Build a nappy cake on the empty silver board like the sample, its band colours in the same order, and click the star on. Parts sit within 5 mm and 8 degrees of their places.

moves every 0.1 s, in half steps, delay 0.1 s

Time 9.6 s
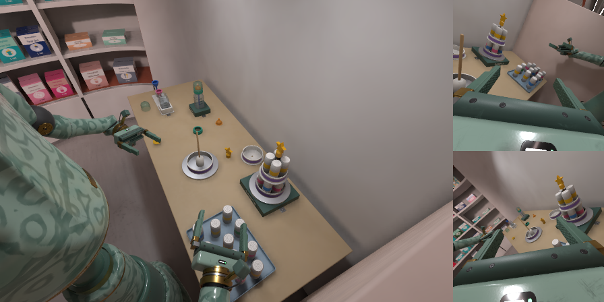C546 R499633316509507599591539489110e433603233 L426652399587507451454472415110e360601375

hold
B500501499
B500504497
B501509493
B501514489
B502519486
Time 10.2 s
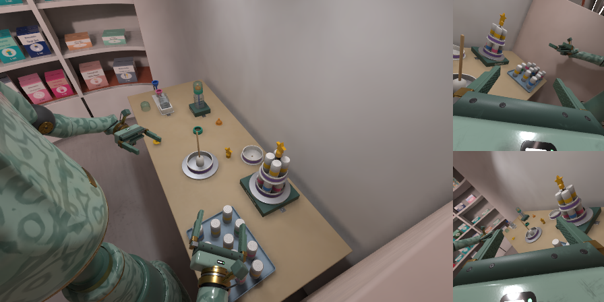C546 R498633317511507599591539487110e430603235 L426652401586507449453473416110e360601378

B502523483
B502527480
B503531477
B504535473
B504538471
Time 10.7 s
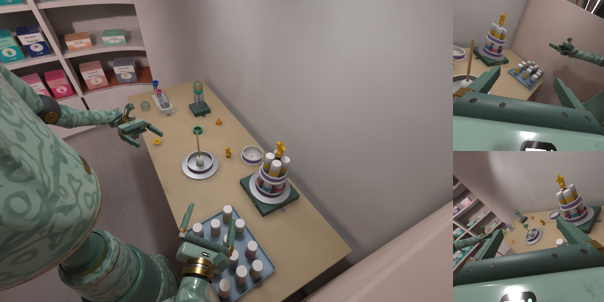C546 R490633321519507598590539480110e416603245 L426652411582507443446473420110e358601393

B504542468
B504545466
B505547465
B505549463
B505551461
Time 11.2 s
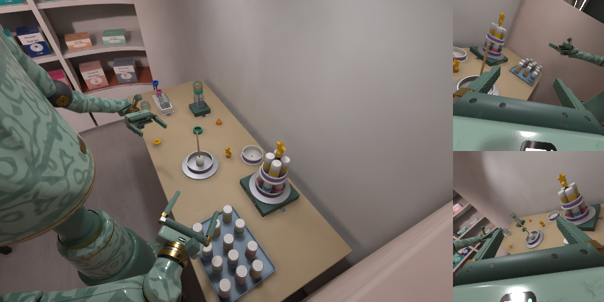C546 R479633329531507595587539469110e396603263 L426652426574507433437473428110e356601417

B506553460
B506554460
B506554459
B506554459
B506555459
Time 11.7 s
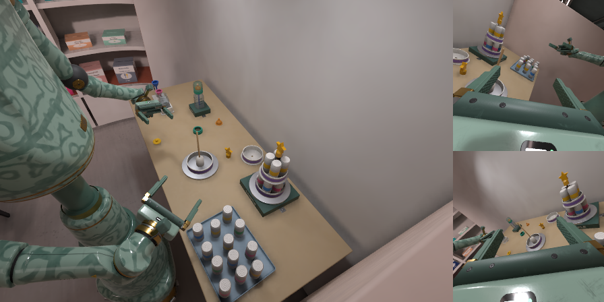C546 R467633341544507589581539456110e376603287 L429652445563507423427473438110e359601446

B506554460
B505552460
B505551461
B505549463
R500500498 B505547465
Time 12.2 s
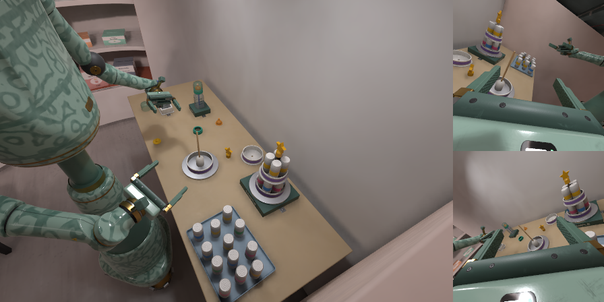C546 R457633354557507582574539445110e359603313 L434652462552507415419473449110e365601473

B505545466
B504541469
B504538471
B503535474
B503531477
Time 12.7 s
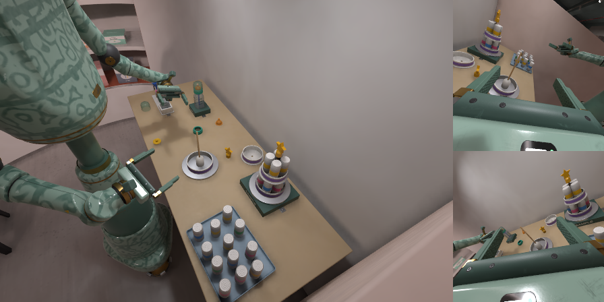C546 R451633364565507575568539437110e349603335 L441652474542507409413472458110e373601493

B502526480
B502522483
B502518486
B501514490
B501509494
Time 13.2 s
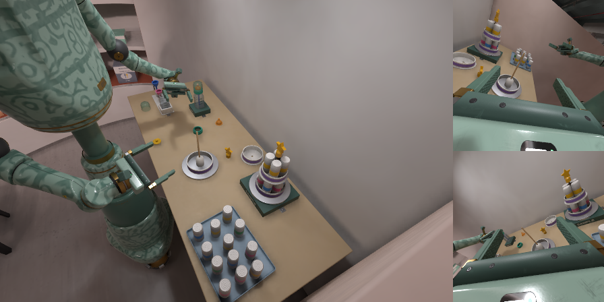C546 R448633370570507571564539434110e345603347 L444653481536507407411472463110e378601503

B500504497
hold
hold
hold
hold
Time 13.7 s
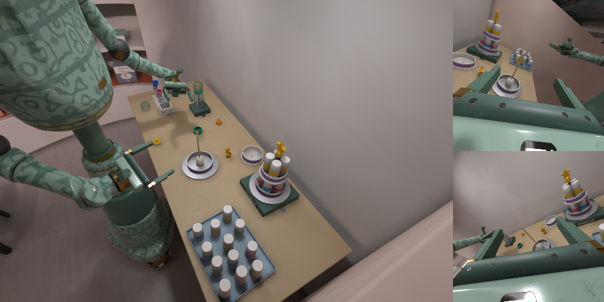C546 R448633370570507571564539433110e344603348 L445652481536507407411473464110e378601504

hold
R510488484496502502460 L500500500500500500460
R522478464492504506460 L500500500500500500460
R536466444486506510460 L500498498500500500460
R546456430482508512484 L500498498500500500460
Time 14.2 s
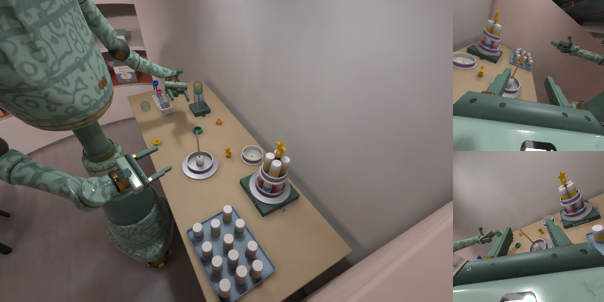C546 R452629364571514569560538430056e346602344 L445652481536507407411472464052e379601504

R552450422480508512500
R550452422480510514500e534490440
R550450420480510514500e538488440
R550450420480510514500e544482436
R550450422480508512500
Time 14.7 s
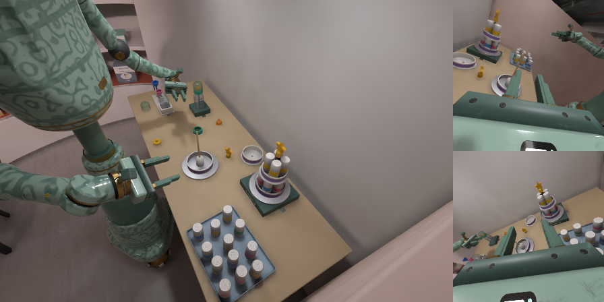C546 R466617344573534559550531419054e355599327 L445652481536507407411472464030e378601504

R552448418480510512500
R550450420482510514500
R550450420480510514500
R550450420480510514500
R550448420480510514500e562448444
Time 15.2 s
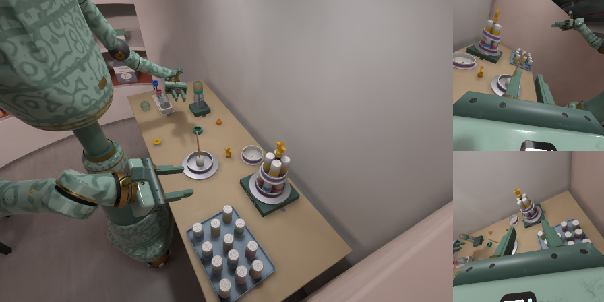C546 R479603323572553545540521411054e369588309 L445652481536507407411472464030e378601504

R548448420480508514500e564444448
R548448420480508512500
R550448420480508512500
R548448420480510514500
R544450426480508512500
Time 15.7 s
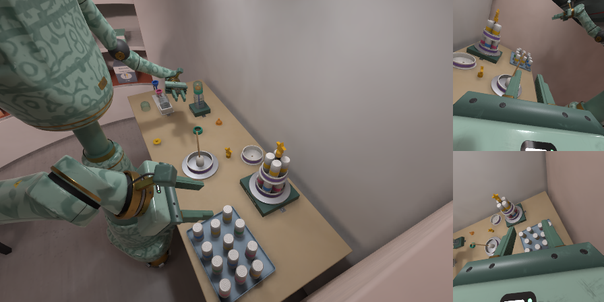C546 R492590302568568529531509405054e386572296 L445652481536507407411472464030e378601504

R538456434482508510500
R530466450486506508500
R520474464490504506500
R512484478494502504500
R508490486496502502500
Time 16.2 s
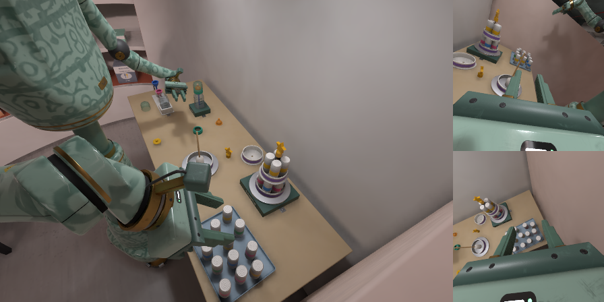C546 R499582289563575518527501404054e396560294 L445652481536507407411472464030e378601504

hold
hold
hold
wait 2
L500498502502500498500
L504496502506504492500
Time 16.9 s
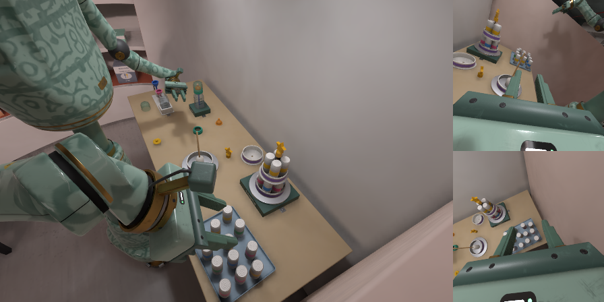C546 R500581289563575517526500403054e397560294 L445652481536507407411473464030e378601504

L510492504512508482500
L518488504518510474500
L524482506524514464500
L528478508530520456500e520488516
L534474512534524446500e524484522
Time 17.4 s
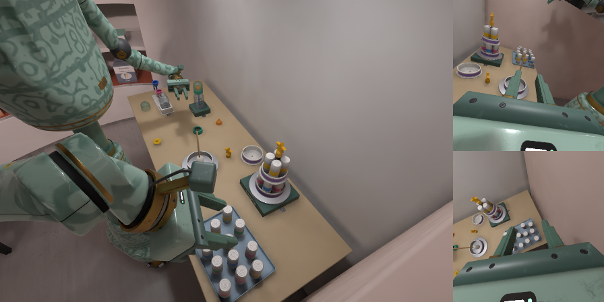C546 R500581289563575517526500403054e397560294 L449649482530514405405499470030e382599506

L538472514538528438500e526482522
L542464516542534430500e528482522
L546460518546538424500e530478524
L546458520548544418500e532476524
L550454524550552412500e534472526
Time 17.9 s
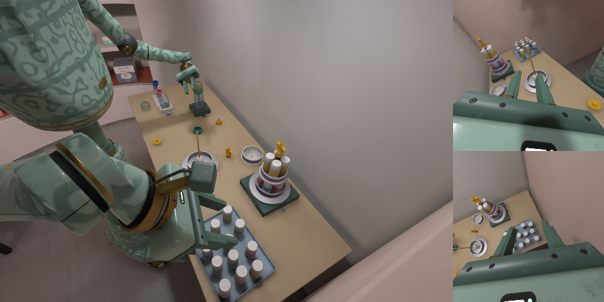C546 R500581289563575517526500403054e397560294 L460641486517535408420560509030e389594512

L550450528552556410500e534470528
L554444530554562408500e534466528
L554438532556570408500e534464528
L552436532556576410500e532462530
L552430534558582412500e530460530
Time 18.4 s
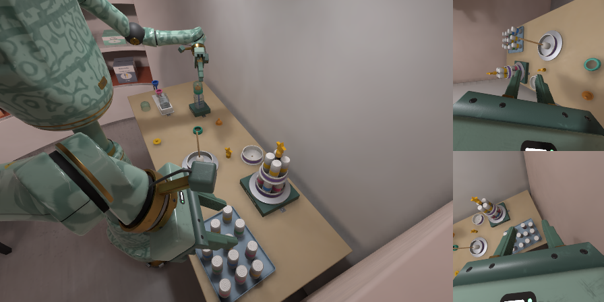C546 R500582289563575517526500403054e397560294 L474627494511566426507574567030e398585519

L550428536560584416500e526458530
L548422536562588420500e524456530
L544420536564590426500e520456528
L540418534564590434500e518456528
L538416532566590440500e516456526
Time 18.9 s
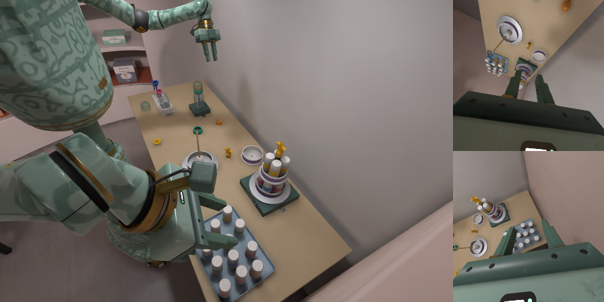C546 R500581289563575517526500403054e397560294 L486608503522588459588500547030e404574527

L534416530568588446500e514458526
L528420526568584454500e510460524
L522422524566578462500e508462522
L518424520564572468500e506464520
L516428518564568474500e504464520
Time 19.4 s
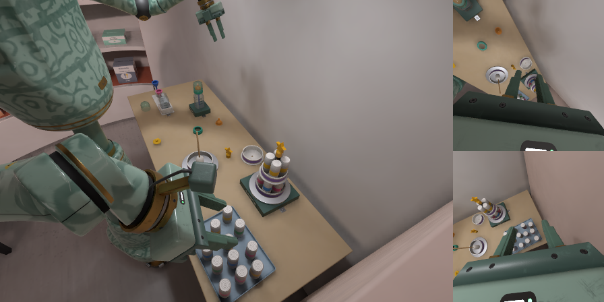C546 R500581289563575517526500403054e397560294 L494586510541590490582458460030e407563533

L512434514560562478500e502468518
L508440512556554482500e500472516
L506448510550546486500e500474514
L504454508544538490500
L502462506536532492500
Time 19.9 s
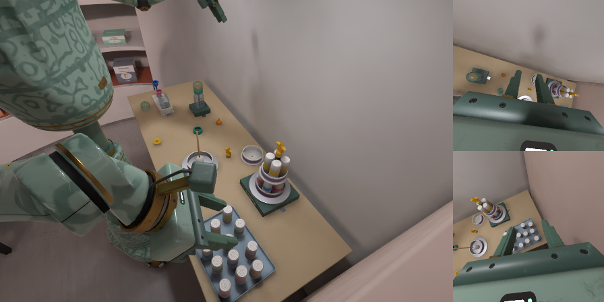C546 R500581289563575517526500403054e397560294 L497570513557582510542482411030e407556537

L500470504528524494500
L500476504522518496500
L500484502514512498500
hold
hold
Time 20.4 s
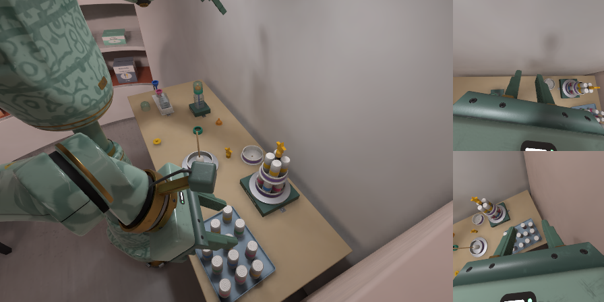C546 R500581289563575517526500403054e397560294 L497564514562577516525500403030e407554538

hold
R498502500 L498502500
R498506500e500504498 L498506500e498498506
R500512500e498506496 L498512500e498502508
R500520500e496510492 L500520500e498512506
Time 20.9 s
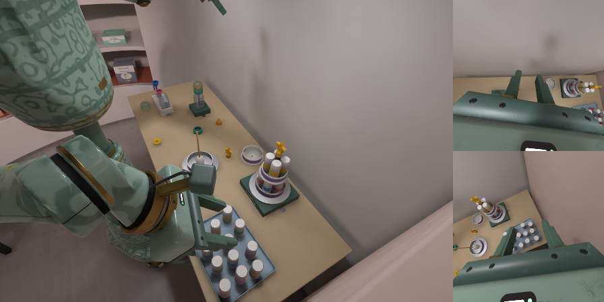C546 R500583289563575517526500404054e397560293 L497566514562577516525500403030e407554539

R500526500e496516492 L500526500e500522504
R498534500e496524492 L500534500e500528504
R498540500e496530494 L498540500e498534504
R498546500e496532494 L498546500e496538504
R500550500e496534496 L500552500e496540504
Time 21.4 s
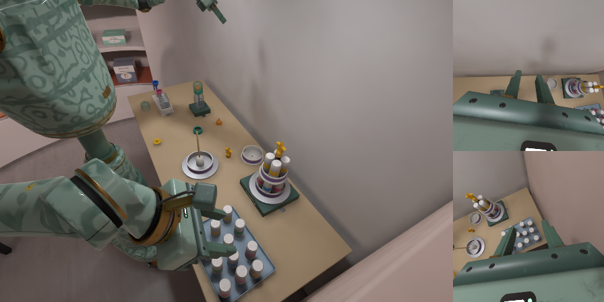C546 R500593289563575517526500403054e395567292 L497576514562577516525500403030e406562540

R500550500e496536496 L500550500e498540504
R500544500e498536496 L500544500e498540502
R498542500e498536496 L498542500e498540502
R498538500e498534496 L498538500e500538502
R498538500e500534496 L498538500e500538502
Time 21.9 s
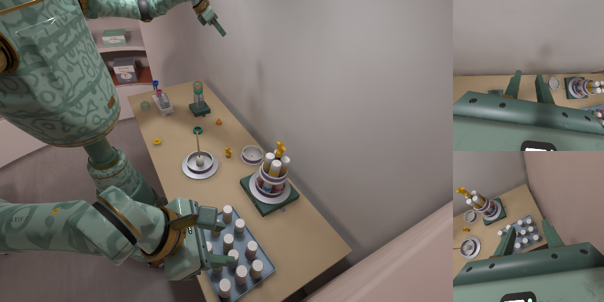C546 R500605289563575517526500403054e395576291 L497588514562577516525500403030e406573540

R500540500e500536498 L500540500e500540502
R500540500e500538498 L500540500e500540502
R500540500e498538498 L500542500e500538502
R498542500e498536496 L498542500e500538502
R498540500e498534496 L498540500e500538502
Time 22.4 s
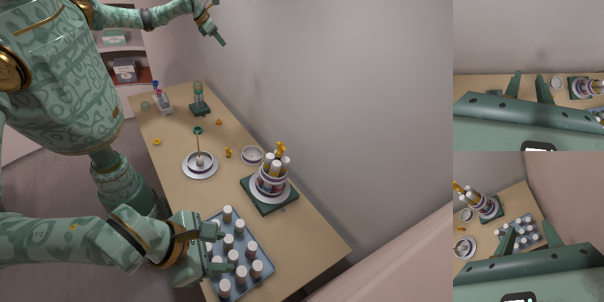C546 R500616289563575517526500403054e394586290 L498599514562577516525500403030e406583541

R498538500e500536498 L498538500e500538502
R500534500e500534498 L500534500e502536502
R500536500e500534496 L500536502e502536502
R500544500e500538496 L500544502e502542502
R500544500e500540498 L500544500e502544502
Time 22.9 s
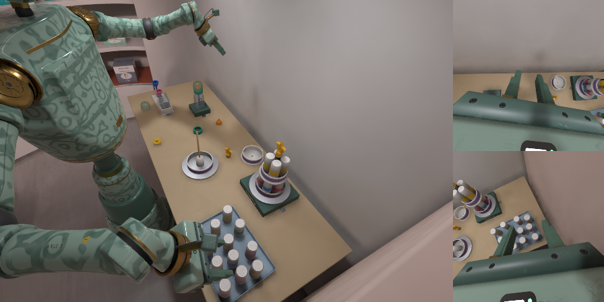C546 R500626289563575517526500403054e394595289 L498609514562577516525500403030e406593542

R498542500e500540498 L500542500e502542502
R498540500e500536496 L498540500e502538504
R498544502e500538496 L498544500e502540504
R500546502e500540498 L500546500e502544502
R500542500e500538498 L500542500e502542502
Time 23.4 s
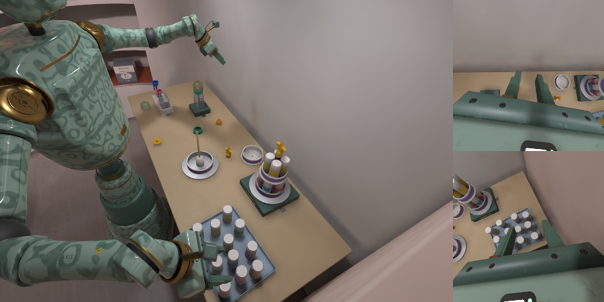C546 R500638289563575517526500404054e394606288 L498621514562577516525500403030e406604542

R500536498e500534496 L500538500e502538502
R498540500e500534496 L498540500e502538504
R498542500e500536496 L498542500e502540504
R500542500e500538496 L500542500e502540504
R500542500e500538496 L500542500e504540504
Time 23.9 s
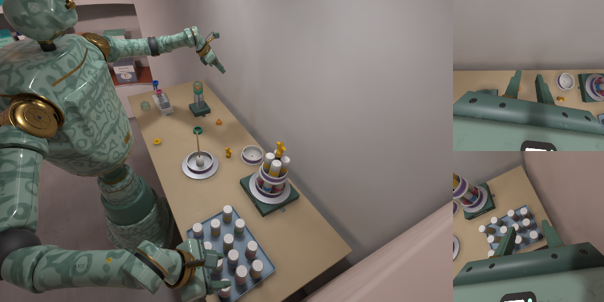C546 R500649289563575517526500403054e394615287 L498632514562577516525500403030e407614543

R500544500e500538496 L500544500e502542504
R498544500e500536496 L498544500e502542504
R498540500e500534496 L498540500e504540504
R498540500e500534496 L500540500e504540504
R500540500e500532496 L500540500e504540504
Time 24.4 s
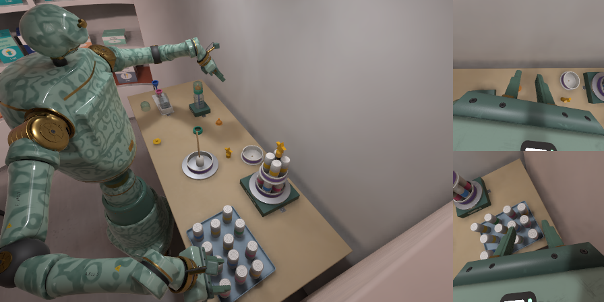C546 R500660289563575517526500403054e393624286 L498643514562577516525500403030e407625544

R500538500e500530496 L500538500e504538504
R498540500e500532496 L498538502e504536506
R498540500e500532496 L498542502e504538506
R498542500e500530494 L498542500e504540506
R500536500e500528494 L500536498e506538506
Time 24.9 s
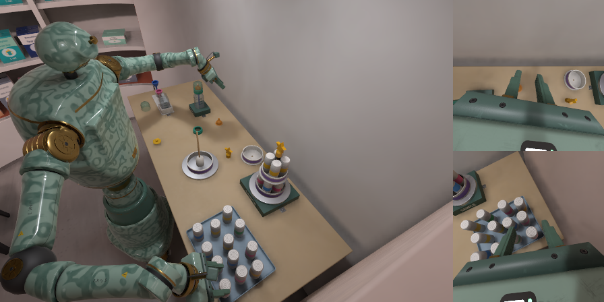C546 R500671289563575517526500403054e393632285 L498654514562577516525500403030e408635546

R498528500e500524494 L500528500e508534506
R498518502e500514496 L498520500e504524504
R498512500e500506498 L498512500e502514502
R498506500e500500498
L498504500
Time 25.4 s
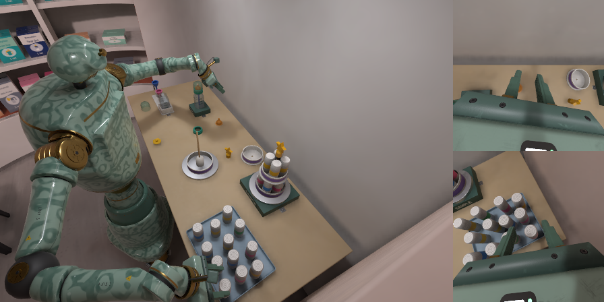C546 R500676289564575517526500403054e393636284 L497658514562577516525500403030e409641547

hold
hold
hold
R498522500
R498542502
R496550502
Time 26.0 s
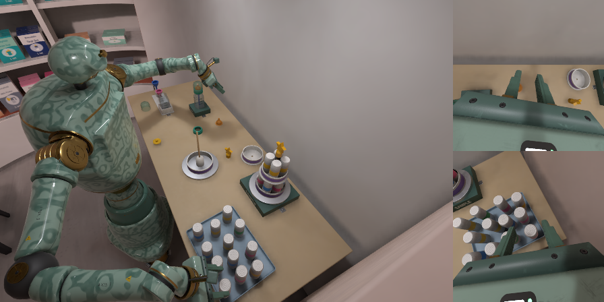C546 R500679289563575517526500404054e393637284 L497659514562577516525500403030e409641547

R496544502
R496532502
R498520502
R500508500
hold
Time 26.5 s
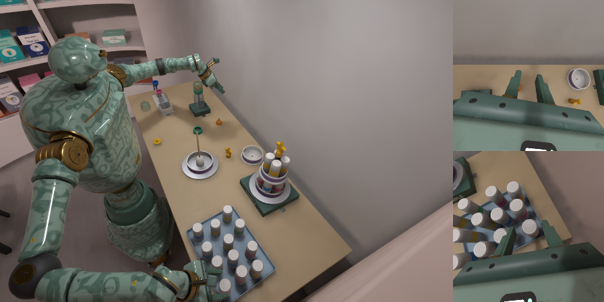C546 R499687289564575517526500403054e392640284 L497659514562577516525500403030e409641547

hold
hold
R508512502
R516526504502502500500
R512534504
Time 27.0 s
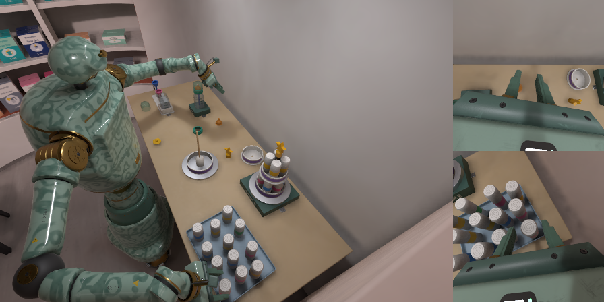C546 R501690290563575517526500403054e394643286 L497659514562577516525500403030e409641547

R504532500
R500524500
R498516500
hold
hold
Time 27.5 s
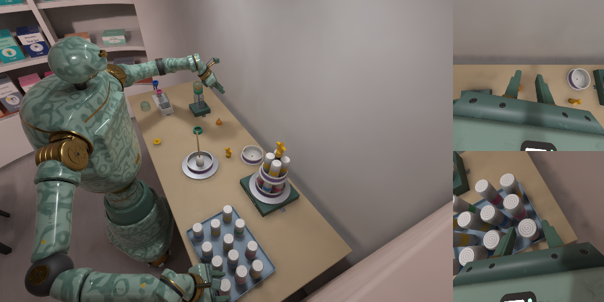C546 R502696290564575517525501403054e395646287 L498659514562577516525500403030e409641547

hold
R500498502500500500482
hold
R500500500
hold
R498486500
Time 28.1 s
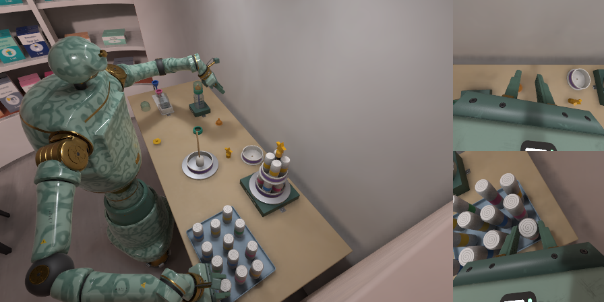C546 R502695290564575517525501403039e395646287 L497659514562577516525500403030e409641547

R498462500
R500432500
R500406500
R500388500
R498382500500498500500
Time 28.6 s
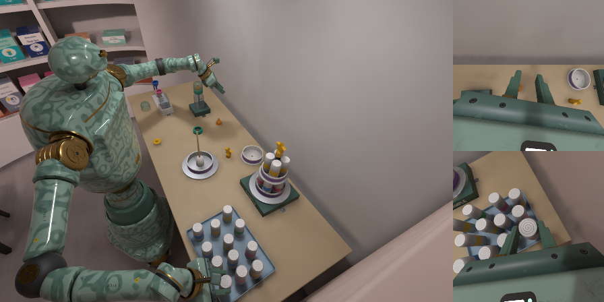C546 R502677290564575517525501403039e395638284 L497659514562577516525500403030e409641547

R498388514500492500500
R496392536500484500500
R494416560500476500500
R492448580500466500500
R490476590500460500500
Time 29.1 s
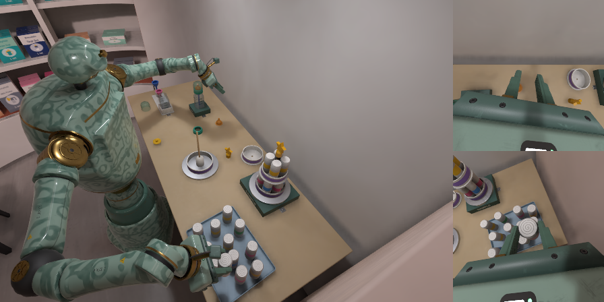C546 R500653301560576527541500409039e399634285 L497659514562577516525500403030e409641547

R490492594500460500500
R488498594500460500500
R486500596502460500500
R486500594502458500500
R488498592500460500500
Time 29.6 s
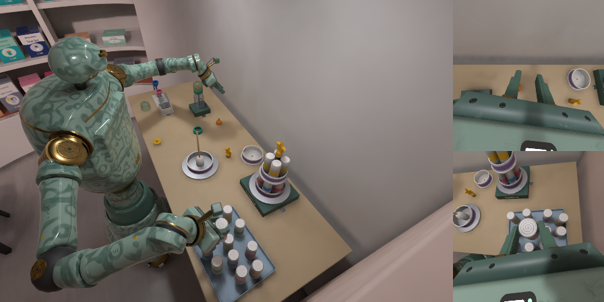C546 R497653325546575547571500429039e406637288 L497659514562577516525500403030e409641547

R486500594500460500500
R486500594500460500500
R484498592502458500500
R486498590502460500500
R486500590500460500500
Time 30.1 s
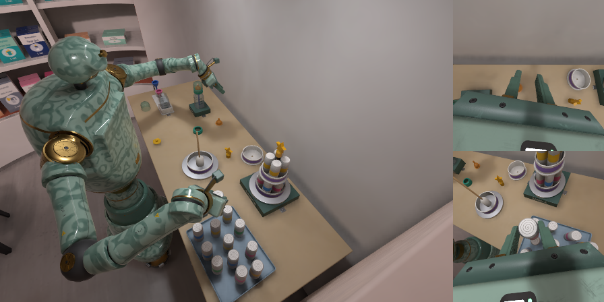C546 R494653350526575560592501460039e417641294 L497659514562577516525500403030e409641547

R484500590500460500500
R484498590500460500500
R484498588500460500500
R484500586500460500500
R484500588502460500500
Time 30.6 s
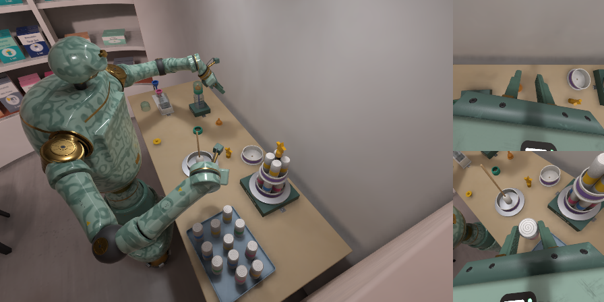C546 R490653373503576565600500495039e431641305 L498659514562577516525500403030e409641547

R484498588502460500500e550502560
R484498588500460498500
R484500586500460498500
R484500586500462500500
R486498584500462500500
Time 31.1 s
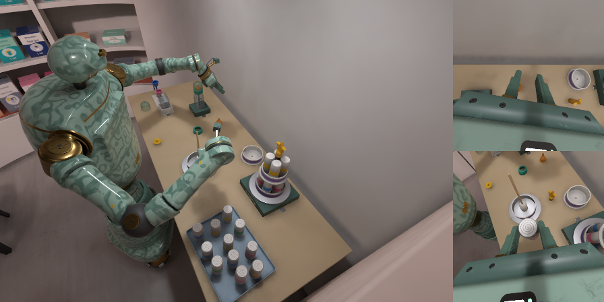C546 R486653396479575563595500531039e444639322 L497659514562577516525500403030e409641547

R486498584500460500500
R486500584500460498500
R484500584500462498500
R484498584500462500500
R486498582500460500500
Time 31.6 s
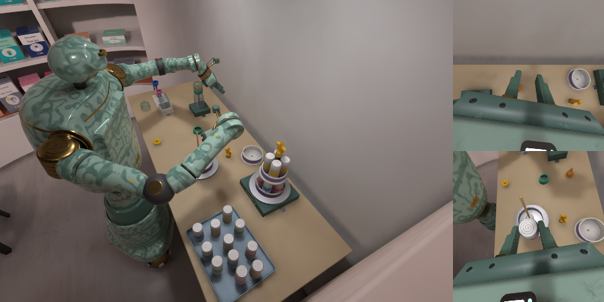C546 R483653418459575551578500563039e453631344 L498659514562577516525500403030e409641547

R486498580500460500500
R488500576500464498500
R490500564500470498500
R492498548500478498500
R494498532500484498500
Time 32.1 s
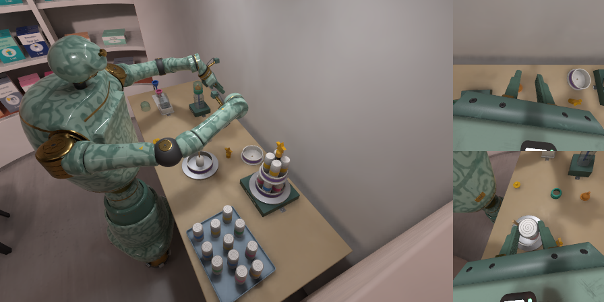C546 R480653436445575536556500583039e455621370 L498659514562577516525500403030e409641547

R496500518500490500500
R498500510
hold
hold
R500498498
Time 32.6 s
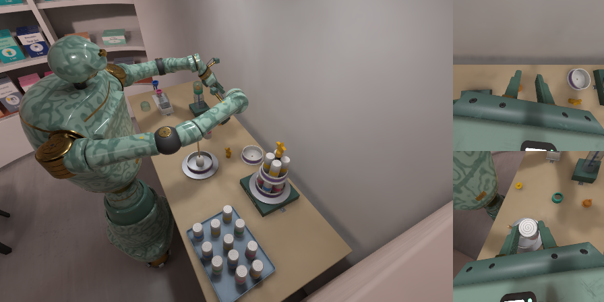C546 R479653439444575534552500586039e453620376 L498659514562577516525500403030e409641547

hold
R490504500
R472510504502498500500
R466526504
R476546502502500500500e504552474
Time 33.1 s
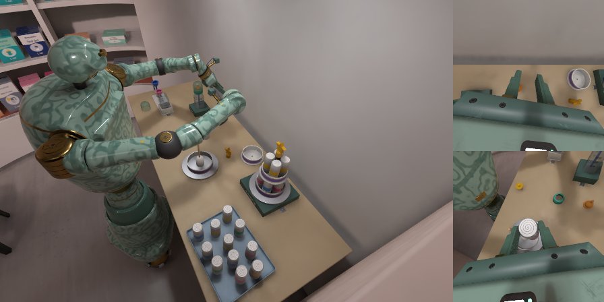C546 R475656439444575534551499586039e454624371 L497659514562577516525500403030e409641547

R490568500
R498584500
R500586500
R498582500
R498572500
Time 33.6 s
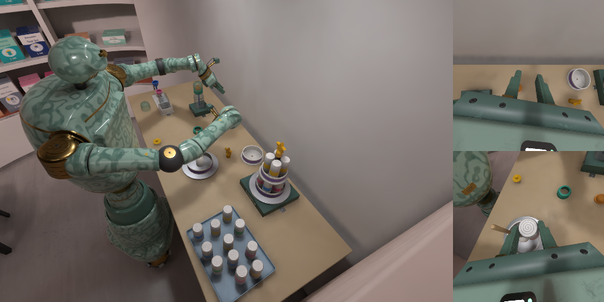C546 R474676439443575535551499586039e454637370 L497659514562577516525500403030e409641547

R500564500
R500556500
R500550500
R500540500
R500528498
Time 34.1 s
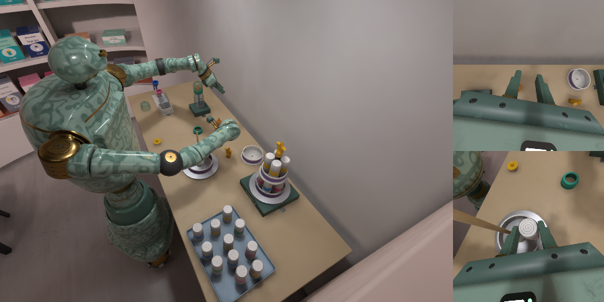C546 R474691440444575535551499586039e452644372 L497659514562577516525500403030e409641547

R498514500
hold
hold
hold
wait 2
R498496498
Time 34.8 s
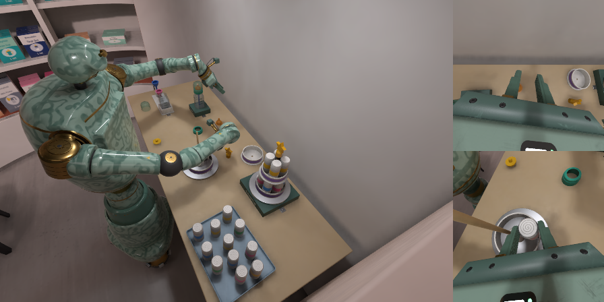C546 R474693440444575535551499586039e451644373 L498659514562577516525500403030e409641547

hold
hold
hold
R500504500
R500508498
hold
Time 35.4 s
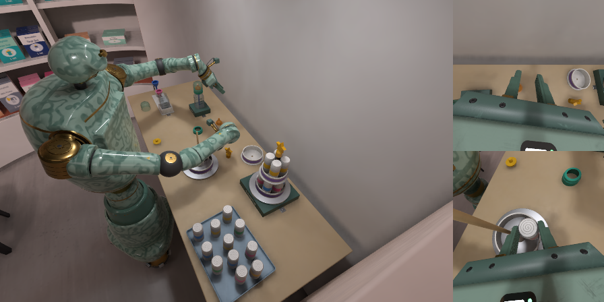C546 R474693439444575535551499586039e451645372 L497659514562577516525500403030e409641547

R498502498500500500510
R498500500500500500508
hold
hold
R500494500
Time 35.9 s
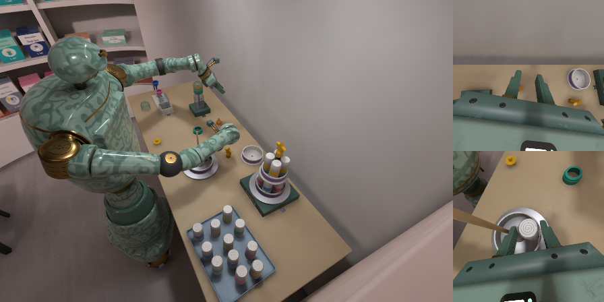C546 R474694439444575535552499586047e451645372 L498659514562577516525500403030e409641547

R500476500
R498452500
R498422498
R500402498
R500390500e508450492
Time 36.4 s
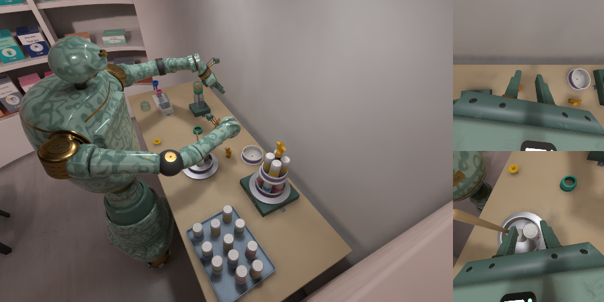C546 R474679439444575535552499586047e453638370 L498659514562577516525500403030e409641547

R498390500
R498388498
R498392492500502500500
R498414466500512502500
R498440436502522502507
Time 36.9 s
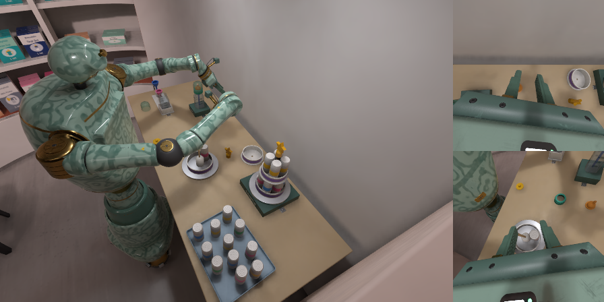C546 R474652437445575536554499584047e455625365 L497659514562577516525500403030e409641547

R500470410502530502500
R500490398502536500500e486546376
R498502394500538502500e474552378
R498508394500538502500e462546382
R500516394500536502500e454540390
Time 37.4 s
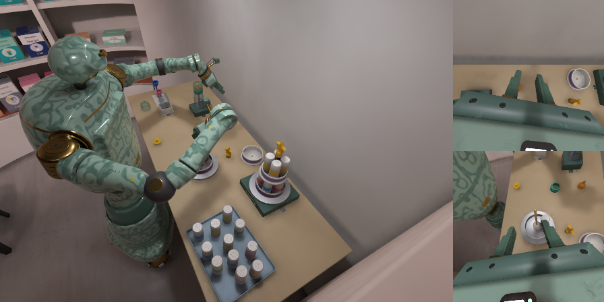C546 R474649411459575552578499563054e450634334 L497659514562577516525500403030e409641547

R500522392500536502500e444538396
R500530396500536502500
R500538400500534500500
R500548402500534500500
R500552404500532502500
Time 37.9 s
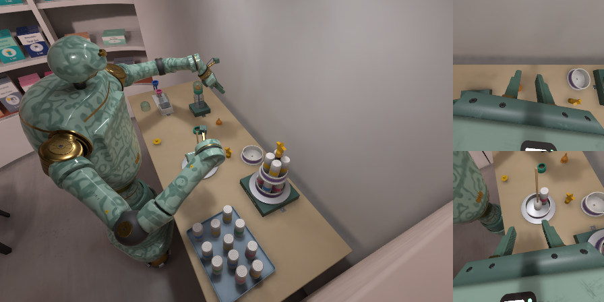C546 R474657384478574563594499535054e433643309 L497659514562577516525500403030e409641547

R500556406500532502500
R500556406500532502500
R500556406500532500500
R500558406500532500500
R500558406500532500500
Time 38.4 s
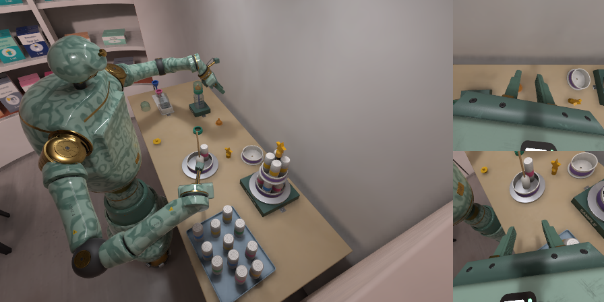C546 R475672360496574567600499506054e412646293 L497659514562577516525500403030e409641547

R500556408500530502500
R500552412500528502500
R502548420498526500500
R500536438498522500500
R500528454500516500500
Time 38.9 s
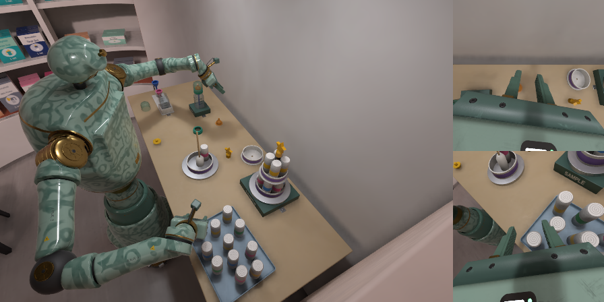C546 R475685338512574566598500481054e398641286 L497659514562577516525500403030e409641547

R500518472500510500500
R500510484
R500502494500502500500
hold
R498500500
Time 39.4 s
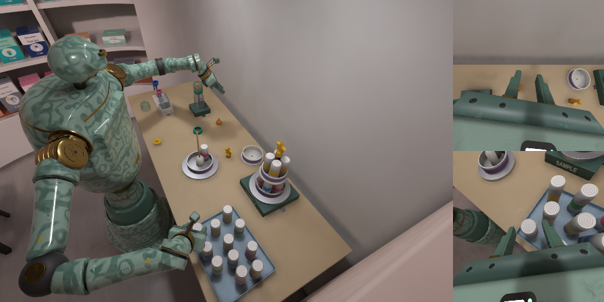C546 R475688334516574566597500477054e396640286 L497659514562577516525500403030e409641547

hold
R500502502
R500510512498500500500
R500522520
R498530516
R498532506
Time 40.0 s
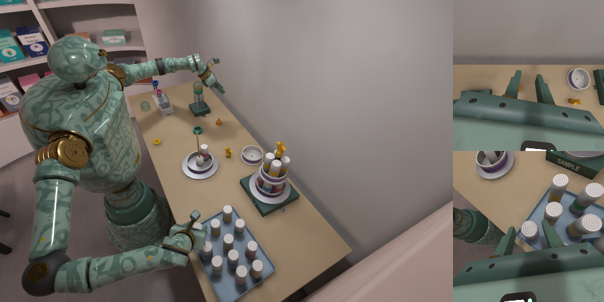C546 R475692337515574565597500477054e397643286 L497659514562577516525500403030e409641547

R500524500
R500514500
R498506500
hold
hold
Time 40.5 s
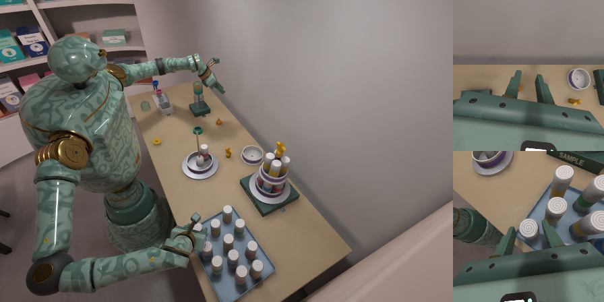C546 R475696337516574565597500477054e397644287 L497659514562577516525500403030e409641547

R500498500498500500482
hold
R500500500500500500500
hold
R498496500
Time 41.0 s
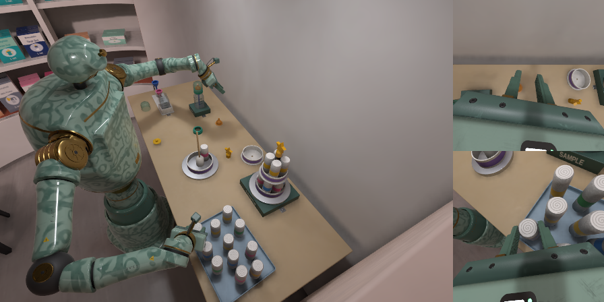C546 R475696337516575565597500477039e397644287 L497659514562577516525500403030e409641547

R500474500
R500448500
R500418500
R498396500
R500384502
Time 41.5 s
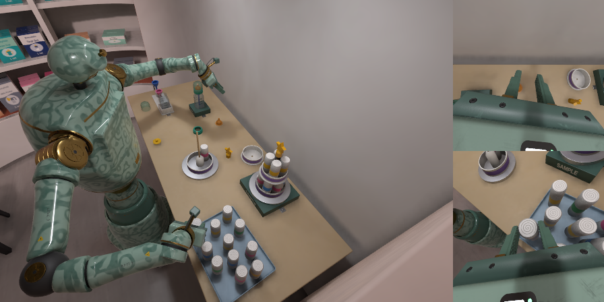C546 R475680337516575564597500476039e396638285 L497659514562577516525500403030e409641547

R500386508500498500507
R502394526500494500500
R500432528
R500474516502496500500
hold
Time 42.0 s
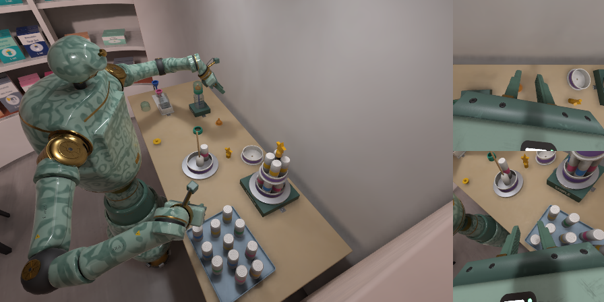C546 R475659341514575565598500479036e400636286 L498659514562577516525500403030e409641547

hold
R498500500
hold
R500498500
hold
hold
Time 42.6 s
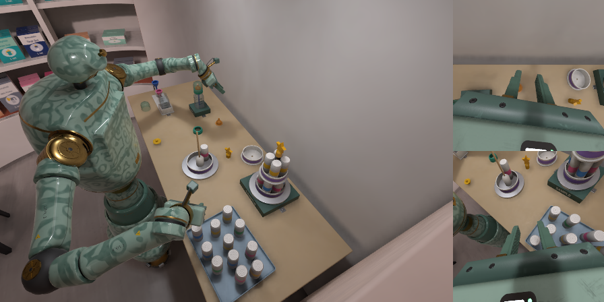C546 R475659341514574565598500480036e401636286 L497659514562577516525500403030e409641547

R498520496500500500518
R496542490500502500500
R494568484
R492582480500504500500
R492586480
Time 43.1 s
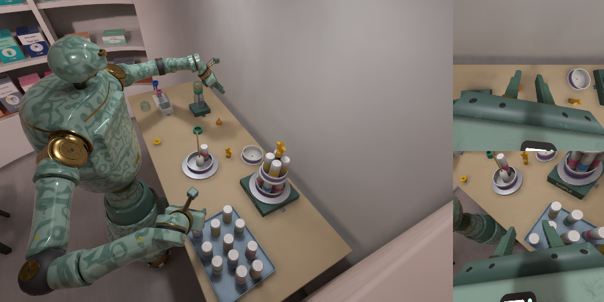C546 R475670339514574565598500479054e397636285 L497659514562577516525500403030e409641547

R494576482500502500500
R496558486500502500500
R496542490
R496526494
R498514496
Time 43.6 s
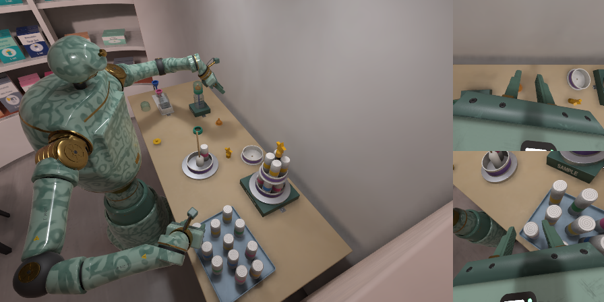C546 R474686335515574565597500477054e395639285 L497659514562577516525500403030e409641547

R500506498
R500502500
hold
hold
hold
R502512510500502500500
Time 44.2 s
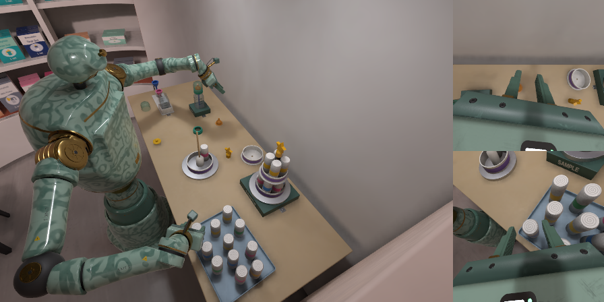C546 R474687335515574565597500477054e395639285 L497659514562577516525500403030e409641547

R504524518
R502532514
R500532506
R500524500
R500516500
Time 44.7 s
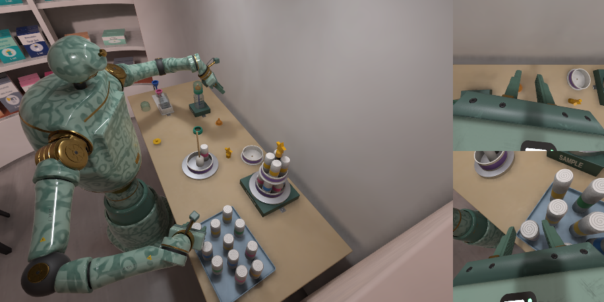C546 R474694337516574565597500476054e396643286 L497659514562577516525500403030e409641547

hold
hold
R498498500500500500480
hold
hold
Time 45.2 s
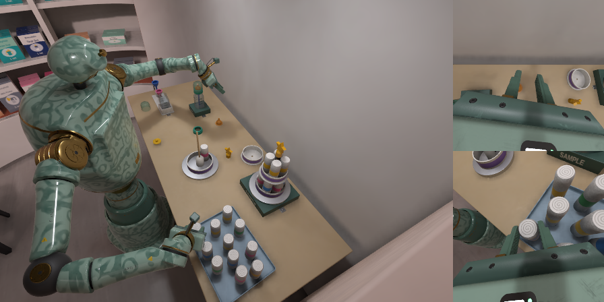C546 R474695337516574565597500476038e396643286 L497659514562577516525500403030e409641547

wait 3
R500474500500500498492
R500446500
R498416500500500500500
R498398500
R500386502
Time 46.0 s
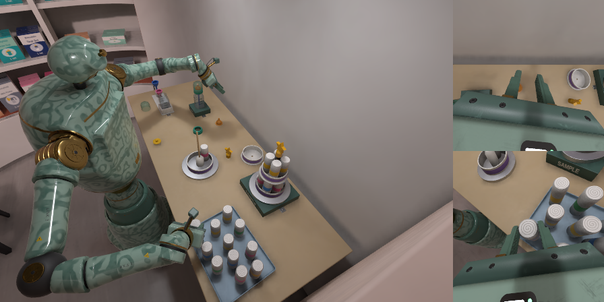C546 R474683337516574565597500476038e395637285 L497659514562577516525500403030e409641547

R500386506500498500500
R500394526500492500500
R502404550502488500500
R504432580502482500500
R506460600500476500500
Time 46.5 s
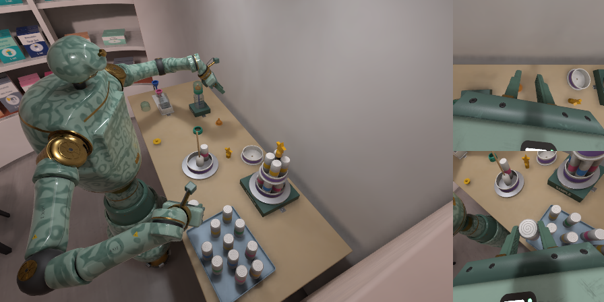C546 R475656344513574566598500481038e404637287 L497659514562577516525500403030e409641547

R508484612500472500500
R508494616500472500500
R506500616500472498500
R506500614500472498500
R506500614502472500500
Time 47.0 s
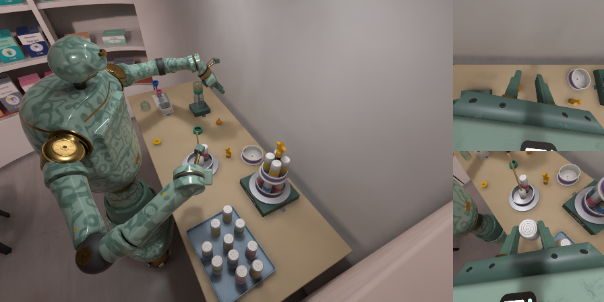C546 R477653374496575566600500507038e427643303 L498659514562577516525500403030e409641547

R506500612502472500500
R506500614500472498500
R506500614500474498500
R506500614500474498500
R506500612502472500500e552490602
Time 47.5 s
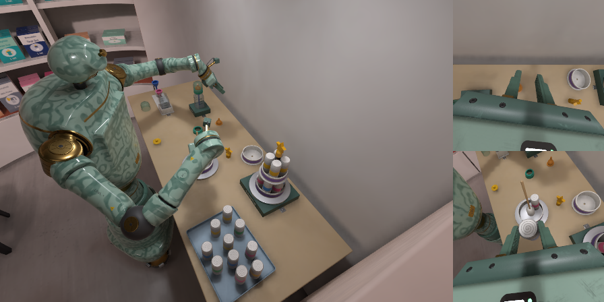C546 R478653403479575563595500532038e445641325 L498659514562577516525500403030e409641547

R506500606502474500500e544488602
R506500596500478500500
R506500576500482498500
R504500556502486498500
R502500532502492500500
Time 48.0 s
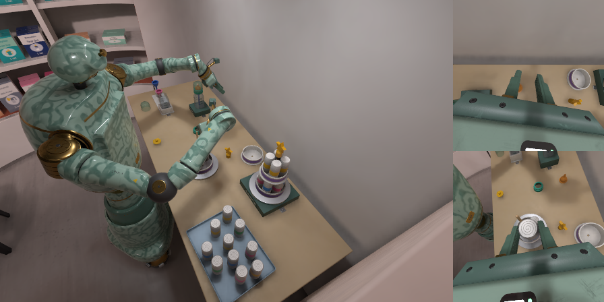C546 R480653428466575557586500551038e453636347 L498659514562577516525500403030e409641547

R500500518
hold
R500500502
hold
hold
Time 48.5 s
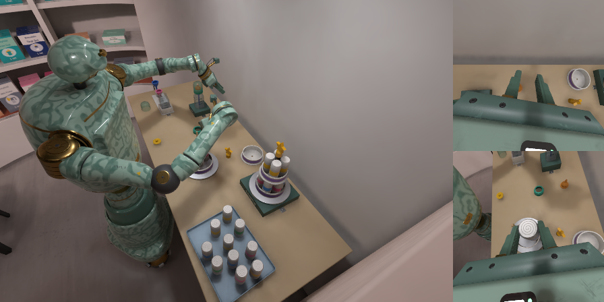C546 R480653431465574557585500553038e454636350 L497659514562577516525500403030e409641547

R494514496
R490534494500498502500
R492556494
R496570496
R500580498
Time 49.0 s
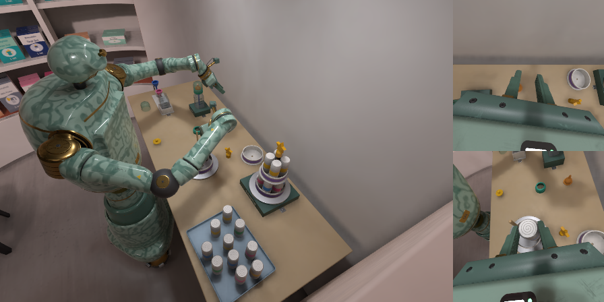C546 R479664431463574556584501554038e452642348 L498659514562577516525500403030e409641547

R500584500
R500574500e486544504
R498564500
R498556500
R500552500
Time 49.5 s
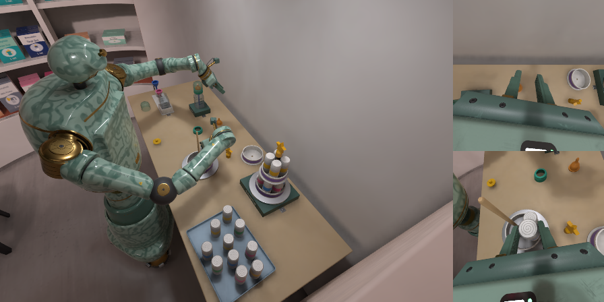C546 R479683431463574556584501554038e449652349 L497659514562577516525500403030e409641547

R500548500
R500540500
R500530498
R500518498
hold
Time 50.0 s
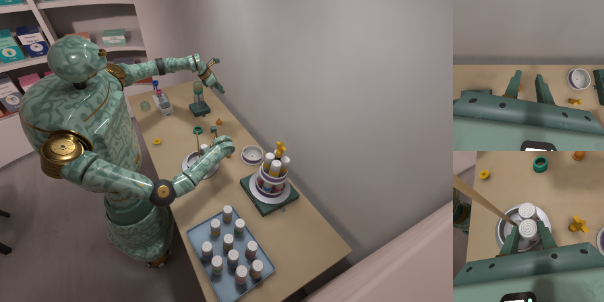C546 R479692430463574556584501554038e447656349 L497659514562577516525500403030e409641547

hold
hold
R498502500
R496506500
hold
R498502500500500500510
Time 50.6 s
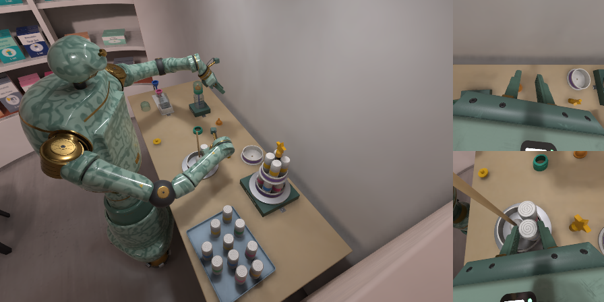C546 R479694431464574556584501554038e447656349 L498659514562577516525500403030e409641547

R500500500500500500509
hold
R498498500
R498494500
R498474498
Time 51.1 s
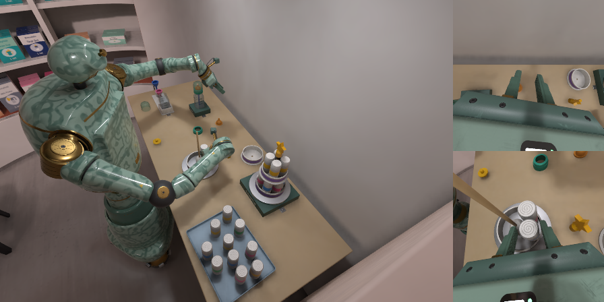C546 R479693431464574556584501554047e447656349 L498659514562577516525500403030e409641547

R500448498
R500420494500504500500
R500402488500508500507
R500394476500514500500
R500396464500520500500e502472460
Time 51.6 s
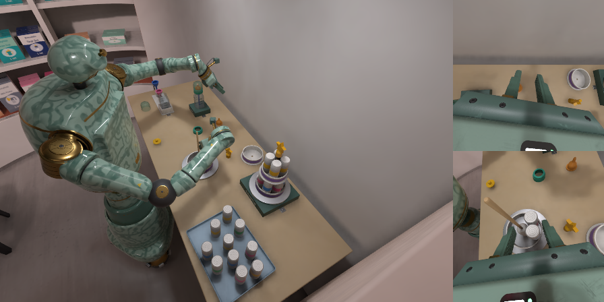C546 R479673428467574558587500549054e450648344 L498659514562577516525500403030e409641547

R500396456500524500500
R502396454500526502500
R504402446500530502500
R502412440500532500500
R502436440500532500500
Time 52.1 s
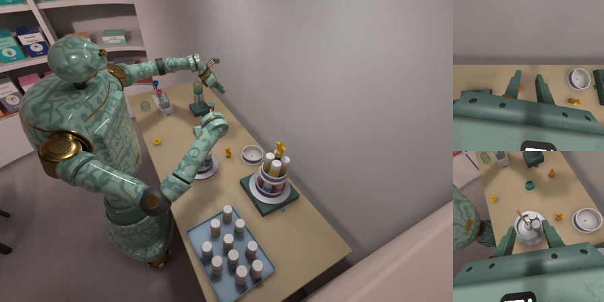C546 R480648415483575564597501525054e448640331 L498659514562577516525500403030e409641547

R502462446500530500500
R504482458500522502500
R502492470500516500500
R500498482500510500500
R500500488500506500500
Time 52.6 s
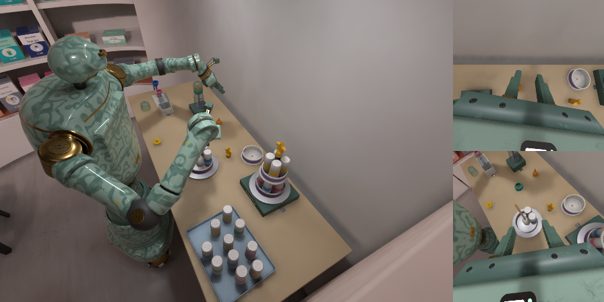C546 R481642405495575566600501506054e444640322 L497659514562577516525500403030e409641547

hold
hold
hold
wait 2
R498498500502500500500
R498496504506498498500
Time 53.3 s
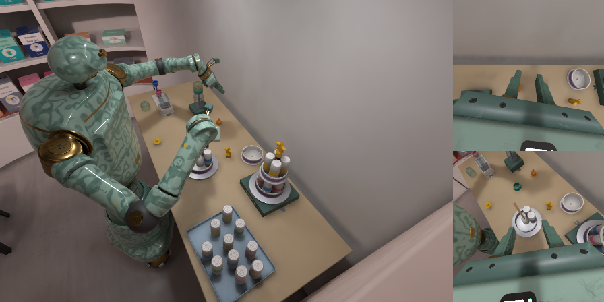C546 R481642404496574567600501505054e443640321 L498659514562577516525500403030e409641547

R496494510510496496500
R494490516514494496500
R492484520520492494500e494516498
R494480524526490492500e492516496
R492472526534490492500e490520494
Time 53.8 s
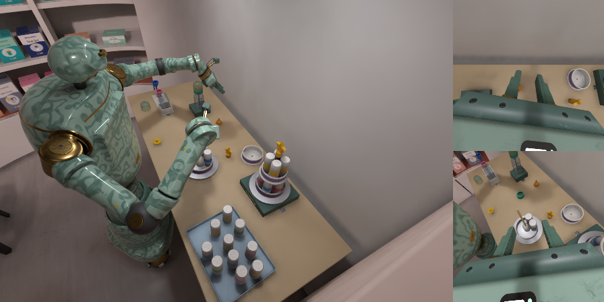C546 R480639408495564577599495511054e442643321 L498659514562577516525500403030e409641547

R492466528540492492500e488526494
R492456528544494490500e486530494
R492446524548496490500e484530494
R496436518554500490500e480532492
R502428510560504492500e478536490
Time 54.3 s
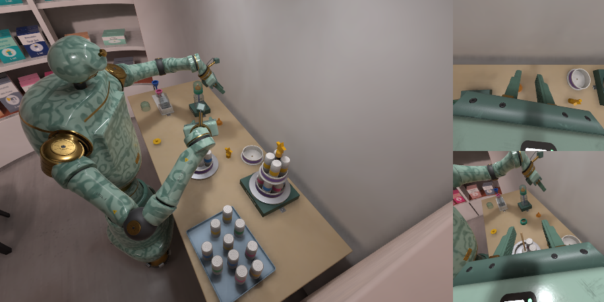C546 R478627415495529596598482510054e438651319 L497659514562577516525500403030e409641547

R510422498564510494500e476538490
R520418482566516498500e472540490
R530414464566524502500e468540490
R542420446566532506500e466540490
R554432426566538512500e464542490
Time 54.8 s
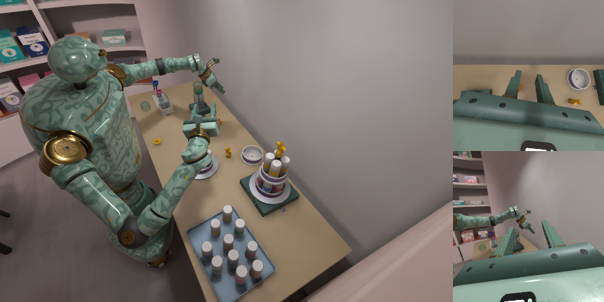C546 R484606409513473595597482482054e431660317 L497659514562577516525500403030e409641547

R568450408562544518500e460542490
R576472394556548526500e460538490
R582496382550554534500e456536490
R582528376544556540500
R580558370536556548500e454534492
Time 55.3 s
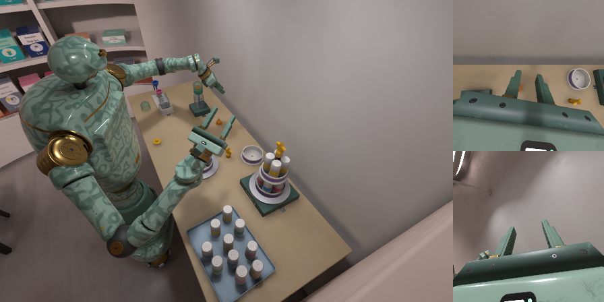C546 R504602381559444558578522441054e421669314 L497659514562577516525500403030e409641547

R572588374528554554500e454530490
R560618382518550562500e454526488
R538636392512546564500e454524490
R518648404504542568500e456520490
R500644414496538566500e460512490
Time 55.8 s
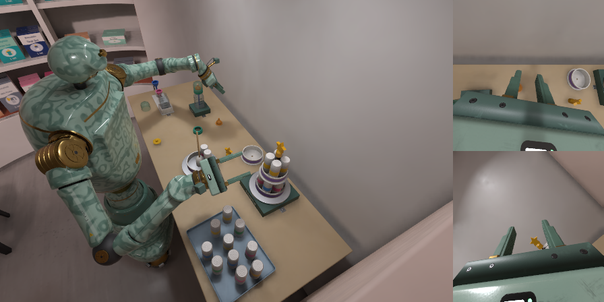C546 R517632352597482517525560424054e408675310 L497659514562577516525500403030e409641547

R484636424490532564500e468506488
R470624432486526562500e472502488
R460614438482522558500e476500488
R450602446480518556500e480498490
R444592452478514552500e482500490
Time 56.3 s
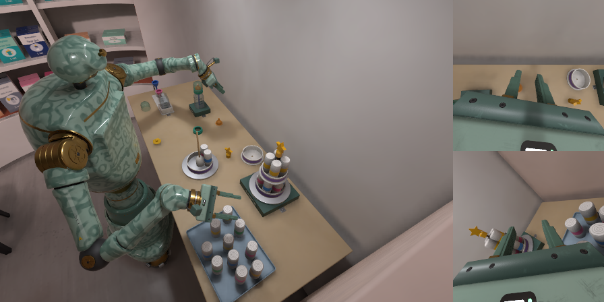C546 R509663335594534494476549416054e400676307 L497659514562577516525500403030e409641547

R440580456478510548500e482498490
R440570460480508546500e484498490
R440558462480504542500e486496492
R444548468480502538500e488498494
R448538472482500532500e490498494
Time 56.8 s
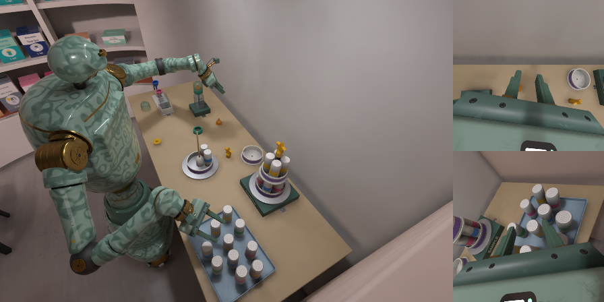C546 R494681325573565480458520411054e396676304 L497659514562577516525500403030e409641547

R456528476484500528500e492498494
R464522480488500522500e494498496
R470516484490500518500e494498498
R476512488492498514500e496498498
R486506492494498508500
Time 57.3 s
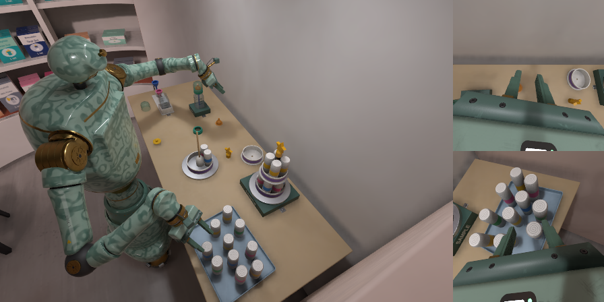C546 R485687320561575473457502410054e393675303 L497659514562577516525500403030e409641547

R494504498498500504500
R498500500
hold
hold
R506512492
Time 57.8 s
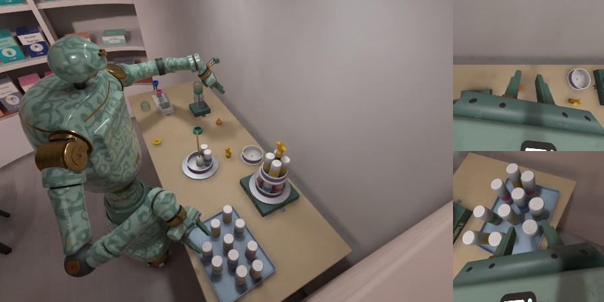C546 R484687320559576472457500410054e393675303 L497659514562577516525500403030e409641547

R514526486
R512534488
R504534496
R498526502
R498516502
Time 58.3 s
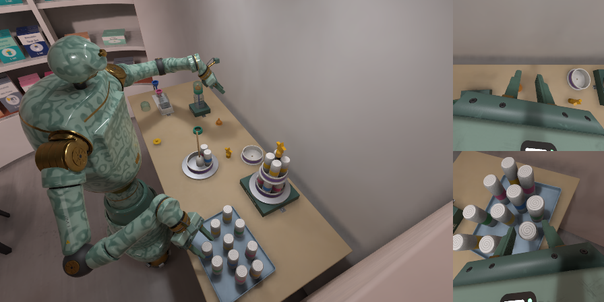C546 R486695318559576472457500410054e391676303 L497659514562577516525500403030e409641547

hold
hold
hold
R498500500500500500479
hold
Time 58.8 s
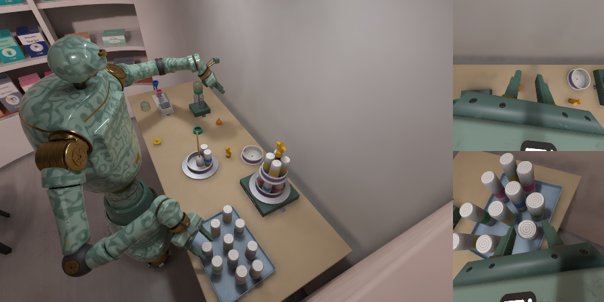C546 R486696318559576472457500410040e391676304 L497659514562577516525500403030e409641547

hold
hold
R500486500
R500464500500500500494e512498500
R500436500e524490498
R500410500e536480492
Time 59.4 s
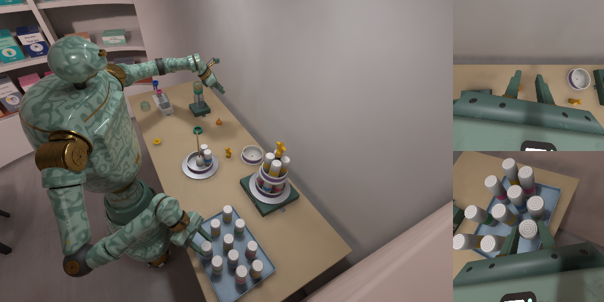C546 R486689318559575472457500410039e393675303 L497659514562577516525500403030e409641547

R500394500e548466488
R500390500e554458484
R496392508500498500500e554448482
R492396526500496500500
R488410550500492500500
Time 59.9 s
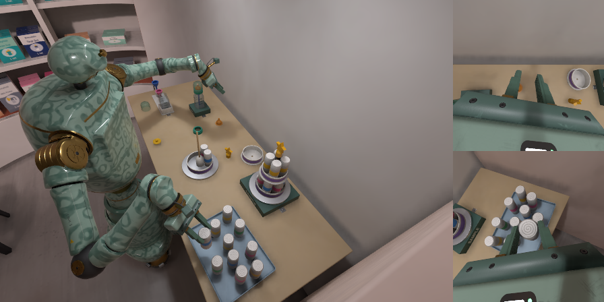C546 R485661320560575473458500409039e407663299 L498659514562577516525500403030e409641547

R480436578500486500500e542422478
R474462598500482500500e540432488
R472486606500480500500e540446500
R472498612502478500500e546456512
R470502614502478502500e554460520
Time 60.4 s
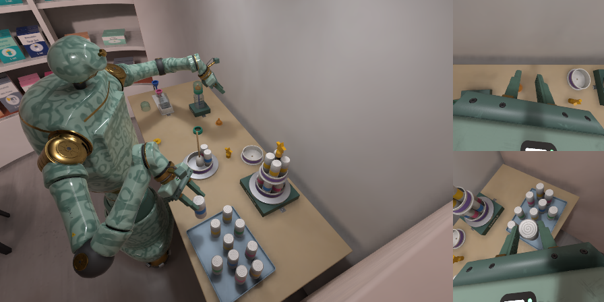C546 R479652344564575481472499404039e418646297 L497659514562577516525500403030e409641547

R470502614502478502500e560456530
R470502614502478500500e564454538
R468502614502478500500e566454548
R468502614502478502500e568450558
R468502616502478502500e568452570
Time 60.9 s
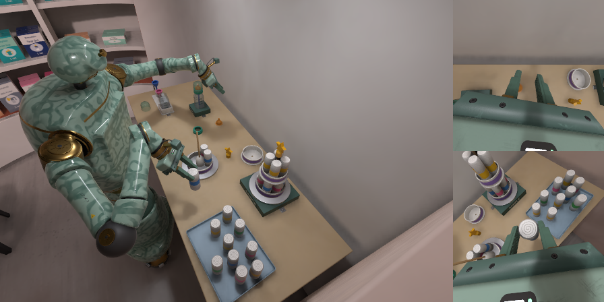C546 R472652373566575493490499401039e435634308 L498659514562577516525500403030e409641547

R468504616502478502500e566450580
R468502614500478502500e562460586
R468502614500478502500e554466598
R468502614502478500500e546480600
R468502614502478500500e538490602
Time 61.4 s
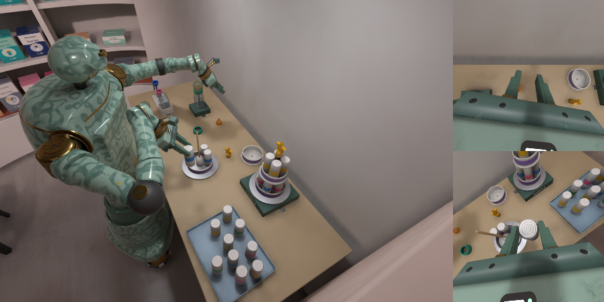C546 R464653402566575505508499400039e450623332 L498659514562577516525500403030e409641547

R470502614502478500500e530500606
R474500614502478500500e522498602
R484502610502478502500e514504588
R498502604502478502500e506524580
R510500588502482500500e502544564
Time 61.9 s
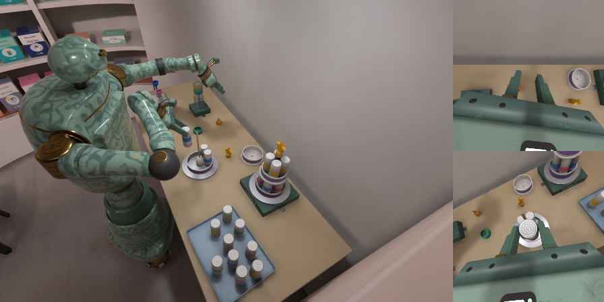C546 R460653430563576517526499404039e455623356 L497659514562577516525500403030e409641547

R516500566502486500500
R516500544502490500500
R510500526502492500500
R504498514
R502500506
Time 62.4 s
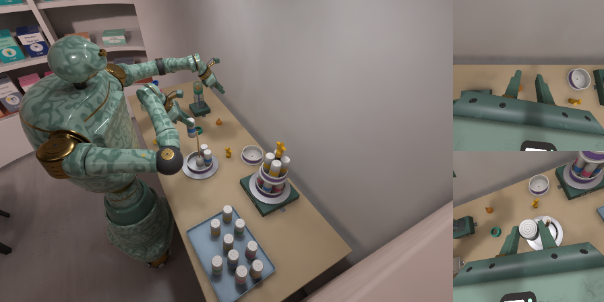C546 R463653441562576522534500406039e455631364 L498659514562577516525500403030e409641547

R500500502
hold
hold
R506514496498500500500
R512532494
R512556494498500500500
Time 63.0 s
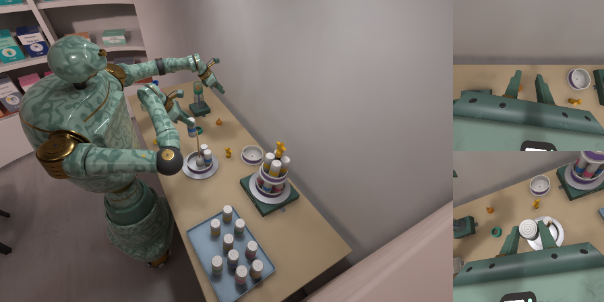C546 R464655440562576522535499406039e454634363 L497659514562577516525500403030e409641547

R504572498e486570492
R498582500e482576492
R498584500e478576490
R500578498
R500568498
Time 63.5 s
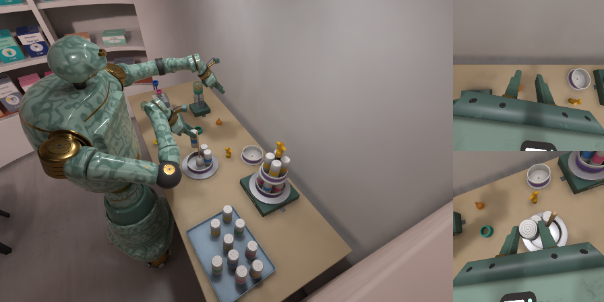C546 R465675440561576521534498406039e450652361 L497659514562577516525500403030e409641547

R498558500
R498552500
R498548500
R498544500
R498530500
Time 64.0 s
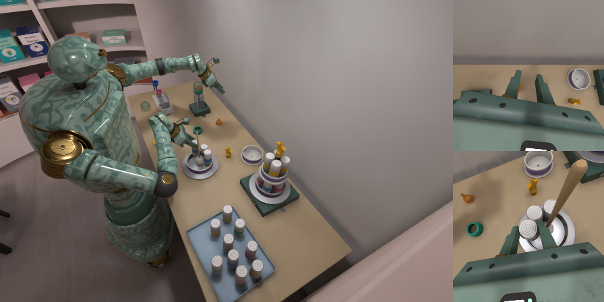C546 R465690440562576521534498406039e446659359 L497659514562577516525500403030e409641547

R498518500
hold
hold
hold
R500500500
R500504500
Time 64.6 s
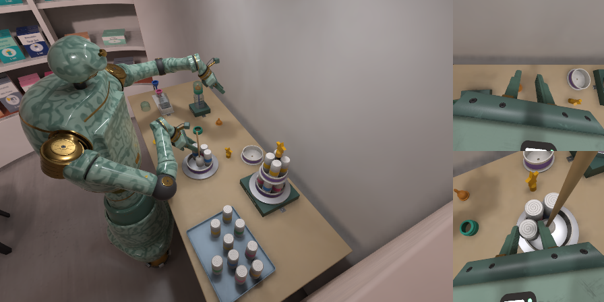C546 R465694440562576521534498406039e446660358 L498659514562577516525500403030e409641547

hold
R498500498500500502510
R498500498500500502508
hold
hold
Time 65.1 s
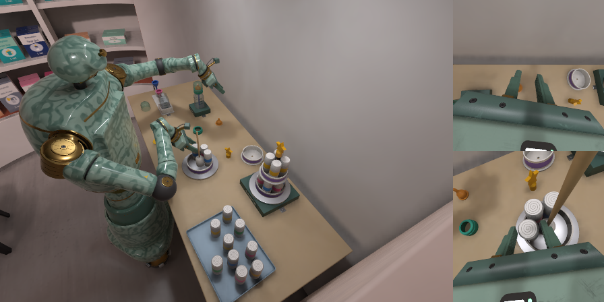C546 R465694440561576521535498406047e446660358 L497659514562577516525500403030e409641547

R500494500
R500474500
R500448500
R498418500
R498396500
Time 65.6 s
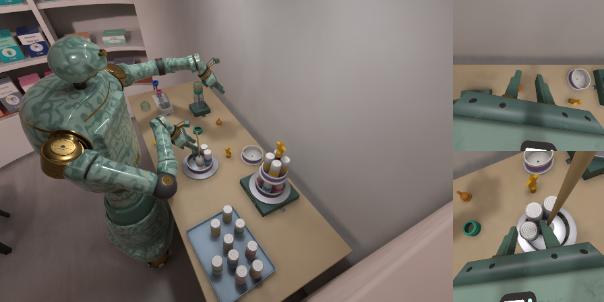C546 R465687440561576521535499406047e448656359 L498659514562577516525500403030e409641547

R500386500e526434518
R500384498
R502386496
R506392486500502500500
R522422458500508500500e510432468
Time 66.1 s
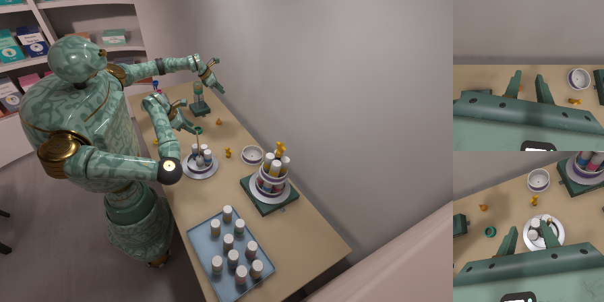C546 R465657439561576522535499406047e455634362 L498659514562577516525500403030e409641547

R538454426500516500507e502466440
R548480402500518500500e496490416
R550494394500520500500e488506412
R552504394500520500500
R552508394500522500500
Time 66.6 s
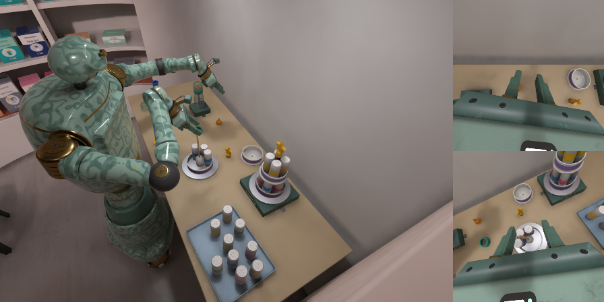C546 R476649418563576513521499402054e453632341 L498659514562577516525500403030e409641547

R552516394500522502500
R552522394500520502500e466536426
R550530398500520500500e462546434
R548536398500520500500e458544438
R548540400498520500500e458538444
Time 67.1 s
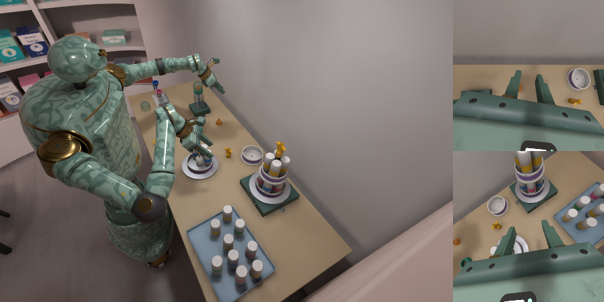C546 R490655391564577502503500400054e443641322 L498659514562577516525500403030e409641547

R548544400498520500500e456538448
R546546402500518500500
R546546402500518500500
R546546402500520500500
R546546402500520500500
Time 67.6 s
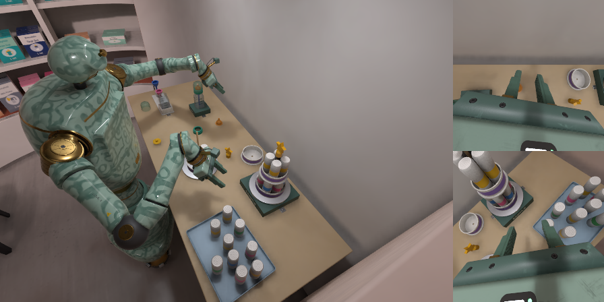C546 R502666364563578491486500401054e432649310 L497659514562577516525500403030e409641547

R546546404500518500500
R546546404500518500500
R544546402500518500500
R544546404500518500500
R544542410500518498500
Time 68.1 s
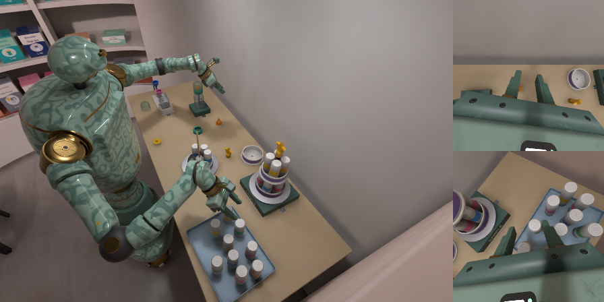C546 R514679339559578481470499405054e426651305 L497659514562577516525500403030e409641547

R538538420500516498500
R530530436502514500500
R522524452500510500500
R516514474500506500500
R508508486
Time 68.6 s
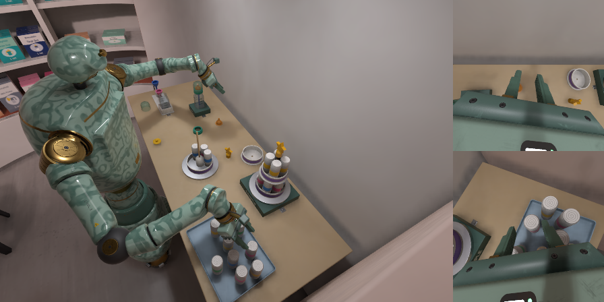C546 R523688321557578474458500409054e426652306 L497659514562577516525500403030e409641547

R504500494
hold
hold
hold
R498500502
R500502500
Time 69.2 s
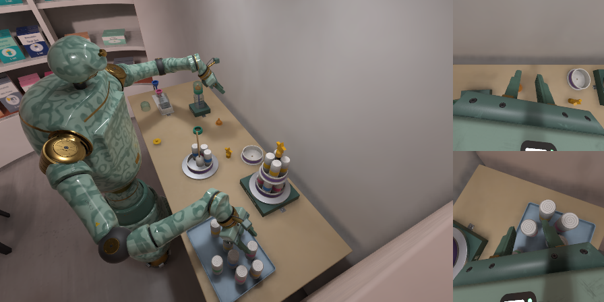C546 R524688320557578474458500409054e426652306 L498659514562577516525500403030e409641547

R506512496500502498500
R514524494
R510530496
R504530500
R500524500
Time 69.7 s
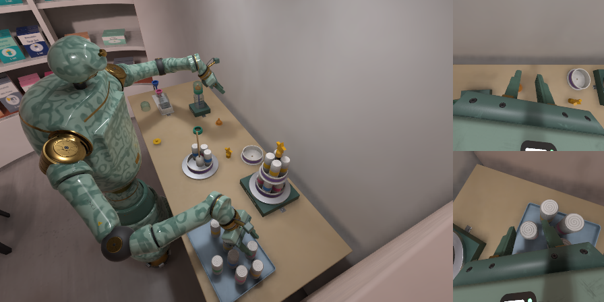C546 R526693319557578473457500410054e427654308 L498659514562577516525500403030e409641547

R498514500
hold
R500500500
hold
R500498500500500500479
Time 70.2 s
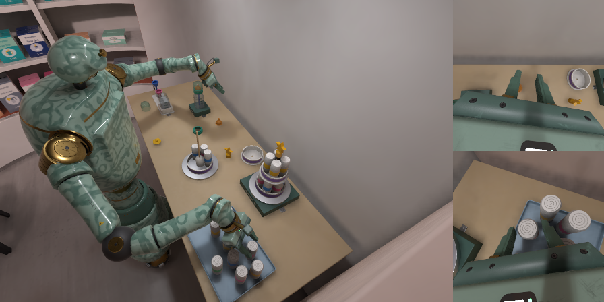C546 R526696319557578473457500410054e427655308 L497659514562577516525500403030e409641547

hold
hold
hold
R498486500
R498462500
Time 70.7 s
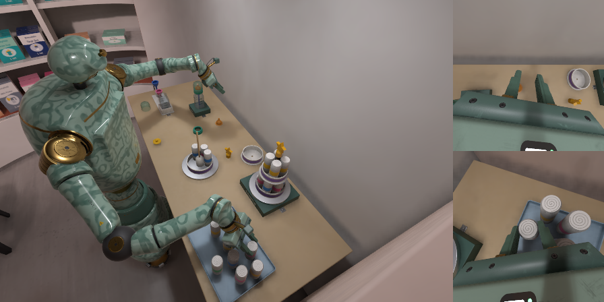C546 R526695319557578473457500410038e427654308 L498659514562577516525500403030e409641547

R498432500
R498406500
R498390500
R498386502
R492388514500496500500
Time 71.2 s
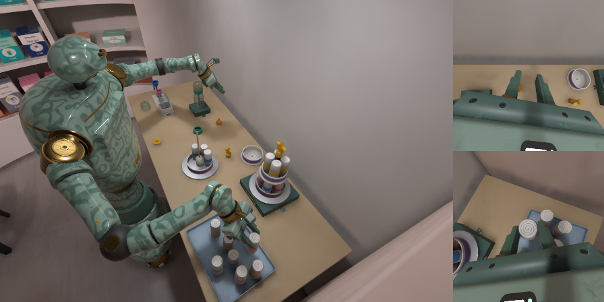C546 R525672319557578473457500410038e430646306 L498659514562577516525500403030e409641547

R484396534500488500500
R472418558500480500500
R460448584500472500500
R450474600500466500500
R448492608500464500500
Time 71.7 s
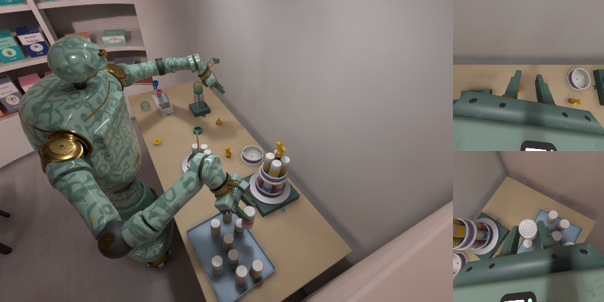C546 R517653336562577485476500403038e431640305 L497659514562577516525500403030e409641547

R448500610500464502500
R448504612502462502500
R446504612502462502500
R444504610500462500500
R444502612500462500500
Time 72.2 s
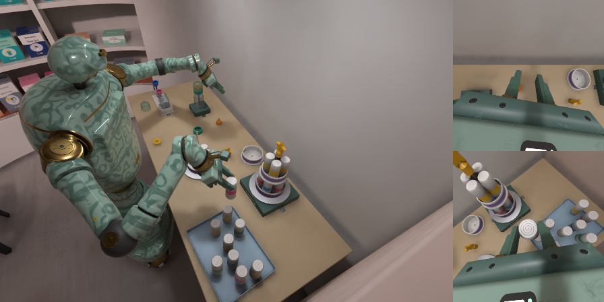C546 R504653364563577505508500400038e432642307 L497659514562577516525500403030e409641547

R444504612502462502500e524514532
R444502612502462502500e526516538
R444502610500464500500
R444502608500464500500
R444502610500462500500
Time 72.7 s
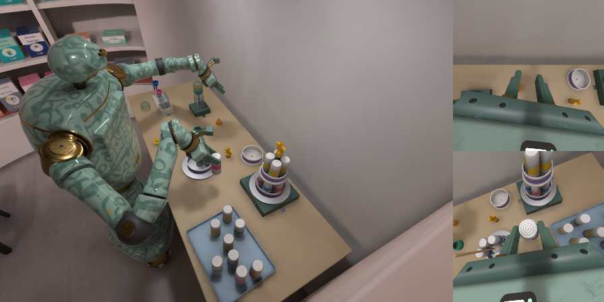C546 R490654392558577525540499408038e439644317 L497659514562577516525500403030e409641547

R446500604502464500500
R448500598502466500500
R454500582500472500500e524510552
R466498564500478500500e518510544
R476500544500484500500
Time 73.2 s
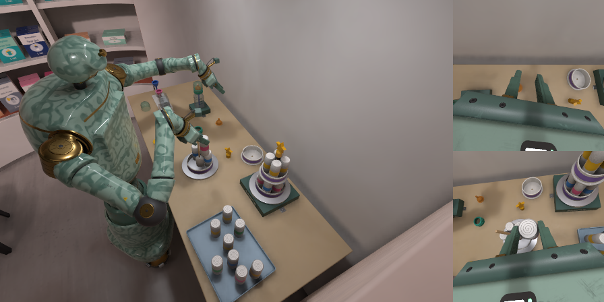C546 R478654416549577540563499423038e446646331 L497659514562577516525500403030e409641547

R486500526500490500500
R492498512
hold
hold
hold
R494514508
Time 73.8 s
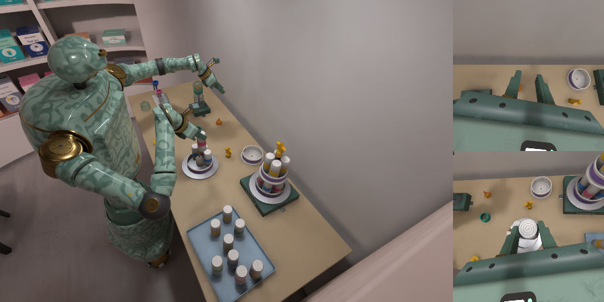C546 R476654419547577542567499426038e447646333 L498659514562577516525500403030e409641547

R490530516500500502500
R490552514
R496568504
R498580500e466568496
R498586498
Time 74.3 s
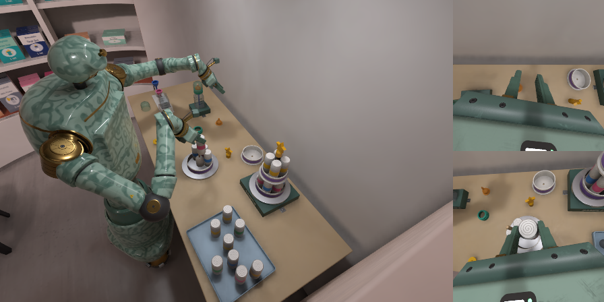C546 R475666422547578542567500426038e443657334 L497659514562577516525500403030e409641547

R498580500
R500570500
R500560500
R498554500
R498548500
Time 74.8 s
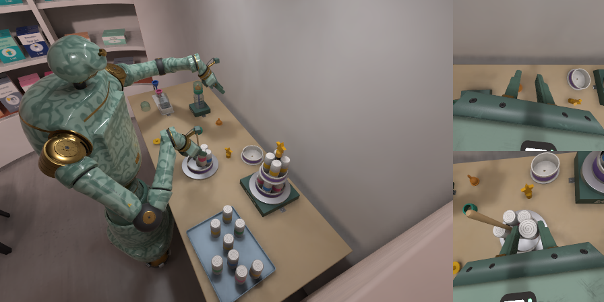C546 R475685422547578542567500426038e435668332 L498659514562577516525500403030e409641547

R498542500
R498530500
R498518500e488514500
Re494510502
R498502500
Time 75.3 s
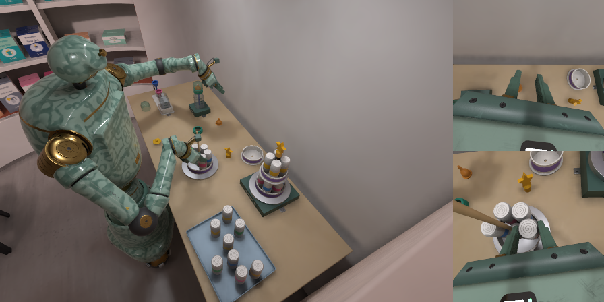C546 R474694422547578542567500426038e432672332 L498659514562577516525500403030e409641547

hold
hold
R500502500
R500504498
hold
R500500500500500500510
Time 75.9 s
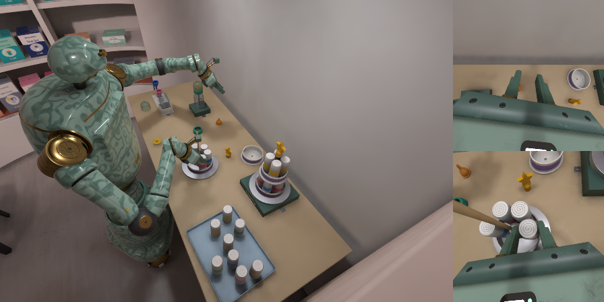C546 R474694422547578542567500426038e431672332 L497659514562577516525500403030e409641547

R500500500500500500509
hold
hold
R498494500
R498474500
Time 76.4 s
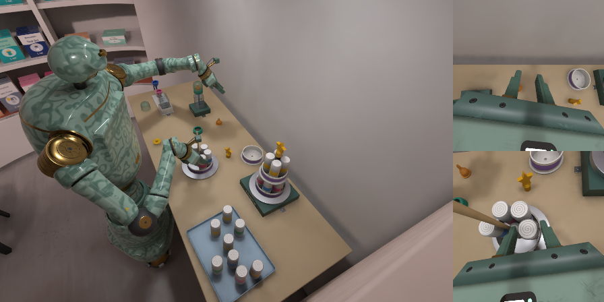C546 R474694422547578542567500426047e431672332 L497659514562577516525500403030e409641547

R500450496
R506430484500508500500
R512424466500516500500
R520450446500526500500
R526480430500534500500
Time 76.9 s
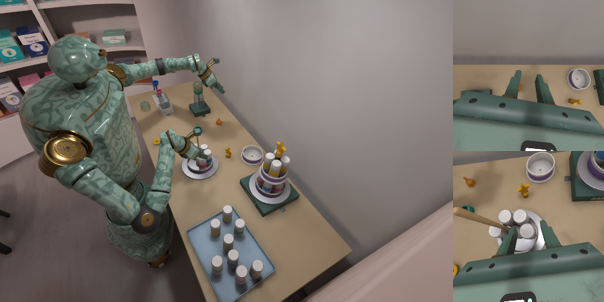C546 R476680417550578539561500421047e437664329 L497659514562577516525500403030e409641547

R528496420500540502500e486492466
R528498420500540502500e484494468
R526500420500540500500
R526502418498540500500
R526502418498540500500
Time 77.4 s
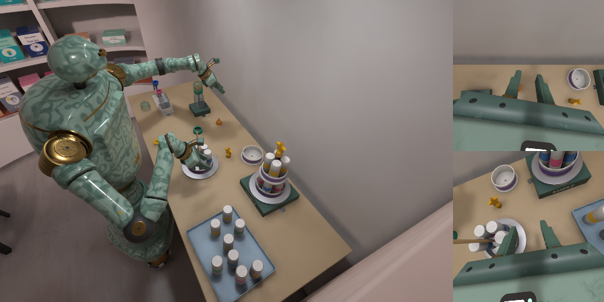C546 R483679397560578519530501405047e433662320 L497659514562577516525500403030e409641547

R528502416500542500500
R526504418500540500500
R524504418500540500500
R524506418500540500500
R524506418500540500500
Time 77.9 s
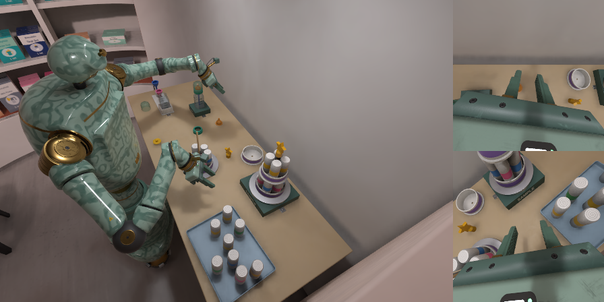C546 R490680375562578497494501400047e429658313 L497659514562577516525500403030e409641547

R524508420500540502500
R524508420498540502500e492498490
R522508420498540500500
R522510420500540500500
R522510418500540500500
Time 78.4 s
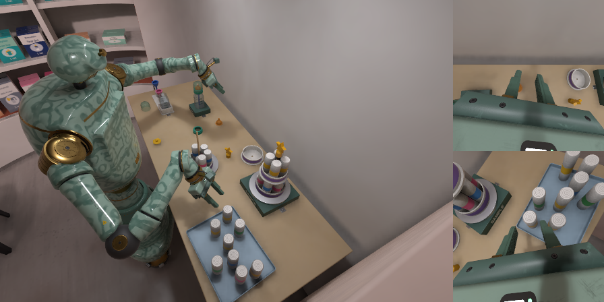C546 R497682354556579475459501409047e426657309 L497659514562577516525500403030e409641547

R520510420500540500500
R520510422500540500500
R520510420500540500500
R520510420498538500500
R520510422498538500500
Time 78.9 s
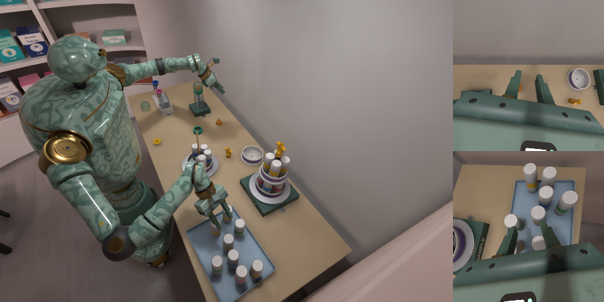C546 R502685333543579457429501430047e426655308 L497659514562577516525500403030e409641547

R518508428500538500500
R516508434500534500500
R512506448500526500500
R510502462500520500500
R506500476498512500500
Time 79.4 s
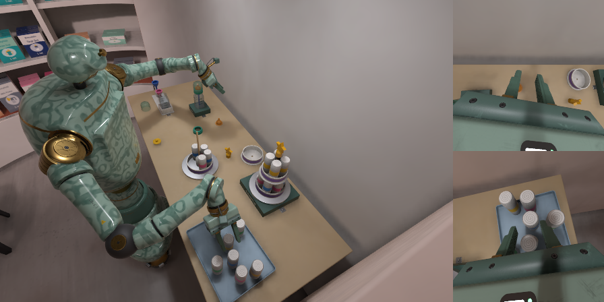C546 R507688316528579446412500453047e429654310 L498659514562577516525500403030e409641547

R502500486498506500500
R500500494
R500500498500502498500
hold
hold
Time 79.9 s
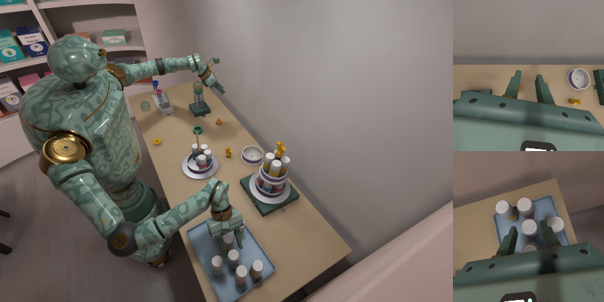C546 R507688313526579444409500458047e430654311 L497659514562577516525500403030e409641547

hold
hold
R500512492
R500524484
R500532486
R500532494
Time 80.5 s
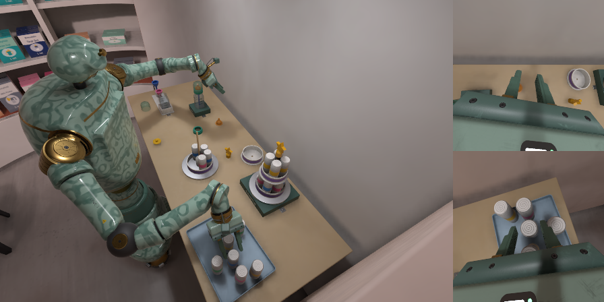C546 R508691311526579444409500458047e429655310 L498659514562577516525500403030e409641547

R498524500
R498514500
R498506500
hold
R500500500
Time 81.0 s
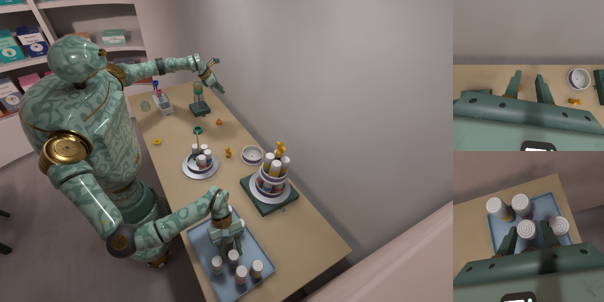C546 R508696311526579444409500458047e428656310 L497659514562577516525500403030e409641547

R500500500500500500486
hold
hold
hold
R498486500500500500494
R498464500
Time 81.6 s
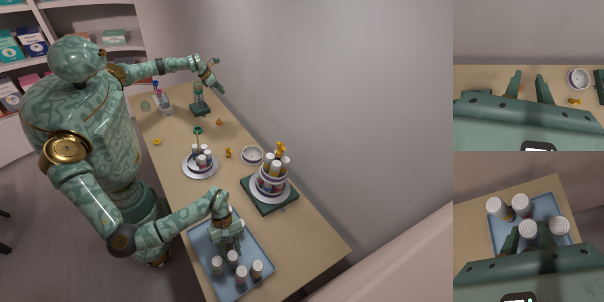C546 R508696311526579444409500458039e428656310 L497659514562577516525500403030e409641547

R500434500
R500408500
R500392498
R498388500
R496390508500496500500
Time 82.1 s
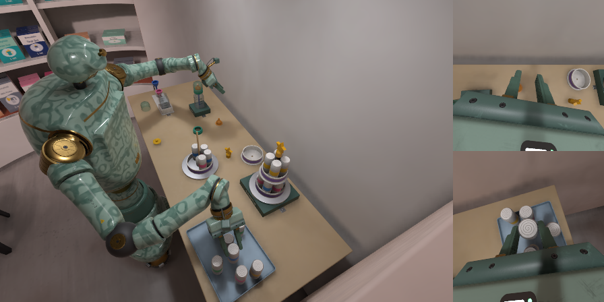C546 R508675311526579444409500458039e431649309 L497659514562577516525500403030e409641547

R490394526500490500500e514436488
R482412548500480500500e504424476
R472438572500470500500e496424474
R464468588500464502500e492442478
R460490594502462502500e494466488
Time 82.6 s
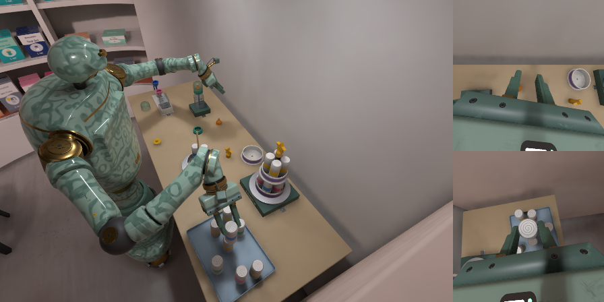C546 R503653323536578449418500443039e432632305 L498659514562577516525500403030e409641547

R460502596502462502500
R462504598502460502500
R460504598500460502500
R460502600500460500500
R460502600502462500500
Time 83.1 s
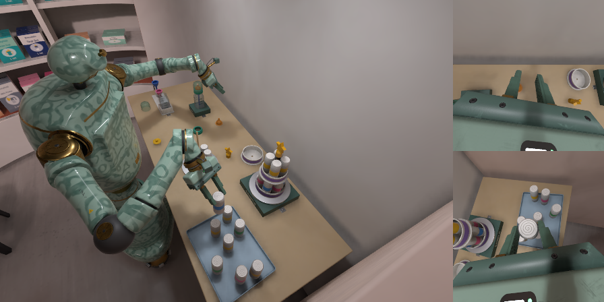C546 R493653347550579464443500418039e434630306 L497659514562577516525500403030e409641547

R460502600502460502500e520492520
R460502600500460502500
R460502598500460500500
R458502600502460500500
R458502598502460502500
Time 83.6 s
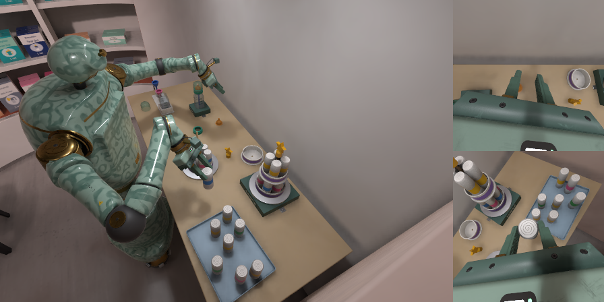C546 R483653373560579484475500403039e440629314 L497659514562577516525500403030e409641547

R458500598502462502500e532512552
R458500600500462500500
R456500600500460500500
R456500598500460500500
R458500594502462500500e524524564
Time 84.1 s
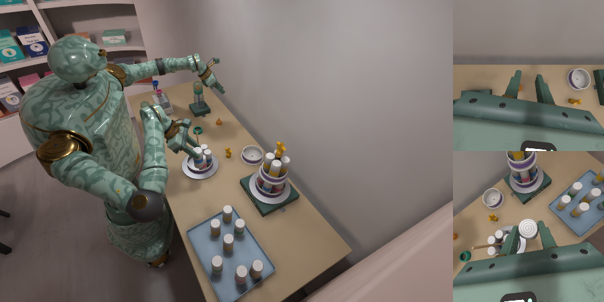C546 R472653399561579505509499400039e449631329 L498659514562577516525500403030e409641547

R460500586502466500500e520528564
R466500572502470500500
R474500554500476500500
R482500538500484500500
R488500522500492500500
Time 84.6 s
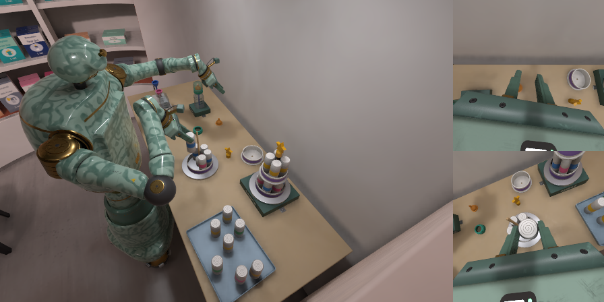C546 R464653418557579522535500407039e452636342 L497659514562577516525500403030e409641547

R494498512502496500500
hold
hold
hold
R504516506
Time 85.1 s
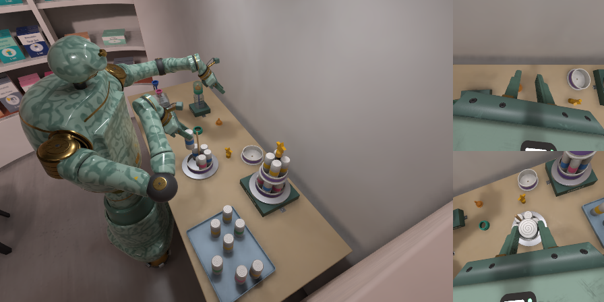C546 R463653420557579524538501408039e452637343 L497659514562577516525500403030e409641547

R506534512
R506554510e486564510
R502570504500500500500e476580502
R498582500e466590494
R498586498500500500500e458588490
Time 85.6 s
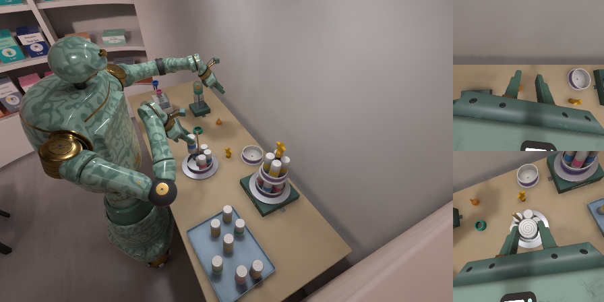C546 R464666422556579524538501408039e448654344 L498659514562577516525500403030e409641547

R498578498e460574488
R498568498e464556488
R498560500e468542488
R500556500e472534488
R500550500
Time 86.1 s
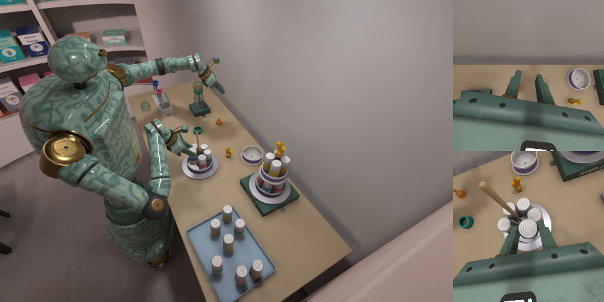C546 R464685422556579524538500408039e438668341 L498659514562577516525500403030e409641547

R498542498
R498530500
R498518500
R500508500
hold
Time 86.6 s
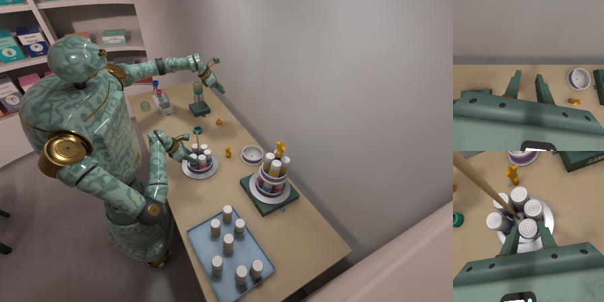C546 R464694422556579524538500408039e436671340 L497659514562577516525500403030e409641547

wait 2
R498500500
R498502500
hold
R500502500500500500510
R500502500500500500508
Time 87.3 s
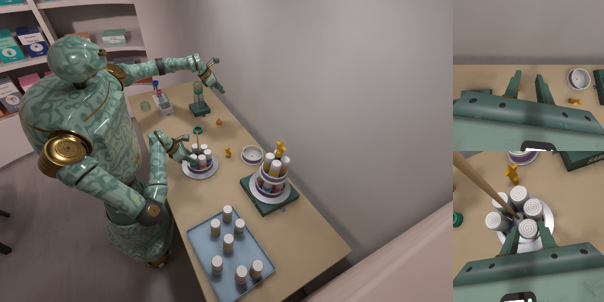C546 R464695422556579524538500408049e436671340 L497659514562577516525500403030e409641547

R500500500
hold
R498494500
R500474500
R500450498
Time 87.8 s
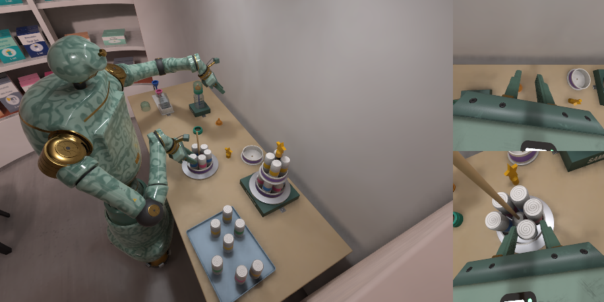C546 R464693422557579524538500408047e436670340 L497659514562577516525500403030e409641547

R506430482500502500500
R516426460500506500507
R528450430500512500500
R538480406500516500500e480482426
R542496394500518500500e464490416
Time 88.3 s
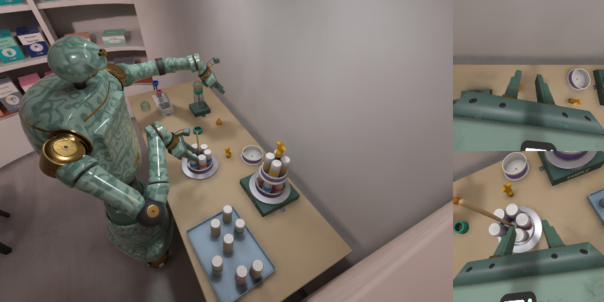C546 R469679409558579520531501405054e438662331 L498659514562577516525500403030e409641547

R544500390498520500500e460486414
R544502392498520500500e456482418
R544504392500518500500e450482422
R544504390500518498500
R544506390498518498500
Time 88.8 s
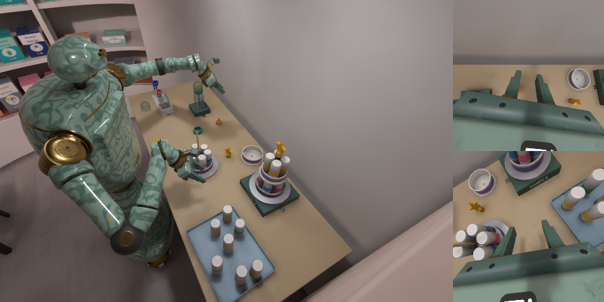C546 R481680380561579510515501401054e426658309 L497659514562577516525500403030e409641547

R544508392498518500500
R544508394500520500500
R542510392500520498500
R542510390500518498500
R542510392500518500500
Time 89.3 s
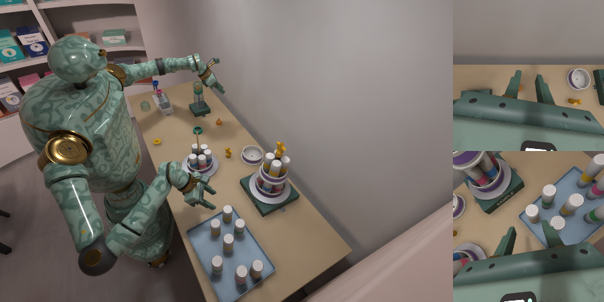C546 R493682352562579499498500400054e414651297 L497659514562577516525500403030e409641547

R542510392498518500500
R542510394498518498500
R542510392500518498500
R542510392500520498500
R540510394500518498500
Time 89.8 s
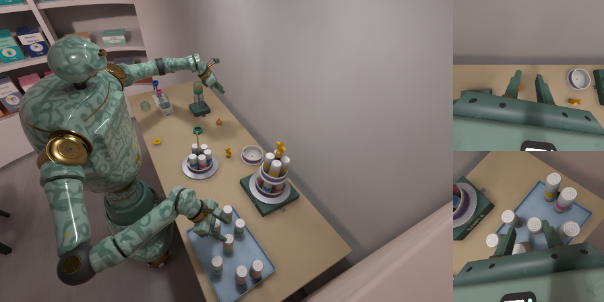C546 R504685323561578489482500402054e409647292 L497659514562577516525500403030e409641547

R538510398498518500500
R534510408498516500500
R528506430500512498500
R520504448500510498500
R512502468
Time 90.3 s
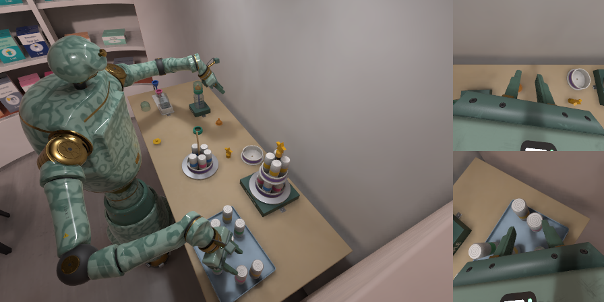C546 R512688302560578481470500405054e410646292 L497659514562577516525500403030e409641547

R508500482
R504500494500502500500
hold
hold
R498498500
L496500496500500500522
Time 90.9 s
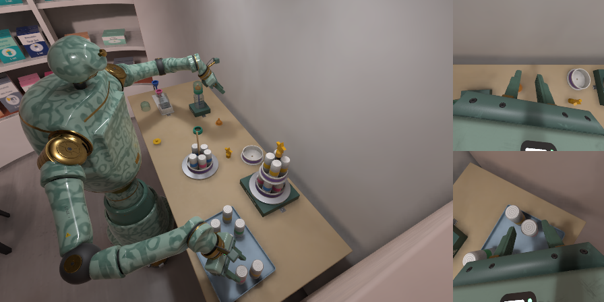C546 R513688299559578480468500405054e411647293 L497659514562577516525500403030e409641547

L484500480
L468500460500502500500
L448498438500504500500
L434498420500504500500
L428500412500506500500
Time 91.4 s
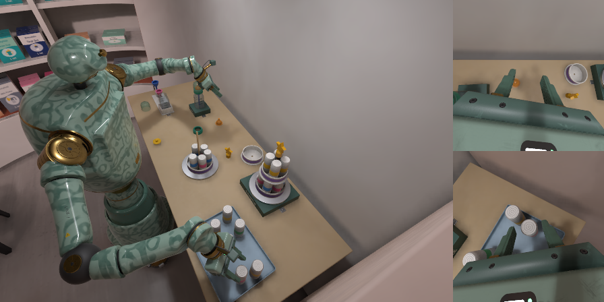C546 R513688299559578480468500405054e411647293 L489659504563577515523500403052e409640547

L428500410500506500500
L428500408500506502500
L430500404500504502500
L438500400500504502500
L446500396500506500500
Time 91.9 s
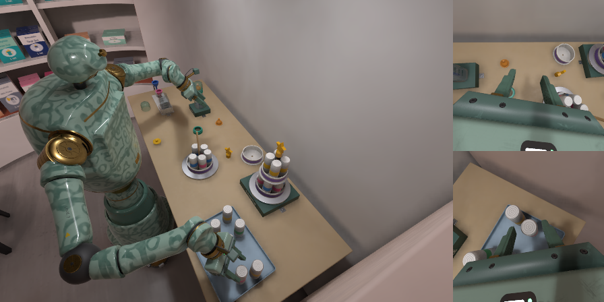C546 R513688299559578480468500405054e411647293 L471659480563576512519500402052e421637539

L456500392500506500500
L464498386500506502500
L476498384500506502500e580432396
L484500384498506502500e566440390
L490506386498506500500e554464386
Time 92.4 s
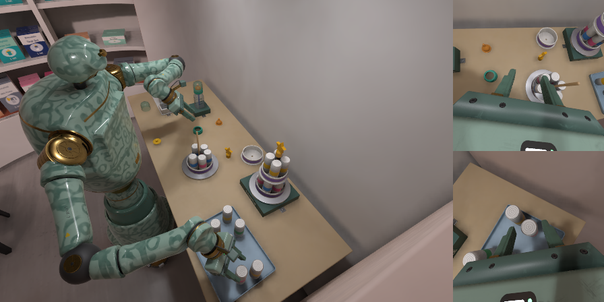C546 R513688299559578480468500405054e411647293 L462659452564576509514501401052e442622515

L494516386498506500500e544490388
L498538396498506502500e530524396
L498560410498506502500e518554412
L498582436e506580438
L498588462498504500500e496590466
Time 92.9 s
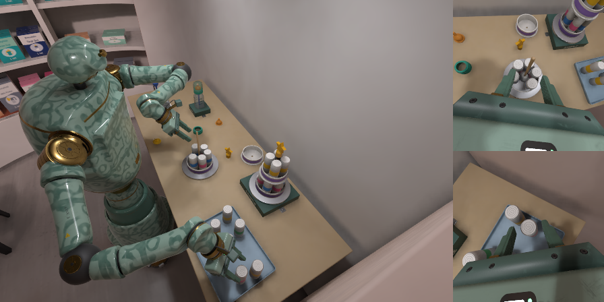C546 R513688299559578480468500405054e411647293 L461668425564577506509501400052e449628490

L498580482e490584488
L500562494e488566500
L500540500e488544502
L500522502e492526504
L498508502e496512502
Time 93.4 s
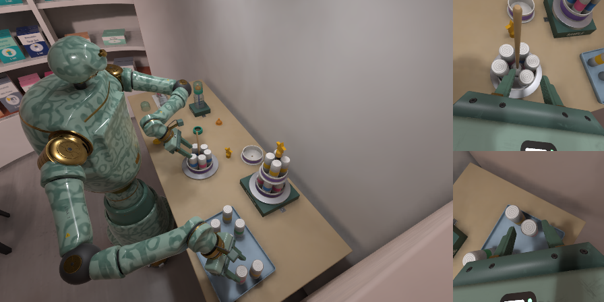C546 R513688299559578480468500405054e411647293 L461684422564577505508500400052e447643489

hold
L500500500
hold
hold
L508514502
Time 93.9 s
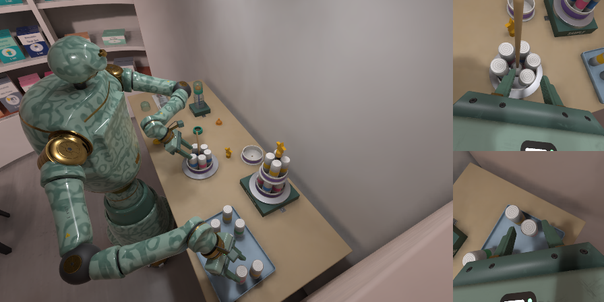C546 R513688299559578480468500405054e411647293 L461685422564577505508500400052e446644489

L516530502502498500500
L512538502
L506536500
L500528500
L498518502
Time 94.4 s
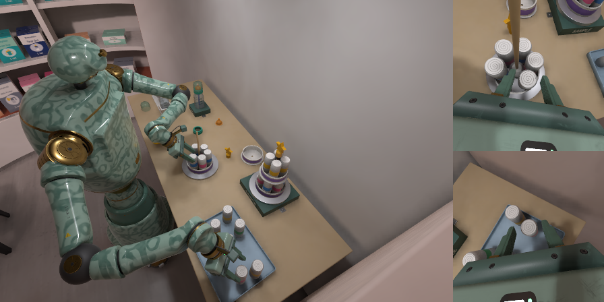C546 R513688299559578480468500405054e411647293 L463693422564577506509501400052e444650490

L498508500
hold
hold
L500498502500500500481
hold
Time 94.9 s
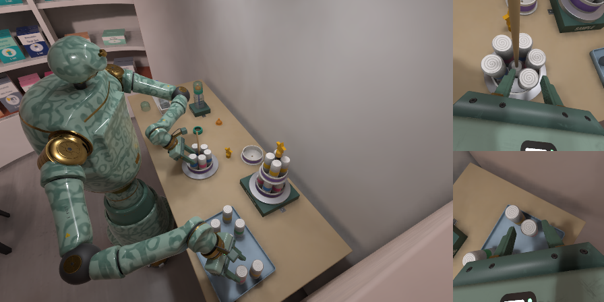C546 R513688299559578480468500405054e411647293 L463695422564577506509501400049e444651490

hold
hold
L498498500500500498494
L498496498
L500494498
L502496496
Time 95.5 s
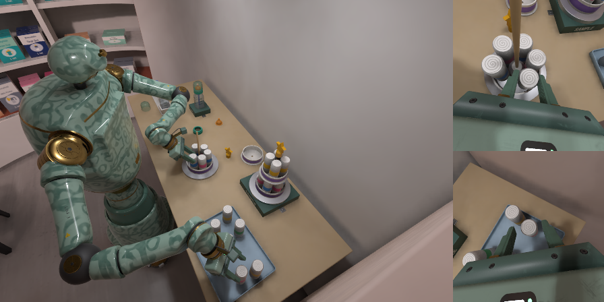C546 R513688299559578480468500405054e411647293 L463694422564576506509501400038e444651490

L504498496
L504500496
L502502498
hold
L498502500
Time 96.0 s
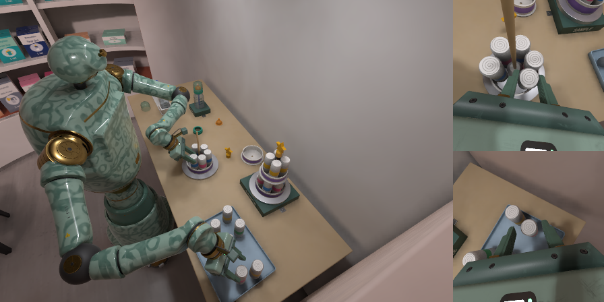C546 R513688299559578480468500405054e411647293 L464694421564576506509501400038e444651489

hold
hold
R510510498
R518522494498500500500
R514530496 L500502500
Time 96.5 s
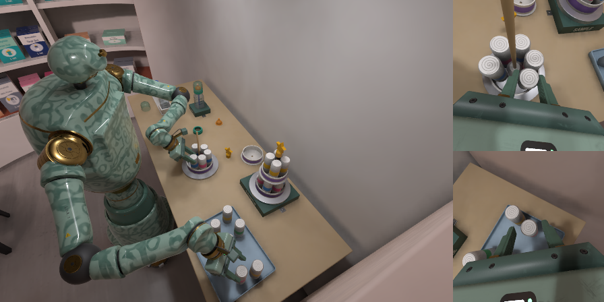C546 R515689299559578480468500405054e412648294 L464695421564576506509501400038e444651489

R504528498
R498522498
R498514500
hold
R500502502
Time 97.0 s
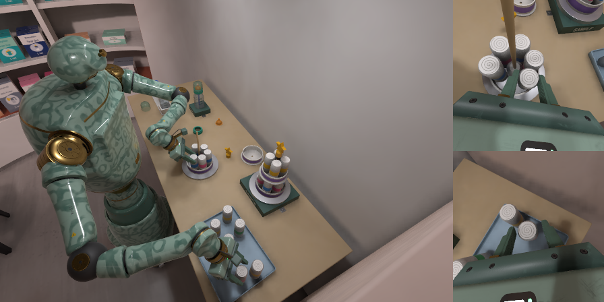C546 R516695298559578479468499405054e413650295 L464695421565576506509501400038e444651489

hold
R500500500500500500479 L498500500500500502510
R500498500
hold
hold
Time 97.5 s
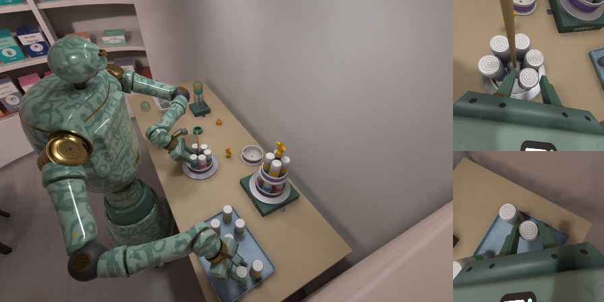C546 R516695298559578479468499405039e413650295 L464695421564577506509501400048e444651489

R498484500500500498493 L498486500
R498462500500500500504 L494464500
R500432500500500500500 L488434506
R500404500 L484412518
R498386502 L488410542498498500482
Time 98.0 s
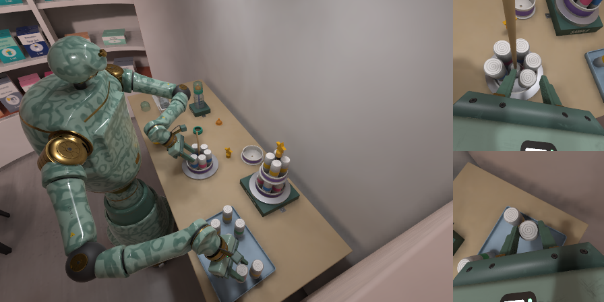C546 R516686298560578479468500405039e413646294 L462686422564577506508501400048e447641489

R496384504 L492424572500496500500e504406564
R492388518500494500500 L498438596500494500500e488424590
R484398542500484500500 L502448606500492500500e474452604
R472420568500474500500 L510456610500492500500e460480612
R464454590500466500500 L520464612500492500500e446498614
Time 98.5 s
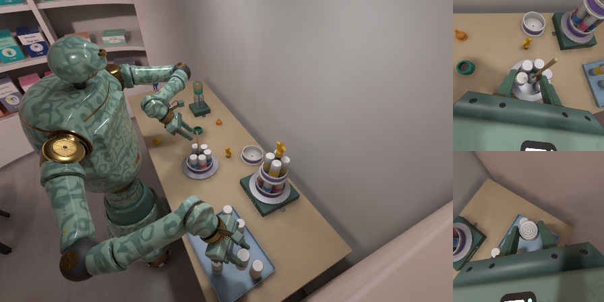C546 R514657304561577484475500403039e414638292 L462668443564577507512499401032e443626512

R458480602500462502500 L530470610502492500500e438514608
R454494610500460502500 L540478610502494500500e428524602
R454500612502458502500 L548484608502494500500e424528590
R454504610502458500500 L554488604500494500500e426534572
R452504610502458500500 L556490602500494500500e430530560
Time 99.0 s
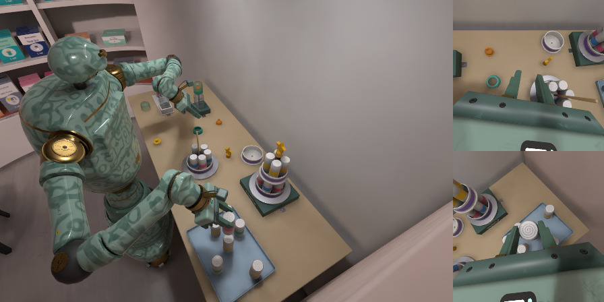C546 R503653331563578505509499400039e412637291 L472662471563577511518500402030e424632537

R452504610500458502500 L558492602500494498500
R452502610500458502500 L558492602500494498500
R452502612502458500500 L558492602500494498500
R450502610502458500500 L554492598502494500500
R450502610502458502500 L550490592
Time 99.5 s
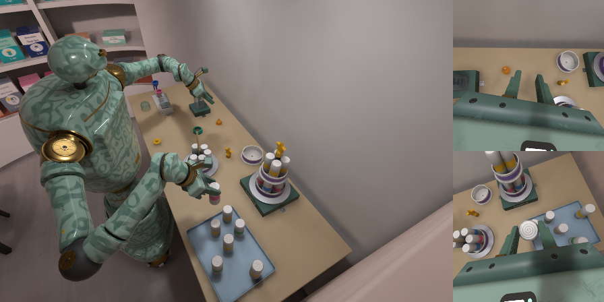C546 R490653359557578527544499410039e417640294 L487660497562577514523499403030e411635547

R450502608500460502500 L544492576500496498500
R450502610500460500500e546524540 L534494560
R450502608502460500500 L522496540
R448502606502458502500 L514496524500498500500
R448500606500458500500 L508498510
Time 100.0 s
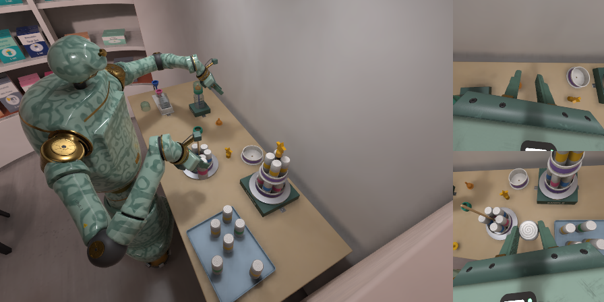C546 R478654387543578546573499432039e429644305 L496659514562577516525500403030e407634549

R448500606500458500500
R448500606500460500500
R448500604502460500500 L498500500
R450500598502462500500e544516578
R452498592500464502500e540512578
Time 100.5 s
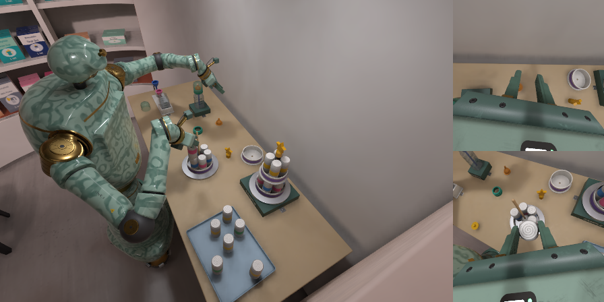C546 R464655415524578558593499463039e442647323 L497659514562577516526500403030e407634549

R458500580500468500500
R468500560500476500500
R476500542502484500500
R486498524502490500500
R494498512
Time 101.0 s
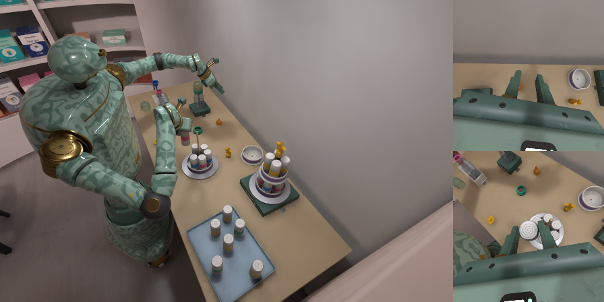C546 R456655432510578562599500485039e447649336 L497659514562577516526500403030e407634549

R498498504500498500500
hold
hold
hold
R512512498502500496500
R524526498502500494500
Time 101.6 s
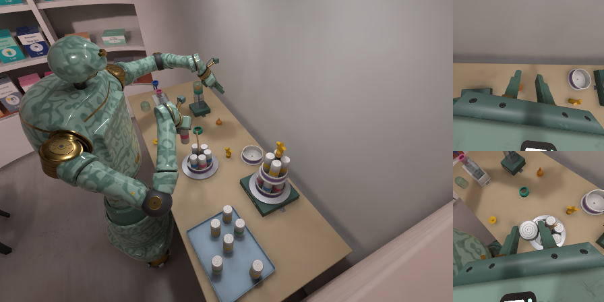C546 R456655433509578562599500487039e447650336 L497659514562577516526499403030e407634549

R520546498
R506562498
R498578500
R498584500e460568496
R500578500
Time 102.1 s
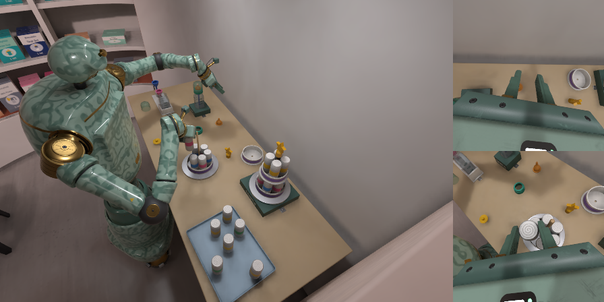C546 R459670432510577563599497487039e440663335 L497659514562577516526499403030e407634549

R498568500
R498558500
R498554500
R500548498
R500542498
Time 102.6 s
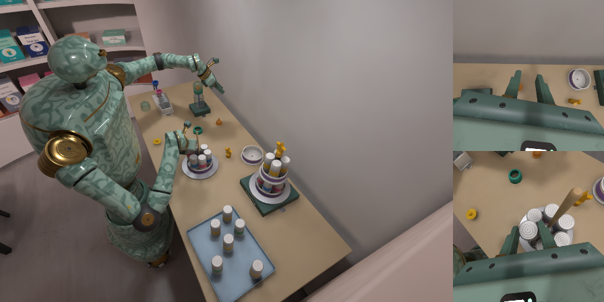C546 R459687432510577563599497487039e432673334 L497659514562577516526499403030e407634549

R500530500
R498518500
hold
hold
hold
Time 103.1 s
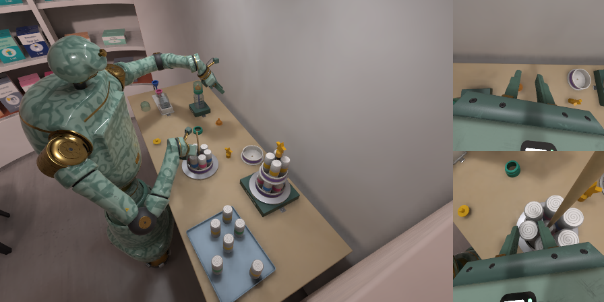C546 R459693432511577563599497487039e430675334 L497659514562577516526500403030e407634549

R500500500500500500510
R500500500500500500507
hold
hold
R498486500
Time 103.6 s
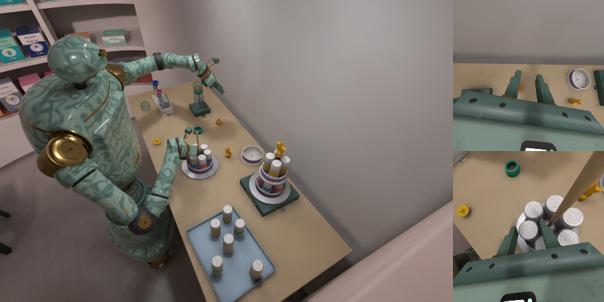C546 R459693432511577563599497487046e430675334 L497659514562577516526500403030e407634549

R498464500e512488504
R498436500
R500410500
R500396498
R498390498
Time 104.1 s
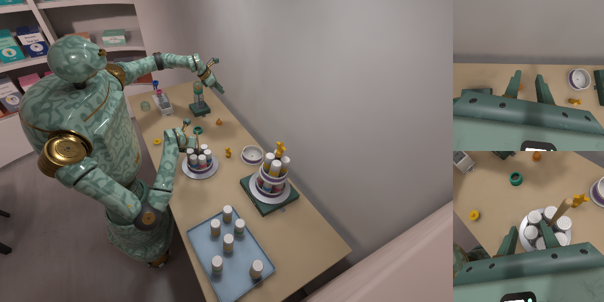C546 R459675432511577563599497486046e438665335 L497659514562577516526500403030e407634549

R498392498
R500390498e542424510
R508406488500508500500
R520432468502520500500
R530460448502530500508 L504504490
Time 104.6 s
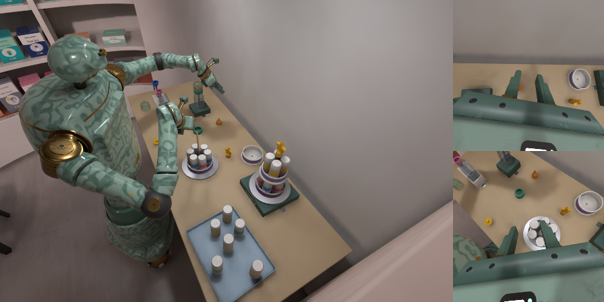C546 R461651429515577562598497480046e447647334 L497659515562577516526499403030e407634549

R538482438502536500500 L512512472500504500500
R540496436500538500500 L524526450500508500500
R540500436500538502500 L534538430502510500500
R540500434500538502500 L540546416502510498500
R540502432500538500500 L542548412500512498500
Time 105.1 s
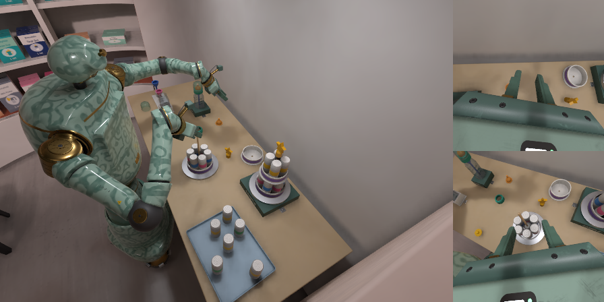C546 R471648413534577554586498449054e442642321 L504667500563577513520500402030e417639542

R538504434500538500500 L542548412500512500500
R538510436500538500500 L542546412500512500500
R538516434500540500500 L542548410500512498500
R536524434500538500500e474510470 L542548412500512498500
R536530434500538500500e474516474 L542548412500512500500
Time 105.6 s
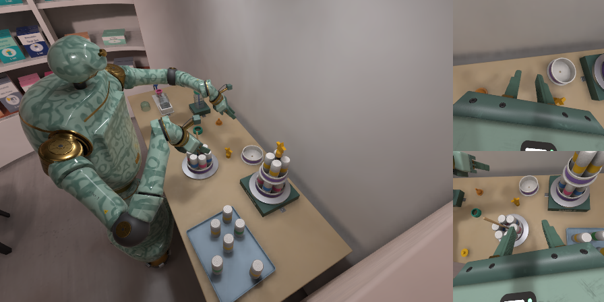C546 R481652395550577540563499422054e436642311 L515679478564577506509500400030e430648526

R536536434500538500500 L542548410500512500500
R536542432500538500500 L542548412500512498500
R536550432500538500500 L542548412500512498500
R536558434500538500500 L542546412500514498500
R536562434500538500500 L542546412500514498500
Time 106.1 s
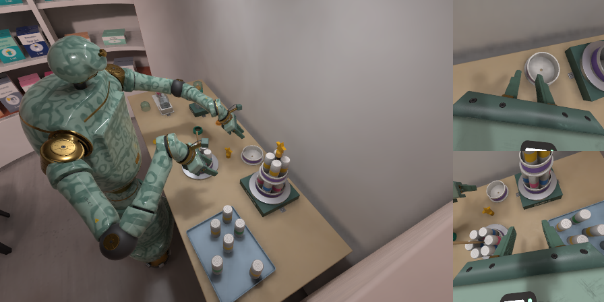C546 R491664378560577521533499406054e428646305 L526692454564577499498501400030e439653506

R534564434500538500500 L540544418498512498500
R534566432502540500500 L536542424500510498500
R530564436502538500500 L530532438500508498500
R528560440500534500500 L522524452500506500500
R524548450500528500500 L516516470498504500500
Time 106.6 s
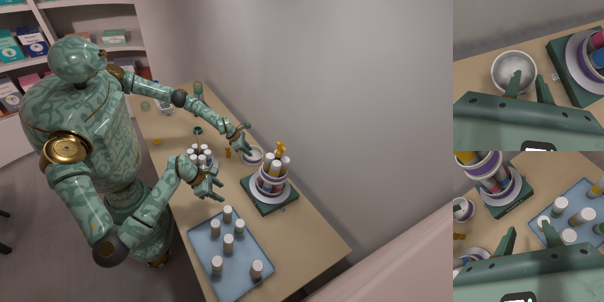C546 R500681361563577500500501400054e423652303 L535702436564577494490501401030e443653485

R518536462500522500500 L510510482498504498500
R510524476500514500500 L504504492500502498500
R506514486500508500500
R502506492500504500500
L500498500
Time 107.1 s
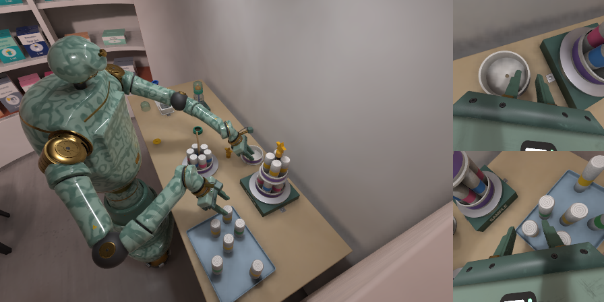C546 R503688354563577493487501401054e422654304 L536704433564576493488501401030e444653481

R500498500
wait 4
R498500502
L498498502
hold
hold
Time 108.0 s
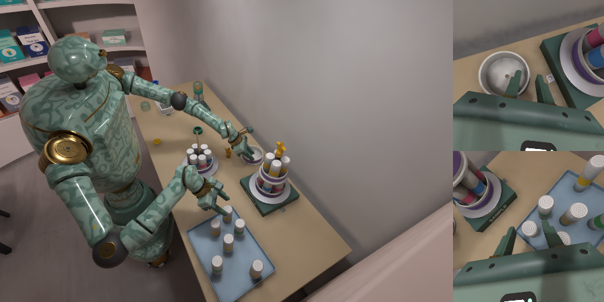C546 R503688354563578493487501401054e422654304 L536704433564576493488501401030e444653482

hold
L508514494
L516530492498500502500
L512538494
L504538498
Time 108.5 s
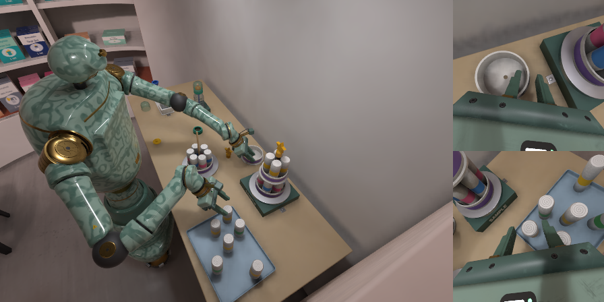C546 R503688354563578492487501401054e422654304 L538708432563577492488500401030e444653475

L500530500
L500518500
hold
hold
L498498500
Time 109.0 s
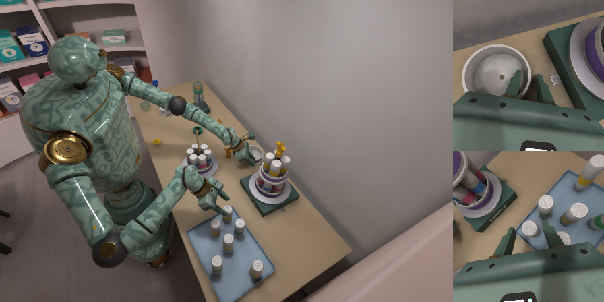C546 R503688354563578493487501401054e422654304 L539714432564577492488500401030e443654472

L498498500500500500470
hold
hold
hold
hold
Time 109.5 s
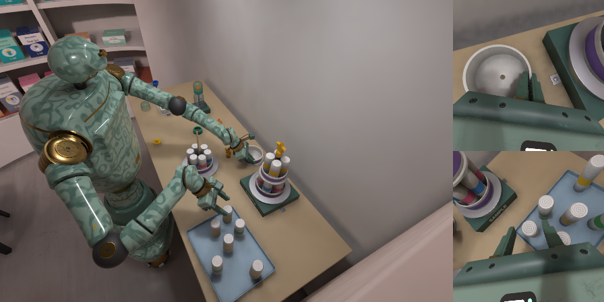C546 R503688354563578493487501401054e422654304 L539714432563577492488500401005e443654472

hold
L498476500500502500500
L496448500500506500500
L490420502500508500500
L480404502500510500500
L466398502500514500500
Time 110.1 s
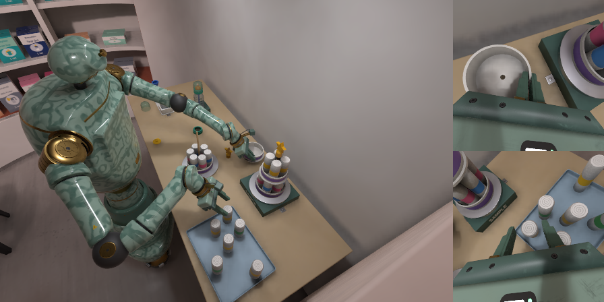C546 R503688354563578493487501401054e422654304 L537702432563577490484500401005e444652483

L454400504500518500500e502472576
L438408506500522500500
L426416506500522500500
L414428508500524502500
L406438508500526502500
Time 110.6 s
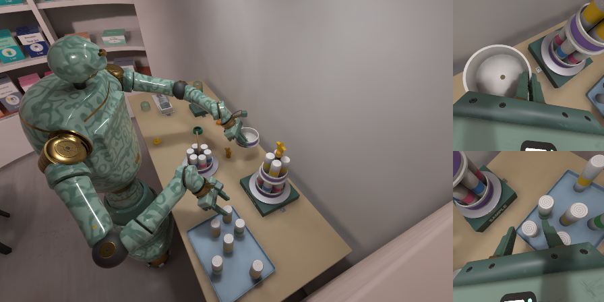C546 R503688354563578493487501401054e422654304 L522678433561576479468500405005e443646503

L402446510500526502500
L398448510502526500500
L398450510502526502500
L398452510500526502500
L398450510500528502500
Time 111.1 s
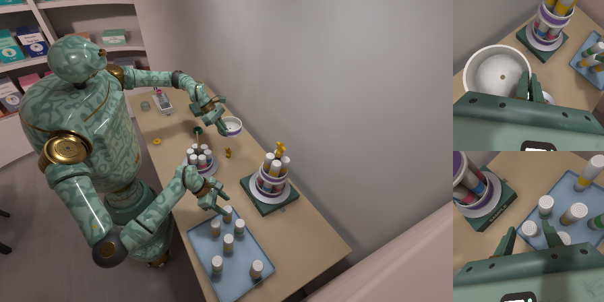C546 R503688354563578493487501401054e422654304 L497664436555576466447501415005e436641520

L398450510500526502500
L404454508500524502500
L414460508500522500500
L432468506500518500500
L448476504500514502500
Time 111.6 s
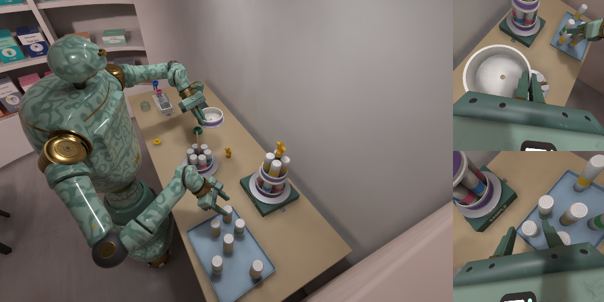C546 R503688354563578493487501401054e422654304 L473653439547576455431501428005e430634531

L468484502500510502500
L482490500
L492494500
L496498500
hold
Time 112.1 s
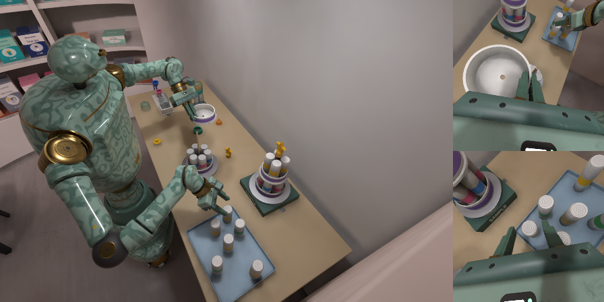C546 R503688354563578493487501401054e422654304 L467650439544576453427500432005e429632532

hold
L492500476
L484502452
L478504428
L476504418
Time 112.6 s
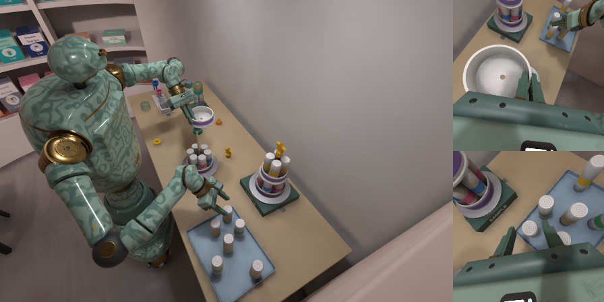C546 R503688354563578492487501401054e422654304 L464650431544577453427500432005e435631525

L478508428
L482514448500502500500
L490520476
L496524492e502526490
L498522500500500500500
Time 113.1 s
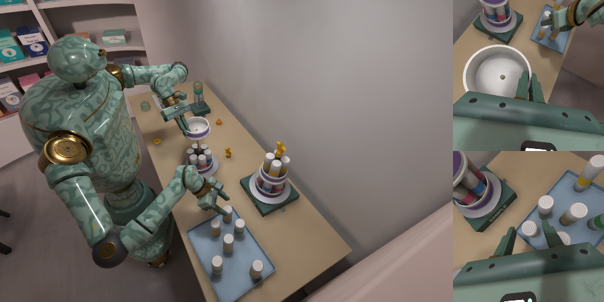C546 R503688354563578493487501401054e422654304 L461655419544577453426500432005e441633515

L498516500
hold
L498502502
hold
L500500500
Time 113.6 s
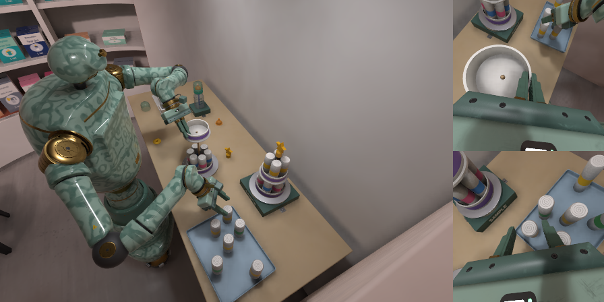C546 R503688354563577493487501401054e422654304 L461657420544577453426500432005e440635515

L500502500
L498518500
L498538500
L500558500
L500568500
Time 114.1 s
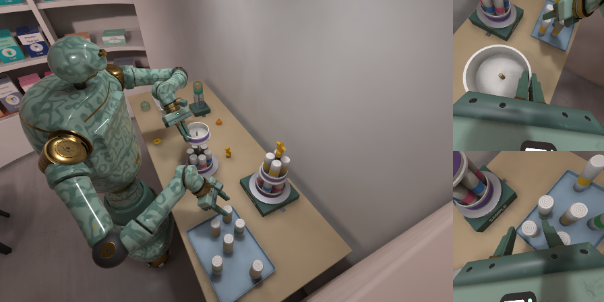C546 R503688354563578493487501401054e422654304 L461664419543577453426500432005e439641515

L500572500
L498572502
L498566502
L498556502
L500542500
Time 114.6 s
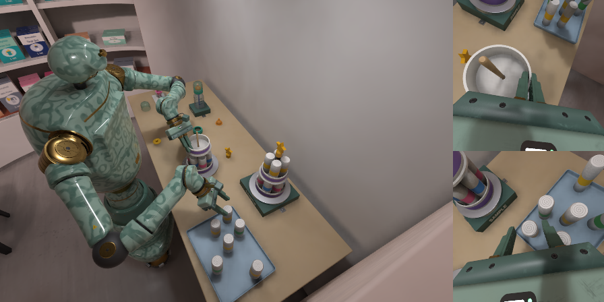C546 R503688354563578493487501401054e422654304 L461682419543577453426500432005e434653517

L500532500
L498520500
L498514500
hold
hold
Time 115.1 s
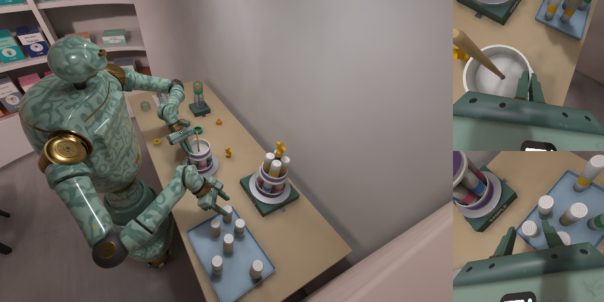C546 R503688354563577493487501401054e422654304 L461687419544577453426500432005e432656517

hold
R508512500498502500500
R516526498
R514534498
R506534498
R500524500500500500500
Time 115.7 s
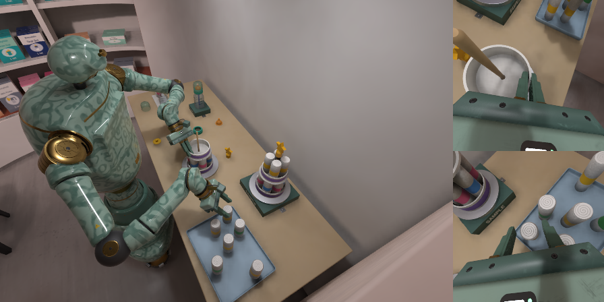C546 R505693354563578491486500401054e423657305 L461687419544577453426500432005e432656517

R498514502
R500506502
hold
hold
R500498500500500500479 L500504500500500500519
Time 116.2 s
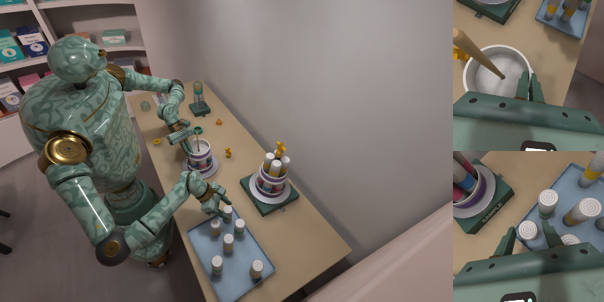C546 R505696354562578491486500401054e422658306 L461687419544577453426500432005e432656517

hold
hold
hold
R498496500 L498496500
R498476500500500500493 L498476502e504492498
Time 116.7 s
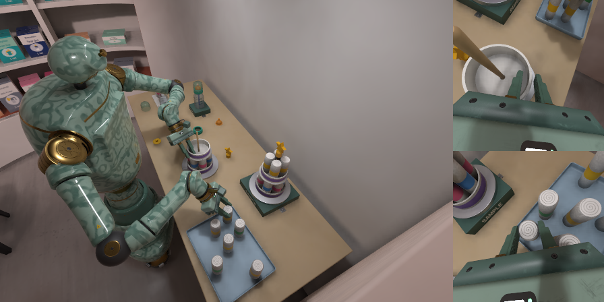C546 R505696354562578491486500401039e422658306 L461687419544577453426500432024e432657517

R500450500500500500504 L496454504
R500422500 L488440510
R500402500 L480434522
R498390500 L468428538500498500500
R498386502 L464430550500496500500
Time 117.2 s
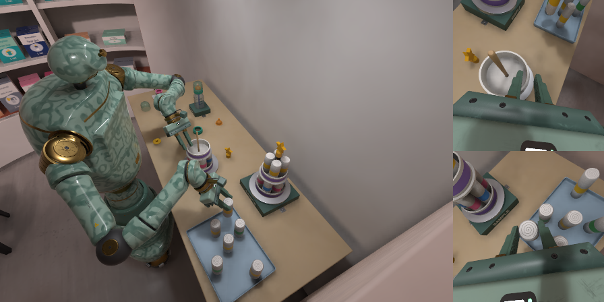C546 R505676354562578491487500401039e426650305 L457672424544576453427500432024e434647521

R496388508 L478436564500488502500
R494388516 L502442576500478502540
R490396530500498500500 L526450584500470500500
R486402544 L540456588502466500500
R480412562500498500500 L546456592502462500500
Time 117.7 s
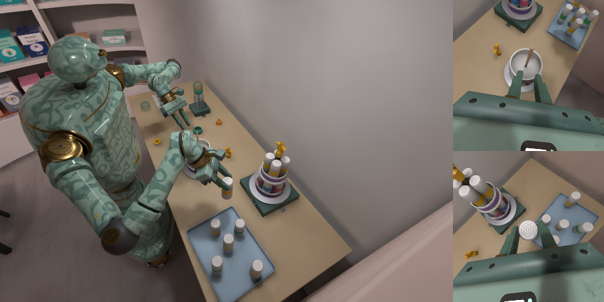C546 R503648360563578492488500401039e435636309 L459658443552577463442500419024e427633535

R474426576500496500500 L546456592500462500500
R468444588500496500500 L544456592500462500500
R464460596500496500500 L544458592500462500500
R464478602500496500500 L544458590500462500500
R462490604500494500500e536462572 L544456590500462500500
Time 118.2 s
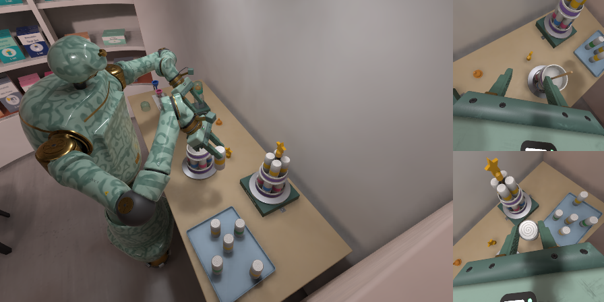C546 R495634383563577494491500400039e446620322 L471647467561577482473500404064e417624544

R462496606500494500500 L544456592500462500500
R462500604500494500500 L542458590500462500500
R462500604500494500500 L538460584502466498500
R462502604502494502500 L532464572502470498500
R464502598e514476586 L526472558500476500500
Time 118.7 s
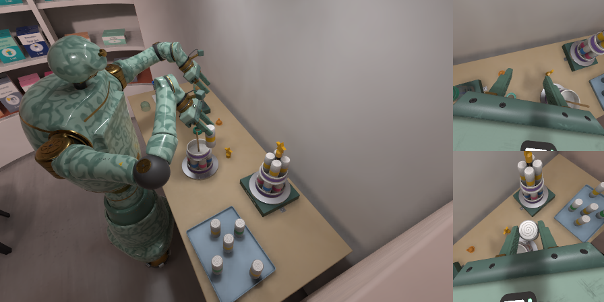C546 R485634411563578496495499400039e452610343 L482637490564577502504500400064e412619547

R468502588500496500500e510486576 L518480542500482500500
R474500570500496498500 L512486526502488500500
R480500548500496500500 L506492514502492500500
R486498530
R492498516 L500498500
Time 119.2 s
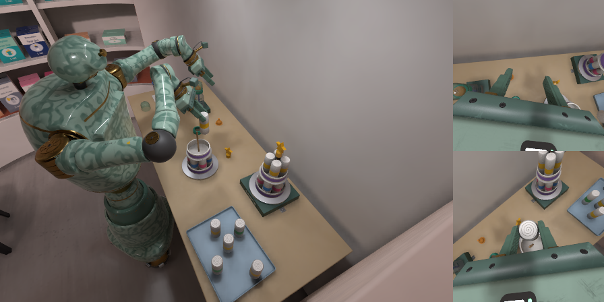C546 R480635427563578498498499400039e454607358 L485634496563577509514500401064e412617547

R496498508
hold
hold
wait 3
R500500498
hold
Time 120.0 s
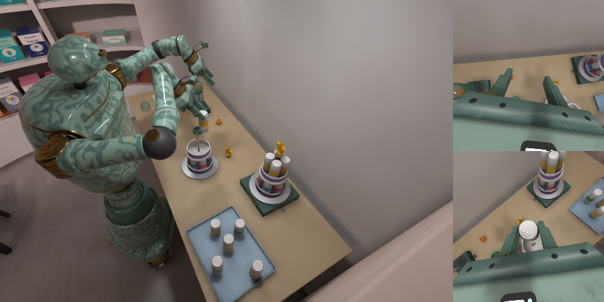C546 R479634428563578498498499400039e453607359 L485634496563577509514501401064e412617547

hold
hold
R492516500
R486536500
R488562500
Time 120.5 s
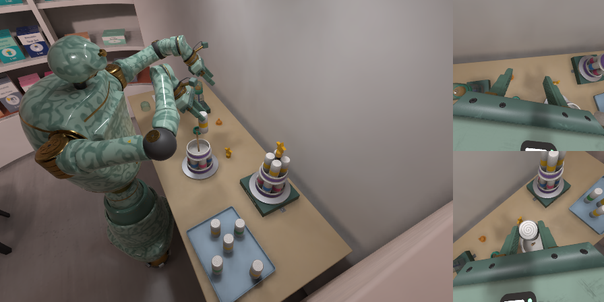C546 R478638428563578498498499400039e454608359 L485634496563577509514501401064e412617547

R496578500e510566496
R500582500e508572498
R500574500
R498566500
R496558500
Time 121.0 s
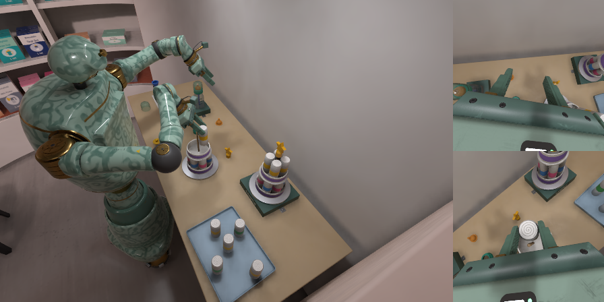C546 R478658428563578498498499400039e455623359 L485634496563577509514501401064e412617547

R498552500
R500546500
R500534500
R498520500
Re498516498
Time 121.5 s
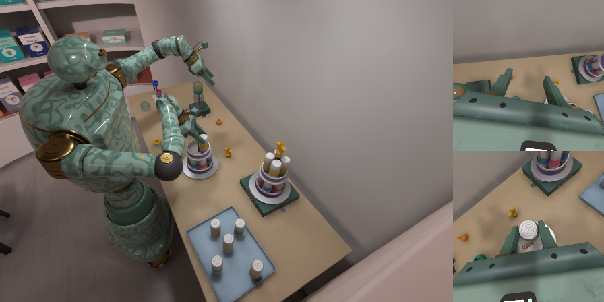C546 R478668428563578498498499400039e455631358 L485634496563577509514501401064e412617547

hold
hold
hold
R498502498
R498506498
hold
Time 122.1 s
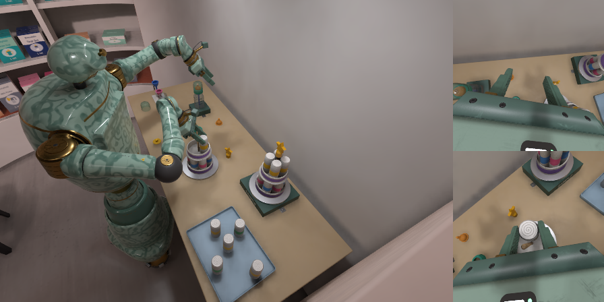C546 R477669428563578498498499400039e455633358 L485634496563577509514501401064e412617547

R500500500502500500510
R500500500502500500508
hold
hold
R498496500
R498476500
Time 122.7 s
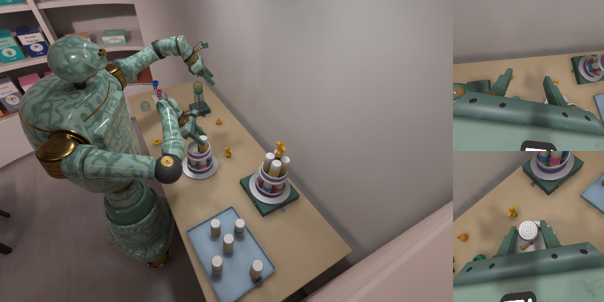C546 R478669428563578499498500400047e454634358 L485634496563577509514501401064e412617547

R498454498
R502432484
R504426464500502500507
R510446434500506502500
R514476410500508502500e490490420
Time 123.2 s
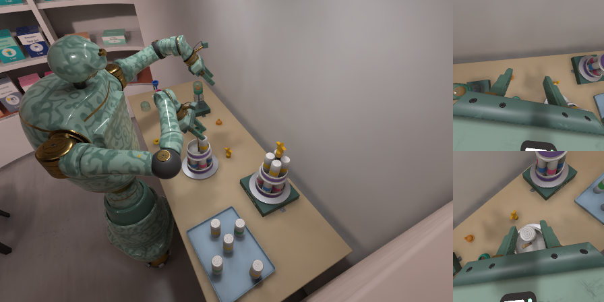C546 R478656423563578498497500400054e455621351 L485634496563577509514500401064e412617547

R516494394500508502500e482512404
R516502390500508502500e474518402
R516508392500510504500e468522404
R516516392500510504500e462532408
R516526396500508502500
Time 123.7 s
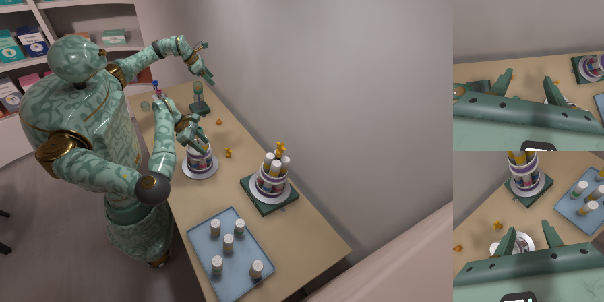C546 R482655396560580494490501401054e448627326 L485634496563577509514500401064e412617547

R516534396500508502500
R516544400500508502500
R514552404500508502500
R514558408500508502500
R512562412500508502500
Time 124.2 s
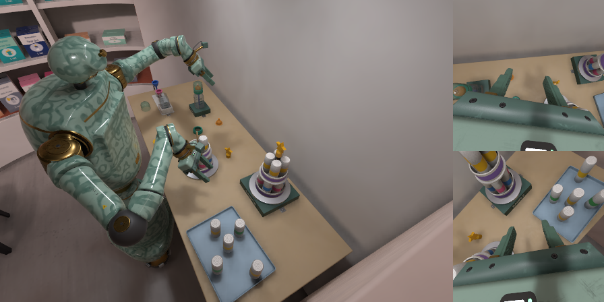C546 R487666370558581491483501401054e432638306 L485634496563577509514500401064e412617547

R512564414500508502500
R512562416500508500500
R512558420500506500500
R510552428500504500500
R508540444500504502500
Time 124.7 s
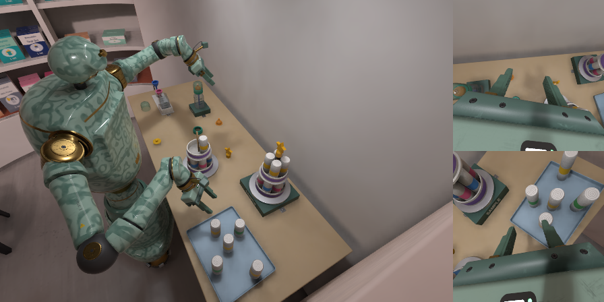C546 R490682348557581487477501403054e417642295 L485634496563577509514501401064e412618547

R504528460500504502500
R502516476
R502510486
R500504494
hold
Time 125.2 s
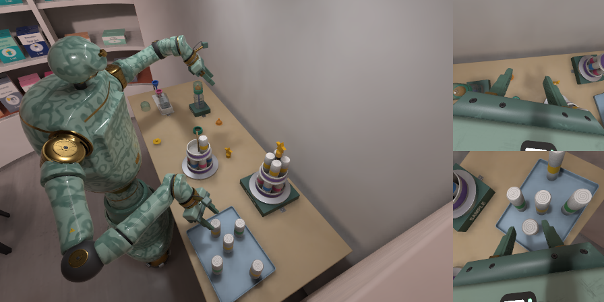C546 R491688340556582486475501403054e413642293 L485634496563577509514501401064e412617547

hold
hold
R500500500
R502502500
R508510498498502500500
R514520496
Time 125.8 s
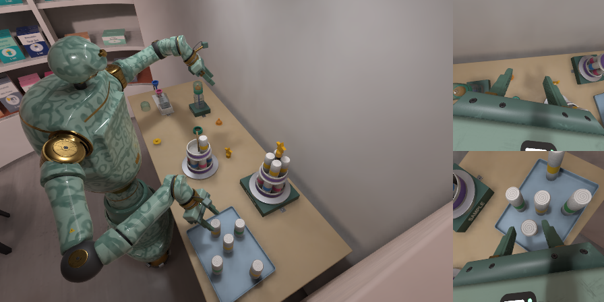C546 R492689340555582486475500403054e414643293 L485634496563577509514501401064e412617547

R512528498
R504528500
R500522500
R498512500
hold
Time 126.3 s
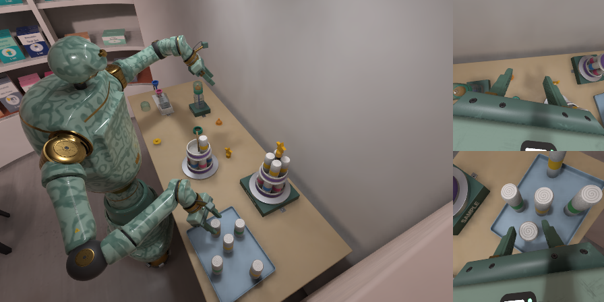C546 R494695339555582485474500403054e415646294 L485634496563577509514501401064e412617547

R498502500
R500500500500500500479
hold
hold
hold
R498494500500500500494
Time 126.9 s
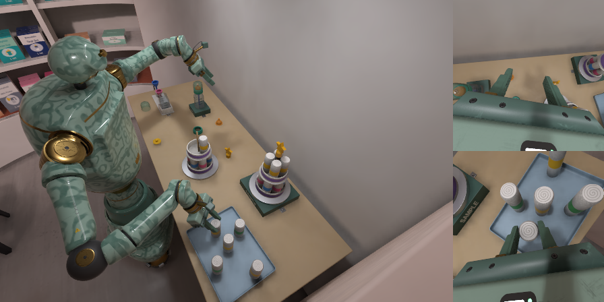C546 R494696339555582485474500403038e415646294 L485634496563577509514501401064e412617547

R498474500
R498450500
R500420500
R500398500
R500386500
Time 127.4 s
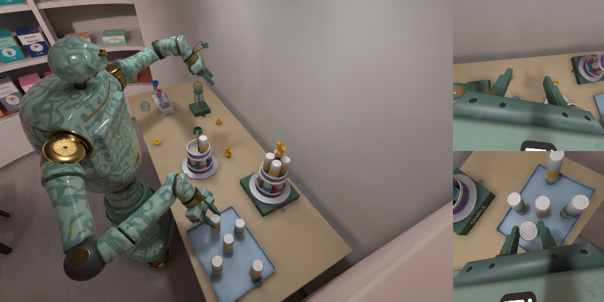C546 R494680339556582485474500403038e416640293 L485634496563577509514501401064e412617547

R498386502
R498384508500496500500
R498386516500492500500
R496388528500488500500
R494396540498482500500
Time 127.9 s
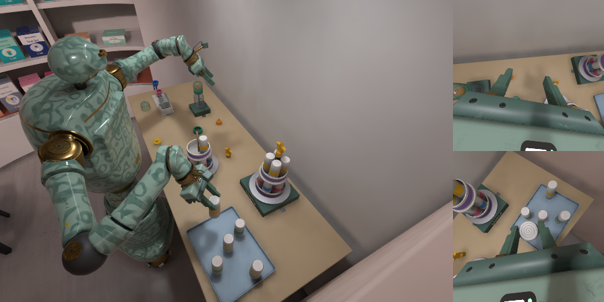C546 R493651343556582488479500402038e421630295 L485634496563577510514501401064e412617547

R490408558498472500500
R488426572500464500500
R486450580500462500500
R486470582500462500500
R486486582502460500500
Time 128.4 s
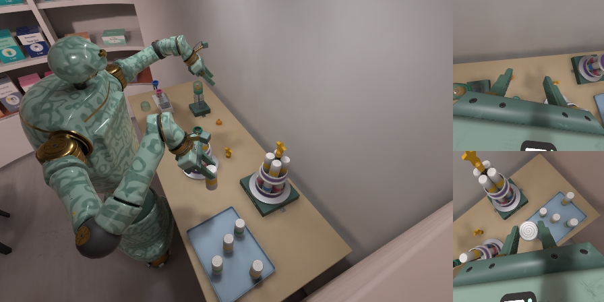C546 R490634361557582505510499400038e430623302 L485634496563577510514501401064e412617547

R486496582502460500500
R484500582500460500500
R484500582500460500500
R484500580500460500500
R482502580502462500500
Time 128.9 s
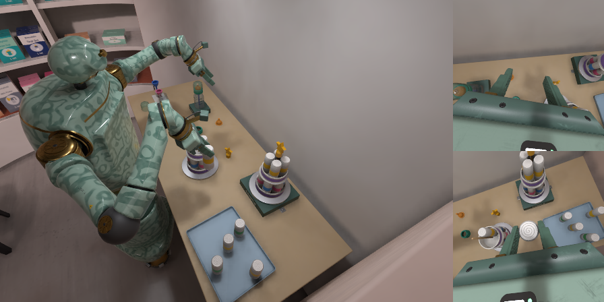C546 R486633383552582525544499410038e438625310 L485634496563577510514501401064e412617547

R482500582502460500500
R482500582500460500500
R482500580500460500500
R480500580500462500500
R480500580502460500500
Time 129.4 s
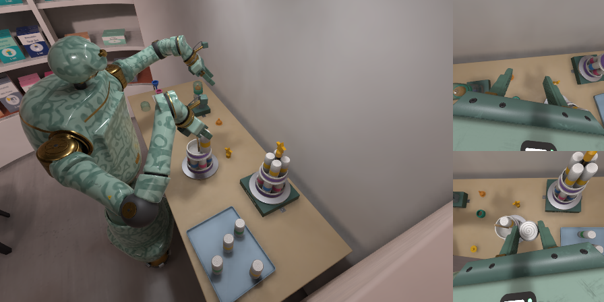C546 R482634404539582541573499432038e446628323 L485634496563577510514501401064e412617547

R480500578500460500500e526520560
R480500580500460500500
R480500580500460500500
R480502580502462500500
R480500576502462500500
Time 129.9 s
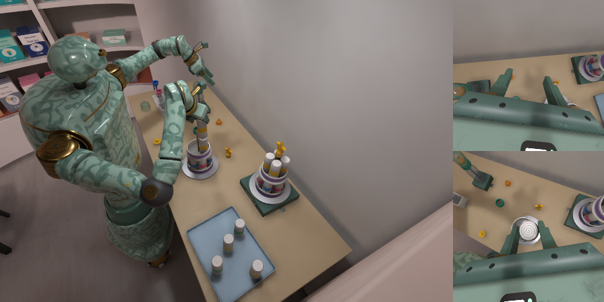C546 R477634425522582553593500462038e452632339 L485634496563577510514501401064e412617547

R482498570500464500500
R482498564500466500500
R486500552500474500500
R490500538500482500500
R492498522502488498500
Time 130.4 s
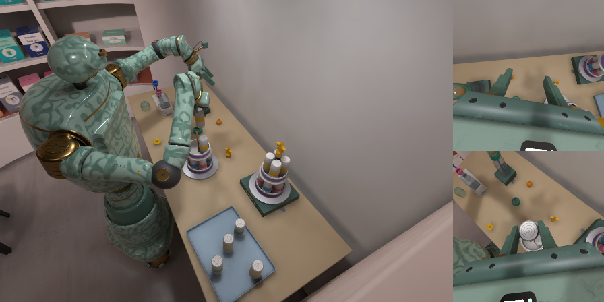C546 R473634440506582556599500488038e454632354 L485634496563577510514501401064e412617547

R494498512502494498500
hold
hold
R500500500500500500500
hold
R498500498
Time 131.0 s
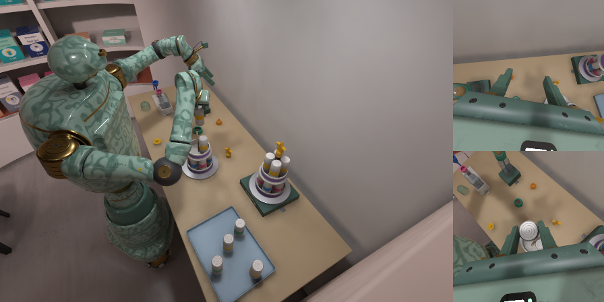C546 R473634442505582557600500491038e455633355 L485634496563577509514501401064e412617547

R496508488
R494522480
R494542484
R496560492e488554494
R498572498
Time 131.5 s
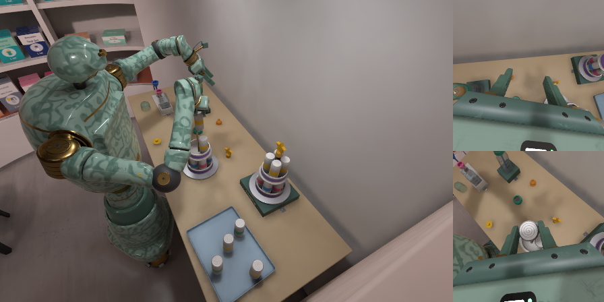C546 R472643439506582557600500491038e453640352 L485634496563577509514501401064e412617547

R498574500
R498566500
R498558500
R498550500
R498548500
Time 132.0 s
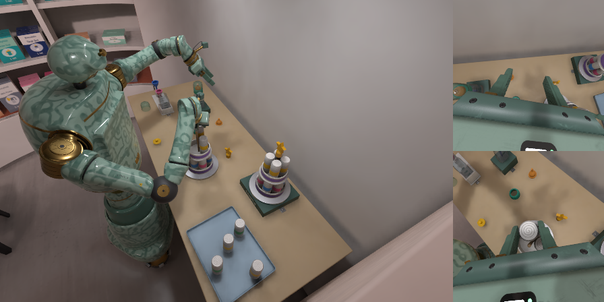C546 R472659439506582557600500491038e448654351 L485634496563577509514501401064e412617547

R498544498
R500536498
R500526500
R500514500
R498506500
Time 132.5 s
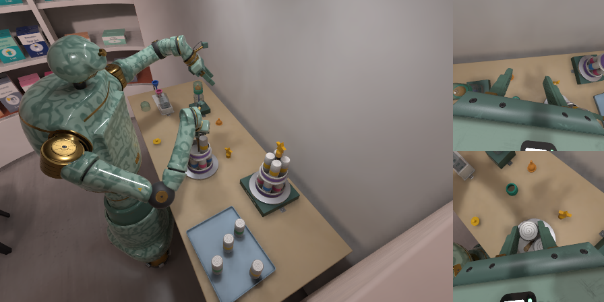C546 R472668439506582557600499491038e445660350 L485634496563577509514501401064e412617547

hold
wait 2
R498502500
R498504500
hold
R498500500500500500510
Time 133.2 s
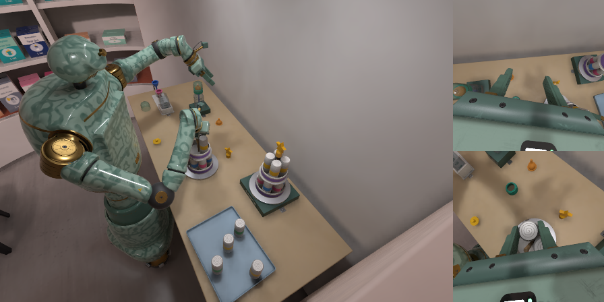C546 R471669439506582557600500491038e445660350 L485634496563577509514501401064e412617547

R498498500500500500508
hold
hold
R500496500
R500476500e508488506
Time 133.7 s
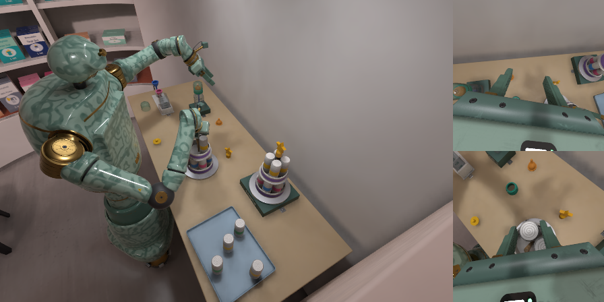C546 R471669439505582557600500491046e445660350 L485634496563577509514501401064e412617547

R500452498e516470504
R504430486500506500500e522452492
R510424468500514500508e522444476
R516446446500526500500e508462454
R522478428500534500500
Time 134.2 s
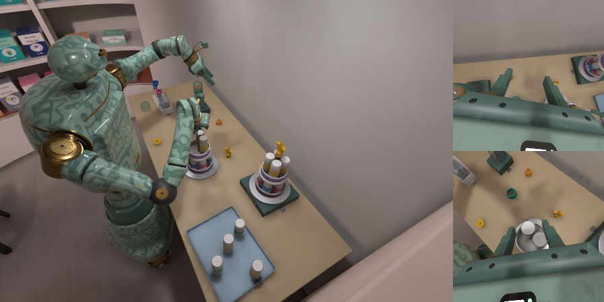C546 R473654433511582556598499481054e449650346 L485634496563577509514501401064e412617547

R524496420502538500500
R526500418502540498500
R526502418500540498500
R526502418500538500500
R524506416500538500500e472502442
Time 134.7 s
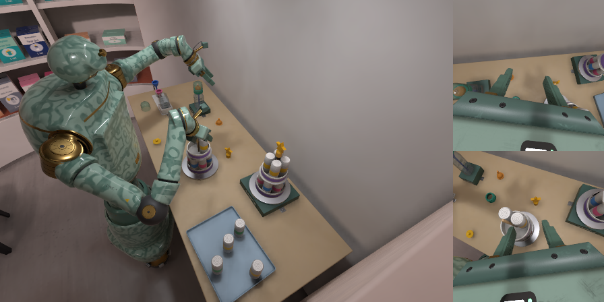C546 R480654412531581550586499448054e444649328 L485634496563577509514500401064e412617547

R524510416500540498500
R524516418500540498500
R526518416500538500500
R524524416500538500500
R524528416500540498500
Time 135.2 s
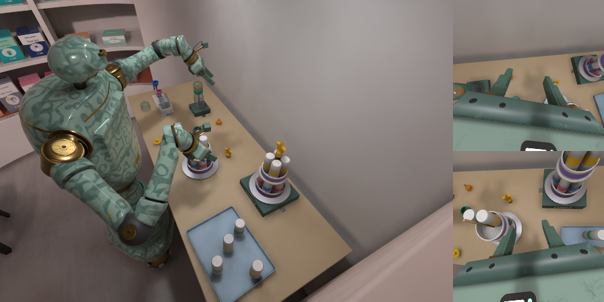C546 R487658390547581536562499422054e434650314 L485634496563577509514500401064e412617547

R524532416500540498500
R522536414500538500500e458514464
R522540414500538500500
R522540414500540498500
R522540414500540498500
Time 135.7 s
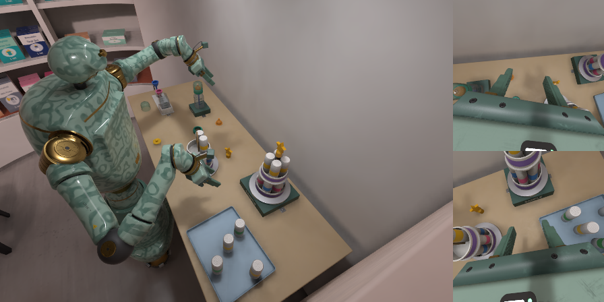C546 R493668367557580518531499405054e423653304 L485634496563577509514501401064e412617547

R520540416500540498500
R520540416500540498500
R520540416500538500500
R520542414500538500500
R520542414500540498500
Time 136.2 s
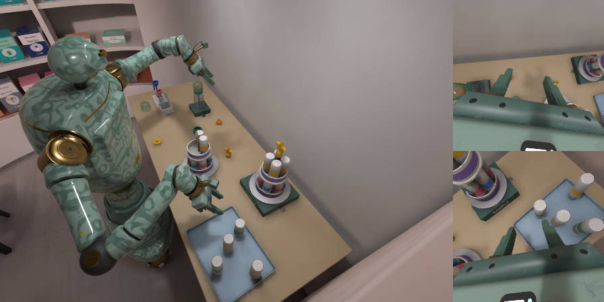C546 R499679345560580497496499400054e415654298 L485634496563577509514501401064e412617547

R518538420500538498500e482512496
R514532430500532498500
R510526444500526500500
R508520458500520500500
R506512474500512500500
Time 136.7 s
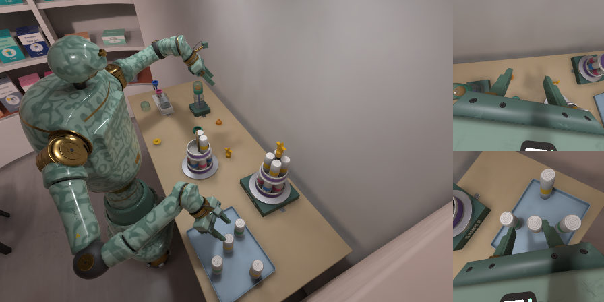C546 R502687328558579481469500405054e412656298 L485634496563577509514501401064e412617547

R502506486500506498500
R500502494
R500500498500502500500
hold
hold
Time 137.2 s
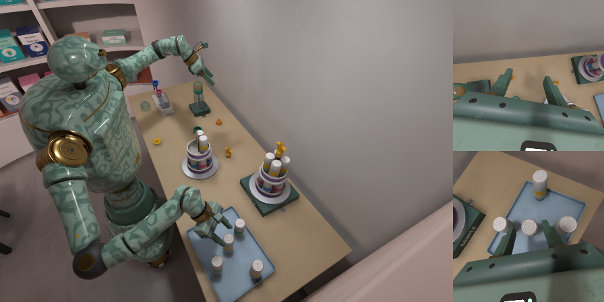C546 R503688326558579479466500406054e412656298 L485634496563577509514501401064e412617547

hold
hold
R498498502
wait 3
R506512496
R512526492498500500500
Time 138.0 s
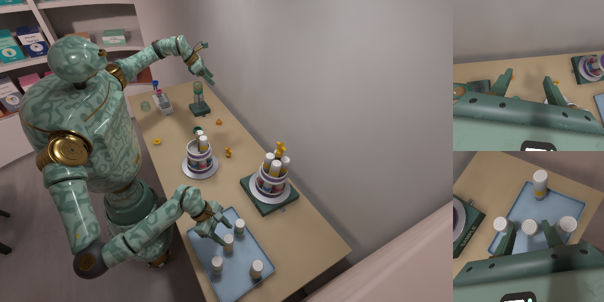C546 R503688326558579479466500406054e412656298 L485634496563577509514501401064e412617547

R510534492
R504532496
R500524500
R498514500
R498506500
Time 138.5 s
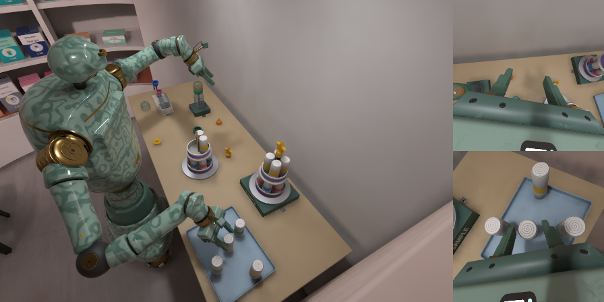C546 R505695325558579479466499406054e412659299 L485634496563577509514501401064e412617547

hold
hold
R500500500500500500479
hold
hold
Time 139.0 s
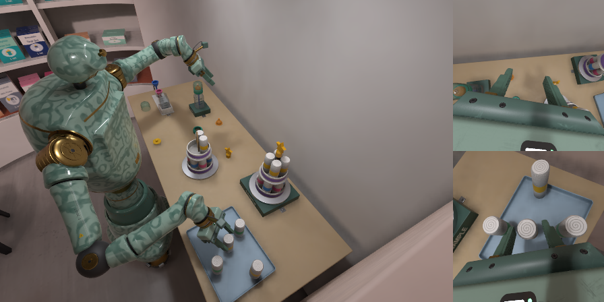C546 R505696325558579479466499406039e412659299 L485634496563577509514501401064e412617547

hold
R498486500
R498462500500500500493
R500434500500500500504
R500408500
R500392500
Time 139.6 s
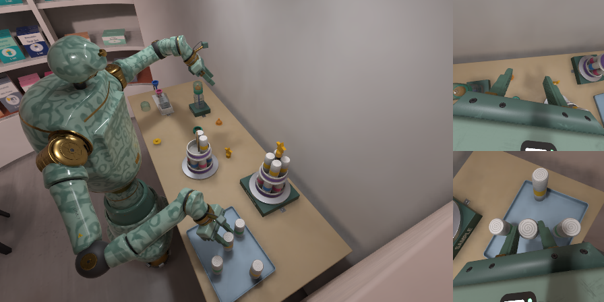C546 R505687325558579479466499406039e414655298 L485634496563577509514501401064e412617547

R498388502
R498388506
R494388512
R490390524500496500500
R484396538500494498500
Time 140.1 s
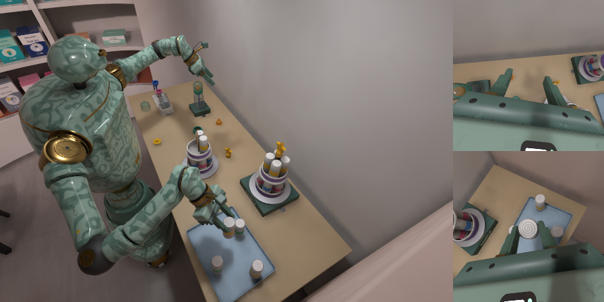C546 R504658327558579479466499406039e421644298 L485634496563577510514501401064e412617547

R476406554500492500500
R470418570500488500500
R464438584500486500500
R460456596500484500500
R456472602500484500500
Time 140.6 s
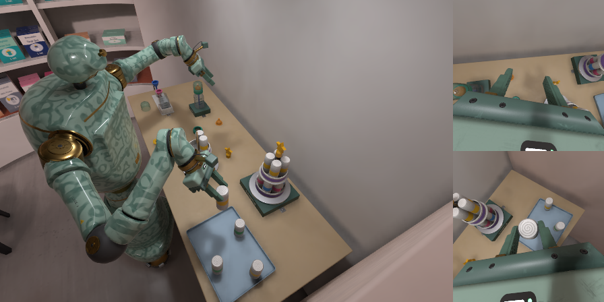C546 R497637344560578484476499403039e430631303 L485634496563577510514501401064e412617547

R454486606502482502500
R454496606502482502500e536474536
R454500608502482502500e540476544
R454502608500482500500
R454502606500482500500
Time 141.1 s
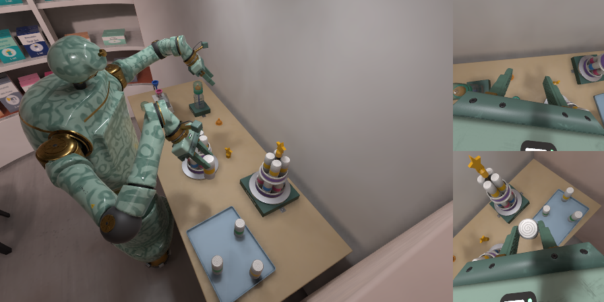C546 R485634371561579494491499400039e440623313 L485634496563577510514501401064e412617547

R452502606502482500500
R452502606502482502500
R452502606500482502500e538474576
R454500608500482500500
R452500608502482500500
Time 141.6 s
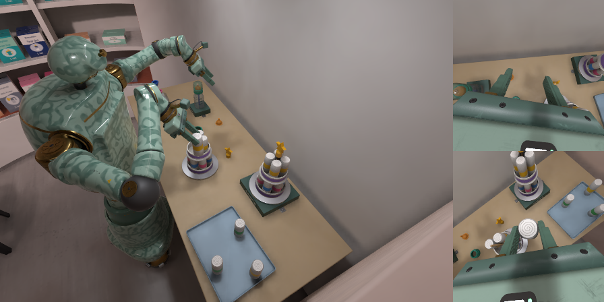C546 R473634399562579503507499400039e450614332 L485634496563577510514501401064e412617547

R452500606502482500500
R454502600500482502500e518486594
R458502594500484500500e514494590
R464502582502486500500
R472500562502488500500
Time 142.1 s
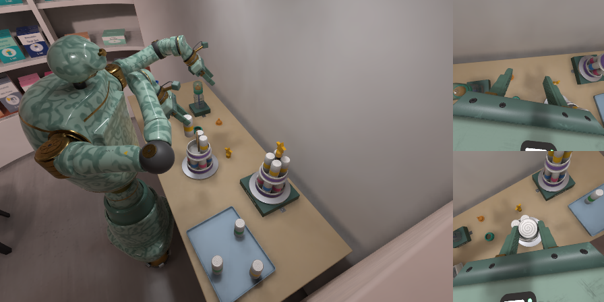C546 R462635425560579512521499402039e454609355 L485634496563577510514501401064e412617547

R482498540
R490498524502496500500
R494498512
R496500504500498500500
hold
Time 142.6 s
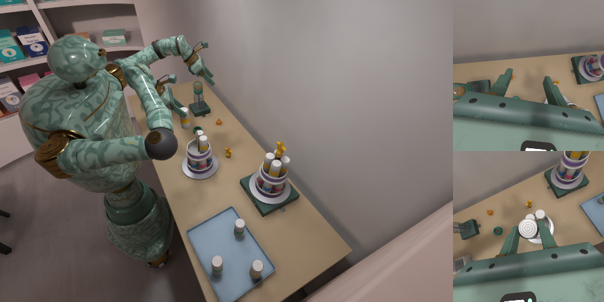C546 R458635434559579516526500403039e454609361 L485634496563577509514501401064e412617547

hold
hold
hold
R516504496
R530512494
R526532494e504530488
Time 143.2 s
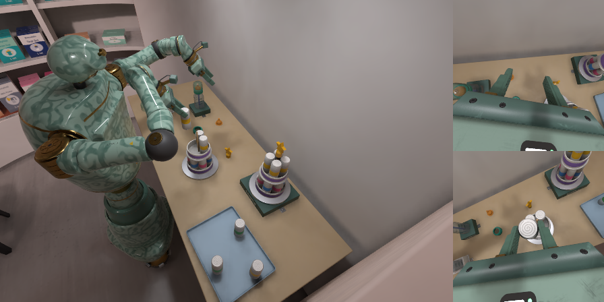C546 R461636433559579516527500404039e454612360 L485634496563577509514501401064e412617547

R512552498
R500568500
R498578500
R498574498
R498564498e498564498
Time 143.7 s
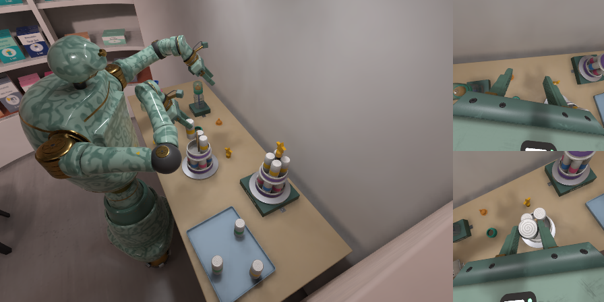C546 R463654433559579516526499404039e455625358 L485634496563577509514501401064e412617547

R498554500
R498550502
R498544500
R498540500
R498528500
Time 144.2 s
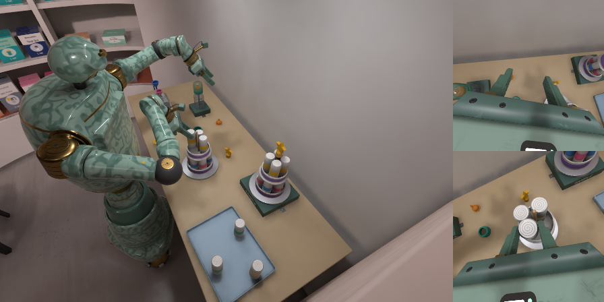C546 R463667433560579516526499404039e454637358 L485634496563577509514501401064e412617547

R498518500
hold
hold
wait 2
R500502500
R500504500
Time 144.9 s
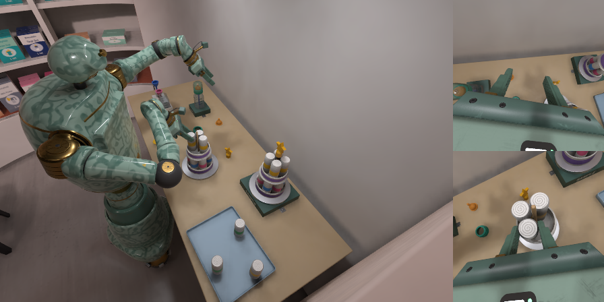C546 R463669433559579516526499404039e454640358 L485634496563577509514501401064e412617547

hold
R498500498500500500510
R498500498500500500508e498510498
R500496500
R500474500
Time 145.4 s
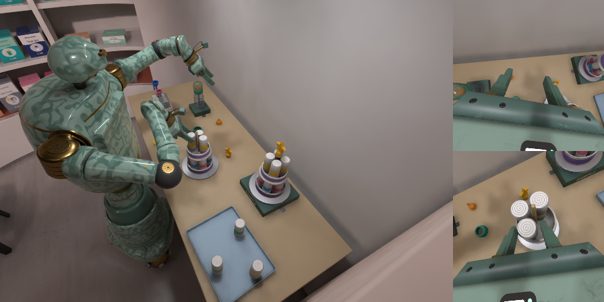C546 R463670433559579516526499404047e453641357 L485634496563577509514501401064e412617547

R500450496
R508430480500502500500
R520426460500506500507
R534450430500512500500e498466436
R544480406500516500500e488502414
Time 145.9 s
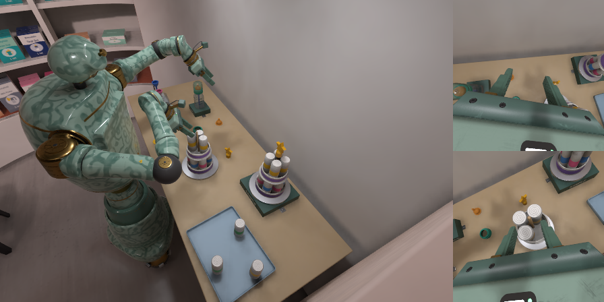C546 R466655427560579514524499403054e455628350 L485634496563577509514500401064e412617547

R552498394500518500500
R552502394500518500500
R552506394500518500500
R552512392500518500500e460538416
R552518394500516500500e454544422
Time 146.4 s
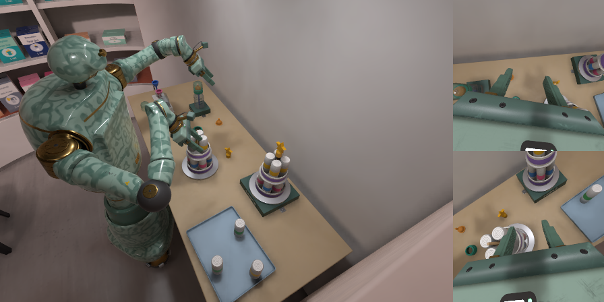C546 R479655400561579505508500400054e447635326 L485634496563577509514500401064e412617547

R550522394500516500500e450540428
R548526398498518500500e452534438
R548532398498518500500
R550536398500518498500
R550538398500516498500
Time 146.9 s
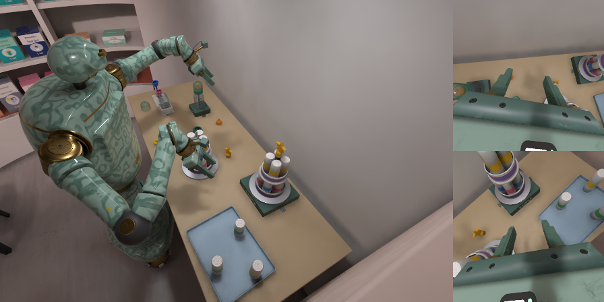C546 R492662372561579496493500400054e434644310 L485634496563577509514500401064e412617547

R546538398500516500500
R548536398500516500500
R548536400500516498500
R548538402500516498500
R546538400500518500500
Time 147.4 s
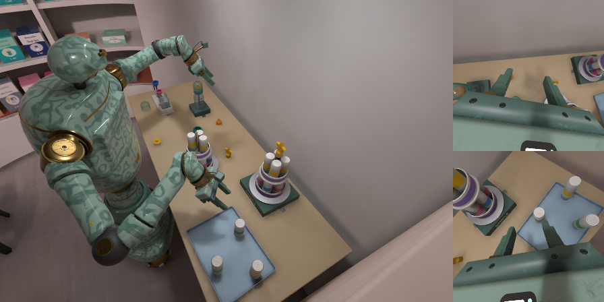C546 R505672346560579487479500402054e424647301 L485634496563577509514501401064e412617547

R546538400500518500500
R548536402500516500500
R548536402500516498500
R544534408500514498500
R540532414500514500500
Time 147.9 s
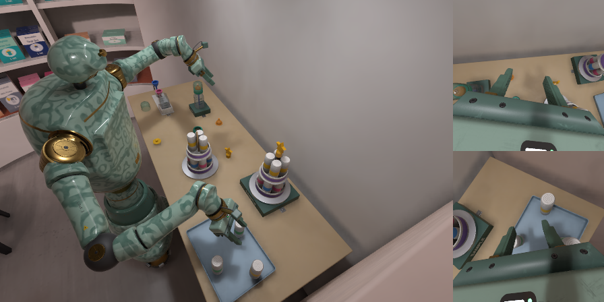C546 R518682319557579479465500406054e422648300 L485634496563577509514501401064e412617547

R534526434500512500500
R526518454500508498500
R516510472500506498500
R508504484
R504500494
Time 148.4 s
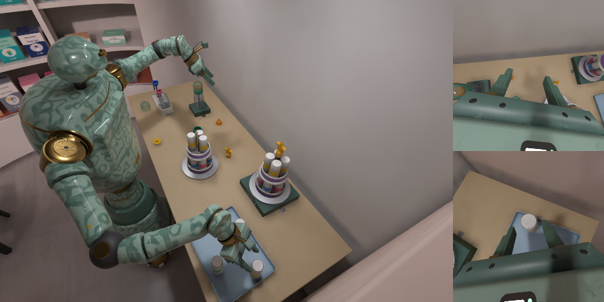C546 R524688305555579474457500410054e424649302 L485634496563577509514501401064e412617547

hold
hold
hold
R508514498498500500500
R516528496
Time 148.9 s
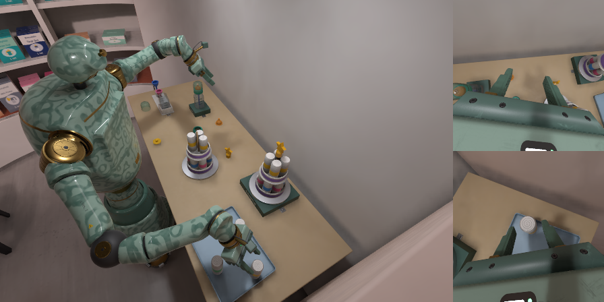C546 R525689304555579474457500410054e425649303 L485634496563577509514501401064e412617547

R512538498
R504536500
R498528498
R498516500
hold
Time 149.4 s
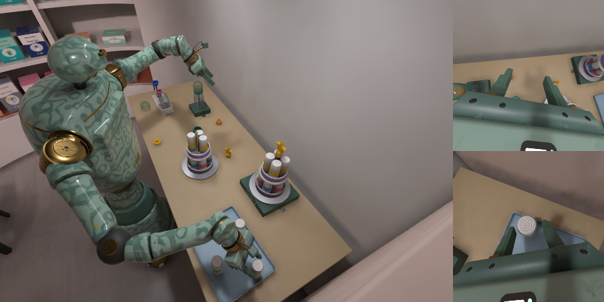C546 R527697304555579473457500410054e426652305 L485634496563577509514501401064e412617547

hold
R500500500500500500479
hold
hold
R498498500
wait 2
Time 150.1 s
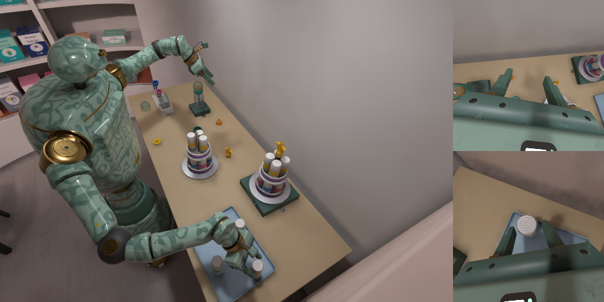C546 R527697304555579473457499410051e426652305 L485634496563577509514501401064e412617547

hold
hold
R500494500500500500494
R500474500
R500450500
R498420500
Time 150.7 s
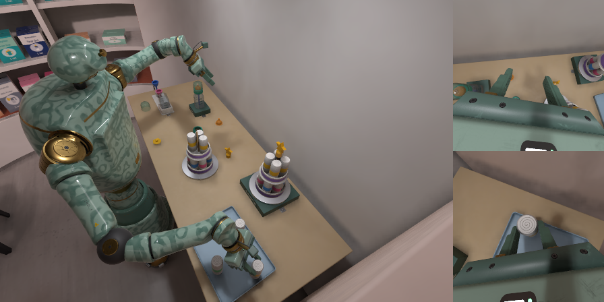C546 R527694304555579473457499410038e426650305 L485634496563577509514501401064e412617547

R498398500
R498386500
R500386502
R496388506500498500500
R492388516500494500500
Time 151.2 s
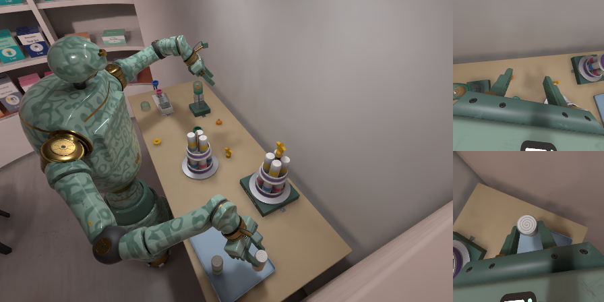C546 R527667304555579473457500410038e428640303 L485634496563577509514501401064e412617547

R484392528500488500500
R478398540500482500500
R470410558500476500500
R462426572500468500500
R456448582500464500500
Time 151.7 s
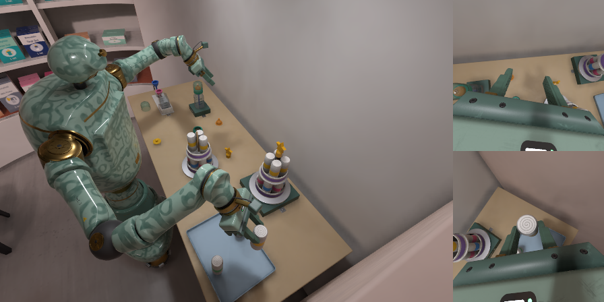C546 R522641315559579482472500404038e429632302 L485634496563577509514501401064e412617547

R452466588500460500500
R452484592502460502500
R450494592502460502500
R450500592502460502500
R450502592500460502500
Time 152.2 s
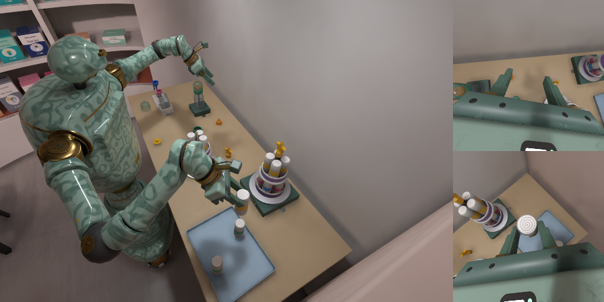C546 R509635337562578503506499400038e427631300 L485634496563577509514501401064e412617547

R450504592500460502500
R448504594502458502500
R448504592502458500500
R448504592502460500500
R448502592502460502500
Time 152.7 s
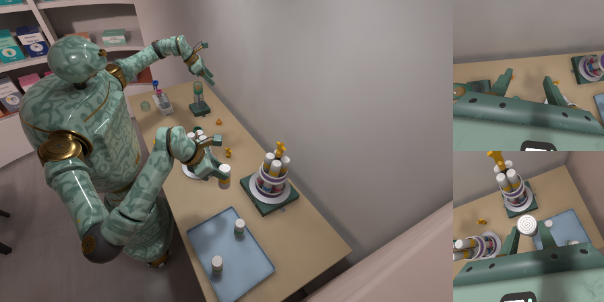C546 R496635361557579525541499409038e428633301 L485634496563577509514501401064e412617547

R448502590500460502500
R446502590500460502500
R446502590500460500500
R446500588502460500500
R446500588502460502500
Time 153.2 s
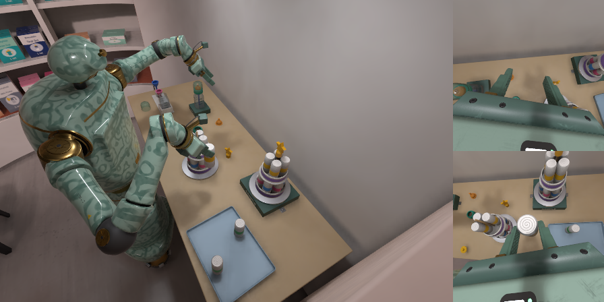C546 R483636384544579542570499429038e435634308 L485634496563577510514501401064e412617547

R446500586500460502500e536510546
R446500586500462500500
R448500580500464500500
R454500572502468500500
R462500558502474500500
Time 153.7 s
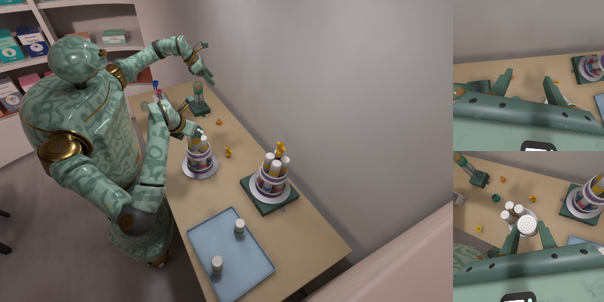C546 R469636406527579555590499457038e444635320 L485634496563577510514501401064e412617547

R472500542500480500500
R482498526500486500500
R490500514
R494500506
R498500502500498500500
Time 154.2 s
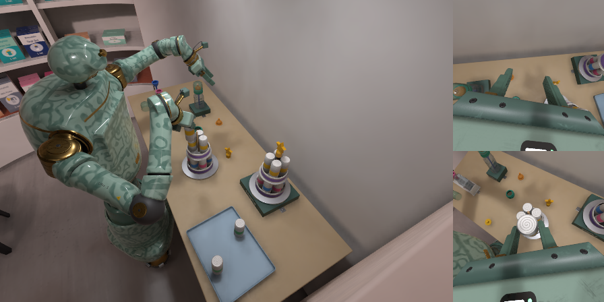C546 R464636415519579558595500469038e446636325 L485634496563577509514501401064e412617547

hold
hold
R506500518
R512504536
R514518540
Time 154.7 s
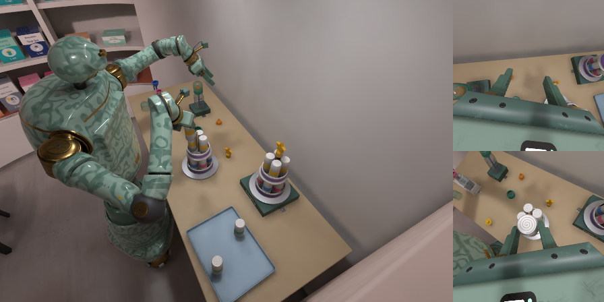C546 R465636417518579558595500470038e448636329 L485634496563577510514501401064e412617547

R510536528500502498500
R504560512
R498576502e480572500
R498580500
R498574500
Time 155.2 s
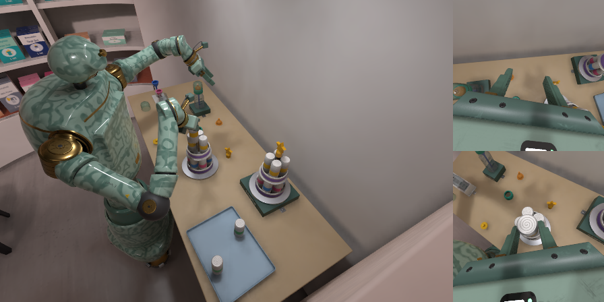C546 R466650422520579558595499469038e445650332 L485634496563577509514501401064e412617547

R500562500
R498556500
R498550498
R498544498
R500532500
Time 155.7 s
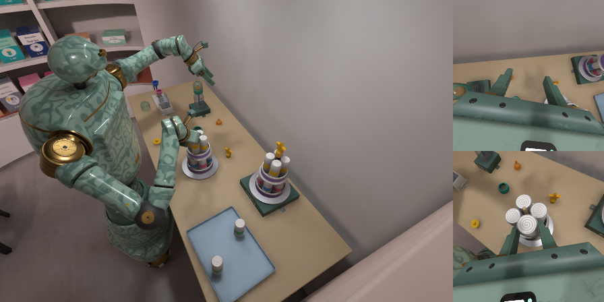C546 R466666422520579558595499469038e439661331 L485634496563577509514501401064e412617547

R500520500
R498508500
hold
hold
hold
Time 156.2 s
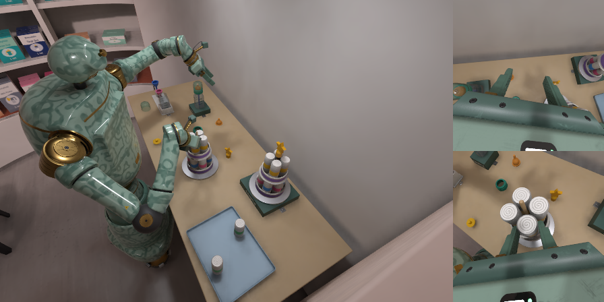C546 R466670422520579558595499469038e438662330 L485634496563577509514501401064e412617547

R500502500
R500504500
hold
R500500500500500500510
R500500500500500500508
R498494500 L500502498500502498468
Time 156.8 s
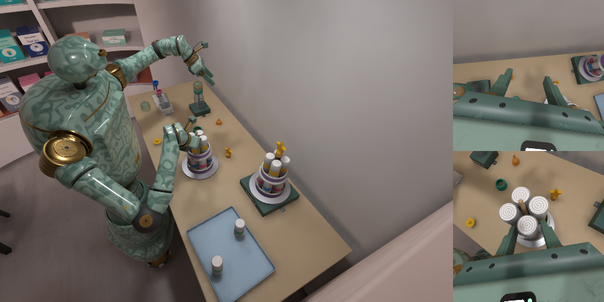C546 R467671422520579558595499469046e438663330 L485634496563577509514501401064e412617547

R498474500 L506516484500508500500
R500452500e520470506 L514536468500516500500
R504426494500504500500e528450502 L524558450500526500500
R510412484500512500518e530434494 L530574436500532500500
R518420468502524500500 L532580430500536502500
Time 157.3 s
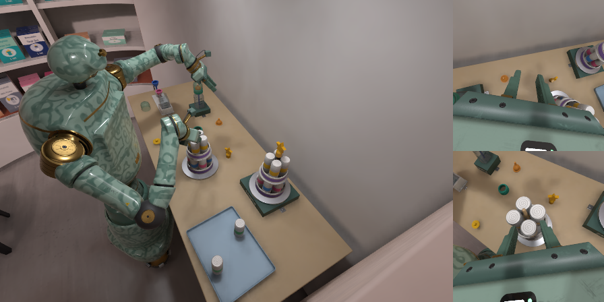C546 R468657421522579557594499465065e443653330 L490645487564577499497501400032e416624545

R524438456502532500500 L532584426500538502500
R528450450502536500500 L530584426500538500500
R530454448502538498500 L530584426500538500500
R530458448500540498500 L530586428500538500500
R528460448500538500500 L530586428500536500500
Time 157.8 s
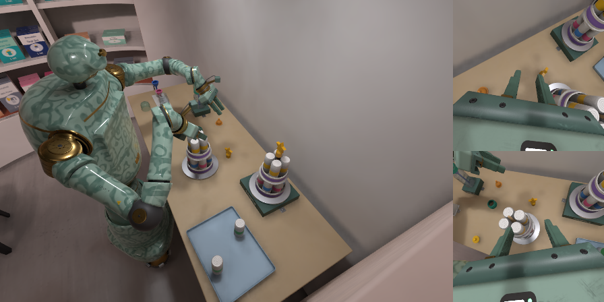C546 R475643408540578548578499437064e444639322 L498667468558578478464501407032e423638537

R528464446502538500500 L528588430500534500500
R528468446502538498500 L524588434498530500500
R528474446500538498500 L520584440498526500500
R528476446500540500500 L516580446500522500500
R528482446502540500500 L512564458500518500500
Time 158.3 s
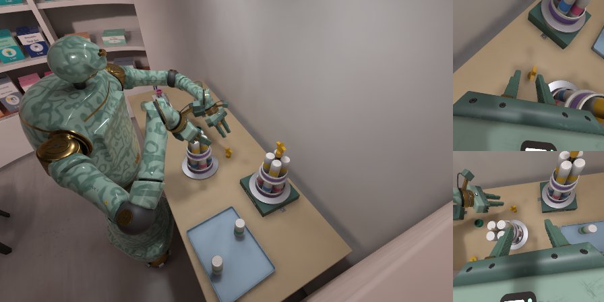C546 R483635394555577532551500414064e441629315 L504690451550579464441500419032e429651526

R526486448500538498500 L508548470500512500500
R522492450500534498500 L506530482
R520494456500532498500 L502516490500504498500
R516498462500526500500 L500506496
R512498474500520500500
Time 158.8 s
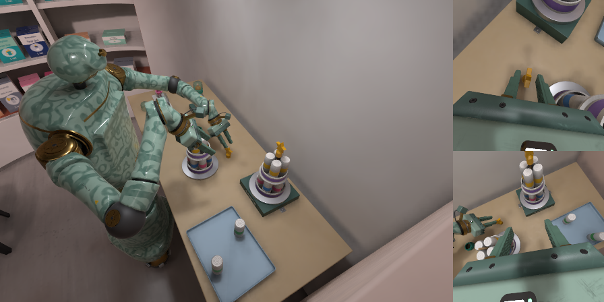C546 R489633382562577515523500403064e439623311 L505698446548579461436500423032e430654522

R508500484500512500500
R504498490500506500500
L500500500
hold
hold
hold
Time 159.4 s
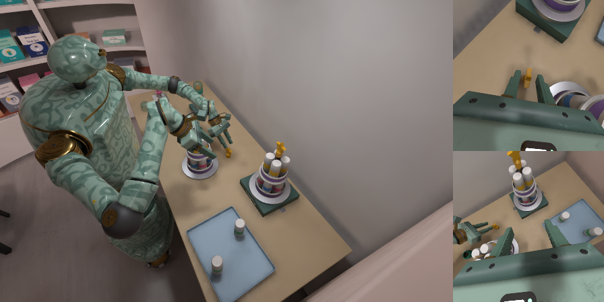C546 R490633379563577511518500402064e438623311 L505698446548579461436500423032e430654522

L504516492500498502500
L508534486500496502500
L506544488
L502544496
L498534500
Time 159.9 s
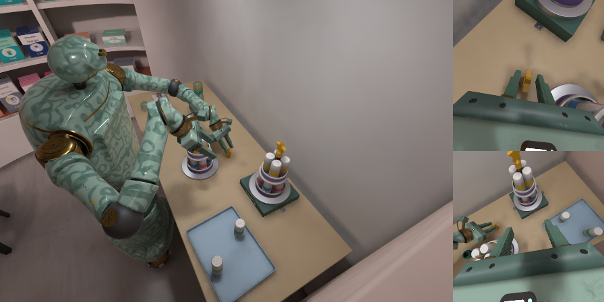C546 R490633379563577511518500402064e438623311 L507706444548579461437500422032e430658518

L498522502
hold
hold
hold
L498500500500500500468
hold
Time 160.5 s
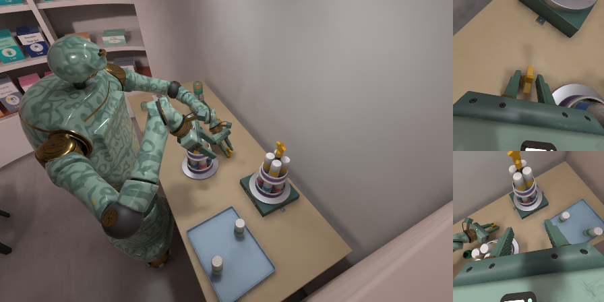C546 R490633379563577511518500402064e438623311 L507709444548579461438500422032e430659518

hold
L500498500
hold
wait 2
L498478500
L498452500500502500500
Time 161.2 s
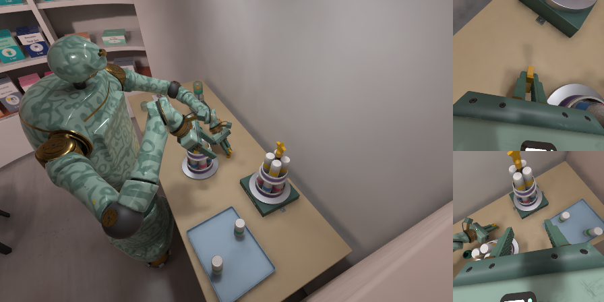C546 R490633379563577511518500402064e438623311 L506708444548579461438500422011e430659518

L500424502
L500406502500504500500
L496396500500506500500
L492392498500508500500
L482394496500510500500
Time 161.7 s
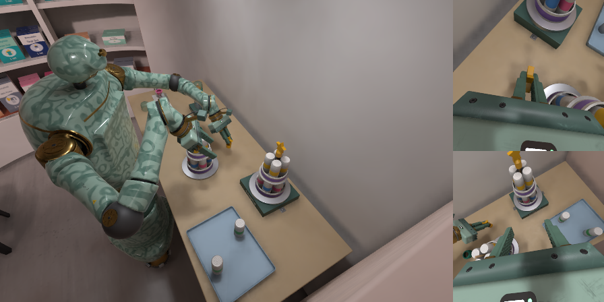C546 R490633379563577511518500402064e438623311 L506684445547579460434500425011e433648522

L472398494500512500500
L460400492500516500500
L448406488500520502500
L434414486500524502500
L426424484500526500500
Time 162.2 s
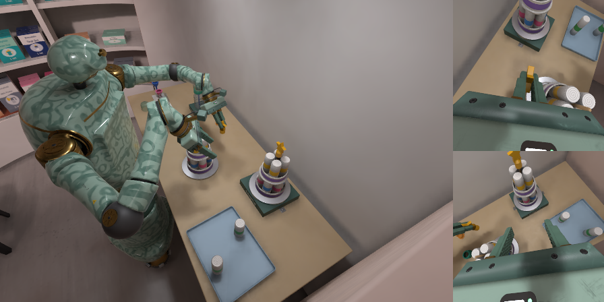C546 R490633379563577511518500402064e438623311 L495659442540579453424500435011e433635526

L426438484500526500500
L428450484500524502500
L440464486498520502500
L454474490498516500500
L470484494500512500500
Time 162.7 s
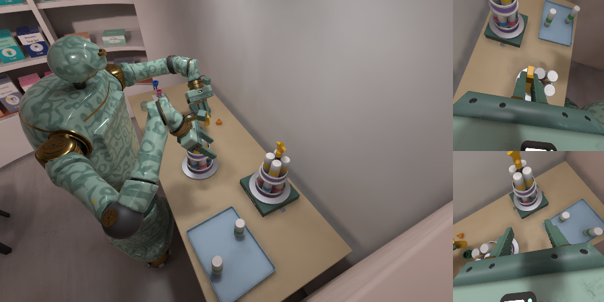C546 R490633379563577511518500402064e438623311 L478647439530579446413500451011e431629530

L482492496
L492496496
L496498498500502502500
hold
hold
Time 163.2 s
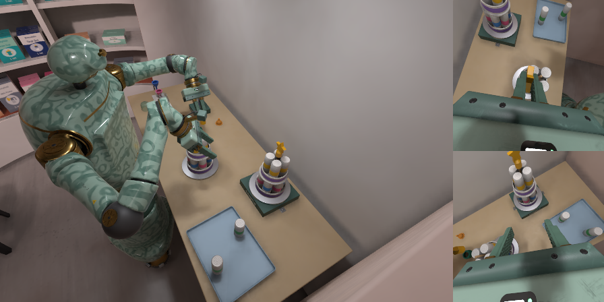C546 R490633379563577511518500402064e438623311 L476646438528579445411499454011e432628530

L488502482
L476504464500500498500
L470506454
L470508456
L478516470
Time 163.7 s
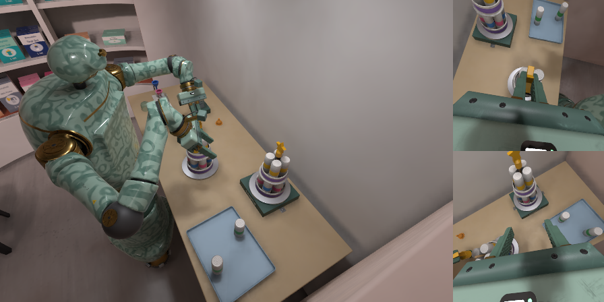C546 R490633379563577511518500402064e438623311 L471647430528579446411500454011e435628526

L488522486
L496522496
L500516500
hold
hold
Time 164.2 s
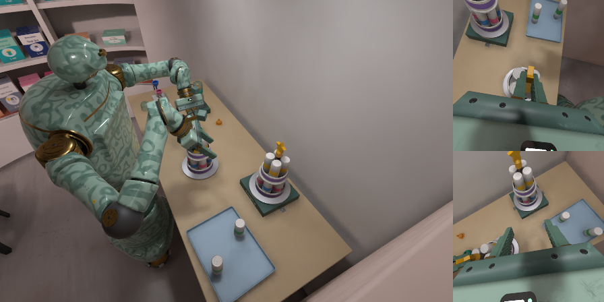C546 R490633380563577511518500402064e438623311 L469652428528579445411500454011e435631525

hold
L498506500
L498514500
L500518500
L500516500
R500500500 L500518500
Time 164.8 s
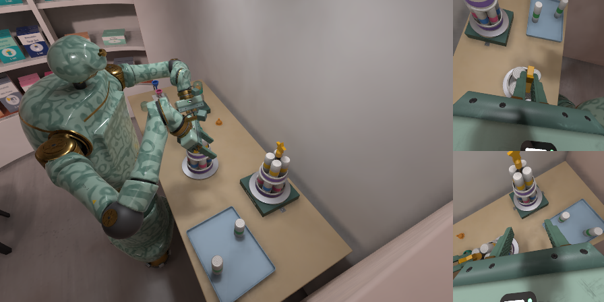C546 R490633379563577511518500402064e438623311 L469654428529578445411500454011e435632525

L500522500
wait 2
L500516500
L500510500
L500508500
L500504498
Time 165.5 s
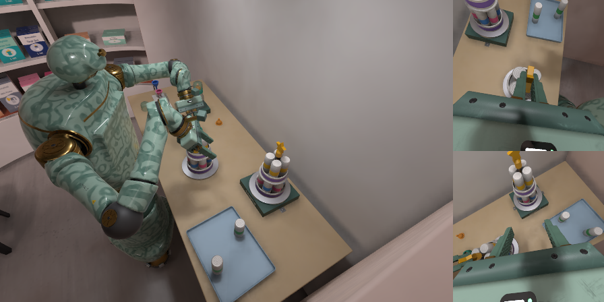C546 R490633379563577511518500402064e438623311 L469654428529578445411500454011e435632526

hold
hold
hold
hold
hold
L498500500
L498498500
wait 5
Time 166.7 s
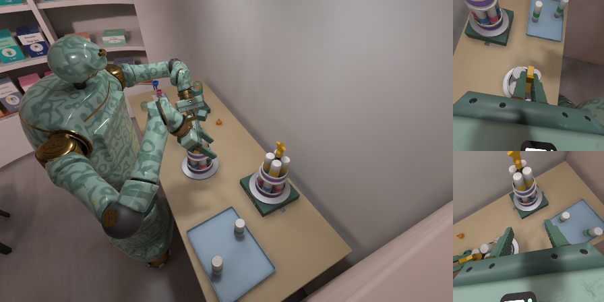C546 R490633379563577511518500402064e438623311 L469654428528579445411500454011e435632525

hold
hold
L500498500500500500533
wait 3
L496498502
L490488516
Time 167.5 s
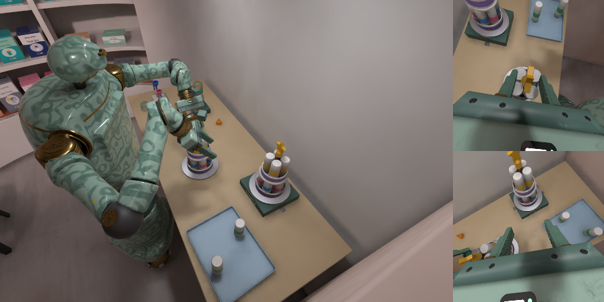C546 R490633379563577511518500402064e438623311 L469654428528579445411500454044e435632525

L482474534
L474464552500496500500
L472462564500492500520
L478472576500486500500
L484484584500476500500
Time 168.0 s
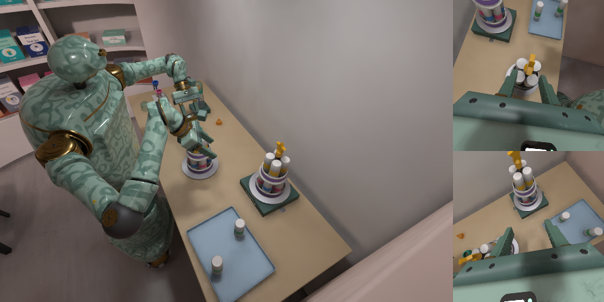C546 R490633379563577512518500402064e438623311 L464646440531579446413500451064e425627537

L488492592500468500500
L490494596500466500500
L490496592500468500500
L492498582500470502500
L494498564502476502500
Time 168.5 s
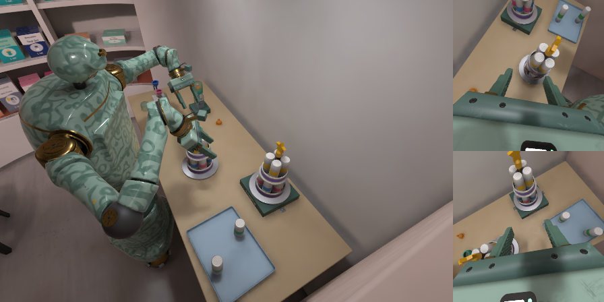C546 R490633380563577512518500402064e438623311 L462645464544578456430500429064e406624551

L496500548502482500500
L498500530500488500500
L498498516500494500500
L498498506
hold
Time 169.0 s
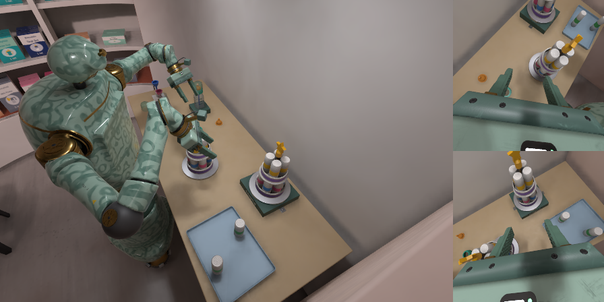C546 R490633380563577511518500402064e438623311 L461644473549579462439500421064e399623554

hold
hold
hold
hold
hold
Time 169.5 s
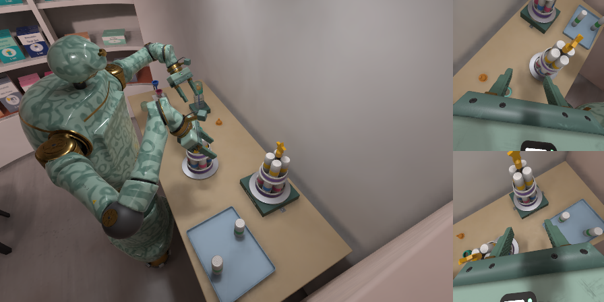C546 R490633380563577511518500402064e438623311 L461645473549579462439500421064e399623554

hold
hold
hold
hold
hold
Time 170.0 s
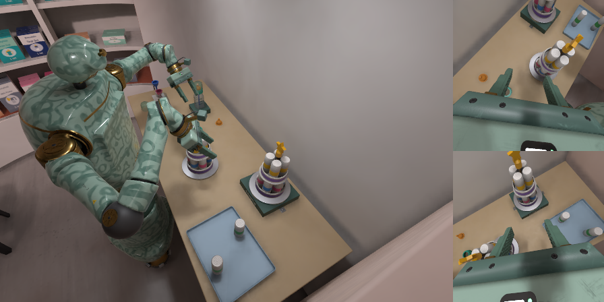C546 R490633380563577511518500402064e438623311 L461644473549579462439500421064e399623554

done
